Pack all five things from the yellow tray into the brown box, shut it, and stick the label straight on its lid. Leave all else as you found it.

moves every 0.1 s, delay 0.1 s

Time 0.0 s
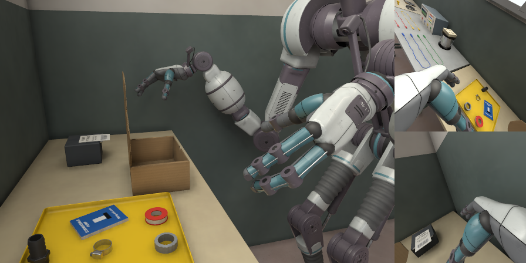C516 R454548542454567442417491556119t521486652i530630654m506630655e578600564 L529541364426553542532472591119t521513652i530370654m506370654e655591380

hold
B499501498
B498505493
B496511486
B494517479
B492523473
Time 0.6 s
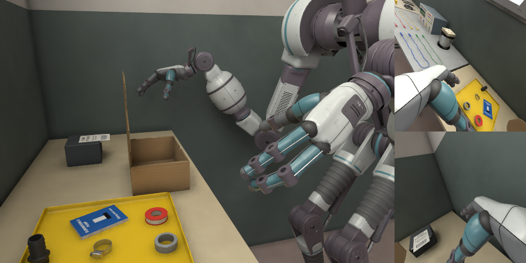C516 R456548545453567443418491557119t521486652i530630654m506630655e581600564 L528541365427553543533472590119t521513652i530370654m506370654e654591379

B491527467
B490531461
B489534457
B488537454
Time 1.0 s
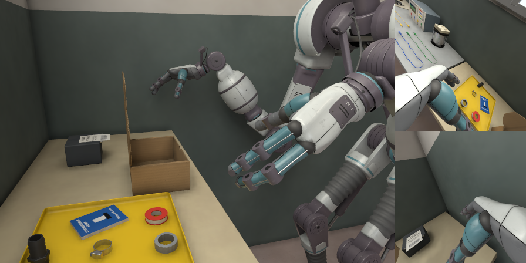C516 R469548552448567447424491564119t521486652i530630654m506630655e595600561 L524541367431553550541472587119t521513652i530370654m506370654e651591370

B487539452
B487540450
B487540450
B487539452
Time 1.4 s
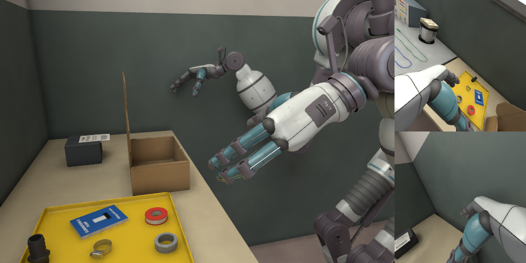C516 R489548563441567455433491574119t521486652i530630654m506630655e615600555 L519541372438553558552472581119t521513652i530370654m506370654e645591358

B488537454
B489535457
B490532461
B491527466
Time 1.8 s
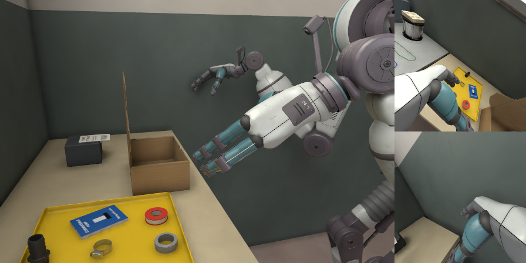C516 R510548570436567463443491582119t521486652i530630654m506630655e633600546 L515541377447553566563472573119t521513652i530370654m506370654e638591347

B492522472
B494517479
B496512486
B498506492
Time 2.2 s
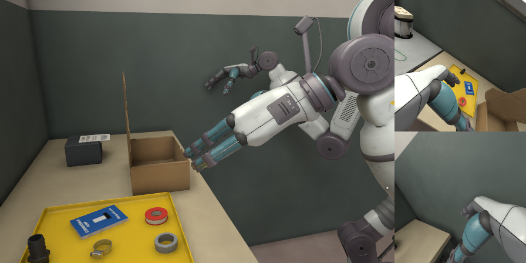C516 R523548574433567468450491586119t521486652i530630654m506630655e645600539 L512541381452553570568472568119t521513652i530370654m506370654e632591340

hold
hold
hold
hold
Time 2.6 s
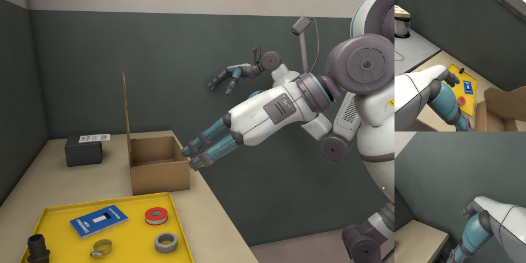C516 R525548574432567469452491587119t521486652i530630654m506630655e646600538 L512541381453553571569472567119t521513652i530370654m506370654e631591339

hold
hold
Ri498500500m500488500
Ri495500500m500458491
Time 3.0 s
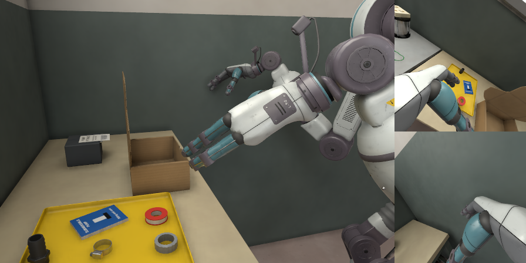C516 R525548574432567469452491587119t521486652i530630654m506630655e646600538 L512541381453553571569472567119t521513652i530370654m506370654e631591339

Ri493500499m501432464
Ri494500499m503439445
Rm501466453
Rm501491472
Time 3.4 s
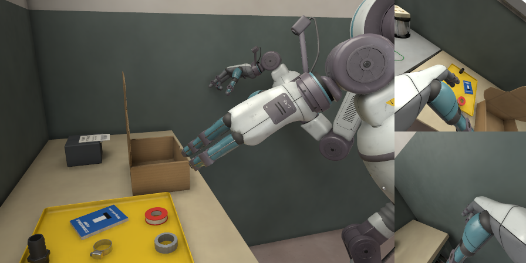C516 R525548574432567469452491587090t521486652i524629653m507564623e646600538 L512541381453553571569472567119t521513652i530370654m506370654e631591339

Rm501498490
Rm501499494
hold
Lm500501500
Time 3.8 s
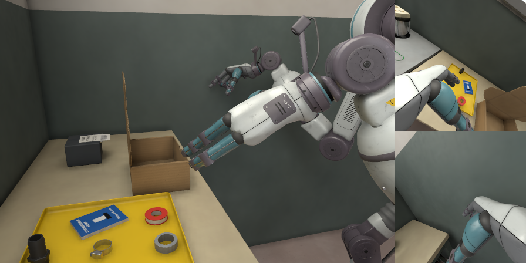C516 R525548574432567469452491587085t521486652i522629653m508554595e646600538 L512541381453553571569472567119t521513652i530370654m506370654e631591339

Li497500500m500518500
Li494500500m500550485
Li493500499m502567457
Li494500499m503555442
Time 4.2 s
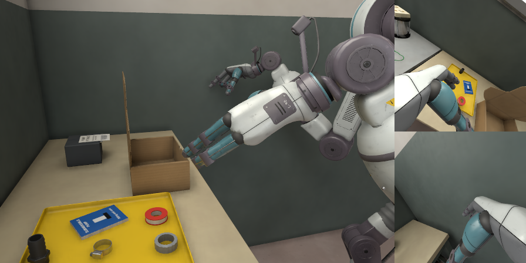C516 R525548574432567469452491587085t521486652i522629653m509554593e646600538 L512541381453553571569472567113t521514652i527371654m506390653e631591339

Lm503527454
hold
Lm500502493
hold
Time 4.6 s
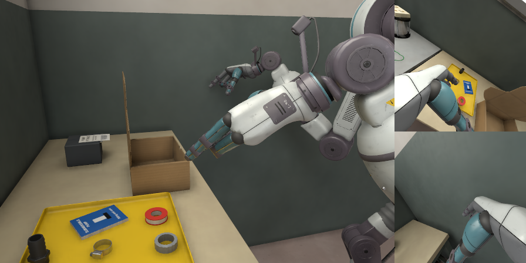C516 R525548574432567469452491587085t521486652i522629653m509554593e646600538 L512541381453553571569472567086t521514652i521371653m509445595e631591339

Rt500501500i499495501 Lt500499500i500505501
R497499497500499500500t500504501i499489502 L497501499498501500500t500496501i500511502
R492498493500497501500t500507501i500486502 L492502497496503500500t500493501i500513502
R482495485500494501500t500509501i500487501 L483504495492506500500t500491501i500513501
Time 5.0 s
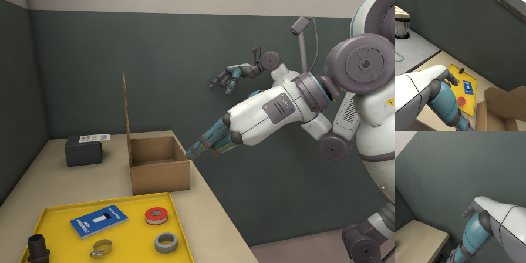C516 R525548574433567469451491587079t522488652i521622654m509554593e646600538 L511541381454554570570474566079t522511652i521378654m508446593e631591339

R471492477499491502500t500511500i500488500 L474506493489509500500t500489500i500512500
R464489470499489503500t500511500i500489500 L468508492486511499500t500489500i500511500
R461489466499488503500t500511500i500489500 L466508491484511499500t500489500i500511494
R461487463500487503500t500511500i500489500 L466508490484512500500t499489500i501511489
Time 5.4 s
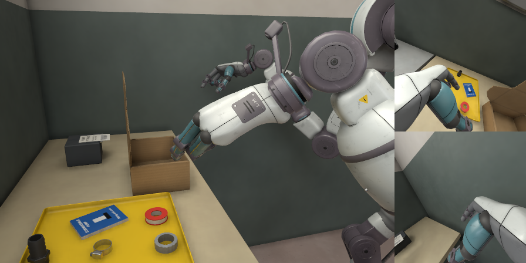C516 R513544563435565460441490580058t522502653i521606655m509554593e638599539 L501545379463566566578483560059t522498653i521393654m508446593e624585331

R462486462500486503500t500511500i500489500 L467508490484512500500t500490499i503510484
R464486461500486503500t500512500i501489500 L467509491484512500500t500489492i502507488
R465486460500486503500t500511500i501489500 L466508492484512500500t502488484i501503492
R466486460500487502500t500511500i501489500 L466509492484512500500t503490482i501502496
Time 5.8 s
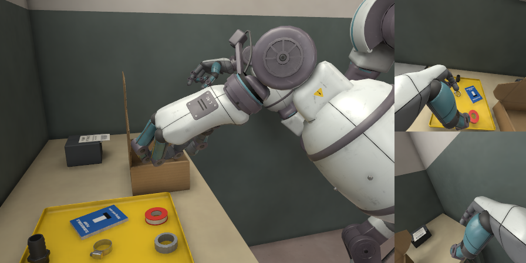C516 R498539548442563448427488567038t522515653i522593655m509554593e626595541 L488549375474580554587495549038t522484649i524407638m508446593e613575323

R467486459500486502500t500510500i500495500 L466509491484511500500t501496490
R469486457500486502500t500510500i500495500 L467509492484511500500t500497495i500500499
R470487456501486502500t500510500 L467509492484512500500t500495501i501505498m500500498
R471487455501486502500t500503499i501493499e466487492 L467510492483512500500t500499498i500501500m500499500
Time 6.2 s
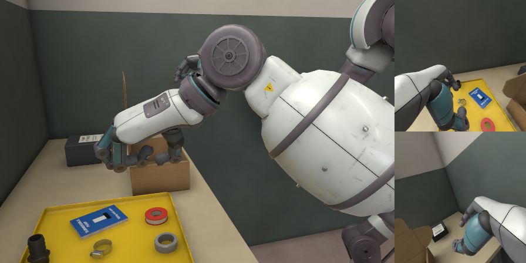C516 R486534531451562439416486552022t521527653i523585655m509554593e612590541 L475553371482590539594504534030t524477635i525408635m508446593e602565319

R472487455501486501500t500499500i500499500 L467510492483512501500t500499500i500503499m500500499
R472488454501486501500t499500500 L467511493484512501500t500501498i499498501m500500501
R473489454502486501500t500502500i500498500 L467511493484512500500
R474491453503485500500t501517497i502484496m500500497 L467511494484512500500
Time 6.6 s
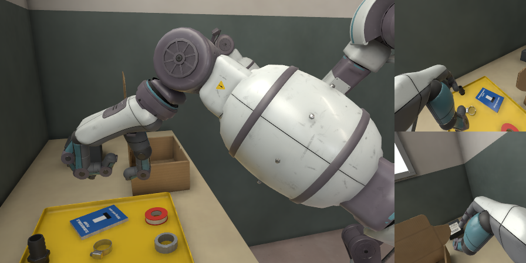C516 R475529512463563432408484535018t521529653i523582655m509554593e598584539 L462557367487597520598510516027t524475634i525410635m508446593e592558318

R473492454504485499500t500501500i500501500m499500500 L467511494484512500500i500499500
R472495455505485498500t500500501 L468512494484512500500
R470498458505486497500e462474487 L468512493484512500500
R466502467506487495500 L468513493484512501500
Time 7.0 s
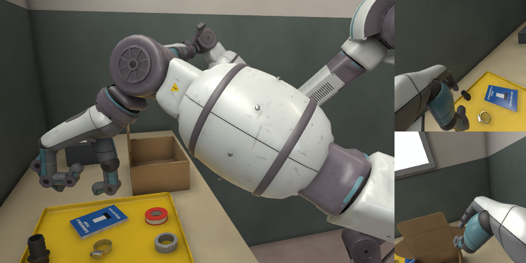C516 R464527494479568430402485514013t521534653i523581654m508554592e584576536 L449562363490599499599510497028t524475634i525409635m508446593e581551322

R462505479508489494500 L468513494484512501500
R461507498508492493500 L469515494484512500500
R462508517508497494500 L469514495483512500500
R467506533507501495500 L471516495484512500500
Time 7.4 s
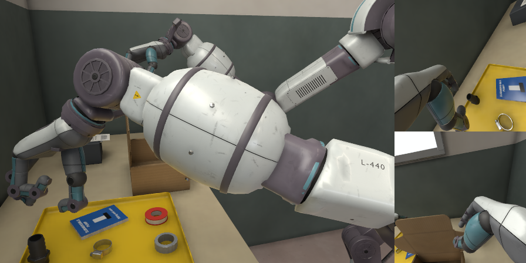C516 R450530488496576435400493499015t521533653i523583655m508554593e569562534 L436567359489597479597507478028t524475634i525409635m508446593e572546326

R471503542505504496500 L474517496485512500500
R476500547504505497500 L480516496487510501500
R479498549504506498500 L487513498491507501500
R484498543503507499500 L493508500495504501500
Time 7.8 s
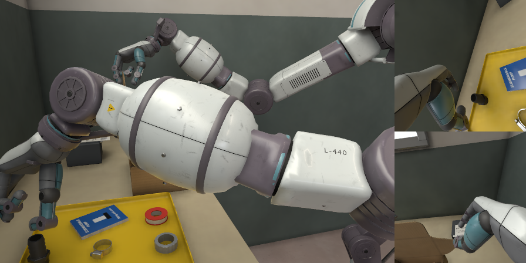C516 R439531505498580440400499503015t521533653i523583655m508554593e562551539 L426574357484591462593501463028t524475634i525409635m508446593e565542332

R489500532502506499500
R496506513502504500500
R501509494 L501500500500500500500
R504512483501501500500
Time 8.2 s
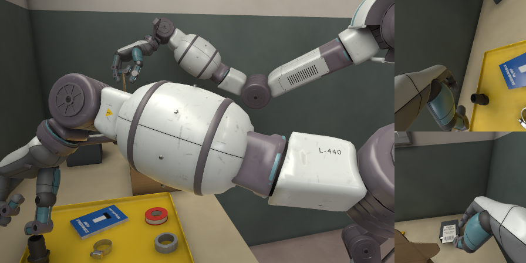C516 R435532516494582443400500510015t521533653i523583655m508554593e561546544 L425575357483590460592500461028t524475634i525409635m508446593e564542333

R504510485
R503506492
R501502497
hold
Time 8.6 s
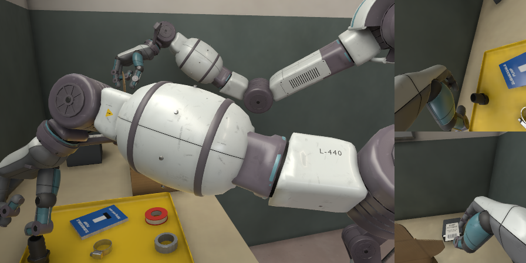C516 R436535511494582443401500510015t521533653i523583655m508554593e563550542 L425575356483590460592500461028t524475634i525409635m508446593e565542333

hold
hold
L502508503
L505516507
L506525508
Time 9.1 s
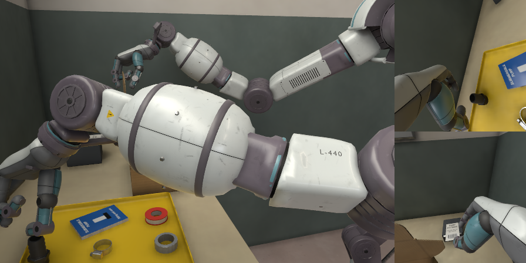C516 R436535511494582443401500510015t521533653i523583655m508554593e563550541 L425577357483590460592500461028t524475634i525409635m508446593e565542333

L505527506
L503527503
L501521501e503505501
L500514500
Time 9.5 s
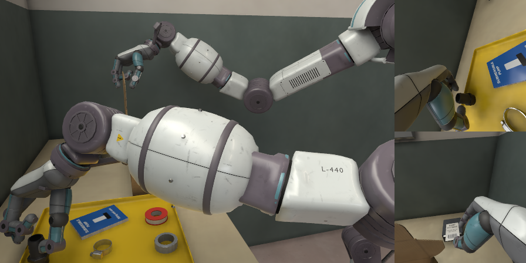C516 R436535511494582443401500510015t521533653i523583655m508554593e563550541 L427587359483590460592500461028t524475634i525409635m508446593e567547334

L500510500
L500507500
L501506500
hold
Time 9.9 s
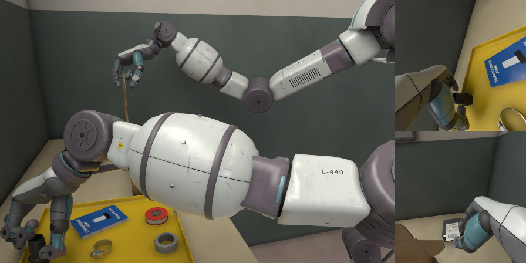C516 R437535511494582443401500510015t521533653i523583655m508554593e563550541 L427589359483590460592500461028t524475634i525409635m508446591e567548334

Lm500500502
hold
Lt500496500i500503500
Lt500494500i500505500
hold
Li500505500
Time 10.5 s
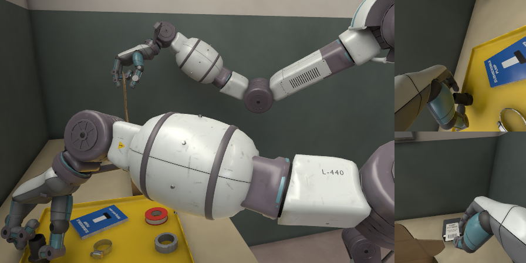C516 R437535511494582443401500510015t521533653i523583655m508554593e563550541 L427589359483590460592500461022t524471634i525412635m508446591e568548334

Lt500500499i500505500
Lt500503499i500505500
Li500505500
Li500505500
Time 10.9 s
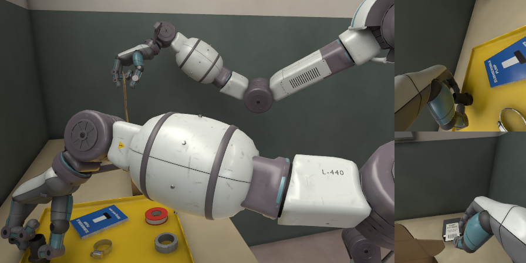C516 R437535511494582443401500510015t521533653i523583655m508554593e563550541 L427589359483590460592500461020t524471633i526418635m508446591e568548334

Li500505500
Li500505500
Li500505500
Li500505500
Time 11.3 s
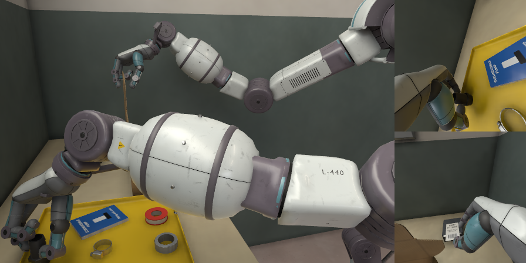C516 R437535511494582443401500510015t521533653i523583655m508554593e563550541 L427589359483590460592500461018t524473633i526423635m508446591e568548334

Li501505500
Li501505500
Lt500499500i500501499m500500501
Lt500496500i500503498m500500499
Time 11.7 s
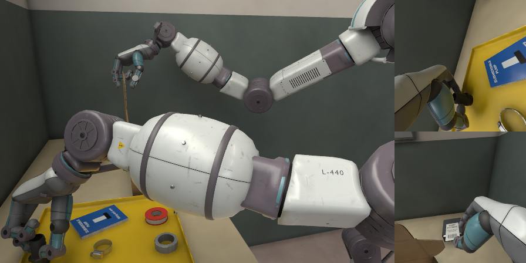C516 R436535511494582443401500510015t521533653i523583655m508554593e563550541 L427589359483590460592501461016t524473633i527428636m508446591e568548334

Lt501493499i501505497m500500496
Lt501492498i501506497
L500503500m500500496
L499501500t500494498i501509497m500500496
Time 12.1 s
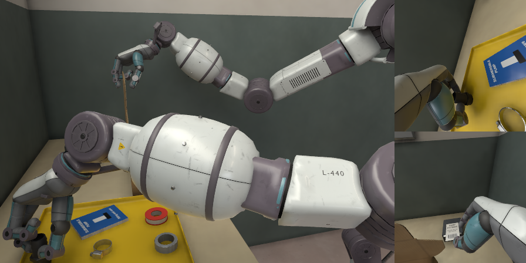C516 R436535511494582443401500510015t521533653i523583655m508554593e563550541 L427589359483590460592500461011t524468633i527428635m509446587e568548334

L499497500m500500496
L499491500m500500496
L500483499t500497498i502509496m500500496
L500474499t499500499i501507497m500500496
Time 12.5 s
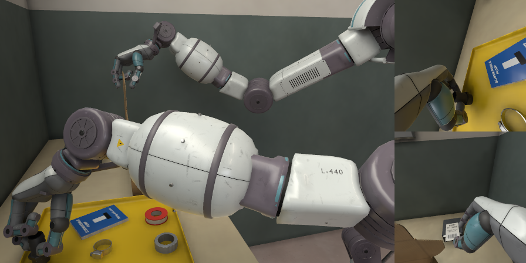C516 R436535511494582443401500510015t521533653i523583655m508554593e563550541 L427587359483590460592500461010t525466633i527427636m509446582e567547334

L500472500t499501499i501506497m500499497
L500476500i501507497m500499499
L500486500t500500499
L500494500
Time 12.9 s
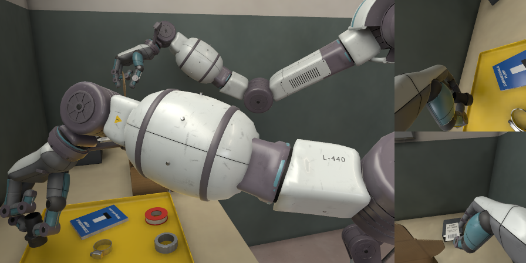C516 R436535511494582443401500510015t521533653i523583655m508554593e563550541 L427577359483590460592500461012t524468633i527428636m509445579e566544333

hold
hold
L506494502500502500500
L513487504500504500500
L526478507500507500500
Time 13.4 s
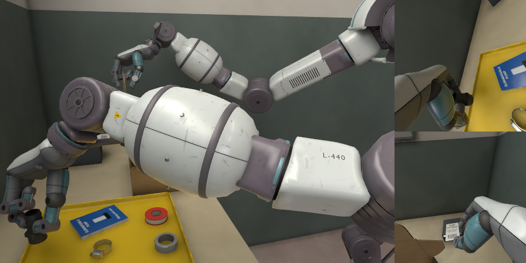C516 R436535511494582443401500510015t521533653i523583655m508554593e563550541 L428576360483590460592500460012t524469633i527428636m509445579e566544332

L537473511500509500500t500497499i501506497
L545471515500510500500t500496498i501507496e524495469
L547472520500511499500t500495498
L547474524501512499500i502509496m500500499
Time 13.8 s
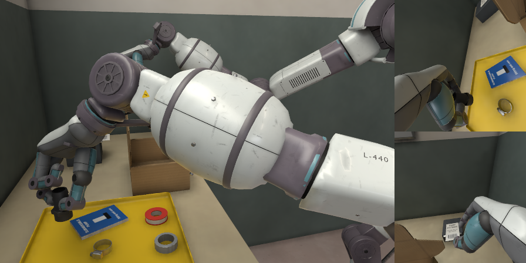C516 R436535511494582443401500510015t521533653i523583655m508554593e563550541 L441566364477589462587501450012t524468634i527428636m509445579e574543322

L546477528501512498500t500495498i502510495
L544480532501512499500i502510495
L542482537500512499500
L538485542500512499500
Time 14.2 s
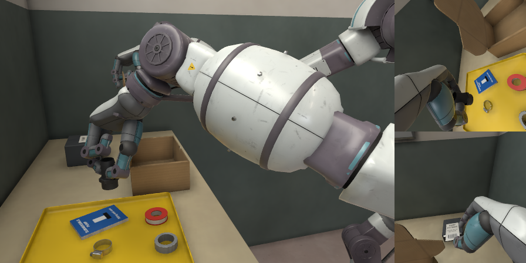C516 R436535511494582443401500510015t521533653i523583655m508554593e563550541 L459556375471590466577501437010t524466634i527428636m509445579e582541313

L533487547500511498500
L526493552501511498500
L519497555501512499500
L510503557501512499500
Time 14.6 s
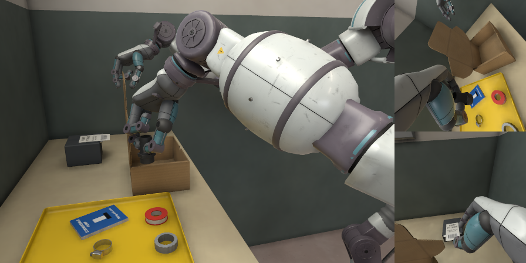C516 R436535511494582443401500510015t521533653i523583655m508554593e563550541 L473551393467590470566500425010t524466634i527428636m509445578e582542314

L503506556500512499500t500497497i502510495
L496512556500512499500t499500498i501507496e477508530
L490515555500512500500t500501499i501506497e477508531
L483519552501512500500m500500501e478508533
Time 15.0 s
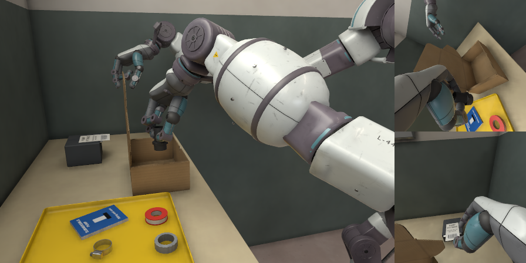C516 R436535511494582443401500510015t521533653i523583655m508554593e563550541 L475554416463590476553499415011t524467633i527428636m509445578e574546325

L480523549501512500500t500498499i501507497
L476526544501511500500t500497498
L475532539501511500500t500496498i502508496
L475537528501510501500t500495498m500500499
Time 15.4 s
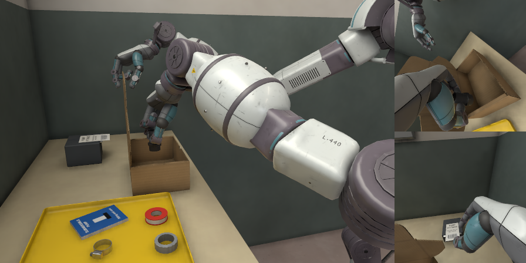C516 R436535511494582443401500510015t521533653i523583655m508554593e562550541 L468562436460590483538499408012t524468634i527429636m509445579e565549339

L478541518501508501500t500495498i502509495
L483543506t500495498
L487541500500502500500
L492536496
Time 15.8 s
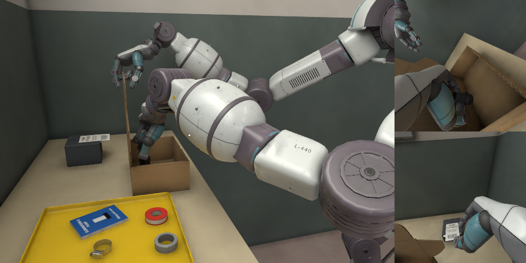C516 R436535511494582443401500510015t521533653i523583655m508554593e562550542 L459578445458590488528500404010t524466634i527428636m509445578e563553348

L495527498
L498517499
L500510499t500499500i501507497
L500505499i500502499
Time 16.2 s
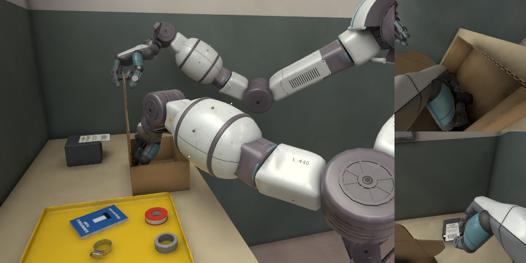C516 R436535511494582443401500510015t521533653i523583655m508554593e562550541 L456589445458590488527500404010t524466634i527427636m509445578e565556350

Lt500501500i500500501
L499505500500500500500i500499500
Lt500501499
Lt500501500i500499500
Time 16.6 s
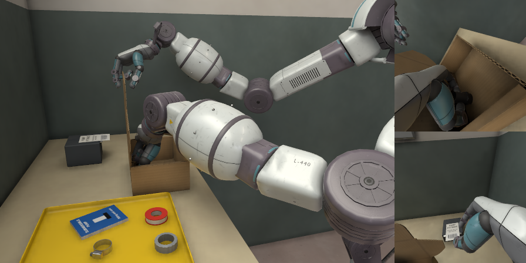C516 R436535511494582443401500510015t521533653i523583655m508554593e563550541 L456590445458590488527500404012t524467634i527427636m509445578e565557350

Lt501503500i500496501
Lt501507500i499490501m500501504
Lt501510499i498483500m500501506
L500502499t500505499m500501513
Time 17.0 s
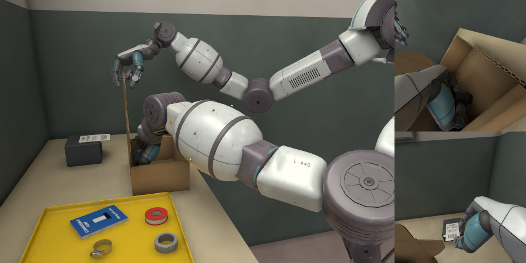C516 R436535511494582443401500510015t521533653i523583655m508554593e562550541 L456590445458590488527500404017t524471634i527423635m509445579e565557350

Lt500500499i499495499m500500512
Lt500496500i500501500m500499510
Lt500496500i500503500m500499507
Lt500496500m500498507
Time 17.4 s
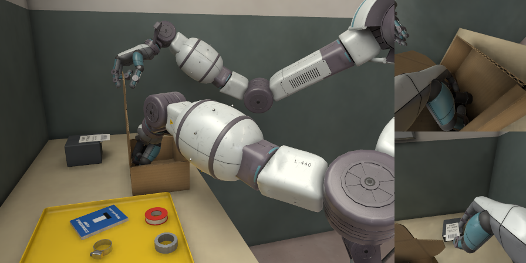C516 R437535511494582443401500510015t521533653i523583655m508554593e562550541 L456590445458590488527500404026t524475633i525411635m509446590e565557349

Lm500498507
Lm500498507
hold
hold
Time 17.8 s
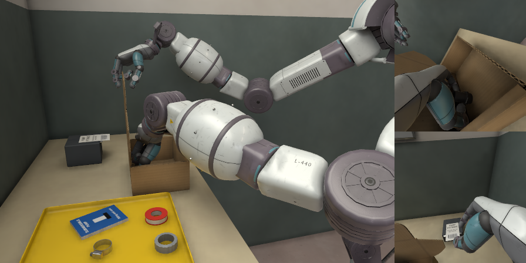C516 R437535511494582443401500510015t521533653i523583655m508554593e562550541 L456589445458590488527500404022t525471633i525413635m509445594e565557349

hold
L500503500t500501500i500499500m499499503
L500498499m499500503
L502487499500499500500
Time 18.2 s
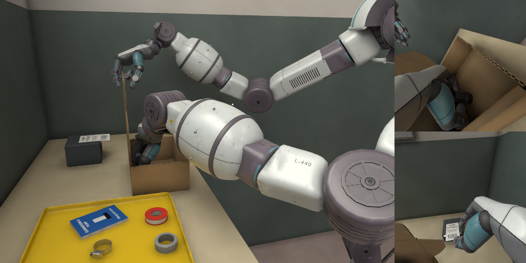C516 R437535511494582443401500510015t521533653i523583655m508554593e562550541 L456589445458590488527500404022t524471633i525413635m508445595e565557349

L505474497500498500500m500500501
L510461492500496500500m500500497
L515456483500493499500t500502500i500498500m501500496
L517456474500492499500t500505500i499495500
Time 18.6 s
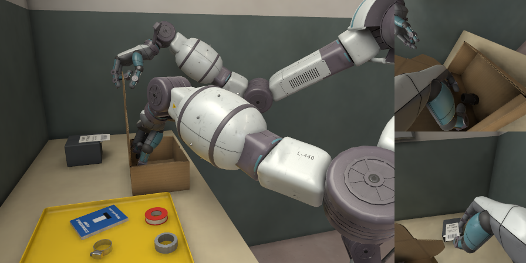C516 R436535511494582443401500510015t521533653i523583655m508554593e562550542 L459578442458590487531500405023t524471633i525412635m508445596e564554347

L517459468500491499500
L516462463500491499500
L516465459500490499500
L515468456500491499500
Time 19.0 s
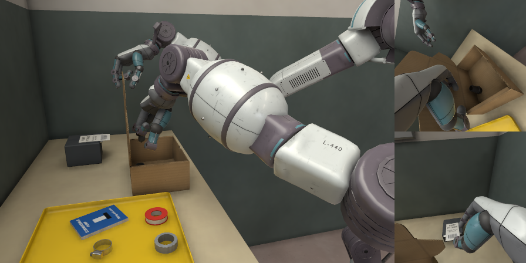C516 R436535511494582443401500510015t521533653i523583655m508554593e562550541 L466561429461590482542501409030t524476633i524407635m509445593e567550337

L514471454500491499500e515484467
L512474451500491499500e516483467
L510479449500490499500e518484468
L506486446500490499500
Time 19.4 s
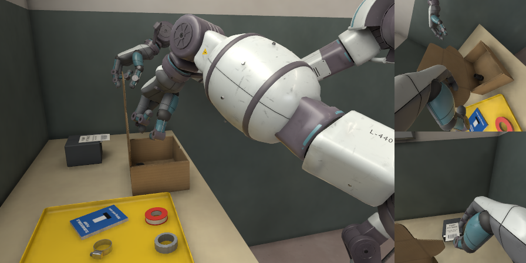C516 R436535511494582443401500510015t521533653i523583655m508554593e563550541 L472550410464591478554501416030t524476633i524407635m509445593e573544324

L501492446500491499500
L496502446500491499500
L491512449500491499500
L484523454500490499500
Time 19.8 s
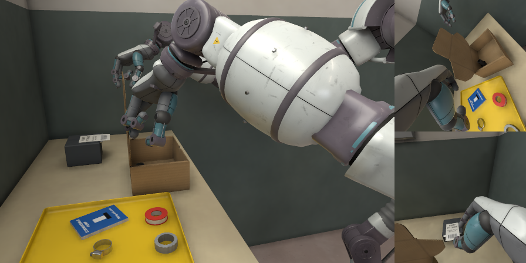C516 R436535511494582443401500510015t521533653i523583655m508554593e563550541 L472548388468591474564501423030t524476633i524407635m509445593e582539312

L479530460500490500500
L476538469500491500500
L474542476499491500500
L474545484499491500500
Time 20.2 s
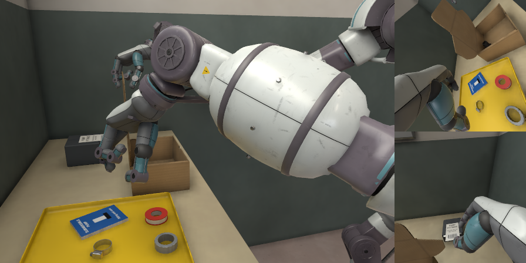C516 R436535511494582443401500510015t521533653i523583655m508554593e563550541 L463561373473592471573500432030t524476633i524407635m509445593e587541309

L476544489499492500500
L482536494500494501500
L489524498500496501500
L495512500
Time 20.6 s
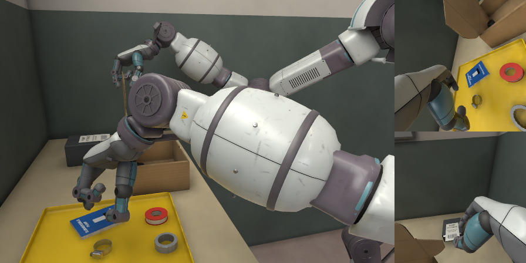C516 R436535511494582443401500510015t521533653i523583655m508554593e563550542 L455577368476592468580500440030t524476633i524407635m509445593e585547315

hold
hold
hold
hold
L500507501
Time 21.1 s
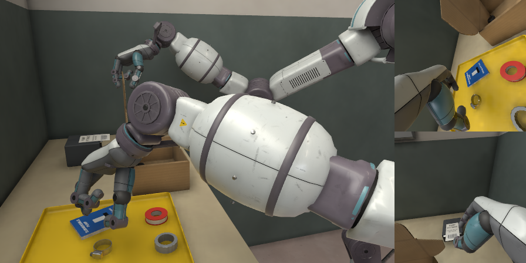C516 R436535511494582443401500510015t521533653i523583655m508554593e563550541 L454579368476592468581500441030t524476633i524407635m509445593e585548316

L500514501500501500500
L500523502500503500500
L500526502500504500500
L501525502500503500500
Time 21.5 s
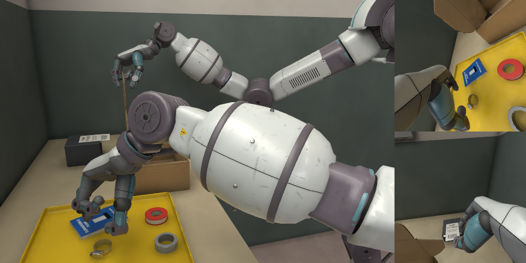C516 R436535511494582443401500510015t521533653i523583655m508554593e563550541 L454583369476592468580500440030t524476633i524407635m509445593e586550316

L500518500500502500500
L500510500
L500504500500501500500
hold
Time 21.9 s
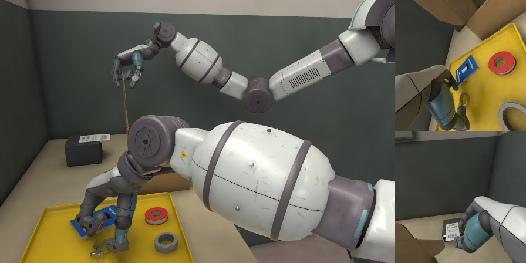C516 R436535511494582443401500510015t521533653i523583655m508554593e563550541 L454591369475592469578500437030t524476633i524407635m509445593e587552317

hold
hold
L500502500
L500505500
L500509500
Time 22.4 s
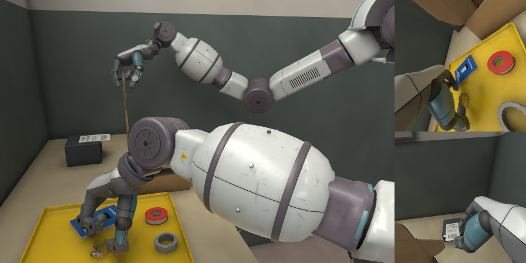C516 R436535511494582443401500510015t521533653i523583655m508554593e563550541 L454592369475592469577500436030t524476633i524407635m509445593e587552317

L500510500
L500510500
L500507500
hold
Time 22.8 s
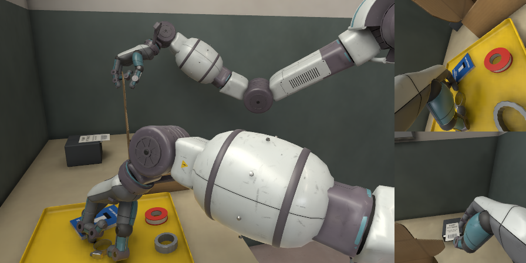C516 R436535511494582443401500510015t521533653i523583655m508554593e563550541 L454595369474592469577500436030t524476633i524408635m509445593e588554318

hold
Li500500501
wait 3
L500502499t500499500i500502501
Lt500495500i501505501
hold
Lt500495500i501505500
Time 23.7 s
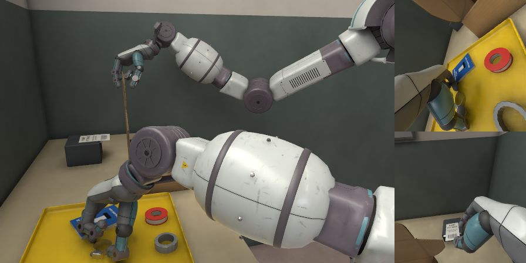C516 R436535511494582443401500510015t521533653i523583655m508554593e563550541 L454595369474592469577501436028t524475633i525409635m509445593e588554318

L501502500i501505500
Li500505500
Lt499498500i500505500
L500502499t499498500i500504500
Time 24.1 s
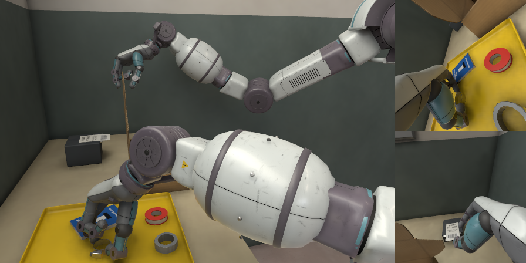C516 R436535511494582443401500510015t521533653i523583655m508554593e563550541 L454595370474592469577500436020t525470633i526415635m509445593e588554318

Lt500497500i501504500
Lt500501500i500501500
Lt500499499i500502499m500500498
Lt501497499i501504499m500501496
Lt501495499
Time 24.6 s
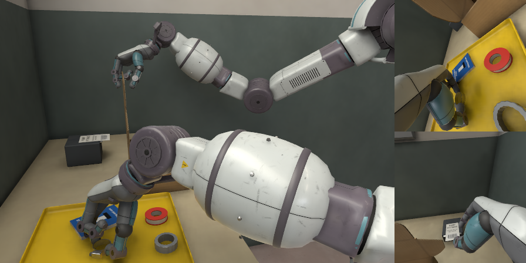C516 R436535511494582443401500510015t521533653i523583655m508554593e563550541 L454595369474592469577500436018t524469633i526418635m509445593e588554318

L500500500t501495499i501505499m500500496
L500498500m500500496
L500492500t500495499i500506499m500500496
L500485500t500497499i500504499m500500496
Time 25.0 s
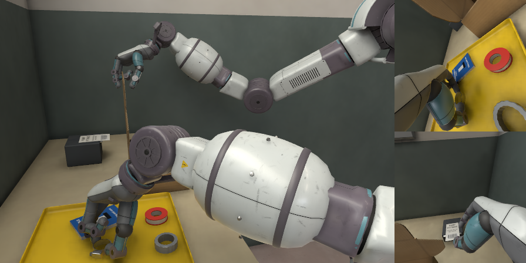C516 R436535511494582443401500510015t521533653i523583655m508554593e563550541 L454595369475592469577500436016t524468633i526418635m509446588e588554318

L500477500t500498499i500502500m500500496e496489494
L500472500
L500474500m500499499
L500482501t500499499i501503499
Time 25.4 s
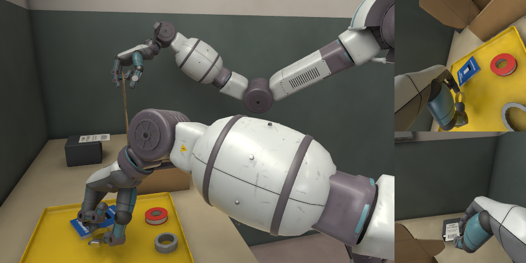C516 R436535511494582443401500510015t521533653i523583655m508554593e562550541 L454587369474591469577500436016t525467633i526418636m509446583e586550316

L500491500
L500496500
hold
hold
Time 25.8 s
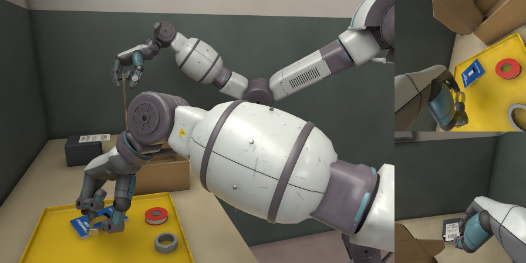C516 R436535511494582443401500510015t521533653i523583655m508554593e563550541 L454582369475592469577500436016t525467633i526417636m509445583e586548315

hold
L505495501500501500500
L513490504500503500500
L525484510500506500500
L535481517500508500500
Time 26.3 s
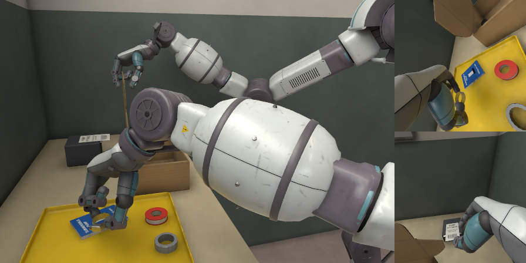C516 R436535511494582443401500510015t521533653i523583655m508554593e562550541 L456580370474591469576500435016t525467633i526417636m509445583e587548314

L540481526500510500500i500504498m500500501
L541485533500510500500t500498499i500505498m500501500
L536490541500510499500m500500499
L530491547501510499500t500497499i501505498m500500497
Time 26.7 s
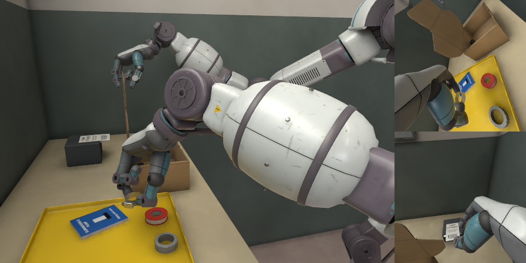C516 R436535511494582443401500510015t521533653i523583655m508554593e563550541 L471573379469591472568500426016t525467633i526418635m509445584e593546308

L523493552501511499500t500496499i501506498
L517495554500511499500m500499497
L511496555500510499500
L506498557500510499500t500497499i501504499
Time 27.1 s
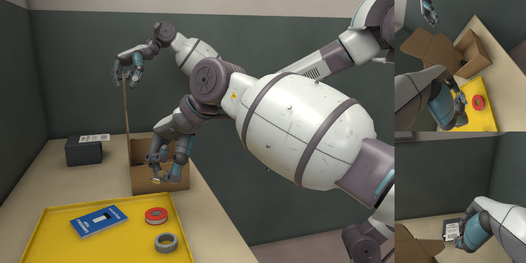C516 R436535511494582443401500510015t521533653i523583655m508554593e562550541 L481570399466591477556500417016t525467633i526418635m509445580e590548312

L501500557501510499500t500499499i501503499m500500501
L497501556501510500500i500503499m500501502
L493503555501510500500m500501503
L490505555500510500500m500501503
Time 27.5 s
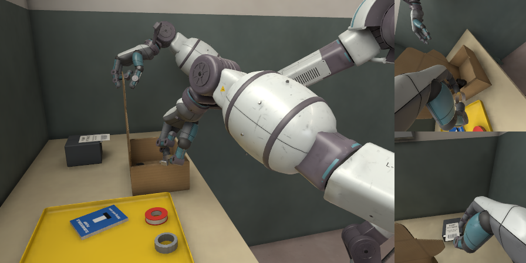C516 R436535511494582443401500510015t521533653i523583655m508554593e562550541 L482569422464592482544500410016t525468634i526418635m509444580e580553324

L487511553500510500500
L485516548500510500500t500498499e479504534
L484526535501508500500i501504498m500500499e487505526
L485533522501506500500t500497499i501505498m500499498
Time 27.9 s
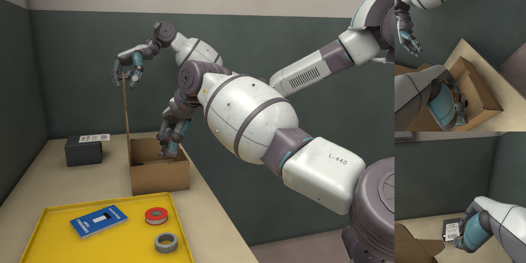C516 R436535511494582443401500510015t521533653i523583655m508554593e563550541 L478573444462592487531499405016t525468633i526418635m509445583e570555340

L488539509t500496499m500499497
L490539501i501506498m500499497
L494534497t500495498
L497525498500501501500
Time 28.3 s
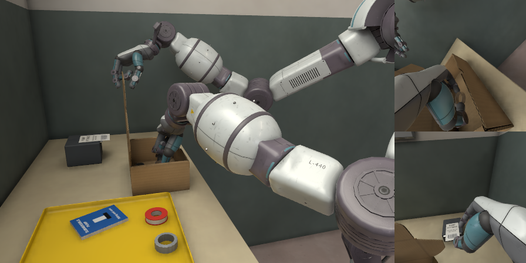C516 R436535511494582443401500510015t521533653i523583655m508554593e563550541 L472587450462592489526500404016t525468634i526418635m509444580e569559346

L499515499m500500499
L499509500t500497499i501504499
L500504500t500499500i500501500
Lt500501500i499500500m500500501
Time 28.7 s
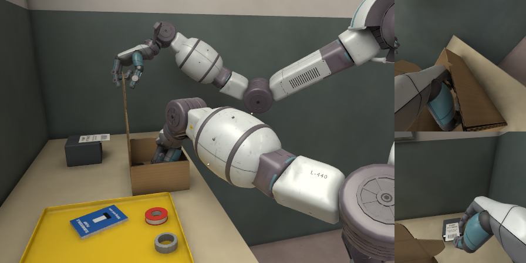C516 R436535511494582443401500510015t521533653i523583655m508554593e563550541 L471595449461592490525500403016t525467634i526418635m509444579e571561346

L500502499i500499500
Lt500502500
Li500499500
Lt500504500i499497500
Lt500507500i499492500m500501504
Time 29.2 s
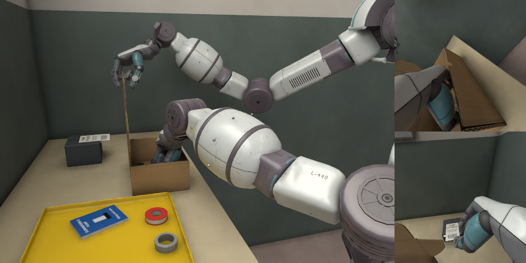C516 R436535511494582443401500510015t521533653i523583655m508554593e563550541 L471595449461592490525500403019t524470634i526417635m509444580e571561346

L500501500t500507499i499489500m500502508
Lt500504500i499490501m500502509
Li499493501m500500507
Lt500498500i499495501m500500505
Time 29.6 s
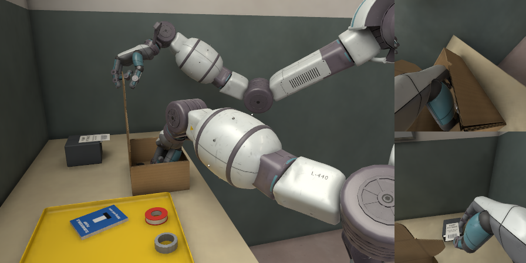C516 R436535511494582443401500510015t521533653i523583655m508554593e563550541 L471595449461592490525500403030t524477633i525408634m509446588e571561346

Li499497501m500499504
hold
Li500500501
hold
Li500501501
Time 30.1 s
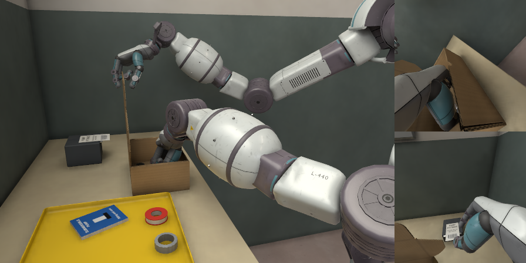C516 R436535511494582443401500510015t521533653i523583655m508554593e563550541 L471595449461592490525500403029t524475633i524406635m509445593e571561346

Li500501501
L499499500t500501500
L500496500
L501488500i500501500
L503478500
L504469501
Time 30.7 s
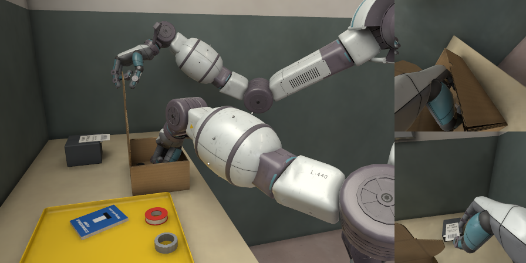C516 R436535511494582443401500510015t521533653i523583655m508554593e563550541 L471593449461592490525500403030t524476633i524407636m509445593e571561346

L507464502
L507461503
L508459503
L507464502
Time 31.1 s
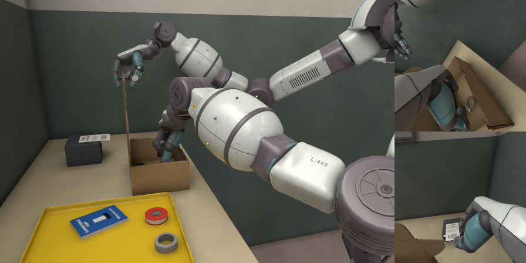C516 R436535511494582443401500510015t521533653i523583655m508554593e563550541 L474579450461591490525500403029t524476633i524407636m509445593e568557345

L505472501
L503484501
L501493500
L500498500
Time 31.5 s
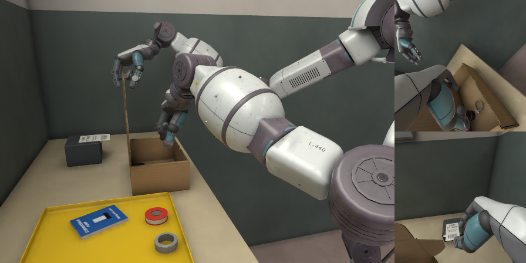C516 R436535511494582443401500510015t521533653i523583655m508554593e563550541 L476568451461591490525500403029t524476633i524407636m509445593e565553344

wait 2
Lt500501501i500499502
Lt500506510i498492511
Lt499519519i497478518
Lt501531518i498471515
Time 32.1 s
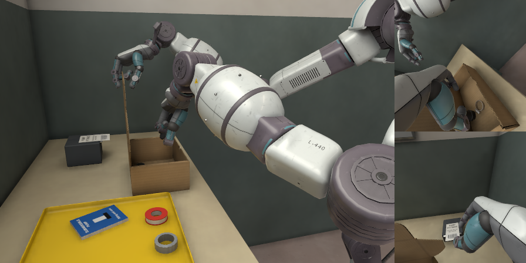C516 R436535511494582443401500510015t521533653i523583655m508554593e563550541 L476567451461592490525500403032t524477636i524405639m509445593e565553344

Lt499530509i500476506
Lt498519501i501488501
Lt497508499i500493499
Lt498504499
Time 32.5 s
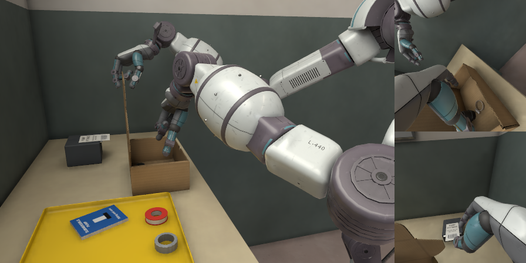C516 R436535511494582443401500510015t521533653i523583655m508554593e563550541 L476567451461591490525500403080t524510653i522374654m509445593e565553344

hold
Lt500496501i500501500
L501498495t500492501i500504501
L502496488500499500500t500488501i500506501
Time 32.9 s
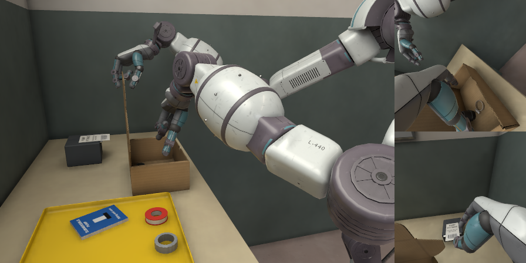C516 R436535511494582443401500510015t521533653i523583655m508554593e563550541 L476567451461592490525500403082t522511653i522374654m509445593e565553344

L503492475t499489500i499506500
L505490463500499499500t499489500i499506499
L506489453501498499500t500489500i500505498
L507490449501498499500t500489500
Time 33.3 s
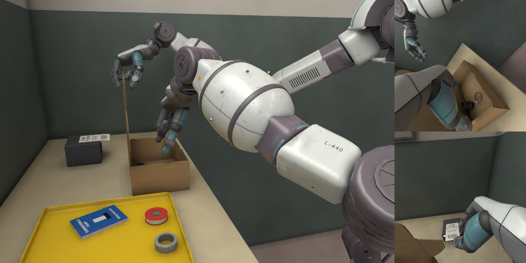C516 R436535511494582443401500510015t521533653i523583655m508554593e563550541 L478564439461592489527500404062t521497653i521386656m509445593e568551338

L507492447500498499500t500488500i500504499
L507494447500498499500t500496500i500507500
L507497447500498498500t500497500i500510500
L507500446t500497500i500510500
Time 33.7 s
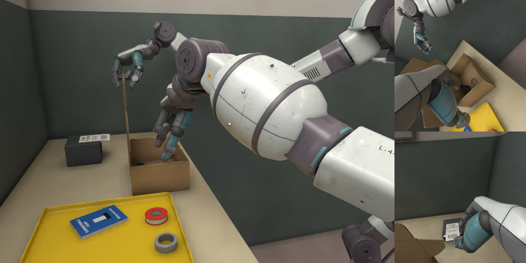C516 R436535511494582443401500510015t521533653i523583655m508554593e563550541 L481561418463592489530501404048t521486653i521392655m509445593e577547322

L507502446500498499500i500502500
L507506446500498499500t500502500i500501500e531485466
L507508447500498499500t500499500i500502500
L507511448500498499500
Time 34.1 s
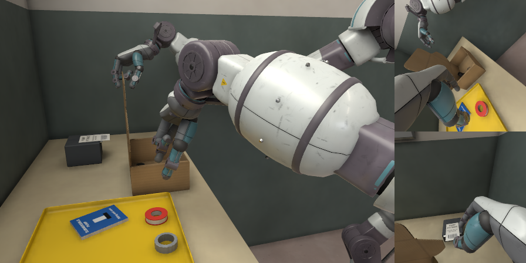C516 R436535511494582443401500510015t521533653i523583655m508554593e563550541 L483562396464593488532500405044t522485653i521398655m509445593e589542308

L507516452t499500500i500501500
L505520455500498499500t500499500i500501500
L504519465t500496500i500504500m500500499
L503516478500499499500t501500500i500501500m500501500
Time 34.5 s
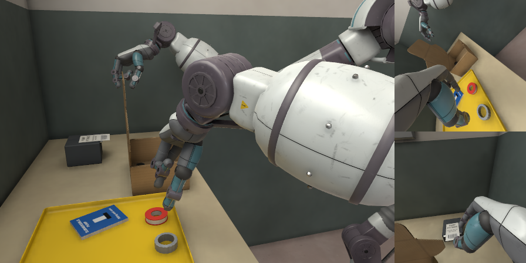C516 R436535511494582443401500510015t521533653i523583655m508554593e563550541 L486569377466593488534500406042t521484653i521400655m509445593e601537298

L501509489t500499500
Lt500501500m500500501
L500501500
hold
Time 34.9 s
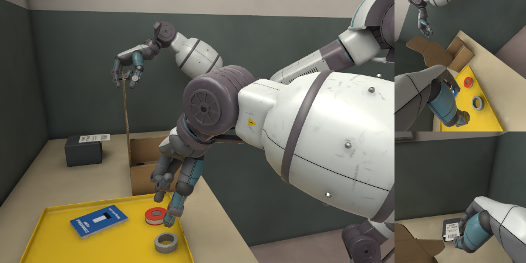C516 R436535511494582443401500510015t521533653i523583655m508554593e563550541 L486572373466593488534500406040t521483653i521401655m509446593e605536296

hold
L501508501
L501518501
L501530501
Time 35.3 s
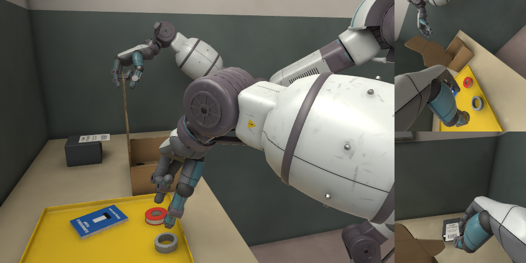C516 R436535511494582443401500510015t521533653i523583655m508554593e563550541 L487574373466593488535500406040t521483653i521401655m509445593e606537296

L501534501
L501533501
L500526500
L500518500
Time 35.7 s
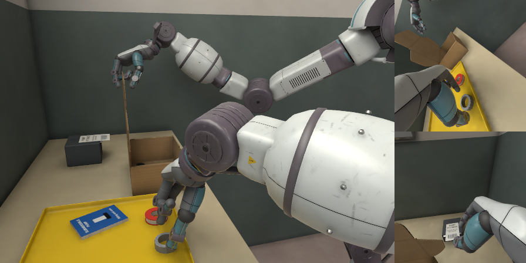C516 R436535511494582443401500510015t521533653i523583655m508554593e563550541 L487587374466593488535500406040t521483653i521401655m509445593e608541297

L501512500
hold
L500502500
hold
hold
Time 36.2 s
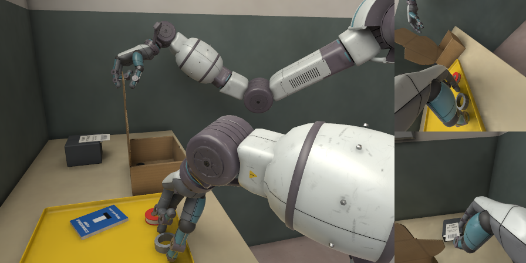C516 R436535511494582443401500510015t521533653i523583655m508554593e563550541 L487591374466593488535500406040t521483653i521401654m509445593e608543298

Lt500496500i500503500
Lt500495500i500505500
hold
Lt501495500i501505500
Li501505500
Lt501496500i501505500
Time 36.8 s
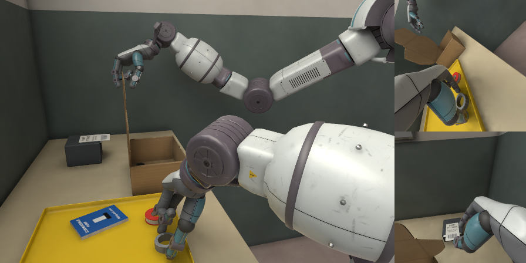C516 R436535511494582443401500510015t521533653i523583655m508554593e563550541 L487591374466593488535500406034t521479653i521405655m509445593e608543298

Lt500496500i500505500
Lt500496500i500505500
Lt500496500i500505500
Lt501496500i501505500
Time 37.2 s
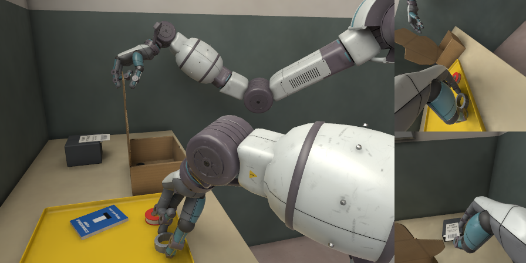C516 R436535511494582443401500510015t521533653i523583655m508554593e563550541 L487591374466593488534501406028t521475653i522409655m509445593e608543298

Lt501496500i501506500
Lt500499500i500502500
Lt501495499i501506499m500500498
Lt501489498i502511498m500501496
Lt501486497i502515497
Lm500500496
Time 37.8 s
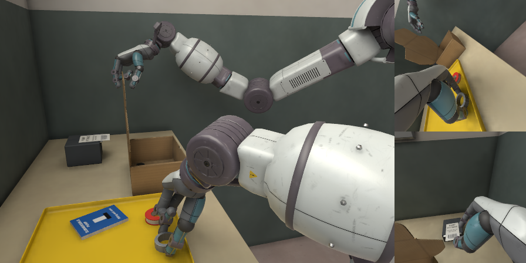C516 R436535511494582443401500510015t521533653i523583655m508554593e563550541 L487591374466593488534501406023t521472653i522411655m509446591e608543298

L500501500t501486497i502516497m500500496
L500499499m500500496
L500495499m500500496
L500489500t501489498i502513498m500500496
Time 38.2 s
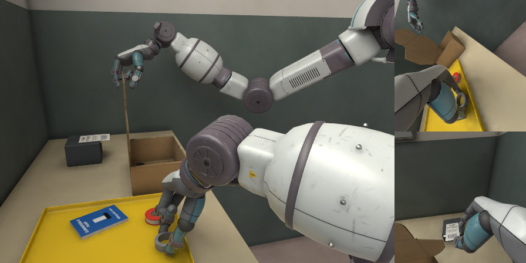C516 R436535511494582443401500510015t521533653i523583655m508554593e563550541 L487591374466593488535500406023t521472653i522412655m509446586e608543298

L500481501t501493499i501508499m500500496
L500474500t501494499i501507499m500500496
L500472500m500499497
L500477500
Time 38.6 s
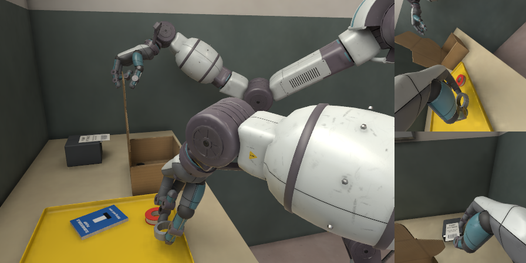C516 R436535511494582443401500510015t521533653i523583655m508554593e563550541 L487582374466593488534500406024t521472653i522412655m509446581e607541297

L500486500m500499499
L499494500
L500499500
hold
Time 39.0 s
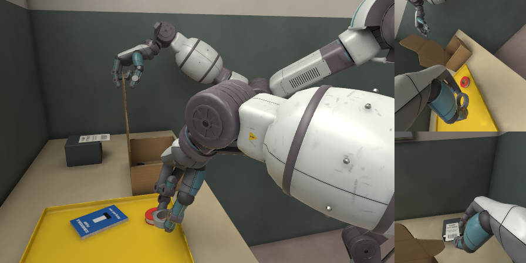C516 R436535511494582443401500510015t521533653i523583655m508554593e563550541 L487577374466593488535500406024t521472653i522412655m509445580e606539296

hold
L499495506500499500500
L498490513500498500500
L496484528500497500500
L495482540500496500500
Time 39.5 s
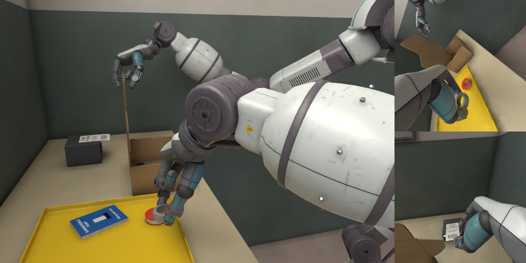C516 R436535511494582443401500510015t521533653i523583655m508554593e563550541 L487575377466593487536500407024t521472653i522412655m509445580e605539297

L494483551500495500500
L493486555500494500500
L492489557500494500500
L492491557500494500500
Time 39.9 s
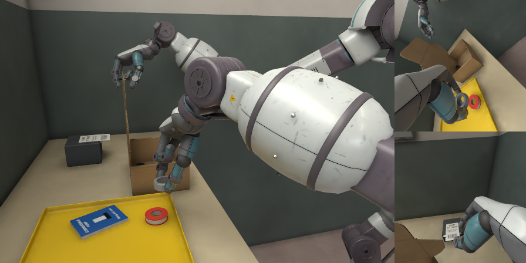C516 R436535511494582443401500510015t521533653i523583655m508554593e563550541 L484568397468593485543500410024t521472653i522412655m509445580e594544307

L492493557500495500500e465512537
L493494557500495500500
L492494557500495501500
L492495557500494501500t501492499i501509498
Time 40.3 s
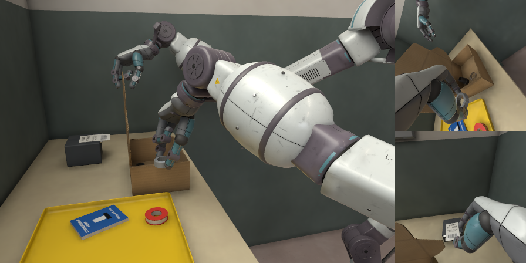C516 R436535511494582443401500510015t521533653i523583655m508554593e562550541 L481565420469594482550500413024t521472653i522412655m509445580e579550322

L492497557500494500500t501493499i501507499
L492499557500495500500t501492499i501508499
L492501557500495500500t501493499i501506499
L492503557500495501500t501492499i501508499
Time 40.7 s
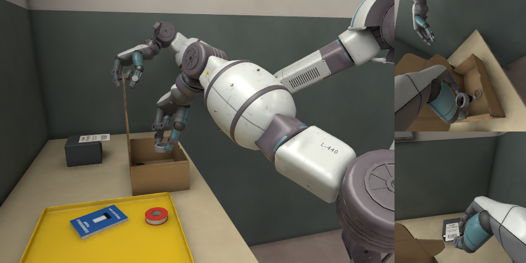C516 R436535511494582443401500510015t521533653i523583655m508554593e562550541 L478564443471594480556500417024t521473653i522412655m509445580e567554341

L491509554500494501500t500490498i501510498m500499499
L491516549500495501500t501489498i502511498
L491527536500496501500t501487497i502513497
L491536521500497501500t501486497i502514497
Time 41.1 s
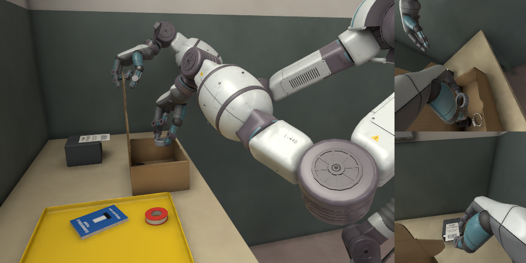C516 R436535511494582443401500510015t521533653i523583655m508554593e562550541 L474569464472593478562500422024t521472653i522412655m509444579e560556361

L492542506t501485497
L493540497e510511498
L496534495
L498526496
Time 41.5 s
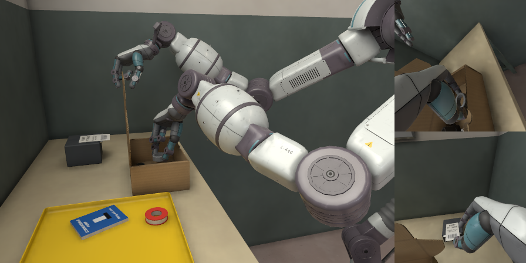C516 R436535511494582443401500510015t521533653i523583655m508554593e562550541 L471584467473593477564500423024t521472653i522413655m509444579e562561367

L499516498t502488498i502512498
L499509499t501492499i501507499
L500504499t500497500i500503500
Lt499500500i499500500
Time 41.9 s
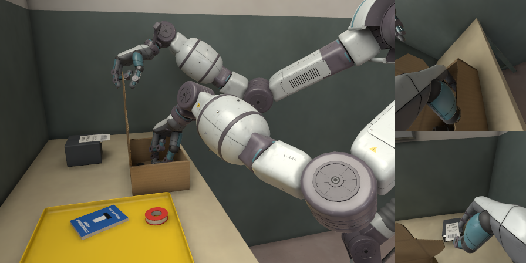C516 R436535511494582443401500510015t521533653i523583655m508554593e563550541 L471590466472593477564500423025t521473653i523412655m509444579e564564366

Lt500501500
Li500499500
Lt500501500
Lt500503500i500497500
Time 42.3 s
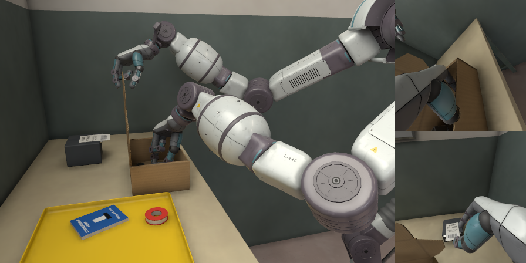C516 R436535511494582443401500510015t521533653i523583655m508554593e563550541 L471590466472593477564500423027t521474653i522411655m509444579e564564366

Lt501507500i500493499m500501504
Lt501508499m500502509
Lt501507500m500502509
Lt501505500m500501509
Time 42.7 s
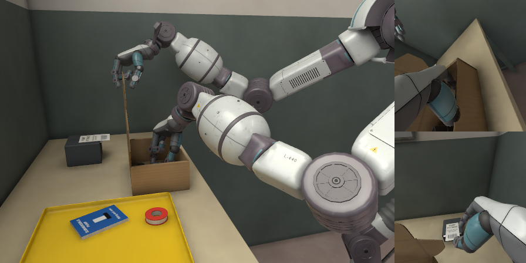C516 R436535511494582443401500510015t521533653i523583655m508554593e563550541 L471590466472593477564500423036t521481653i522404654m509445585e564564366

Li499500500m500500506
hold
Lt500500499
Lt500499500
Lt499498500m500500501
hold
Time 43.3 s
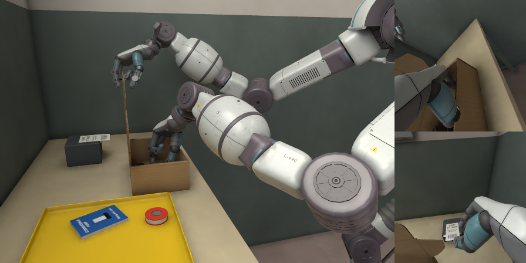C516 R436535511494582443401500510015t521533653i523583655m508554593e563550541 L471590466472593477564500423038t522483653i521404654m509446592e564564366

Lt499498500
L500499500t500501500i500498500
L500496500t500501500
L501487501
L502477501t500499500
L504466498500501500500
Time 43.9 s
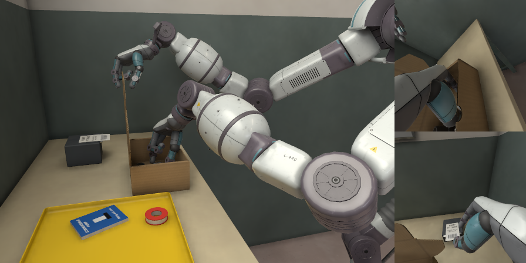C516 R436535511494582443401500510015t521533653i523583655m508554593e563550541 L471588466472593477564500423039t521483653i521402654m509446593e564563366

L506458492500502500500
L506456480500503500500t500503500i500496500
L507459468500504499500t500504500
L507467456500504499500e503483461
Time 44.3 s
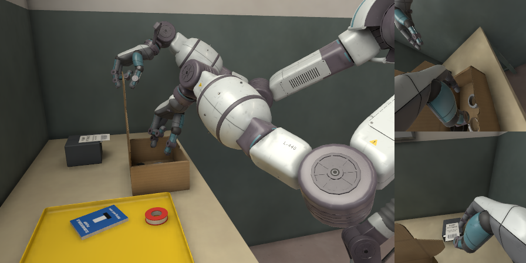C516 R436535511494582443401500510015t521533653i523583655m508554593e563550541 L473573463471593478562501422039t521482653i521401654m509446593e561558362

L506474449500504500500e509484455
L506484445500504500500
L506490443500504499500
L505496442499504499500
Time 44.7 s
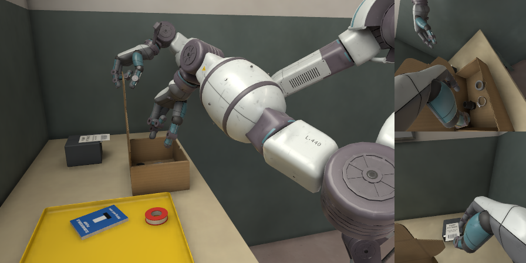C516 R436535511494582443401500510015t521533653i523583655m508554593e563550541 L476562444469593480557501418044t521486653i521398654m509446593e564553345

L504500442500505500500
L505507442500505499500
L504511442500504499500
L504517445500504500500
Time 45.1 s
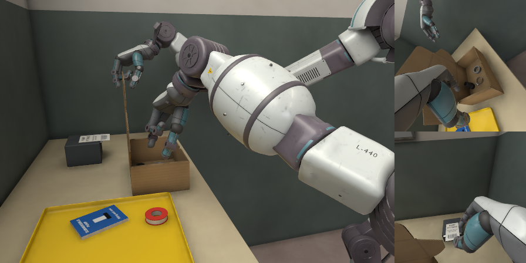C516 R436535511494582443401500510015t521533653i523583655m508554593e563550541 L478562421468593482552501414044t521486653i521398654m509446593e575549327

L504522450500504500500
L503523460499503500500
L501519473500502500500
L501513486
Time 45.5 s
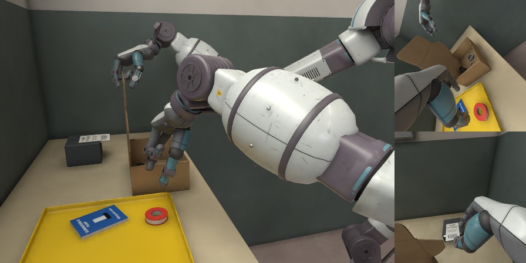C516 R436535511494582443401500510015t521533653i523583655m508554593e563550541 L479569400467593483547500412044t521486653i521398654m509446593e588547313

hold
hold
L500500501
hold
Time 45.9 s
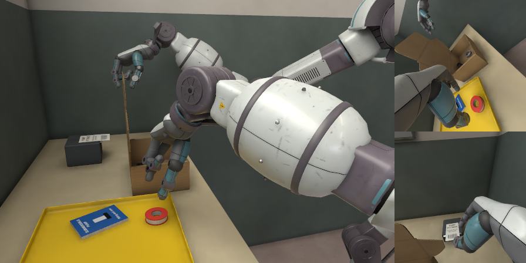C516 R436535511494582443401500510015t521533653i523583655m508554593e563550541 L479573397467593484546501411044t521486653i521398654m509446593e591547311

L500502500
L500509500
L500518500
L499529500
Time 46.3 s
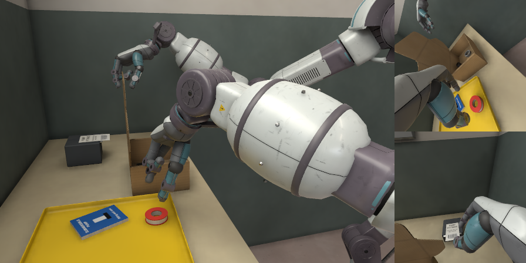C516 R436535511494582443401500510015t521533653i523583655m508554593e563550541 L479575397467593484546501411044t521486653i521398654m509446593e591548311

L499534500
L500533501
L500526500499501500500
L500518500
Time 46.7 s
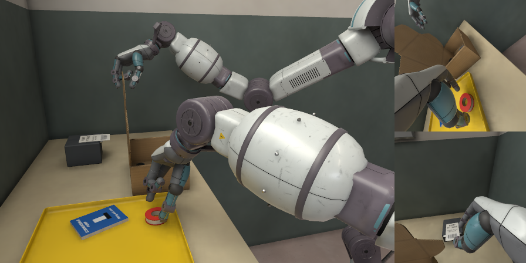C516 R436535511494582443401500510015t521533653i523583655m508554593e563550541 L479587397467593484546501411044t521486653i521398654m509446593e593552312

L500512500500500500500
hold
hold
hold
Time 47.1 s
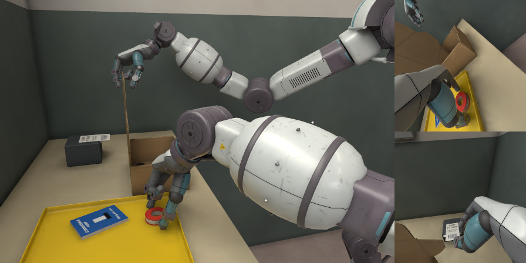C516 R437535511494582443401500510015t521533653i523583655m508554593e563550541 L479591397467593483546500411044t521486653i521398654m509446593e594553313

Li501499501
hold
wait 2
L500502500
Lt500496500i500503500
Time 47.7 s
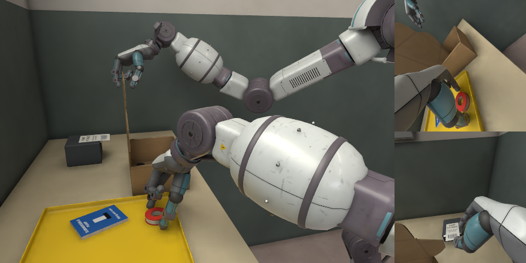C516 R436535511494582443401500510015t521533653i523583655m508554593e563550541 L479591397467593484546501411044t521486653i521399655m509446593e595553313

Lt500494500i500505499
hold
Lt501495500i501505500
Lt501496500i501505500
Lt501496500
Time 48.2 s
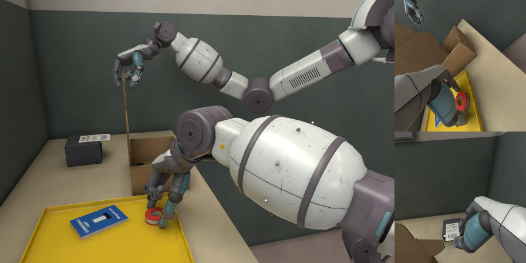C516 R436535511494582443401500510015t521533653i523583655m508554593e563550541 L479591397467593483546500411038t520482653i521402654m509446593e594553313

Lt501496500i501505500
Li501505500
Lt500496500
Li500504500
Lt500496500i500504500
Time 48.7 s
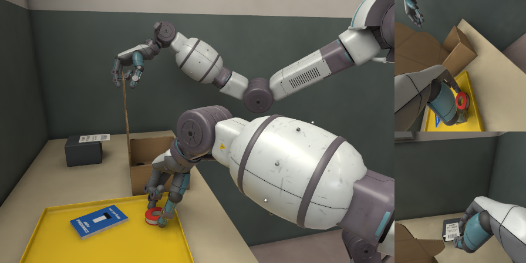C516 R436535511494582443401500510015t521533653i523583655m508554593e563550541 L479591397467593483546501411031t521477653i522406654m509446593e594553313

Lt501496500
Li501505500
Lt501496500
Lt501498500i501503500
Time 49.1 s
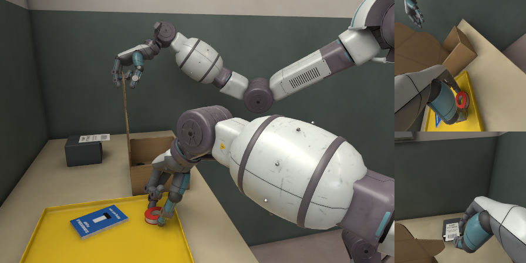C516 R436535511494582443401500510015t521533653i523583655m508554593e563550541 L479591397467593484546501411028t521475653i522407655m509446593e594553313

Lt501495499i501506499m500500497
Lt501492499i501510499m500501496
hold
L500501499t501491499i501510499m500500496
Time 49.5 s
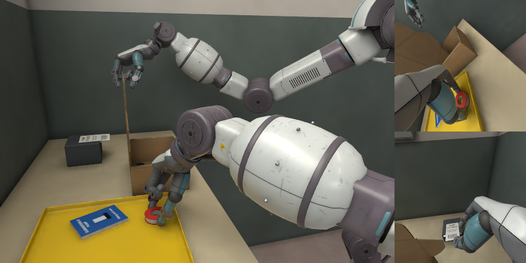C516 R436535511494582443401500510015t521533653i523583655m508554593e563550541 L479591397467593484546501411026t521473653i522408655m509446591e594553313

L500500499m500500496
L500496499i502511498m500500496
L500490500m500500496
L499481500
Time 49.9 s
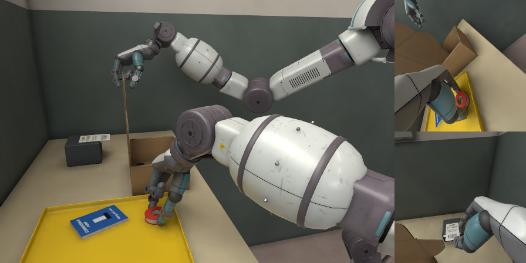C516 R436535511494582443401500510015t521533653i523583655m508554593e563550541 L479590397467593483546500411025t521473653i522409655m509446586e594553313

L500473501t501490498i501509499m500500496
L500472500
L500477500t500490498m500499497
L499486499
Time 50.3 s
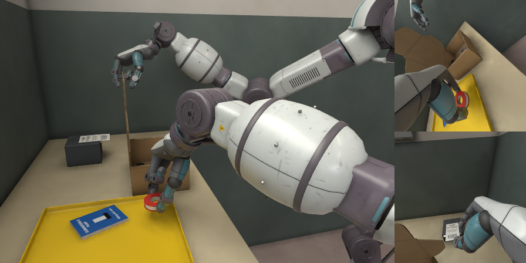C516 R436535511494582443401500510015t521533653i523583655m508554593e563550541 L479581397467593483546500411024t522472653i522410655m509446581e592550312

L500494500
Lm500499498
hold
hold
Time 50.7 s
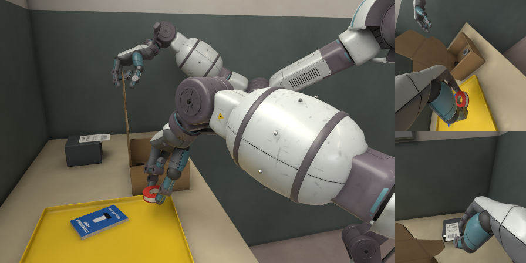C516 R436535511494582443401500510015t521533653i523583655m508554593e563550541 L479577397467593483546500411025t521472653i522410655m509445579e591549312

L499494504
L498487509500501500500
L495478520500503500500
L493473530500503500500e474494516
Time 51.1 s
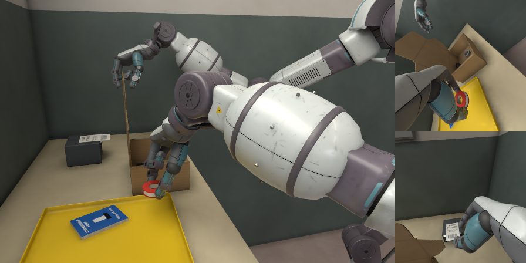C516 R436535511494582443401500510015t521533653i523583655m508554593e563550541 L478574399467593483545500411025t521472653i522410655m509444578e590549312

L490472540500503500500
L489474545500504500500
L488480549500504500500
L488483550500504500500
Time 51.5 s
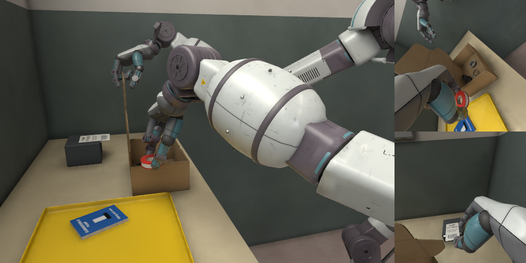C516 R436535511494582443401500510015t521533653i523583655m508554593e563550541 L474563416466593485540500408025t521472653i522410655m509444578e578547321

L488489551500504500500
L487492552500504500500
L486497552500504500500
L486501552501504500500
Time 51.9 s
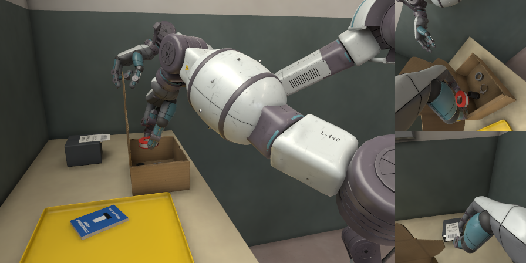C516 R436535511494582443401500510015t521533653i523583655m508554593e562550541 L469559436466593487535499406025t521472653i522410655m509444578e565547337

L487508551501504501500
L486514549500504501500
L487523543500504501500
L487530536t502492498
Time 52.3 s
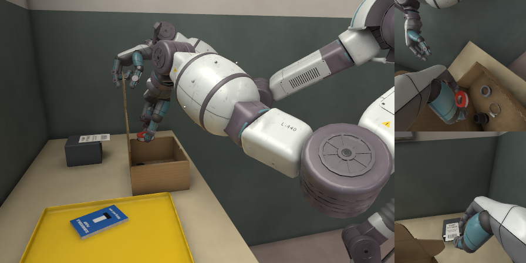C516 R436535511494582443401500510015t521533653i523583655m508554593e563550541 L464563457465593489530499405025t521472653i522410655m509444578e557548353

L488538523500502501500
L489541512500502501500
L491542502
L493539498
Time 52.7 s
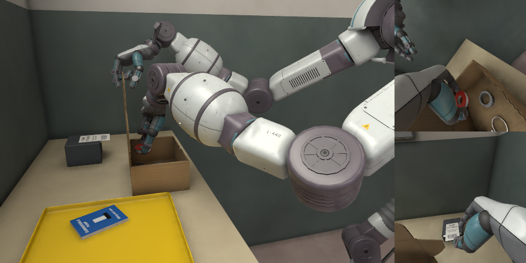C516 R436535511494582443401500510015t521533653i523583655m508554593e563550542 L459577466465593489527499404025t522473653i522410655m509444578e555551364

L495531498t500491499
L497523499
L499514499
L500507499t500493499i501507499
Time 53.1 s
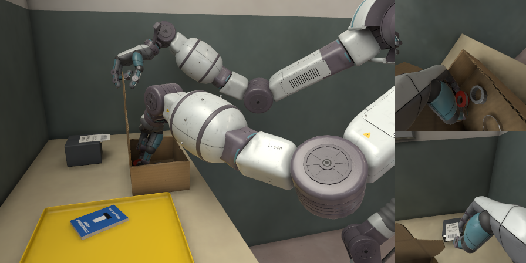C516 R436535511494582443401500510015t521533653i523583655m508554593e563550541 L457589465464593490527500404025t522473653i522410655m509444578e558556365

L500503499t500498500i500502500
Lt500501500i500499500
hold
Lt500501500i500499500
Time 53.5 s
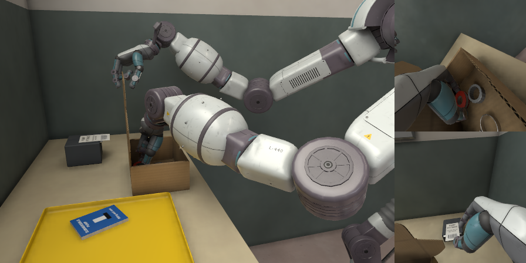C516 R436535511494582443401500510015t521533653i523583655m508554593e563550541 L457590465464593490527500404027t522474653i522409655m509444578e559557365

Li500499500
Lt500503500i499497500
Lt500507500i499493500m500501504
Lt500508500m500501507
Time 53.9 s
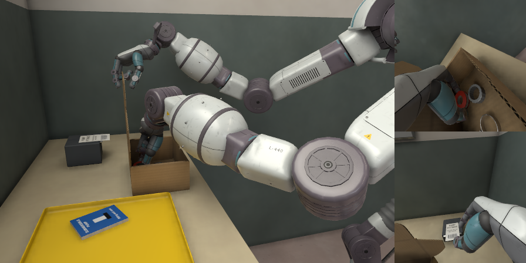C516 R436535511494582443401500510015t521533653i523583655m508554593e563550541 L457590465464593490527500404030t522476653i522407655m509444578e559557365

Lm500499509
Lm500500508
Lm499500507
Lm499501505
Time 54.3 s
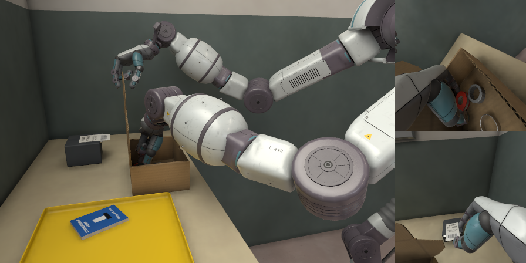C516 R436535511494582443401500510015t521533653i523583655m508554593e563550541 L457590465464593490527500404039t522483653i521402655m509445588e559557365

hold
Lt499500500m500500502
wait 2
L500497500
L501493500
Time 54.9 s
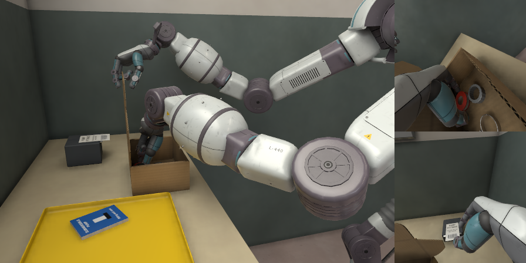C516 R436535511494582443401500510015t521533653i523583655m508554593e563550541 L457590465464593490527500404040t521483653i521401655m508446593e559557365

L502483500501500499500e495492496
L505475498
L510466491501499497500
L516464483502497495500t500502500i500498500
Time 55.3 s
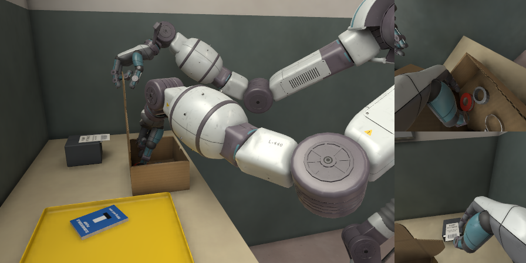C516 R436535511494582443401500510015t521533653i523583655m508554593e562550541 L458583465465593491527501404040t521483653i521401655m508446593e557554363

L521465472503496494500t500505500i500495500
L525470464504496493500t500508500i500492500
L526475457504495492500t500511500i500490500
L525478455505495491500i500492500
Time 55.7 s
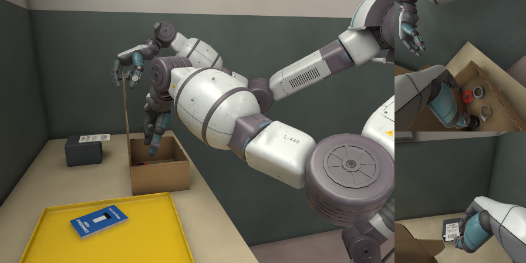C516 R436535511494582443401500510015t521533653i523583655m508554593e563550541 L468570453473596493532502405048t521488653i521395655m508446593e559552353

L524480453504495491500
L523481452504495491500
L522483450504495492500
L520485449504495492500
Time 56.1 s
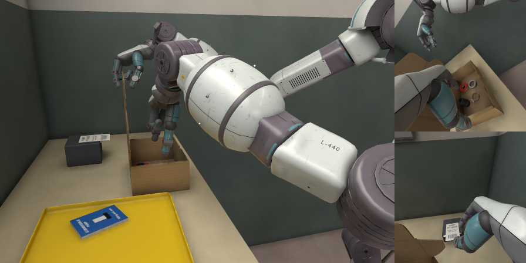C516 R436535511494582443401500510015t521533653i523583655m508554593e563550541 L478562434484599498539504408058t521495653i521389655m508446593e567550338

L517486447504495492500
L514488446504496491500
L509490444505496491500
L503494444504495491500e520487471
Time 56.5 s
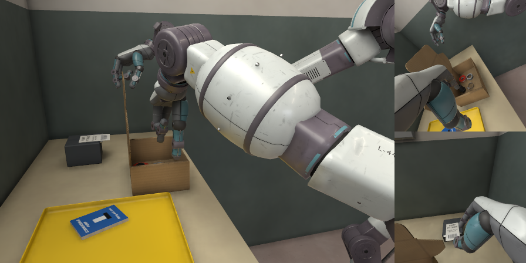C516 R436535511494582443401500510015t521533653i523583655m508554593e563550541 L484556414494600503545505411058t521495653i521389655m508446593e576547324

L493499445504495491500
L483504449504495492500
L471511457504495492500
L461515467504495492500
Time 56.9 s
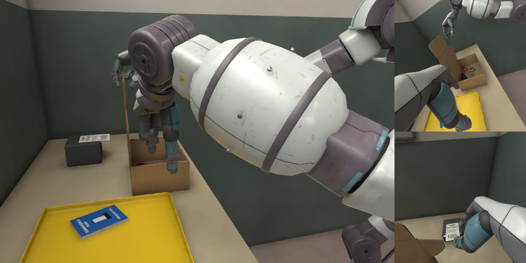C516 R436535511494582443401500510015t521533653i523583655m508554593e563550541 L481556393505599509552505415058t521495653i521389655m508446593e582543315

L454519479504495492500
L450522488504495493500
L448524497503495493500
L449525503503495493500
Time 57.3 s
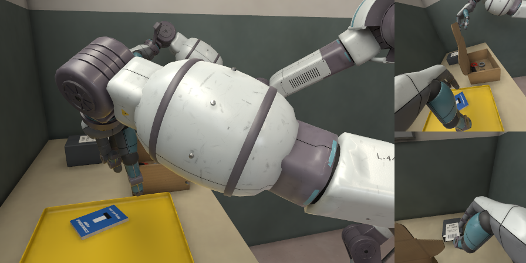C516 R436535511494582443401500510015t521533653i523583655m508554593e563550541 L463564385516597517558504419058t521495653i521389655m508446593e573542323

L451526508503495494500
L455525509502495495500
L466521509501497496500
L479515507501498498500
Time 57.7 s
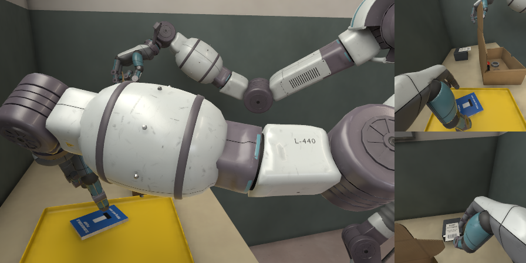C516 R436535511494582443401500510015t521533653i523583655m508554593e563550541 L445574387525594523563502422058t521495653i521389655m508446593e557537340

L490508503
L496502501499499501500
hold
hold
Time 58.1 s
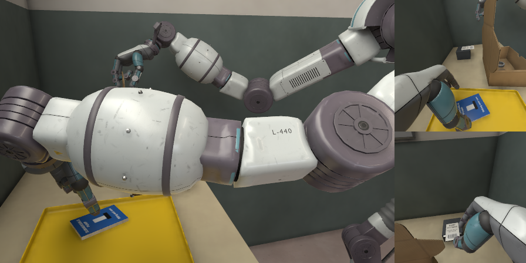C516 R436535511494582443401500510015t521533653i523583655m508554593e563550541 L441577389526594523564502423058t521495653i521389655m508446593e552534347

hold
hold
L504505504500501500500
L509512508500502500500
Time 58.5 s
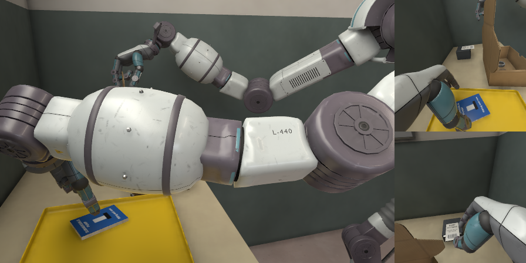C516 R436535511494582443401500510015t521533653i523583655m508554593e563550541 L441577389525594523564502423058t521495653i521389655m508446593e552534347

L513521512500503500500
L513526513500504500500
L510527510500504500500
L505524506e502507502
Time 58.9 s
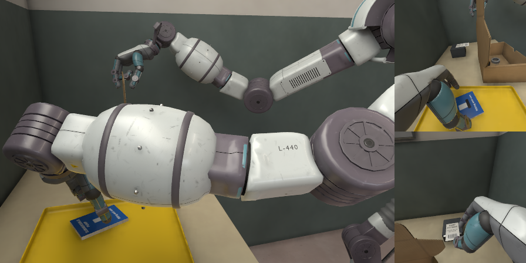C516 R436535511494582443401500510015t521533653i523583655m508554593e563550541 L446585394526594522560502420058t521495653i521389655m508446593e555540347

L502517502
L501511501
L500504500
hold
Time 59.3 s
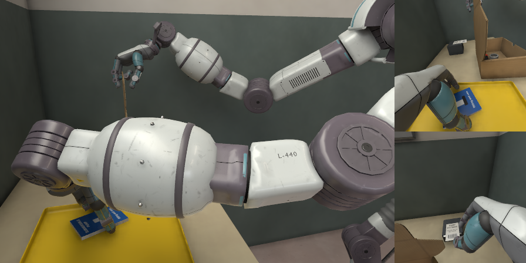C516 R436535511494582443401500510015t521533653i523583655m508554593e562550541 L447591394526594521559501420058t521495653i521389655m508446593e556542348

L500504500
L500504500501500500500
hold
hold
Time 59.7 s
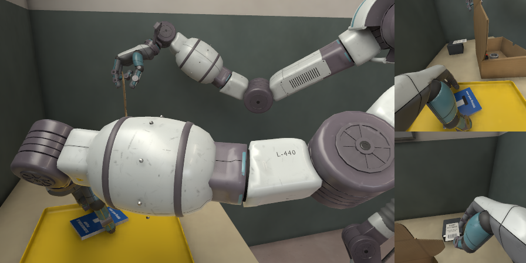C516 R436535511494582443401500510015t521533653i523583655m508554593e563550541 L446591394527594521559501419058t522495653i521389655m508446593e555541348

L501503500500503503500
L502503501498507505500
L502502501496511508500
L502501500495513511500t497500500
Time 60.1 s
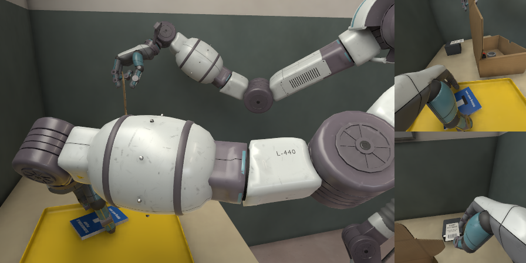C516 R436535511494582443401500510015t521533653i523583655m508554593e563550541 L447591395524596517554501416058t524495653i521389655m508446593e555541348

L502501500495515513500t496500500
L503501499495515513500
L503501499496515512500t496499500
L503501499496515512500
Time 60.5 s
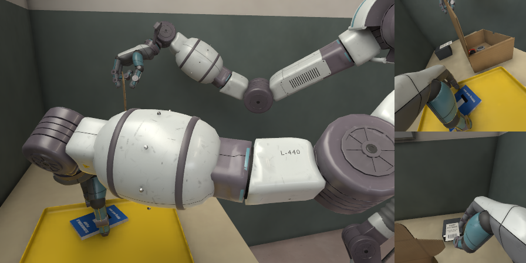C516 R436535511494582443401500510015t521533653i523583655m508554593e563550541 L447591394510599506537502407059t521496653i521389655m508446593e557542346

L503501500497515513500
L504501499497515513500
L503501498498515513500
L503501498499515513500t500499500i500499500
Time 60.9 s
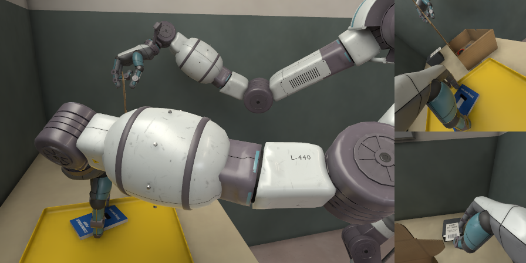C516 R436535511494582443401500510015t521533653i523583655m508554593e562550541 L448591394493600500516501401058t520495653i521389655m508446593e560544343

L503501498500515513500t502496500i501503500m500500499
L503502498500515513500t502492500i501507500m500501496
L503502498501515513500t502491500i501508500
L503502498502515513500t500496500i500503500m500500496
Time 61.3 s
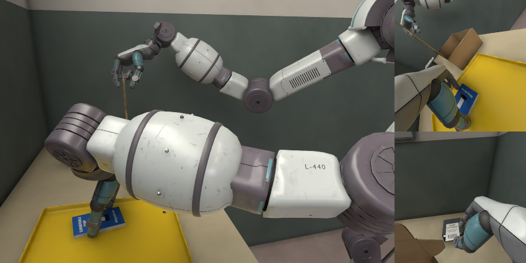C516 R436535511494582443401500510015t521533653i523583655m508554593e563550541 L448591393475597502495501400053t521492653i522392655m508446591e563547339

L502503498503515513500t500493500i500505500m500500496
L502503498503515513500t500495500i500504500m500500496e509505492
L502503498503514513500t500496500i500503500m500500496
L502503498504514513500t500498500i500502500m500499498
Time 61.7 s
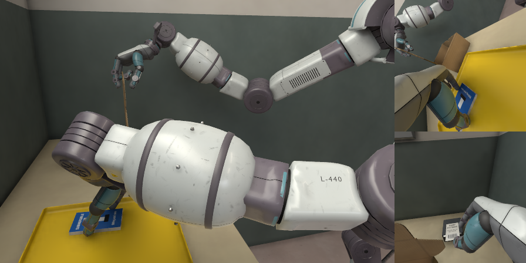C516 R436535511494582443401500510015t521533653i523583655m508554593e563550541 L449591393459590512475501403050t521490653i521393655m508446586e567549336

L502504498505515512500t500499500i500501500m500499501
L502504498505514512500m500500503
L501504498505507512500t501499500i501501500m500500503
L502505499505500513500m500500503
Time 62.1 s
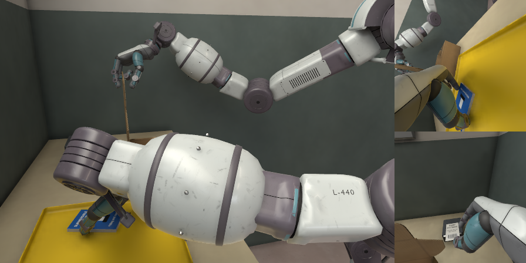C516 R436535511494582443401500510015t521533653i523583655m508554593e563550541 L449591393447581527457501410051t521490653i521393655m508446586e570552335

L502505500505493513500i501501500
L502506501505488513500t501500500m500500502
L502506501505486514500m500500502
L502506501505486514500i500501500
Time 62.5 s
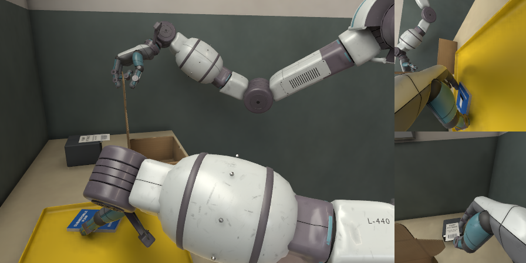C516 R436535511494582443401500510015t521533653i523583655m508554593e563550541 L449592393431568525466501406051t520490653i521392654m508445589e580560331

L502506502504486514500t502503500i500497500
L501506502503487514500t502505500m500500501
L501506502502489512500
L501505501502491509500
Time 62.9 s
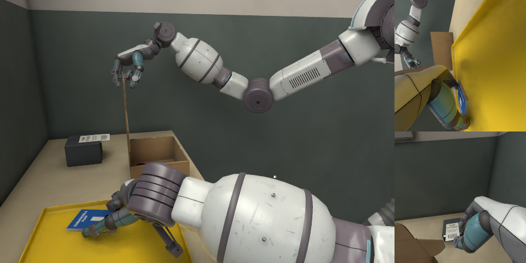C516 R436535511494582443401500510015t521533653i523583655m508554593e562550541 L449593393416552514483501401055t519492653i521390654m508446591e594569329

hold
hold
L499502500500499500500
hold
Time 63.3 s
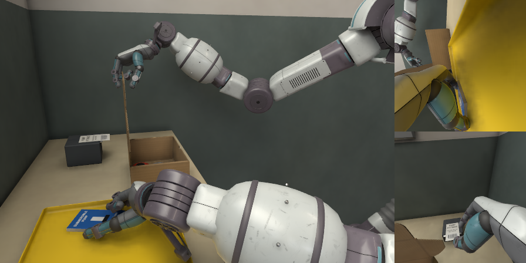C516 R436535511494582443401500510015t521533653i523583655m508554593e562550541 L449593393412547510489501401057t519494653i521389654m508446591e599573330

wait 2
Lt502491500i501508500
Lt502487500i501512500m500500497
Lt503485500i502514500m500500496
Lt503489500
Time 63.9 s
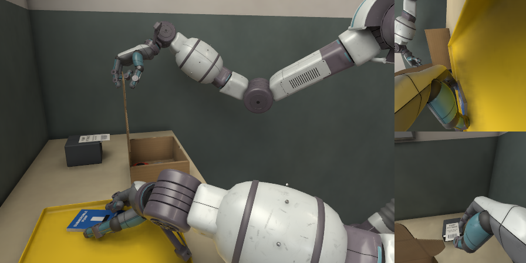C516 R436535511494582443401500510015t521533653i523583655m508554593e562550541 L449593393412546510490501401049t519489653i521394654m508445590e599573330

Lt503489500i502510500m500500496
L500501500m501500496
L500496500i501511500
L499490500m500500496
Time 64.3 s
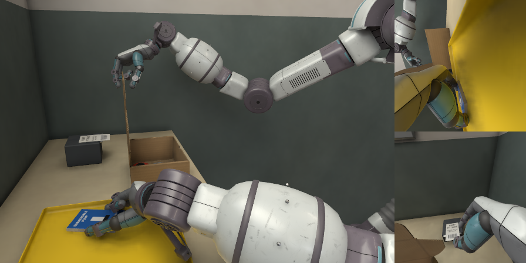C516 R436535511494582443401500510015t521533653i523583655m508554593e563550541 L449593393412546509490501401046t519487653i521396654m508445585e599573330

L499482500
L499474500t500489500i501509500m500500496
L500472500
L500477500m500499498
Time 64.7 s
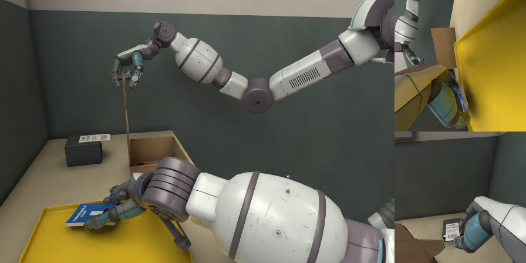C516 R436535511494582443401500510015t521533653i523583655m508554593e562550541 L449586393412547509490501401045t522486653i521397654m509445581e598571329

L500486500
hold
L500498500t499490499i501510500
hold
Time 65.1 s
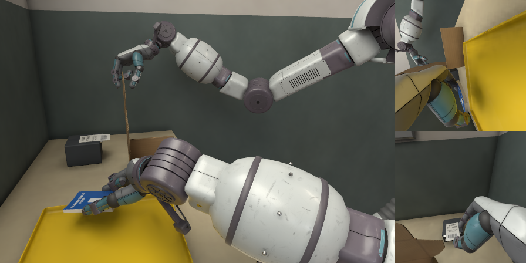C516 R436535511494582443401500510015t521533653i523583655m508554593e562550541 L449580393412547509490501401045t521486654i521397655m509444579e597569327

hold
L505496497500500499500
L511491494500499498500
L522485488500497497500
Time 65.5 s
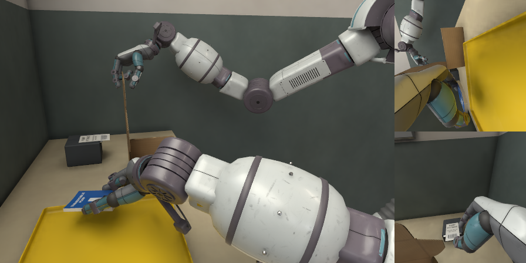C516 R436535511494582443401500510015t521533653i523583655m508554593e563550541 L449579393412547509490501401045t520486653i521396655m509444579e597569326

L532482485500496496500
L541481485500496495500
L545483492501496494500
L545485502501496494500
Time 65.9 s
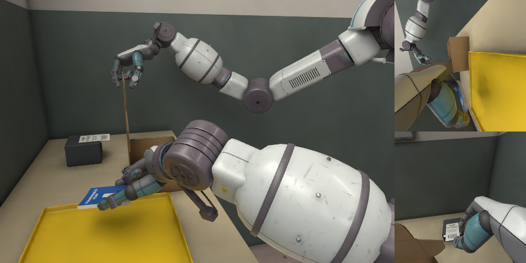C516 R436535511494582443401500510015t521533653i523583655m508554593e562550541 L461573387415552505495501400045t520486653i521396655m509444579e605566317

L542487513501496494500
L535488527500496494500
L528490537500496494500
L518492546500496494500
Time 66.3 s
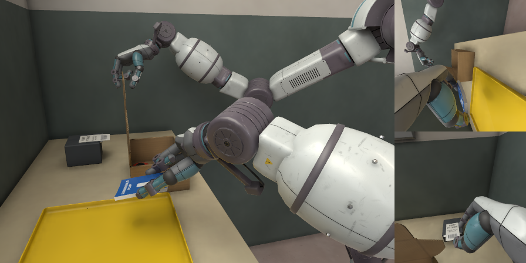C516 R436535511494582443401500510015t521533653i523583655m508554593e562550541 L478567391419559501501502400045t520486653i521397655m509444579e614564311

L510494549501496493500
L504496552501496493500e471520538
L500497552500496494500e469519543
L496498553500495494500
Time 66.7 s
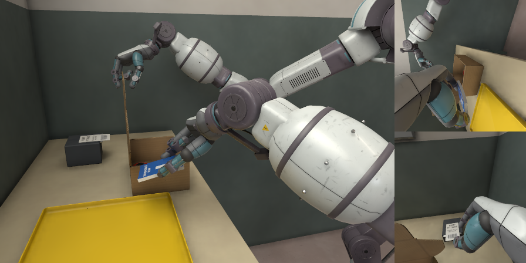C516 R436535511494582443401500510015t521533653i523583655m508554593e562550542 L484565409425566496507503400045t520486653i521397655m509444579e606570321

L493498552500495494500
L491500552501496494500
L489501551501496495500
L488503550500496495500e471507550
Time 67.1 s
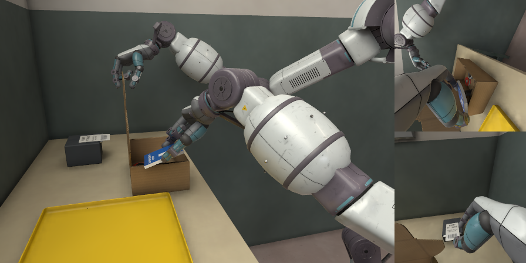C516 R436535511494582443401500510015t521533653i523583655m508554593e563550541 L482564430431572492514502401045t520486653i521397655m509444579e592575339

L487503550500496494500
L485505549500496494500
L483508547501495495500
L482515540501496495500
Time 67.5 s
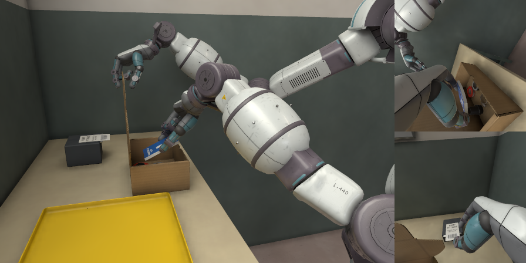C516 R436535511494582443401500510015t521533653i523583655m508554593e563550541 L477566450437577488520501402045t520486653i521397655m509444579e580577359

L482521531501497496500
L484527517500498497500
L486530506
L489529499
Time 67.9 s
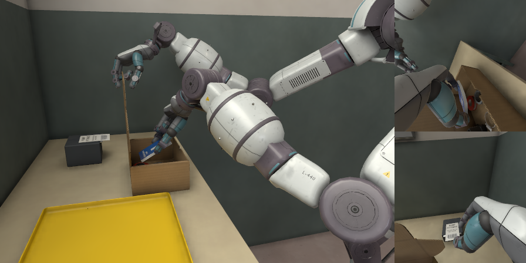C516 R436535511494582443401500510015t521533653i523583655m508554593e563550541 L470574464443581485525500403045t520486653i521397655m509444579e575576373

L492527497
L495520497
L498514499
L499509500t502491499i501509499
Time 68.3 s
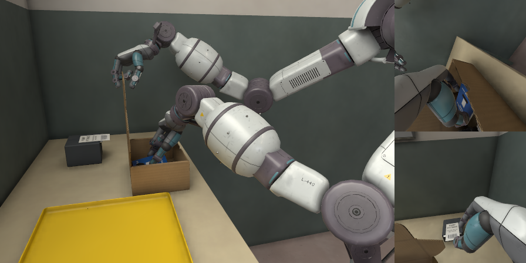C516 R436535511494582443401500510015t521533653i523583655m508554593e563550541 L466584463443581485525500403036t520480653i522403655m509444579e577578373

L500506500t501492499i500507499
Lt502499500i500501500m500501503
Lt501513501i499487501m500500507
Lt501522501i499479501m500503510
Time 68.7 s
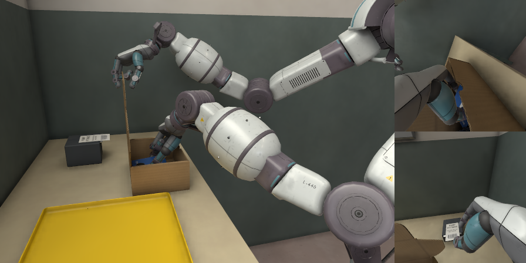C516 R436535511494582443401500510015t521533653i523583655m508554593e563550541 L466587463443581485525500403024t521472652i523411654m509445579e578579373

Lt500521501i499482500m500501510
Lt500512500m500500507
Lm500499504
Lm500499502
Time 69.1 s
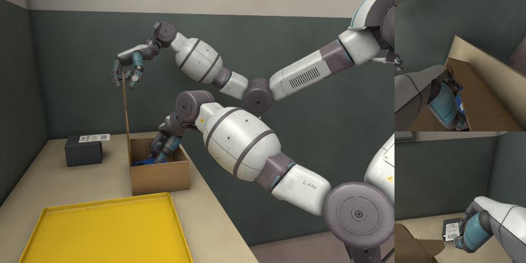C516 R436535511494582443401500510015t521533653i523583655m508554593e563550541 L466587463443581485525500403056t521494653i521390655m509446591e578579373

hold
hold
R503499494t500501500i500499500 L500497500
R507498488 L501493500t500498500i500502500
R510501479 L504484500500501500500t500494500i500505500
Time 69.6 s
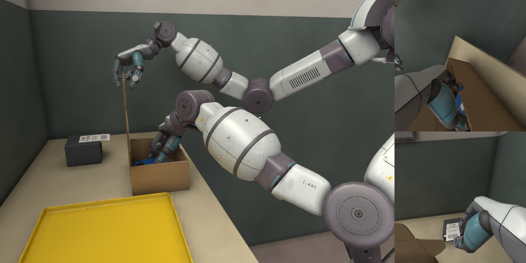C516 R437535509494582443401500510014t521533653i523582655m508554593e563550541 L466586463443581485525500403058t521495653i521389655m509446593e578579373

R511505475 L507477499500503500500t500491500i500509500
R507508478 L509467496500506500500t500489500i500511500
R503507486 L511462491500510499500t500489500i500511500e490488486
R501504494i500501500 L510458484500512499500t500489500i501511500
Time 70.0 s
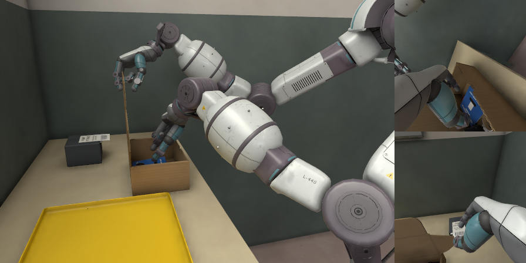C516 R440537501494582443401500510014t521534653i523582655m508554593e564554538 L469576462442581489519500402043t522485653i521400655m509446593e576577371

L508459479500513499500t500491500i501511500
R500500500 L505459473500514499500t500491500i501511500
L504462469501515499500t500491500i501510500
R500501500500501500500 L502464466501514499500t500491500i501505500
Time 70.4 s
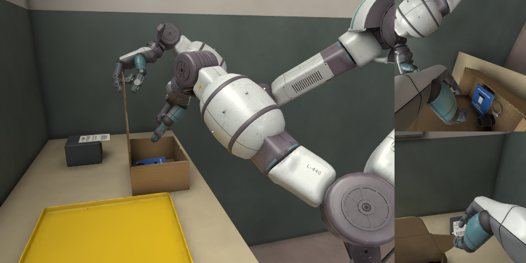C516 R441538500494582443401500510014t521534653i523583655m508554593e565555538 L472560454441581499501499400025t522474653i522413655m509446593e571570362

R500500500 L501467464500514499500t500497500i500503500
L500468462500514499500t500497500
L500470460500514499500i500503500
L499472458500514499500t500495499i501507499m500500497
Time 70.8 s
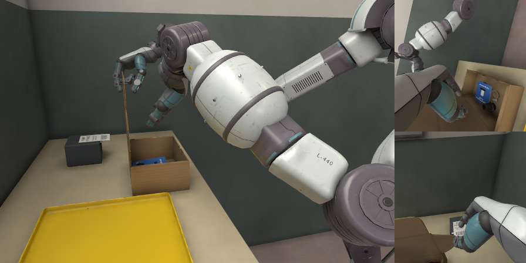C516 R441538500494582443401500511014t521534653i523583655m508554593e565555538 L473547440443581511481500402017t522468653i523417655m509446593e568561350

L497475457500514499500t499500500i500501500m500500501e495481481
L496480455500514499500t500499500m500500501
L495484455500514499500
L493490455500514499500i500498500
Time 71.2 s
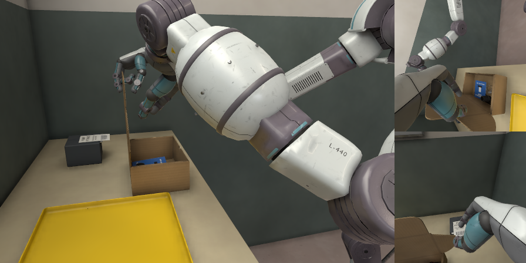C516 R441538500494582443401500511014t521534653i523583655m508554593e565555538 L472538423446581522463500407014t521466653i523419655m509446593e567553342

L492496460500513499500
L492503471500510499500
L492505482500506500500
L495505492499503500500
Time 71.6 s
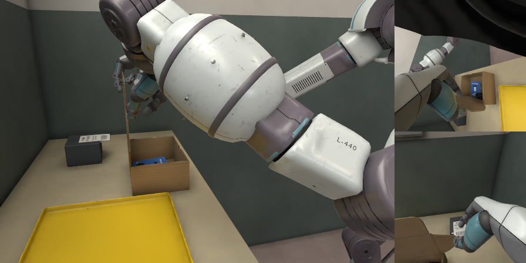C516 R441538500494582443401500511014t521534653i523583655m508554593e565555538 L470536410451582531448501415014t521466653i523418655m509445593e566548336

hold
hold
hold
R501505495 L498505501
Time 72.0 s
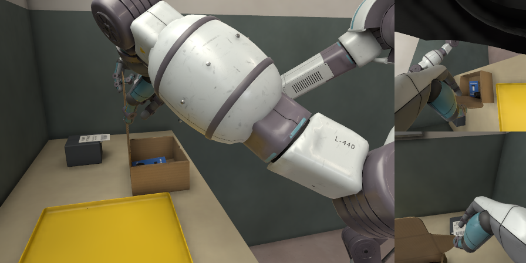C516 R441538500494582443401500511014t521534653i523583655m508554593e565555538 L469537408451582531447500415014t521466653i523418655m509445593e565547336

R501510490 L494510502
R501517486499500499500 L490516504500500499500
R499518485 L488519504
R499521485 L488520505
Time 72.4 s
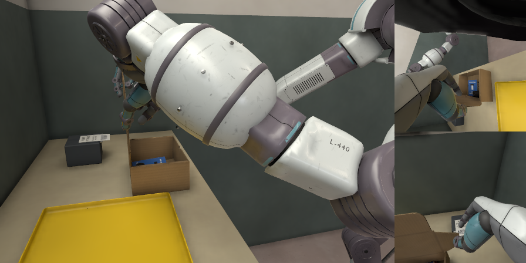C516 R441542496494582443401501511014t521534653i523583655m508554593e566557536 L466542410452582531447500415014t521466653i523418655m509445593e565548338

R499520485t500503500i500499500 L490518505t500498500i500501500
R499515489t500506500i500496500 L494511504t500495500i500504500
R499508494 L498505502
R500503498t500505500i500496500 L500501501t500496500i500504500
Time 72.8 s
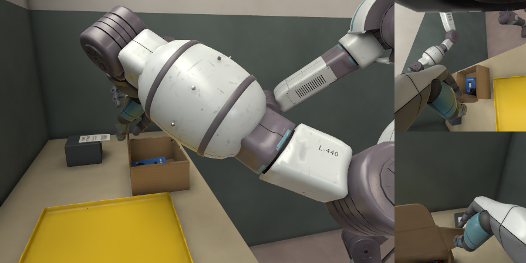C516 R440549491494582443401501511009t522537654i523581655m508554593e567561533 L462548411452582531447500415011t522463653i523420655m509445593e564549341

Rt500505500i500496500 Lt500496500i501504500
R501501500500501501500t499505500i500496500 L501500501t500496500i501504500
R501501500t500505500i501496500 L502500500t500496500i501504500
R503501501t500505499i501496500 L503500501500500501500t500496500i500504500
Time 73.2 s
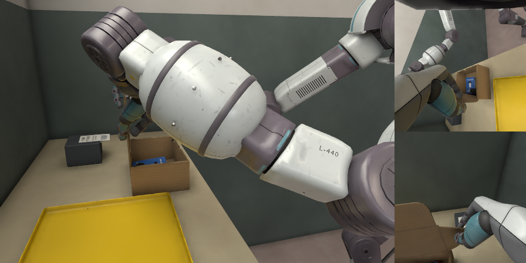C516 R441550491493582443401500512001t521543654i524576655m508554593e568562532 L463548412452582531447500415004t522459653i524424655m509445593e564549341

R504499501499500500500t500505499i500496500 L504500501t500496500i500504500
R506500501498502500500t500505500i500496500 L506500503501500501500t500501500i500504500
R507500501498504501500t500503500i500496500 L508500504501500501500i501504500
R509500501497510501500t500503500i501495500 L510500505501500501500i501504500
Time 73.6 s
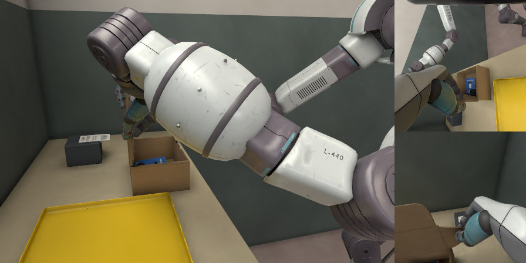C516 R442550491492581441401500514000t521549653i524572655m508554593e570563533 L465548412451581531447500415000t521457653i524429655m509445593e566550340

R512500501497515501500t500500499i500498499 L510500505501499502500i500504500
R513500499496519501500t501505498i501495498m501500498 L511500507501496502500i500504500
R514501497496520501500t501509497i501492497m501500496 L510500508501493502500t500496499i500501499
R513501496496521501500t502510497i502491497e517519487 L508500508501493501500t501492498i501503498m500500497
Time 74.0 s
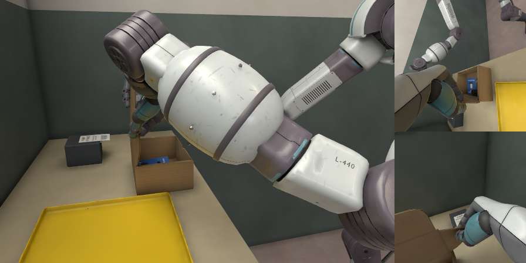C516 R446550491478578441406500534000t521549653i524570655m508554592e576571531 L469548415448580530450500413000t521459654i525433655m509445593e569554338

R513500496497521501500m500500496e516514497 L505500506501493501500t501488497i501505497m500501496
R512500495498521502500i502490497m500500496e513512495 L504501507500488501500t501493498i500502499
R512501493498520502500t503507498m500500496e511510496 L505501510500483501500t501494498i500503499m500500496
R512501491497520502500t504506498m500500496e509508496 L506500512501480502500t501493498i500504499m500500496
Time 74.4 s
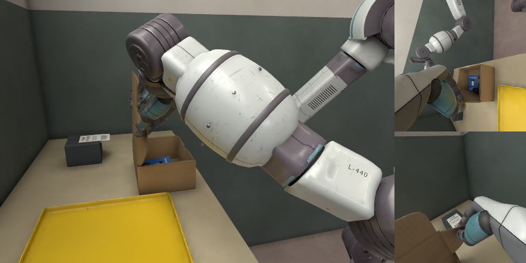C516 R450550490460575447420500560000t519552652i525571655m509554586e582577528 L471548417443579523463500407000t521457653i525435653m509446589e573557337

R512500490497520502500e506505500 L506501512501480503500t502491498m500500496
R511502490497520503500i501489496m500500496e504504498 L505501513501480503500t502490497i501504499m500500496
R510502490498520503500e503505491 L505502514500480503500t502489497m500500496
R510503490498519503500e501504488 L504503514500480503500m500500496
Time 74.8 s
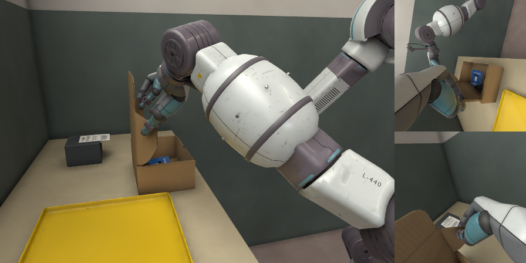C516 R454550488444571457439500580000t520552652i525570655m509554582e586580527 L473548421437577507489500401000t521456653i525436653m509446584e578562337

R510502488498519503500t505506499i501491497m500501498e498501491 L504503514499480503500m500500496
R510503488498519504500e496498495 L503504514500480503500m500499497
R509502488498520504500e493496495 L502504515500481503500
R509504489498520505500e492495494 L502505514499481504500
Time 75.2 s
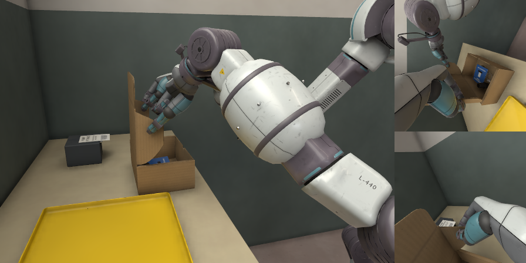C516 R458551485431566472462500593000t520552652i524570655m509555580e586581524 L475548425435575489517500401000t521455652i526436653m509445580e580567342

R509505488498519505500e492496493 L503506514499481505500
R511506488498516506500e498501489 L504508515499484506500
R512508488497513507500e505507486 L505510516498487507500
R515513490497508510500 L508514516497493509500
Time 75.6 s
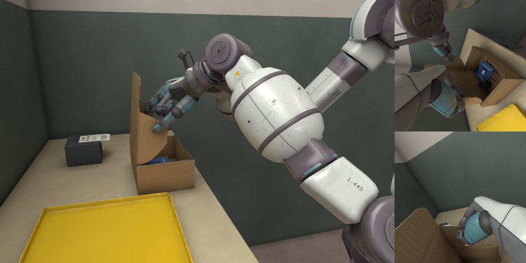C516 R462552481420559488486501599000t521552652i524570655m509555580e584580521 L476550430434570473539502408000t521454652i526436653m509445580e581573351

R517518492497503512500 L512520516497497511500
R519524497496501514500 L515525513496499513500
R517528501496500515500 L517529510495500514500t503492498i500505498m500499499
R515531504496500516500 L516532506495500515500
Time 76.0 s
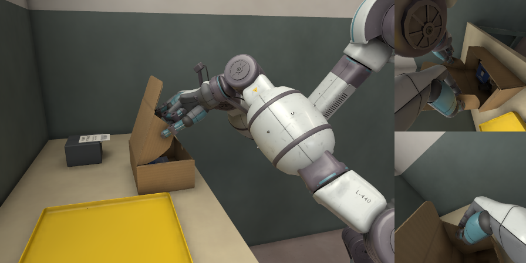C516 R469558479411544490491504599000t522551653i524570655m509555580e593587520 L481556435426558467544504410000t520454652i526435654m509445580e589581354

R512532505496499515500 L515533503495501514500
R509530506496499514500 L512531499496501513500
R506526508497500512500 L510527496496500511500
R503520508498500509500 L507522494497500509500
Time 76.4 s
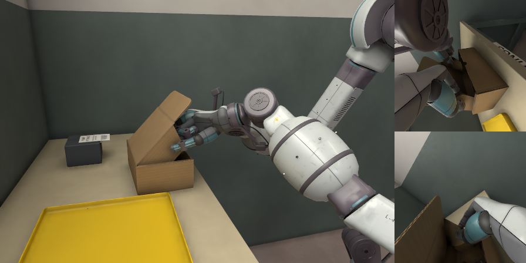C516 R474569481404525487489508599000t523551653i524570655m509555580e609594525 L486566436416541464542508410000t521454652i525435654m509444579e605588351

R500513507498500506500 L504516495498500506500
R499503504499500501500 L502507496499500501500
R498495502501500497500t501505498i501493498 L499498497500500497500t503495499i501505499
R497487500502500494500t500502499i500498499 L497490497501500494500t501499500i500502500
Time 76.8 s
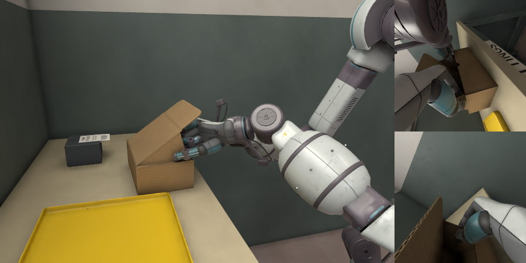C516 R474572484403519487488509599000t522551653i524570655m509555579e615596527 L488570434414535464542508410000t521453652i525434654m509444579e614591349

R496485499502500492500t501500500i500501500 L496487498502500493500t500501500i500500499
R496485499502500493500t501500500 L495486498502500494500i500500499
R497488499502500494500t501499500i500501500 L495489498501500494500t500501499i500499499
R498492500501500496500i500501500 L497492498501500496500t500501500
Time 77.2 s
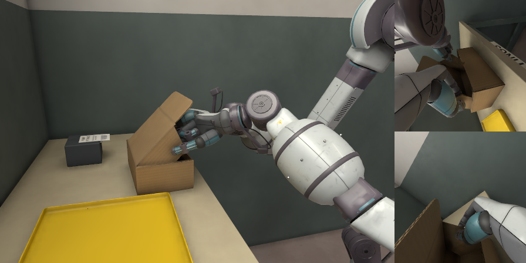C516 R473567484405528487489507599000t522550653i524571655m509555579e610594526 L487565433417543465542507410000t521454652i525433654m509444579e607588349

R498494500501500497500t501497500i500503500 L498494499501500497500t500504500i500497500
R499497500t500491500i499508500m500500502 L499497499t500508501i499490501m500502503
R499497500500500499500t499487500i498510500m500497505 L499497500500500499500t500509501i498487501m500501504
R499499500500500499500i499507500m500499508 L500499500500500499500t500506501i498490501m500501510
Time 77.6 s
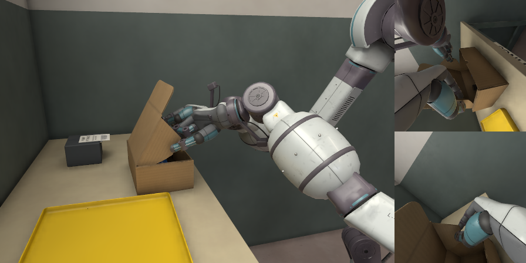C516 R472565483406531488489506599001t523544653i524576655m509555580e608594525 L486563433419547465542506410004t521459652i524427654m509445580e603586348

Ri499502500m500500505 Li499496500m500499506
Rm500500504 Lm500500504
Ri500499500m500500503 Lm500500503
Lm500500503
R503499500i500501500m500500503e500499503 L502499501
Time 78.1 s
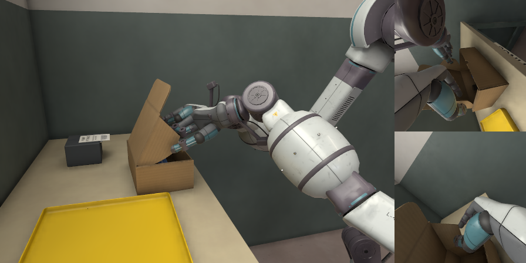C516 R472565483406532488489506599011t522536653i523580655m509553588e607593524 L486563433419547465542506410011t521464653i523420654m509445588e603586349

R507498501m500500503e502500505 L506497502m500500503
R515495504e507502507 L513493504
R523493507m500501502e513504509 L521488506
R527489507501498500500t500498500i500501500e516503515 L526485505499501502500t500504500i499496500m500500502
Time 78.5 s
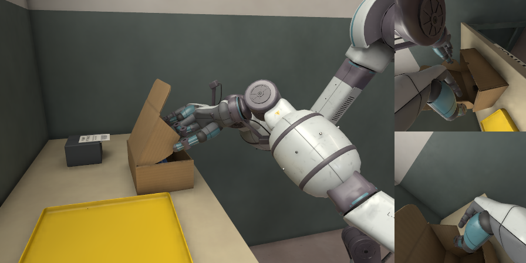C516 R475564484406532488489506599011t522536653i523581655m509553591e608594526 L488562434419547465542506410011t521464653i523420654m509446591e603587349

R526487506504495500500e515500521 L525485501496504503500t500508500i499492500
R520483505508492499500e510495529 L520487494493507506500t501511500i499490500
R514481502511489499500e505490534 L513489485491509508500t501512500i499489500
R508479499512486499500e499486538 L509492480489511510500t500512500i499489500
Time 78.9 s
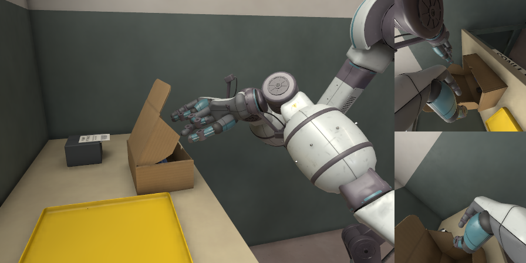C516 R485559486407533484483501599014t522534653i523582655m509554592e614594534 L498555434415542467537503407021t521470653i522413654m509446593e606586344

R505478498513485499500e496483539 L506492476488512510500t500509500i499491500
R503476497513484499500e493480539 L504493475488513511500
R502475496513484499500e491477538 L502493474489513511500
R501477496513484499500e490475537 L501495474489513511500
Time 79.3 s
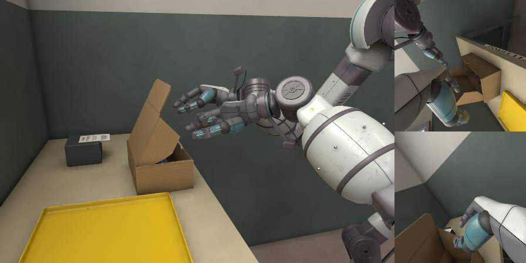C516 R487550485412539472464485592014t522534653i523582655m509554592e613587549 L501551426406524476522493403038t521482653i521402655m509446593e611575324

R500476495514485499500e489473535 L500493474488513510500
R499477494513484499500e488471534 L499494474488513510500
R499476493513484499500e486469533 L498493474488512511500
R499477494513484499500e486468532 L498495474489512511500
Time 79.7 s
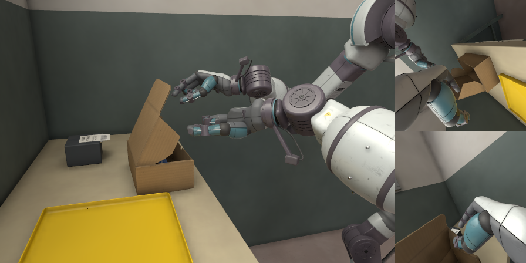C516 R488541482420546462445469578014t522534653i523582655m509554592e608577563 L501548416401507491507479403039t521483653i521401655m509446593e617556303

R498476493513484499500e485466530 L496494473489513511500
R498476492513484499500e484464528 L495494473488513511500
R497477491513484499500e483463525 L494495473488513511500
R497478490513485499500e483462523 L493496474488512510500
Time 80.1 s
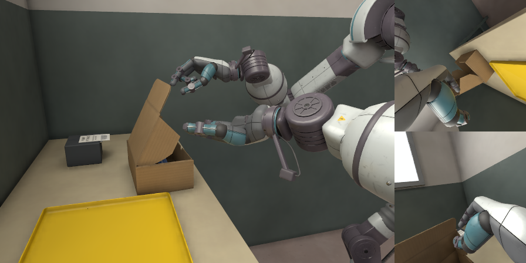C516 R488532479430555455430458558014t522534653i523582655m509554592e602564575 L499545406401491509495463407039t521483653i521401655m509446593e622537289

R496478490513485499500e482461520 L490496474488512510500
R495479489513485498500e482463517 L489496476489512510500
R495482489512486498500e483467512 L488497479490511509500
R495484489510487499500e485470510 L488498481491510509500
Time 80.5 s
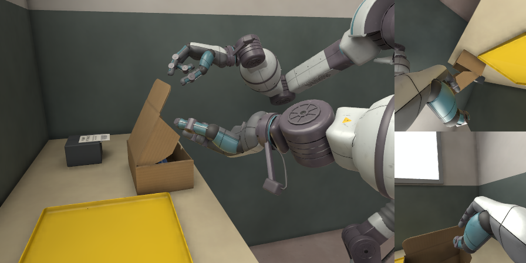C516 R487524475440565453420450534014t522534653i523582655m509554592e595549582 L496543397406480527487448416039t521483653i521401655m509446593e623517282

R494485487511486499500 L485499482490510509500e492477497
R493485484512485499500 L482502483489512509500e489485500
R492487481513485499500 L477503488488512510500
R490495479513485498500 L475506492488512510500
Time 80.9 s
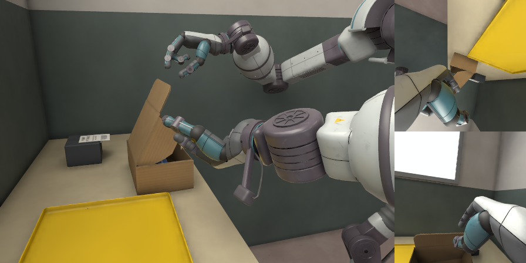C516 R485518470450573454415448510014t522534653i523582655m509554592e587536585 L491543391415473544483435426039t521483653i521401655m509446593e620508281

R489502480513484498500 L475507498488512510500
R489507483512485498500 L475507502488512510500
R491509488510488499500 L476508507488512511500
R493509492507491499500 L477508509488512511500
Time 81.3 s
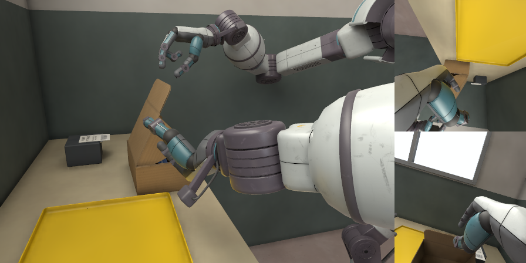C516 R482518462461582458415450482014t522534653i523582655m509554592e579526584 L482545390428470563482421442039t521483653i521401655m509446593e611509284

R496505496504495500500 L479508511488512511500
L480508512488512510500
R500500500500499500500 L481509514488512510500
L481508515488512510500
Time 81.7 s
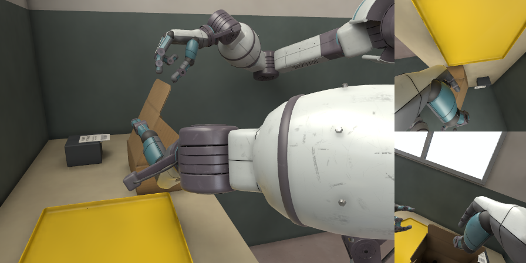C516 R480521460464585461417452472014t522534653i523582655m509554592e577524583 L474549395446472579487410458039t521483653i521401655m509446593e600512289

L482508516488512511500
L482509516488512511500e471500518
L483509517488511510500
L483508517488511510500
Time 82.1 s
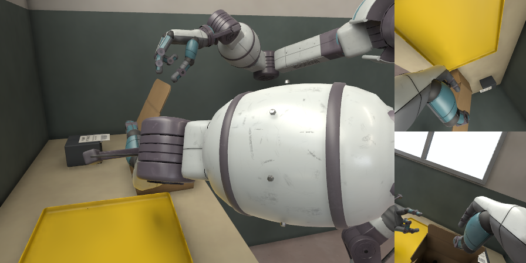C516 R480521460465585461417452472014t522534653i523582655m509554592e577523583 L467553402464479591495403476039t521483653i521401655m509446593e588514296

L485508518488512510500
L485508518488512511500
L486508520488512511500
L487508520488512511500
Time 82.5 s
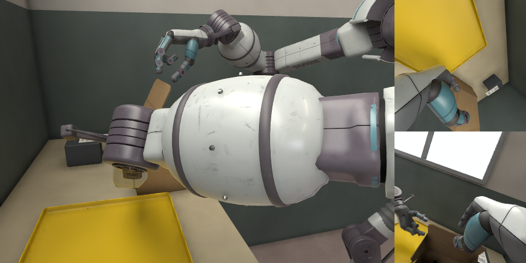C516 R480521460465585461417452472014t522534653i523582655m509554592e577523583 L462557409483490598507401491039t521483653i521401655m509446593e577514305

L488508520488512510500
L489508519489511509500
L493506515491508507500
L496504510494505506500
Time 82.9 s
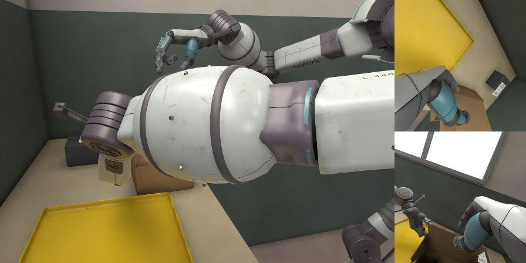C516 R480521460465585461417452472014t522534653i523582655m509554592e577523583 L457561417500505600521402505039t521483653i521401655m509446593e567514314

R500500500 L498502505
L500501502499501501500
L500500500
hold
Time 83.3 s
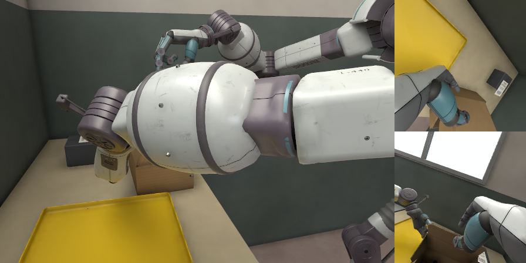C516 R480521460465585461417452472014t522534653i523582655m509554592e577523583 L456562420505510599527404509039t521483653i521401655m509446593e564513316

hold
hold
R498505497 L501503503
R495510495500500499500 L503506507
R491517493 L505510512
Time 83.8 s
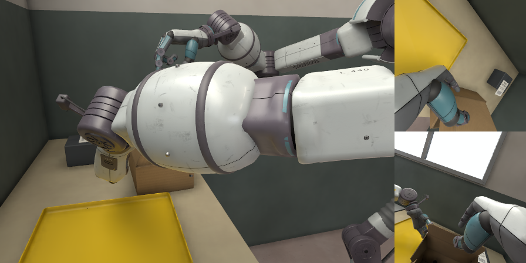C516 R480521460465585461417452472014t522534653i523582655m509554592e577524583 L457562420505510599527404509039t521483653i521401655m509446593e564513316

R489519494501501499500t500501500i500499500 L505512514e497501503
R491517496t500504500i500495500 L505513516e497502504
R494510498 L505511515499500501500
R498504499500500500500t500504500i501495500 L504508512
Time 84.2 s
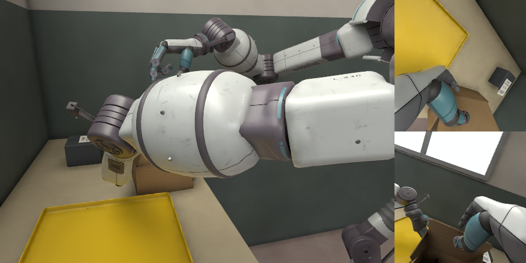C516 R476528458466586462416454472013t522535653i523581655m509554592e575527579 L458567425505510599527404509039t521483653i521401655m509446593e563514318

Rt500503500i501495500 L503505508
Rt500503500i501495500
Rt499503500i500495500
Rt499503500i500495500
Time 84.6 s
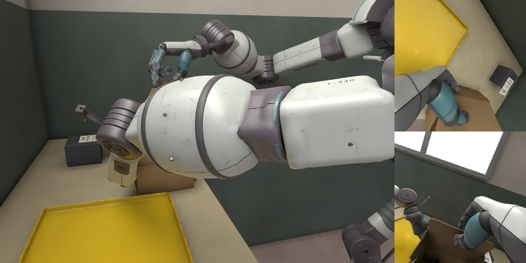C516 R476529457466586462416454472005t522539653i524575655m509554592e575528579 L460569429505511599528404509039t521483653i521401655m509446593e563515319

R500500501499500501500t499503500i500495500
R503502502498500505500t500504500i501495500
R506504502497500509500t500504500i500495500
R509506503495500514500t500504500i500496500e523524508
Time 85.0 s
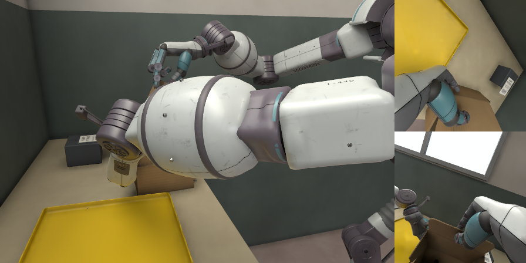C516 R476529458464585461417452472000t521543653i524569655m509554592e576529580 L460569429505511599528404509039t521483653i521401655m509446593e563515319

R510507503494500517500t500504500i500499500
R511510504493500518500t500504500
R511510504493500519500t500501500i500496499
R511511504493500519500t501504498i502490497m500500498
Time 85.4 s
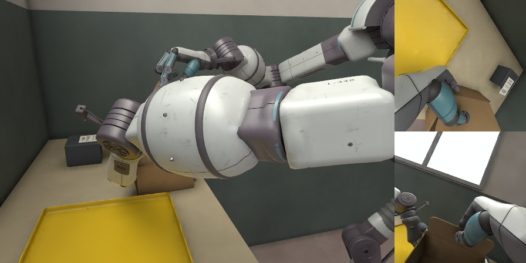C516 R479531459447572455429434476000t521547653i524568656m509554592e587541582 L460569429505511599528404510039t521483653i521401655m509446593e563515319

R510512503493500519500t501508497i503484495m500499496
R509514503493500519500t501512496i502485495
R508514503494500519500i502487495m500500496
R507516503494501519500m500500496
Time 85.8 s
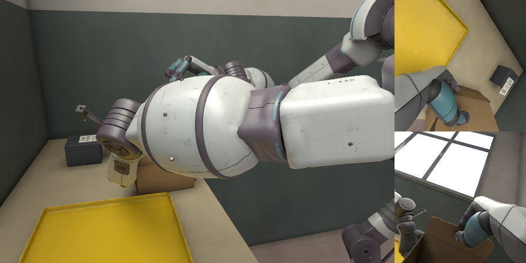C516 R483534460431552449449416483000t522546653i525565655m509554589e602562576 L460569429505511599528404510039t521483653i521401655m509446593e563515319

R505516502493501519500m500500496
R503518501493501519500m500500496 Lm499500499
R501518501494500519500
R501520500494500519500m500500496
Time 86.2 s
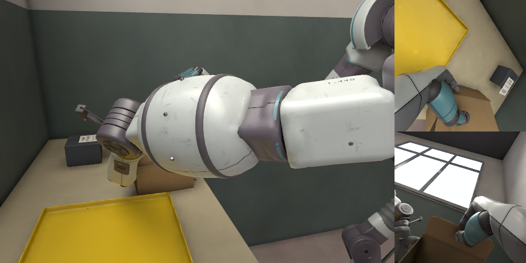C516 R485538461421529446471405490000t522547653i525566655m509554584e620587556 L460569429505512599528404510040t522483653i521401655m509445593e563515319

R499521500493501519500
R498522498493501519500
R496521497493501519500t501510497m500501498e508518420 Lm501500500
R495520497494500518500e498509434
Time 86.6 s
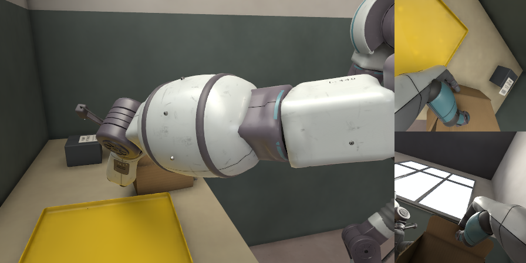C516 R487543462417503444497400499000t521548652i525567655m509554581e632601524 L460569429505512599528405510040t522483653i522400655m508445592e563515318

R494520496494500517500e490503453 L501502502m501500501
R494516496496500513500t501509497m500501499e487499476
R494514497497501508500t501507498i502489497e490498491 Li499501500
R495512498t500502499i500496499e493498501 Lm500500501
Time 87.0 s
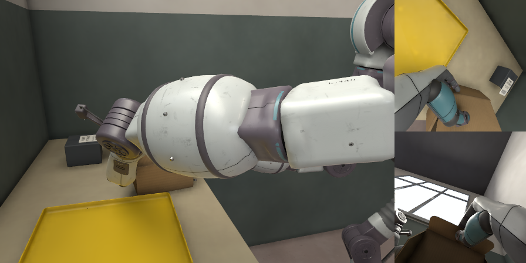C516 R486549461419480445520402507000t521548652i525566655m509555579e630604505 L459569429505512599528405510040t522483653i522401655m509446593e563515318

R495512498t500499500i500500499m500499501e496498506 Lt500501500i499500500
R496513498501500498500i500501500e499499511 L501501502500502500500
R498514499502500495500i500502500e503500515 L501501502498504502500m499500500
R500514500503500492500t500500499i499504500e508500522 L501501502497505503500
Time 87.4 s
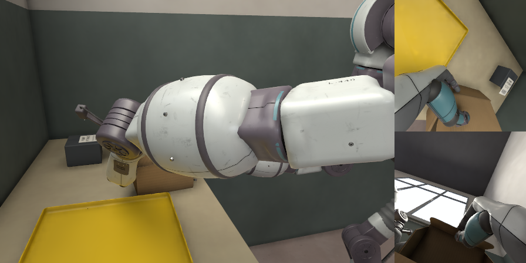C516 R485553461419477446523403508000t521546653i525566655m509555579e628603507 L460569429505512599529405510040t522484653i522401655m509446593e563515319

R501513501503500490500t500499499i499504499e511500524 L502500502497505504500i499499500
R501511501504500488500t501494499i499511498m500500504e512500524 L502500502497505504500
R501511501505500486500t501489500i498518498m500500507 L502501502496505504500
R501509500505500486500t501486501i499518496m500500509 L501500502496505504500
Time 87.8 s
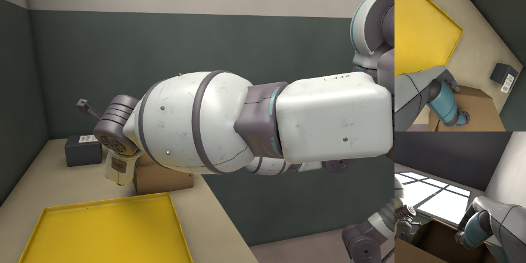C516 R485559461417489445510401504000t521544652i524574656m509554580e632603515 L460569429511516598535407512041t522484653i521401655m508446593e562514319

R501507501504500486500t500488501i498516496 L501500502496505504500
R501506500504500487500t500494501i499509497m499500506 L501500502496505504500
R501506501504500488500t499499500i499503499 L502500502497505503500
R501505501504500490500t500501500i500497501m500500503 L501500501498504502500
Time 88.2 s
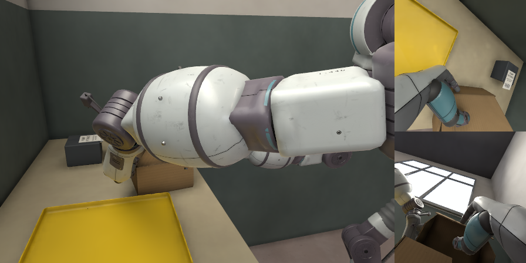C516 R486562461417509445491400497025t521530653i522596651m509554590e636602526 L461569429516523596541410514041t522484653i521400655m508446593e561513320

R500504501503500492500i500493502 L501501501498503501500
R500503500i501490502 L500501501499501501500
Ri501488501 Li500501500
R499502499500500499500i501487500
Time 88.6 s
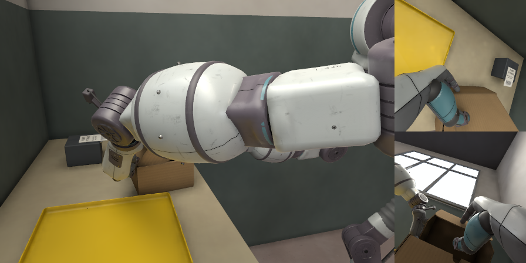C516 R486564461419519445481402494024t521530653i521596654m509554592e636600534 L461570430520526595544412515041t522484653i521400655m508446593e560512321

Ri501487500 L500500500
Ri501488500
Ri501490500
Ri501491499
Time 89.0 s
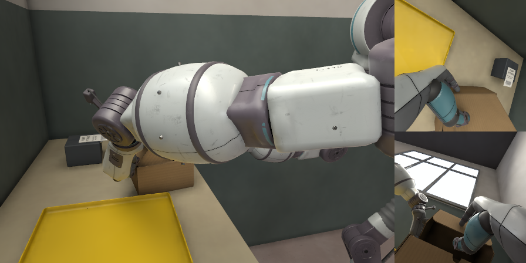C516 R487564461419520445481402494020t521530653i522587655m509554592e636600534 L461570430519526595544412515041t522484653i521400655m508446593e560512321

Li500502500
hold
Ri501495499
R498501499501499498500i500496499
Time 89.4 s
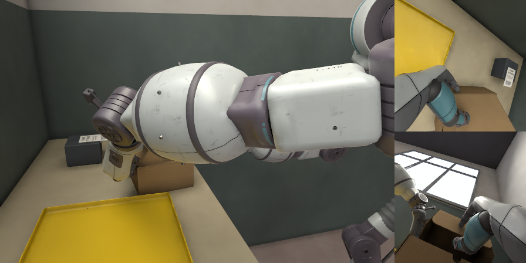C516 R487564461419520445481402494017t521531653i523583655m509554592e636600534 L461570430519526595544412515041t522484653i521400655m508446593e560512321

R498502500502498496500i500497499 L501500500498500501500
R498502502503497492500 L502500501497501503500
R498503504505496488500i500498499 L502501502495501505500
R498502505506496485500 L503501502494501506500t500499500
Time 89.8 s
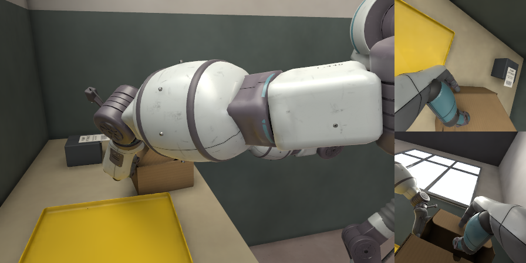C516 R486565461421525444476403491017t521531653i523583654m509554592e634597541 L462570430519528594546413517041t522484653i521400655m508446593e560511320

R499503504506496484500i500499500 L503501502494502507500
R501503502506497485500i500500501 L502501502494503506500
R502503501506499485500i500502500 L502502503493504506500
R503504501506500486500i500502500 L502502503493504507500t498499500
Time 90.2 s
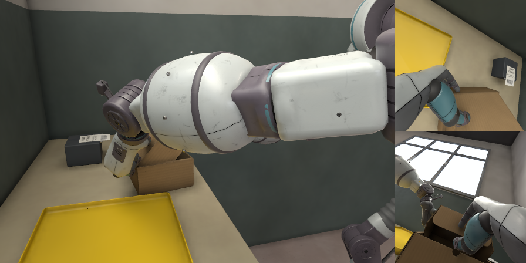C516 R487567463431545444457411482017t521531653i523582654m509554593e625584564 L462570430519537591554419522041t523484653i521401655m508446593e561509319

R503507501505499488500i499503500 L503502503492505508500
R503508501504499491500i499504501 L503503503492504508500
R502507501503499494500i499505501 L502502503494503506500t496498500i500499500
R502505501502500496500i499505501 L502503502496502504500
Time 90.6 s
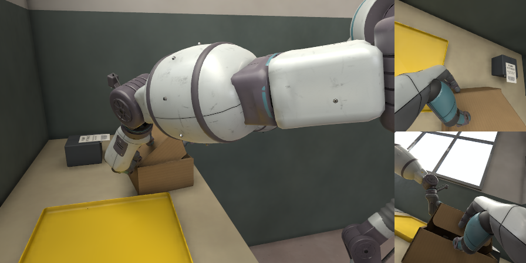C516 R489570464439559447443421477017t521531653i523582654m509554593e618571576 L463571431520548586563427526041t523484653i521401655m508446593e560506319

Ri499506501
Ri499506501 Lt495498499
hold
Ri499506501
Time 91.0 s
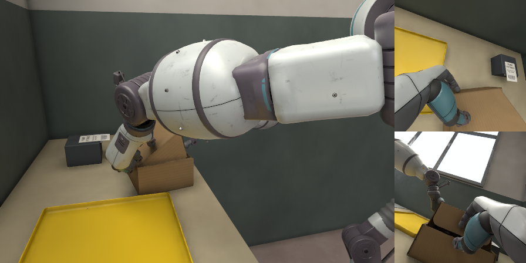C516 R490571465441562448440424475017t521531653i523583654m509554593e617568579 L464571431519551584566430527041t523484654i521400655m508446593e560505319

Ri499506501 Lt495497499
R498500499 L501503501499501501500t497498500i500501500
R498503499500499500500i499506501 L502503501497502503500t498495500i500505500m501500499
R499506500 L502504502495502506500t499491500i501509499m501501496
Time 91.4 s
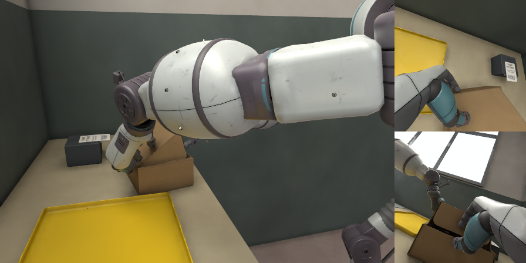C516 R490571465441562448440424475018t521531653i523585655m509554593e617568579 L463571431519551584566430527041t523484653i521400655m508446593e560505319

R499508501499499500500 L503504503493502508500t498499500i500499500m500500499e499490499
R500507501499499501500 L504505503491503510500t497498500i500498500m500500501
R501504501 L504505503491503510500
R503500501500499500500 L504507503491503510500t496499500i499500500
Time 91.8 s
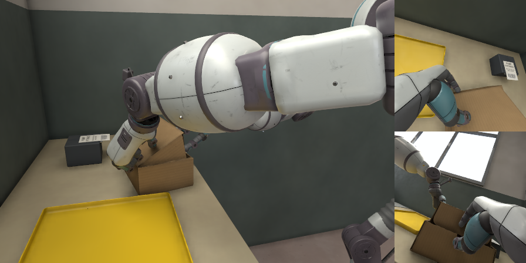C516 R490574465442562447441424475018t521531653i523585655m509554593e618569579 L464571431517559579573439530039t525483653i522402655m508446592e559501319

R507495503 L504506503492502511500t496496500i500505500m500500499
R511490504 L504507503492502511500t496492499i501509499m500500496
R514489505i499506501 L504507503492501511500t497487499i502512499
R514488505i500501500 L503506503492501511500t496498500i500499500m500500501
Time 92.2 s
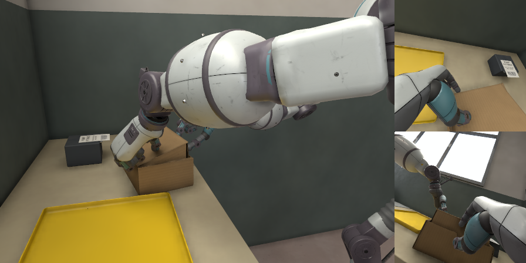C516 R493573467443563447441424474020t521531653i522588655m509554593e620567581 L465573432510569572582453533037t525483653i521405655m509446591e560500318

R514488506i500497499 L503506502492501511500t496500500i500496500m500500503
R512490506i501495499 L503505502493501510500t495502500i499494500
R508494504 L503506501494500509500i500498500
L502505500495500508500t495502500
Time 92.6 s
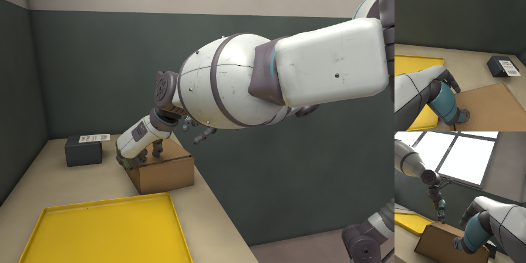C516 R498569469443563447441424474020t521531653i522587655m509554593e624565585 L466574432501576565588469536034t524479653i522404654m509446592e560500318

R501500500 L502506500496500506500t495502500
R500500500 L501506501497500505500t494501500i500501500
L501507501t493501500
Lt492501500
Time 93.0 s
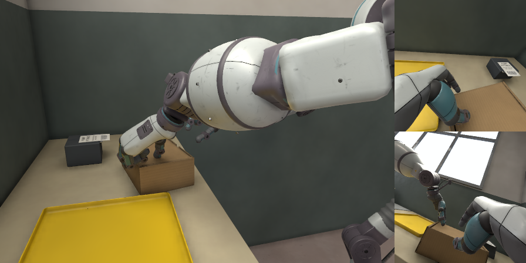C516 R500568469443562447441424474019t521531653i523586655m509554593e625564586 L466574432494579561590478537036t524480653i522403654m509446593e560501317

hold
Lt491501499
hold
Lt491501499
Lt490501500
R498501501
Lt490501500
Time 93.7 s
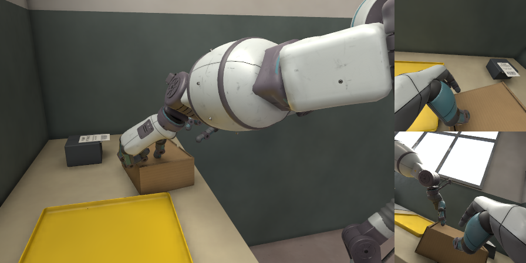C516 R500568469443562447441424474019t521531653i523586655m509554593e625564586 L466574432493579561590479537035t523480653i522404654m509446593e560501317

Lt490501499
Lt489501499
hold
Lt489502499i500499500
R496498504499500500500t500503500i500496500 L501505499t489506499i500495500e499498501
R492495509498501500500t500504500 L500500499t491502500i499500500
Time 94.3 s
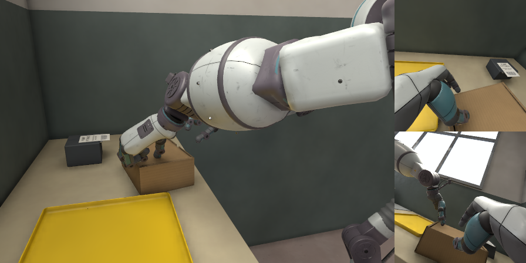C516 R499568470443562447441424474019t521531653i523585655m509554593e625564586 L466574432493579561590479537036t523480653i522404654m509446593e560501317

R483490519497501500500t500504500i500496500 L498491499498502501500t497496500i500505500
R474488526496502500500t500501500 L497481498498503501500t502494500i500505500
R464487531495502501500t500499500i500500501 L496476497497506502500t505494500i501505500
R458491530494502500500t500499500i500500501 L499480497495511502500t503496500i500505500
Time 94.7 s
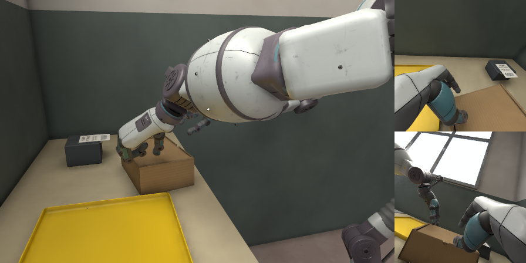C516 R491564478442560445440422479013t522534653i523581655m509554593e623562588 L465569432494580560591480535033t519478653i521406654m509446593e560498317

R452494527494502500500t500505499i501495499m500500499 L501485497494514503500t501497500
R450498524494503500500t500502500i500498499m500500501 L502487497493515503500t500497500i500504500
R449502520494503500500 L505490495493516503500t500497500i500504500
R448505518494503500500 L506491495493516502500t501496500i501504500e502483497
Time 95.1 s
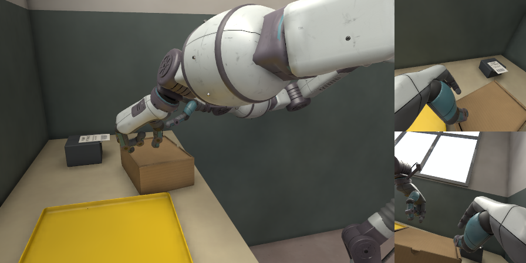C516 R472561489440555442440421487010t522536653i523579654m509554593e615559587 L466563430502585553597486519027t521475653i522411655m509446593e561492316

R447507516494503500500 L508492494493516502500t501496500i501504500
R447509514494503501500i500501500 L508492494493516503500t500496500i500504500
R447511511494503500500 L509494494493517503500t500496500i500504500
R447513509494503500500e466506468 L509494494493517502500t500496500i500504500
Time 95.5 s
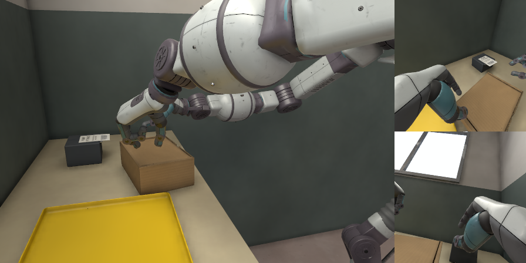C516 R451564495438549439440420496011t521535653i523580655m509554593e602559579 L469560427509590542600491497020t521471653i523415655m509446593e562486314

R450515507495503500500e467506465 L509495494493516502500t500496500i500504500
R455519504495503500500 L509497494493516502500t500496500i501504500
R466515502 L510496495494516503500t500496500i501504500
R478511500498502500500 L510497495493516502500t500496500i501504500
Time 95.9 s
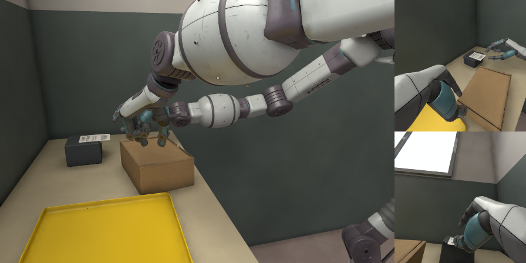C516 R431570498436544437440420504011t521535653i523580655m509554593e588560566 L473558424514594530597493475013t522466653i523420655m509446593e563483313

R490506500 L510499494493515502500t500496500i500504500
L510502496494515502500t500496500i500504500e501495499
L507504497495512502500t500496500i500504500
L504504498496509501500t499496500i500504500
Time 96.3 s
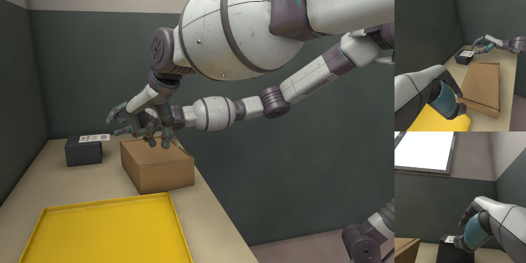C516 R427572498435544437441420506011t521535653i523580655m509554593e584561561 L478559422516597519590494456006t522461653i524425655m509446593e564481312

L501502499498505500500t499496500i500504500
L501502499499502500500t500496500i501504500
R500500500 Lt500496500i500504500
L500500500t500496500i500504500
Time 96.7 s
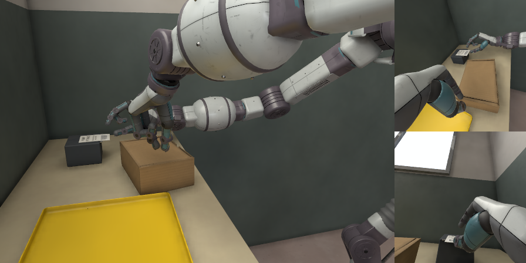C516 R427572498435544438440420506011t521535653i523580655m509554593e584561561 L478559421516598515587493451000t521457653i524429655m509446593e564481313

Lt500496500i500504500
Lt500496500i501504500
Lt500496500i500500501
Lt509494500i499492502m500500503
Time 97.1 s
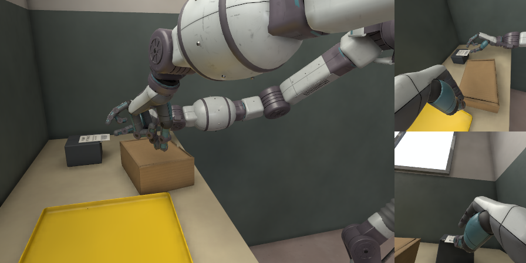C516 R427572498435544438440420506011t521535653i523580655m509554593e584561561 L478559421516598515587493451000t521452653i525433655m509446593e564481313

Lt536480493i497457502m499496525
Lt555464478i502419487m497453559
Lt552448459i510402466m497388546
Lt524442448i512429465m499376512
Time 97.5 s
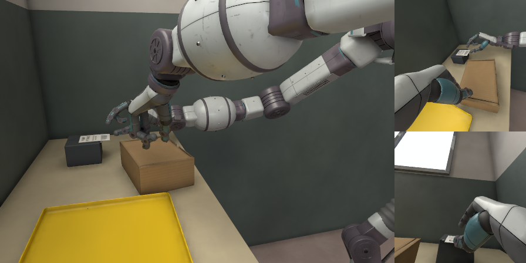C516 R427572498435544438441420506011t521535653i523580655m509554593e584561561 L478559421516598515587493451006t566428643i523378655m506428638e564481313

Lt498453457i511465474m501412480
Lt496476475i506486486
Lt494492493i501504503m500496497
Lt497512509i492536526m499531517
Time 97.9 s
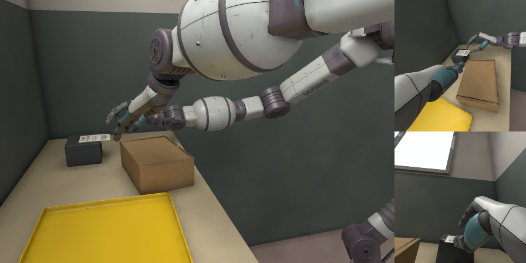C516 R427572498435544438440420506011t521535653i523580655m509554593e584561561 L478559421516598515587493451035t579376593i536325623m506317633e564481313

Lt488529517i488578536m500596513
Lt474546514i492600523m502617474
Lt460556499i498579506m503591443
Lt467543492i501544496m503539448
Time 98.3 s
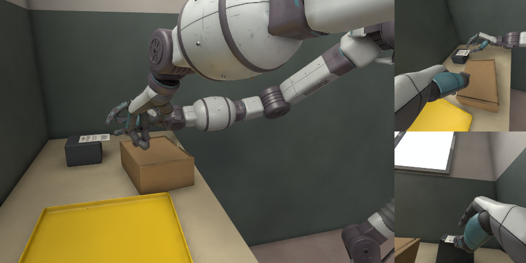C516 R427572498435544438440420506011t521535653i523580655m509554593e584561561 L478559421516598515587493451000t559409610i525411659m506426633e564481313

Lt478526492
Lt490507493i501506498m500502492
Lt494501495i501504499
R503503500 Lt498500498i500504499m500500498
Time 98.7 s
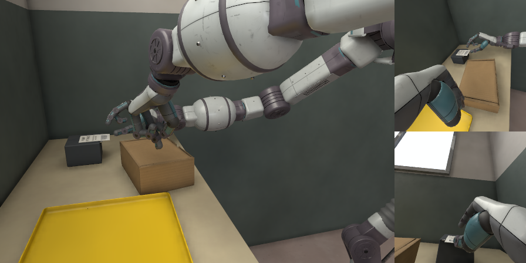C516 R427572498435544438440420506011t521535653i523580655m509554593e584561561 L478559421516598515587493451000t532445603i526438654m508446594e564481313

R507508499 Lt498500498
R506513498 Lt499500498
R499515497
R490514495
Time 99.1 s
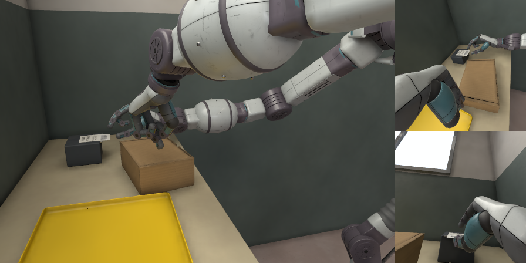C516 R429575498435544438441420506011t521535653i523581655m509554593e586563561 L478559421516598515587493451000t530446600i526440654m508446593e564481313

R484510494
R484506494
R486503496500500500500
R492501497
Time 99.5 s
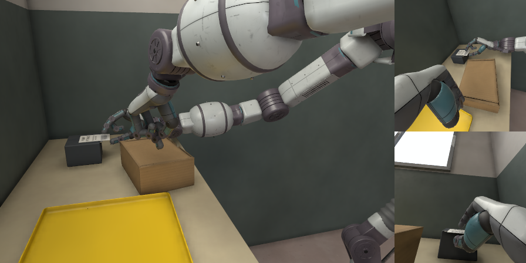C516 R423579496435543438441420506011t521535653i523581655m509554593e581563555 L478560421516598515587493451000t530446600i526440654m508446593e564481313

hold
hold
R500499501
Rt500504500i500497500
Rt500505500i500496500
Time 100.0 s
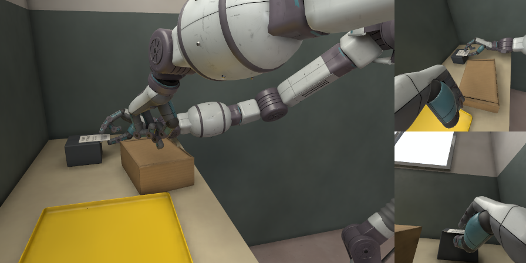C516 R422579495435543437441420506011t521535653i523581655m509554593e579562553 L478559421516598515587493451000t530446600i526440654m508446593e564481313

hold
Rt500504500i501496500
Rt500504500i501496500
Rt500504500
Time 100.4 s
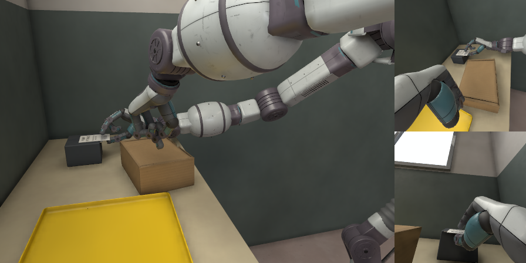C516 R422579495435543438441420506005t522540653i524576655m509554593e579562553 L478559421516598515587493451000t530446600i526440654m508446593e564481313

Rt500504500i500496500
Rt500504500i500496500
Rt500504500i500496500
Rt499504500i500496500
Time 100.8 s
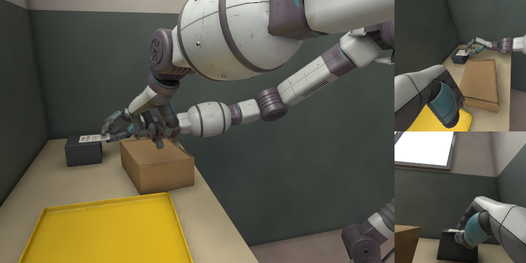C516 R422579495435543438441420506000t522545653i524572655m509554593e579562553 L478559421516598515587493451000t530446600i526440654m508446593e564481313

Rt499504500i500496500
Rt500504500i501496500
Rt501506498i501494498m500500499
Rt502514494i503485494m500500496
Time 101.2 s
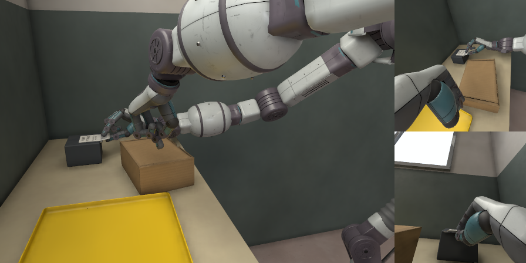C516 R422579495435543438441420506000t521548654i524569655m509554593e579562554 L478559421516598515587493451000t530446600i526440654m508446593e564481313

Rt503523490i504477489m500499496 L500500500
Ri504476489m500499496
R500499500t503521491i503476489m500500496
R500496500m500500496
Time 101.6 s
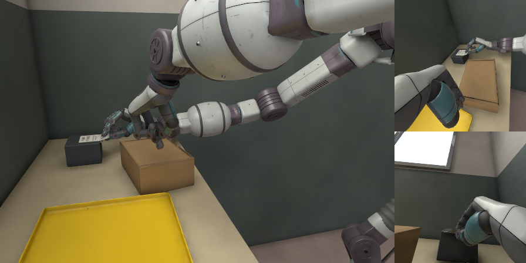C516 R422579495435543438441420506000t522552652i529566654m509553589e579562553 L478559421516598515587493451000t530446600i526440654m508446593e564481313

R499492500m500500496
R499489500i503478490m500500496
R499484501
R501481500t506520492m500500496
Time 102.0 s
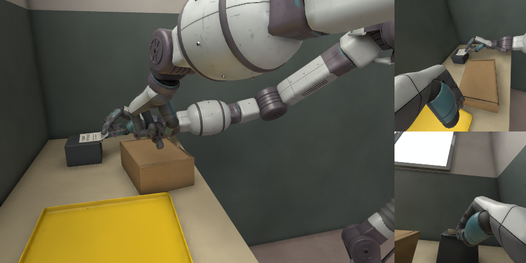C516 R421576495435543438441420506000t520552651i526566654m509554584e578561554 L478559421516598515587493451000t530446600i526440654m508446593e564481313

R502477501t504516494i501482492m500500496
R505475501t504513496i500485494
R506472502i500485494m500501498
R507472501i501486494m500502499
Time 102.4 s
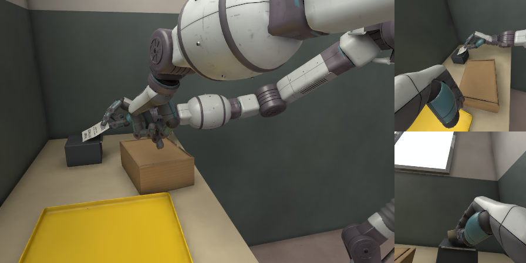C516 R422568495435544438441420506000t521552652i527566654m509554580e579558559 L478559421516598515587493451000t530446600i526440654m508446593e564481313

R505476502t505507498i500491497m500502499
R504482501t505508497i500490496
R503490501
Rt505507498i501491497
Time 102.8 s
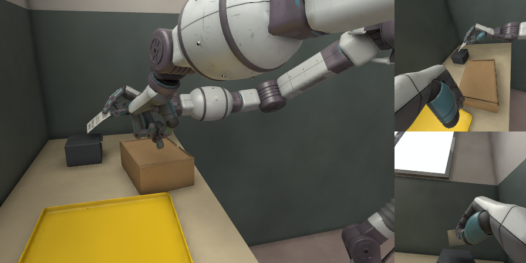C516 R424558496435544438441420506000t520552652i525566654m509556579e580554564 L478559421516598515587493451000t530446600i526440654m508446593e564481313

R500499500
hold
hold
Rt506508497
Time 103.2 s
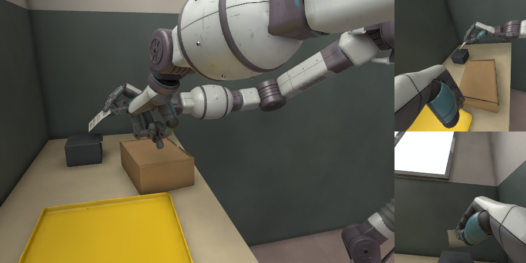C516 R425557496435544438441420506000t520551652i525566655m509556578e580554565 L478559421516598515587493451000t530446600i526440654m508446593e564481313

hold
hold
hold
R506497496
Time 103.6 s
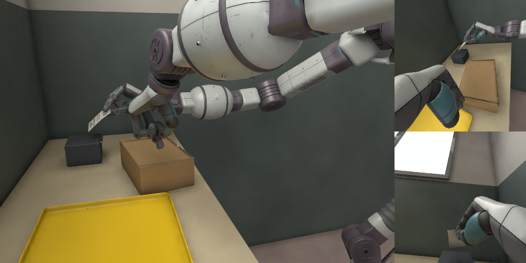C516 R425557496435543437441420506000t521551652i525566654m509556578e580554565 L478559421516598515587493451000t530446600i526440654m508446593e564481313

R512493492500499500500
R522489485500497500500
R530486479500496500500t506510497i501491496
R536487475500496500500
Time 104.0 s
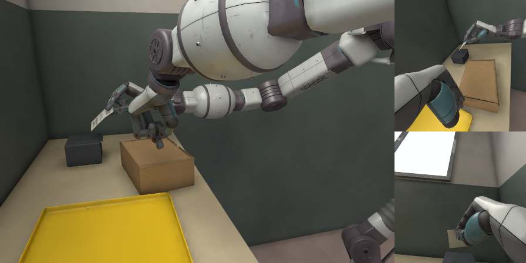C516 R429554493436543436440420505000t521551652i525566654m509556578e583555567 L478559421516598515587493451000t530446600i526440654m508446593e564481313

R538489473500496500500t507513496i502488495
R539493472500496500500t507515495i502485494
R539495472499495500500t507517494i503483493
R539499472499495500500t508519493i504480492
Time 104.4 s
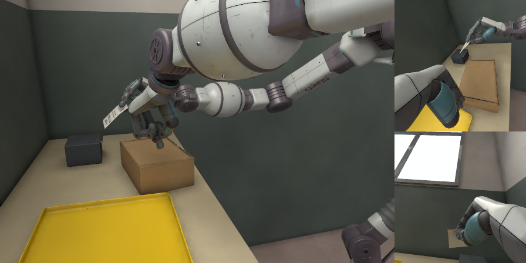C516 R444550482439544434440420502000t521552652i525566654m509556578e590557571 L478559421516598515587493451000t530446600i526440654m508446593e564481313

R539503473500496500500t508521491i504478490
R539509472500496500500
R538512473500495501500i500477488 L499500501
R534517475500495501500i501477489 L496500506
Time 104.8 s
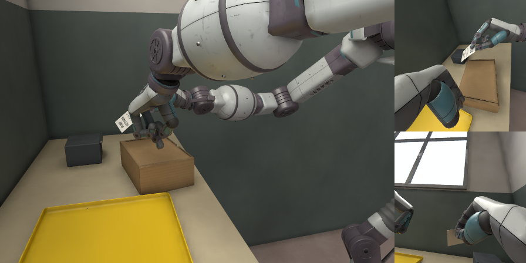C516 R460551470443544430440420499000t523552652i529566654m509556578e598563572 L478559421516598515587493451000t530446600i526440654m508446593e564481313

R529522479500496500500 L492501513
R521524486499497500500i504479491 L486501525
R514524493 L480502535
R508522499 L476502541
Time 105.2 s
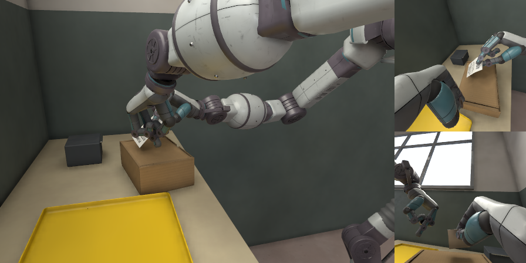C516 R473558462447543427441420496000t521552652i525566654m509556578e605570570 L475560426516598515587493451000t530446600i526440654m508446593e560481317

R505519502500499499500 L475503542500501500500e473501538
R503516503 L476505541e474501540
R503516502 L477506538
R503512501 L483507529
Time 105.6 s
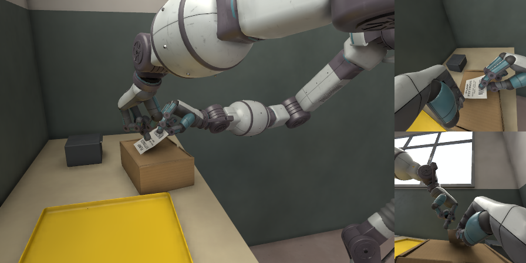C516 R475566462448543427440420495000t521552652i525566654m509556578e609574568 L465561443517597514586492450000t530446600i526440654m508446593e549482332

R502507500t509521491i504478490 L489506518
R501502500 L495504508
hold
hold
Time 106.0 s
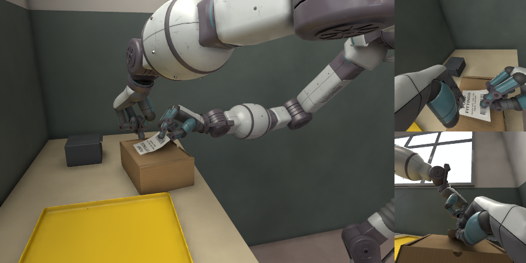C516 R476570462448543427440420495000t521552652i526566654m509556578e611575568 L460563452517597514586492450000t530446600i526440654m508446593e544484341

hold
hold
L499505501
L498510501
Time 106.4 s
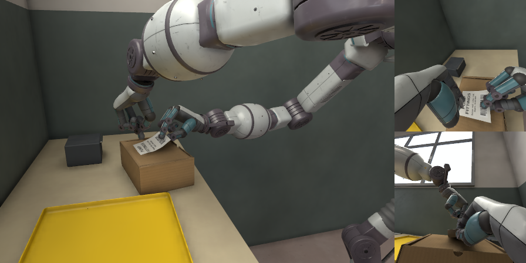C516 R476570462448543427440420495000t521552652i526566654m509556578e611575568 L460563452516598515586493450000t530446600i526440654m508446593e544484341

L498516502
L497518502
L498517502
Rt509521492 L499513500
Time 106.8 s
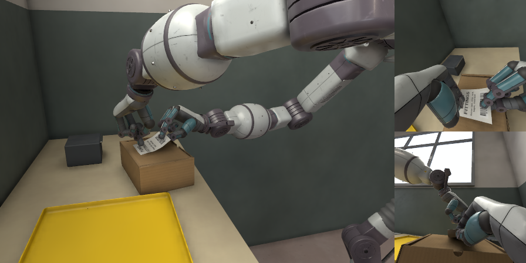C516 R476570462448543427440420495000t521552652i526566654m509556578e611575568 L459569452517598515586493450000t530446600i526440654m508446593e543487343

L500508500
L500506499
hold
hold
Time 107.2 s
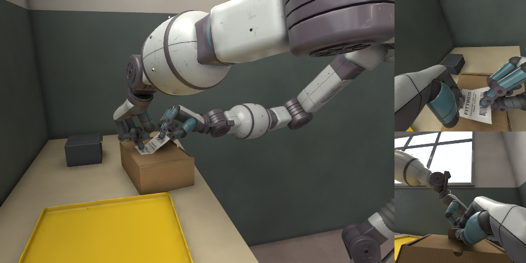C516 R476570462448543427440420495000t522552652i526566654m509556578e611575568 L459571453516598515586493450000t530446600i526442653m508446593e543489344

Rt505511496i501488495
Rt499500500i500499500
Rt500499500i500501500
hold
Rt501499500i500501500 Li500497501
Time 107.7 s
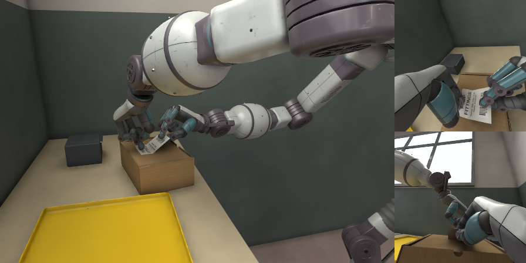C516 R476570462448543427440420495000t521551652i526567655m509556578e611575568 L459572453516598515586493450000t530446600i526442653m508446593e543489344

Rt501499500i500501500
Rt501496500i500504500
Rt501496500 Li499496501
Rt501496500i500502500
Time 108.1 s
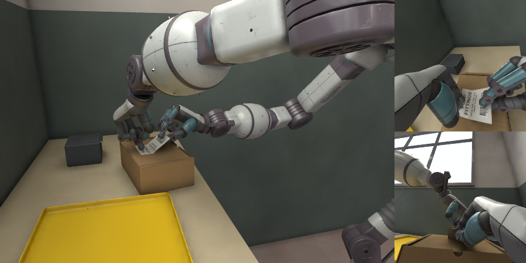C516 R476570462448543427440420495000t521549652i526569655m509556578e611575568 L459572453516598515586493450000t530446600i526442653m508446593e543489343

hold
R499500500 Li499494502
Rt502499500 Li499493502
R499500500
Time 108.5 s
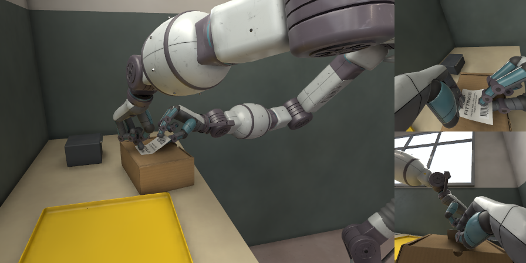C516 R476570462448543427440420495000t521546652i526571655m509556578e611575568 L459572453516598515586493450000t530446600i526442653m508446593e543489344

R499500501t502500500 Li499496501
L500504499
Rt502501500 Li498490503
R499500500t501502500 Li499498501
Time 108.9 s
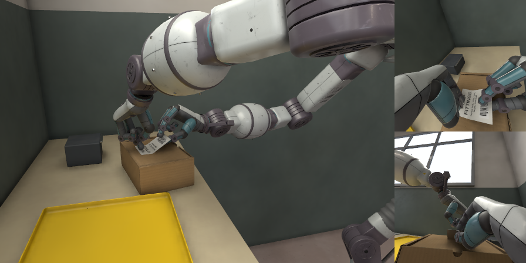C516 R476569462448543427440420495000t522545652i526571655m509556578e611575568 L459572453516598515586493450000t530446600i526441653m508446593e543489343

Li499493502
R500500501 Li500501500
Li499497501
R501500501t500501499 Li500503499
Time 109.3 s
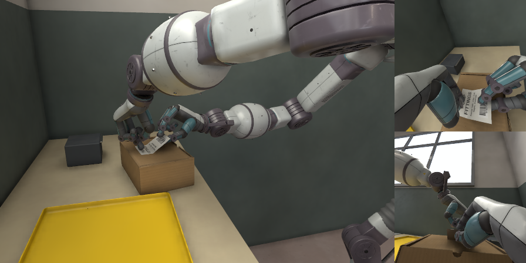C516 R476569462448543427440420495000t523546652i526571655m509556578e611575568 L459572453516598515586493450000t530446600i526440653m508446593e543489343

Rt500502499 Li499500500
R501500501t500502499 Li500501500
R501500501 Li500501500
R502500501t499502500 Li500503499
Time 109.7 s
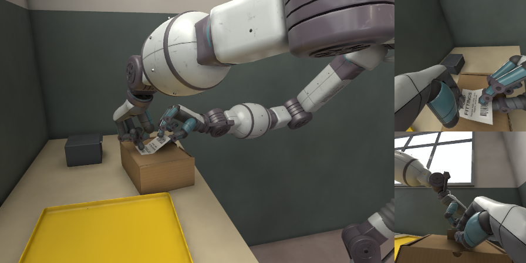C516 R476569463448543427440420495000t523546652i526571655m509556578e611575568 L459572453516598515586493450000t530446600i526443652m508446593e543489344

Li501505498
R501500501 Li501506497
R501500501t499502499
R501500501
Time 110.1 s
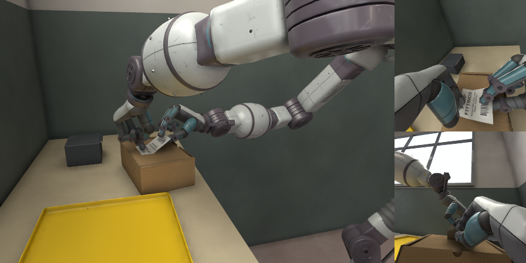C516 R477569463448543427440420495000t522547652i526571655m509556578e611575568 L459572452516598515586493450000t530446600i527448650m508446593e543489343

R502500501 Li500500501
Li499494503
R502500501 Li498492504
Rt501499500m500499502
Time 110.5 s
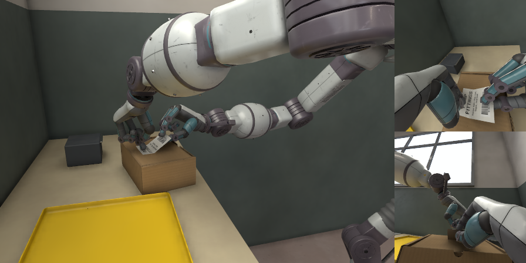C516 R477569463448543427440420495000t521548652i526571655m509556578e612575569 L459572452516598515586493450000t530447600i527447651m508446593e543489343

R500501501t501496501i499501500m500499507 Li499497501
R500501501i498502500 Li499496501
Rt500496501m500500507 Li499495502
R501501501i499502500m500500507
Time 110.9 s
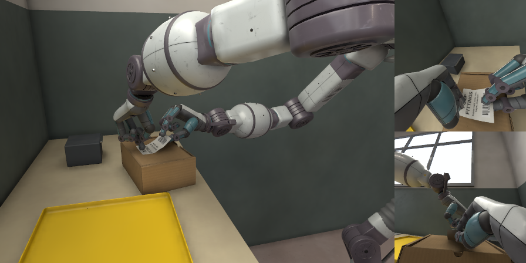C516 R478569463448543427440420495000t522545652i525572655m509555584e612575569 L459572452516598515586493450000t530447600i526444652m508446593e543489343

R501501501t500498501m500500503 Li499494502
R501501501m500500505
R502500501 Li499493502
R502500501 Li499494502
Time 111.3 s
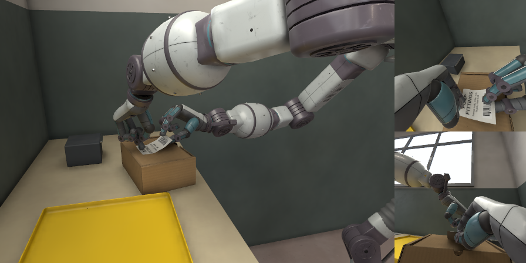C516 R478569464448543427440420495001t521543653i524573655m509555590e613575569 L459572452516598515586493450000t530446600i526443653m508446593e543489343

R502501502 Li499493502
hold
Li499493502
hold
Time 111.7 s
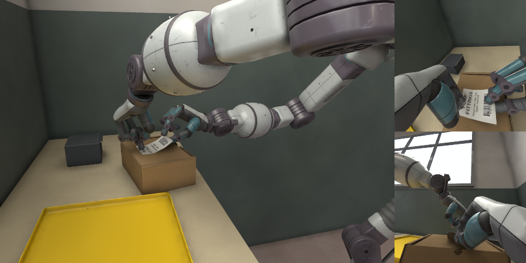C516 R479569464448543427440420495001t521543653i524573655m509555592e614575570 L459572452516598515586493450000t530446600i526442653m508446593e543489343

hold
hold
Li498492502
R498501500
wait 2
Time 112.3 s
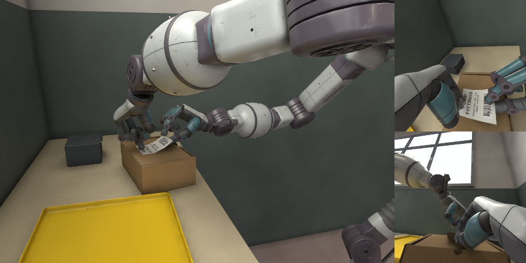C516 R479569464448543427440420495001t521543653i524573655m509555592e614575570 L459572452516598515586493450000t530446600i526441653m508446593e543489343

Li498492502
hold
Li498491503
R500501500
hold
R500501501 Li499494502
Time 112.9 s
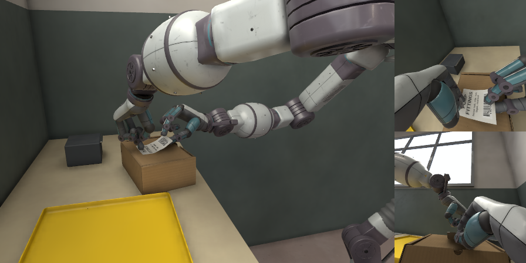C516 R479569464448543427440420495001t521543653i524573655m509555592e614575570 L459571452516598515586493450000t530446600i526440653m508446593e543489343

R501501501 Li499493502
R501501501
R501501501 Li498492502
R502500502
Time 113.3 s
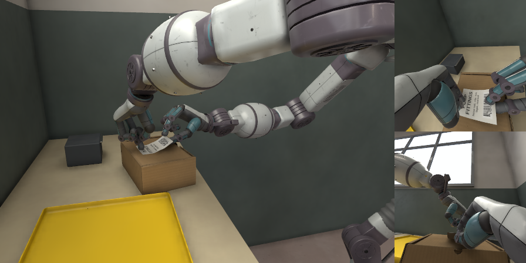C516 R480569464448543427440420495001t521543653i524573655m509555592e614575570 L459571452516598515586493450000t530446600i526441654m508446593e543489343

R504500503
R508497508t500496500i499504500 L500502500
R511491516t500493500i499507500 L500497500i498491502
R510485525t500490500i499510500 L503492502
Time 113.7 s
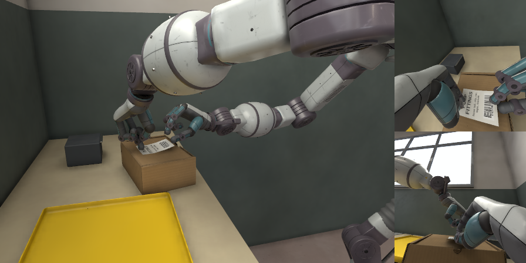C516 R482568467448543427440420495003t521541653i524575655m509555592e616574572 L459571452516598515586493450000t530446600i526440654m508446593e543489343

R506481530t500489500i499511500 L508487506i499495501
R501479533t500488500i499512500 L516489509i500501500e501487498
R496478534t500489500i498510500 L522495512i500502500
R492479534t500493500 L521504511i500502499
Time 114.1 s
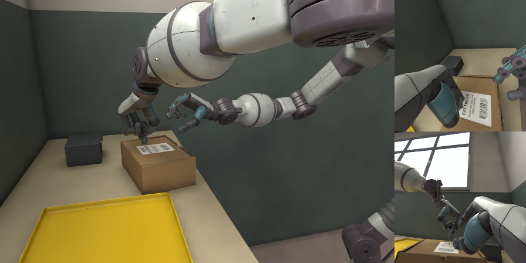C516 R484561479448543427440420495023t521528653i523589655m509555593e620567581 L464567455516598515586493450000t530446600i525438654m508446593e543486342

R489481533i499503500 L513510507i500502499
R490484528 L505513502
R493488519 L500512501i500499500
R497494510 L499508500
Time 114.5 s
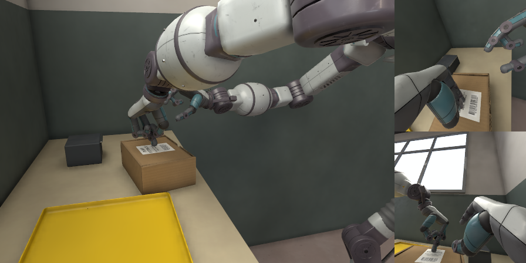C516 R481553491448543427440420495030t521523653i522593655m509555593e619556590 L468571457516598515586493450000t530446600i526441653m508446593e543486342

L500504500
hold
L500501500i499497501
L501496500
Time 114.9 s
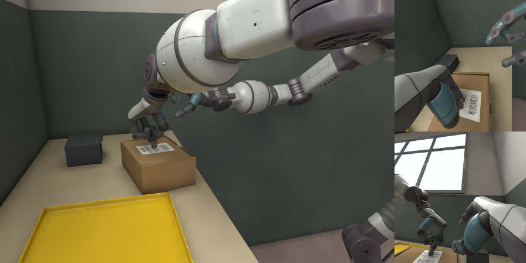C516 R480552493448543427440420495030t521523653i522593655m509555593e619554592 L468572457516598515586493450000t530447600i526441653m508446593e543487342

R499500500 L502489501
L507486503i500499500
L514489507i500501500
L518497509
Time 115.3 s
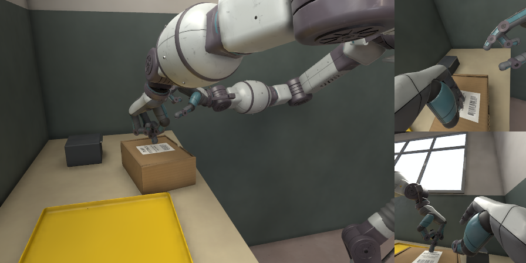C516 R480552493448543427440420495030t521523653i522593655m509555593e619554592 L470568458516598515587493450000t530446600i526440654m508446593e544485342

L516503509
L510509506
L504513502
L501512500e499503502
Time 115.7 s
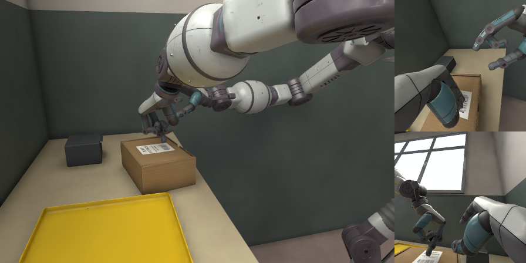C516 R480552493448543427440420495030t521523653i522593655m509555593e619554592 L476570461516598515586493450000t530446600i526440654m508446593e544485341

L500508500
L500503501
Li500501500
hold
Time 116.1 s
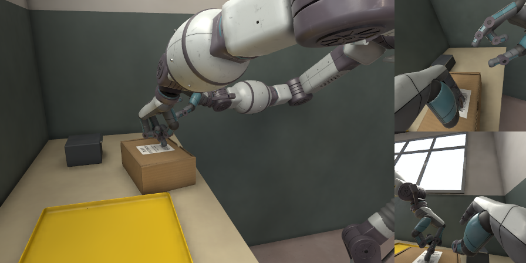C516 R480552493448543427440420495030t521523653i522593655m509555593e619554592 L475572461516598515587493450000t530446600i526441653m508446593e543486342

hold
L500502500i500499500
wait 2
L500502500i500498501
L500503500i499497501
L500504500
hold
L500505500
hold
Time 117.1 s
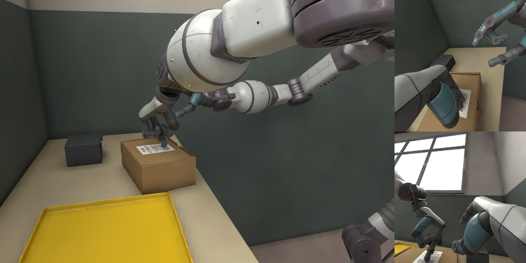C516 R480552493448543427440420495030t521523653i522593655m509555593e619554592 L475572461516598515586493450000t530446600i526441653m508446593e543486342

hold
L500499500
L501492500i499496501
L502480499
L504468496i500501500
L511463489
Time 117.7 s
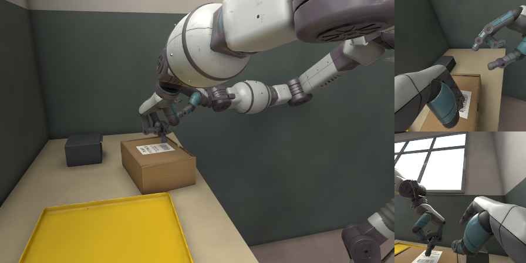C516 R480552493448543427440420495030t521523653i522593655m509555593e619554592 L476567461516598515586493450000t530446600i526440654m508446593e544484341

L517464483e514477477
L524469477
L526475475
L524484476
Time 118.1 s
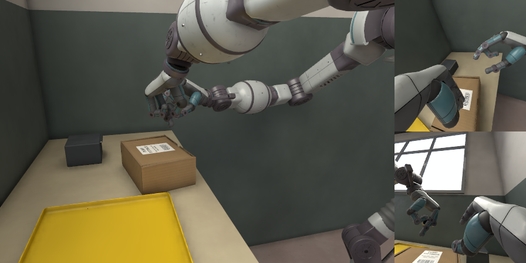C516 R480552493448543427440420495030t521523653i522593655m509555593e619554592 L483554453516598515587494450000t530446600i526440654m508446593e549476333

L518489482
L510495490
L504498497
hold
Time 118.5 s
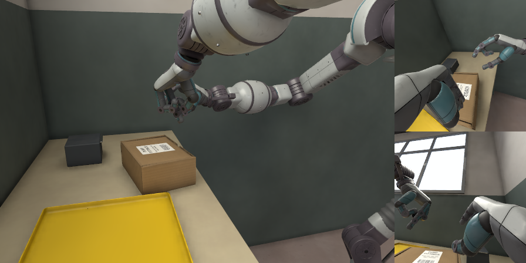C516 R480552493448543427440420495030t521523653i522593655m509555593e619554592 L490550447516598515587493450000t530446600i526440654m508446593e555474324

hold
hold
Lt500499502i500497501
Lt499501519i498480504
Lt496521545i497462505
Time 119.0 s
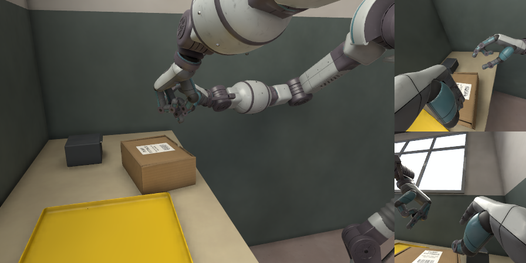C516 R480552493448543427440420495030t521523653i522593655m509555593e619554592 L490549447516598515586493450000t530446600i526440654m508446593e555474324

Lt493556550i496440499
Lt493563534
Lt496547511i499472496
Lt498522498i500487496
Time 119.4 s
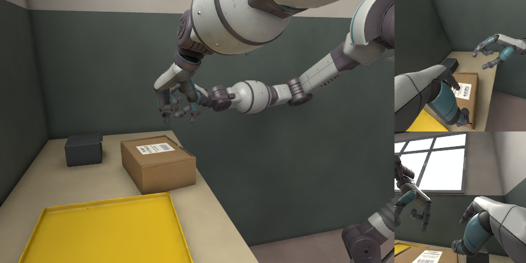C516 R480552493448543427440420495030t521523653i522593655m509555593e619554592 L490550447516598515586493450055t523490654i522384656m508446593e555474324

Lt499509498
hold
Lt500503499
hold
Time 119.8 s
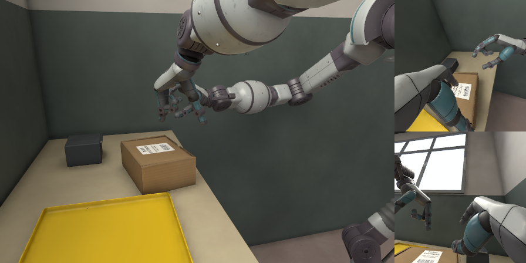C516 R480552493448543427440420495030t521523653i522593655m509555593e619554592 L490550447516598515586493450082t521513652i522376654m508446593e555474324

hold
hold
hold
hold
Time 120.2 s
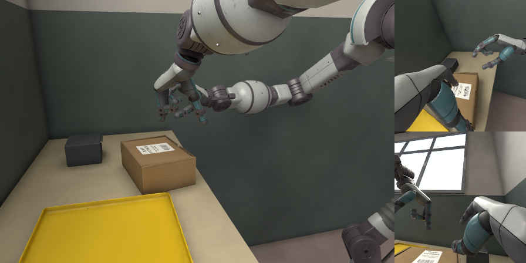C516 R480552493448543427440420495030t521523653i522593655m509555593e619554592 L490550447516598515586493450083t521514652i522376655m508446593e555474324

hold
hold
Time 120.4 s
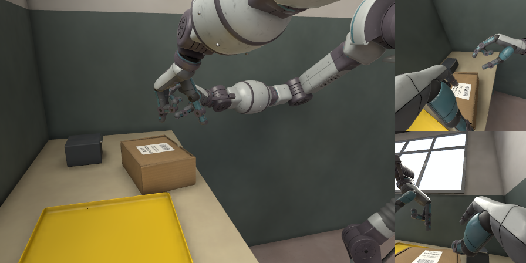C516 R480552493448543427440420495030t521523653i522593655m509555593e619554592 L490550447516598515586493450083t521514652i522376655m508446593e555474324

hold
hold
hold
hold
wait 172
done
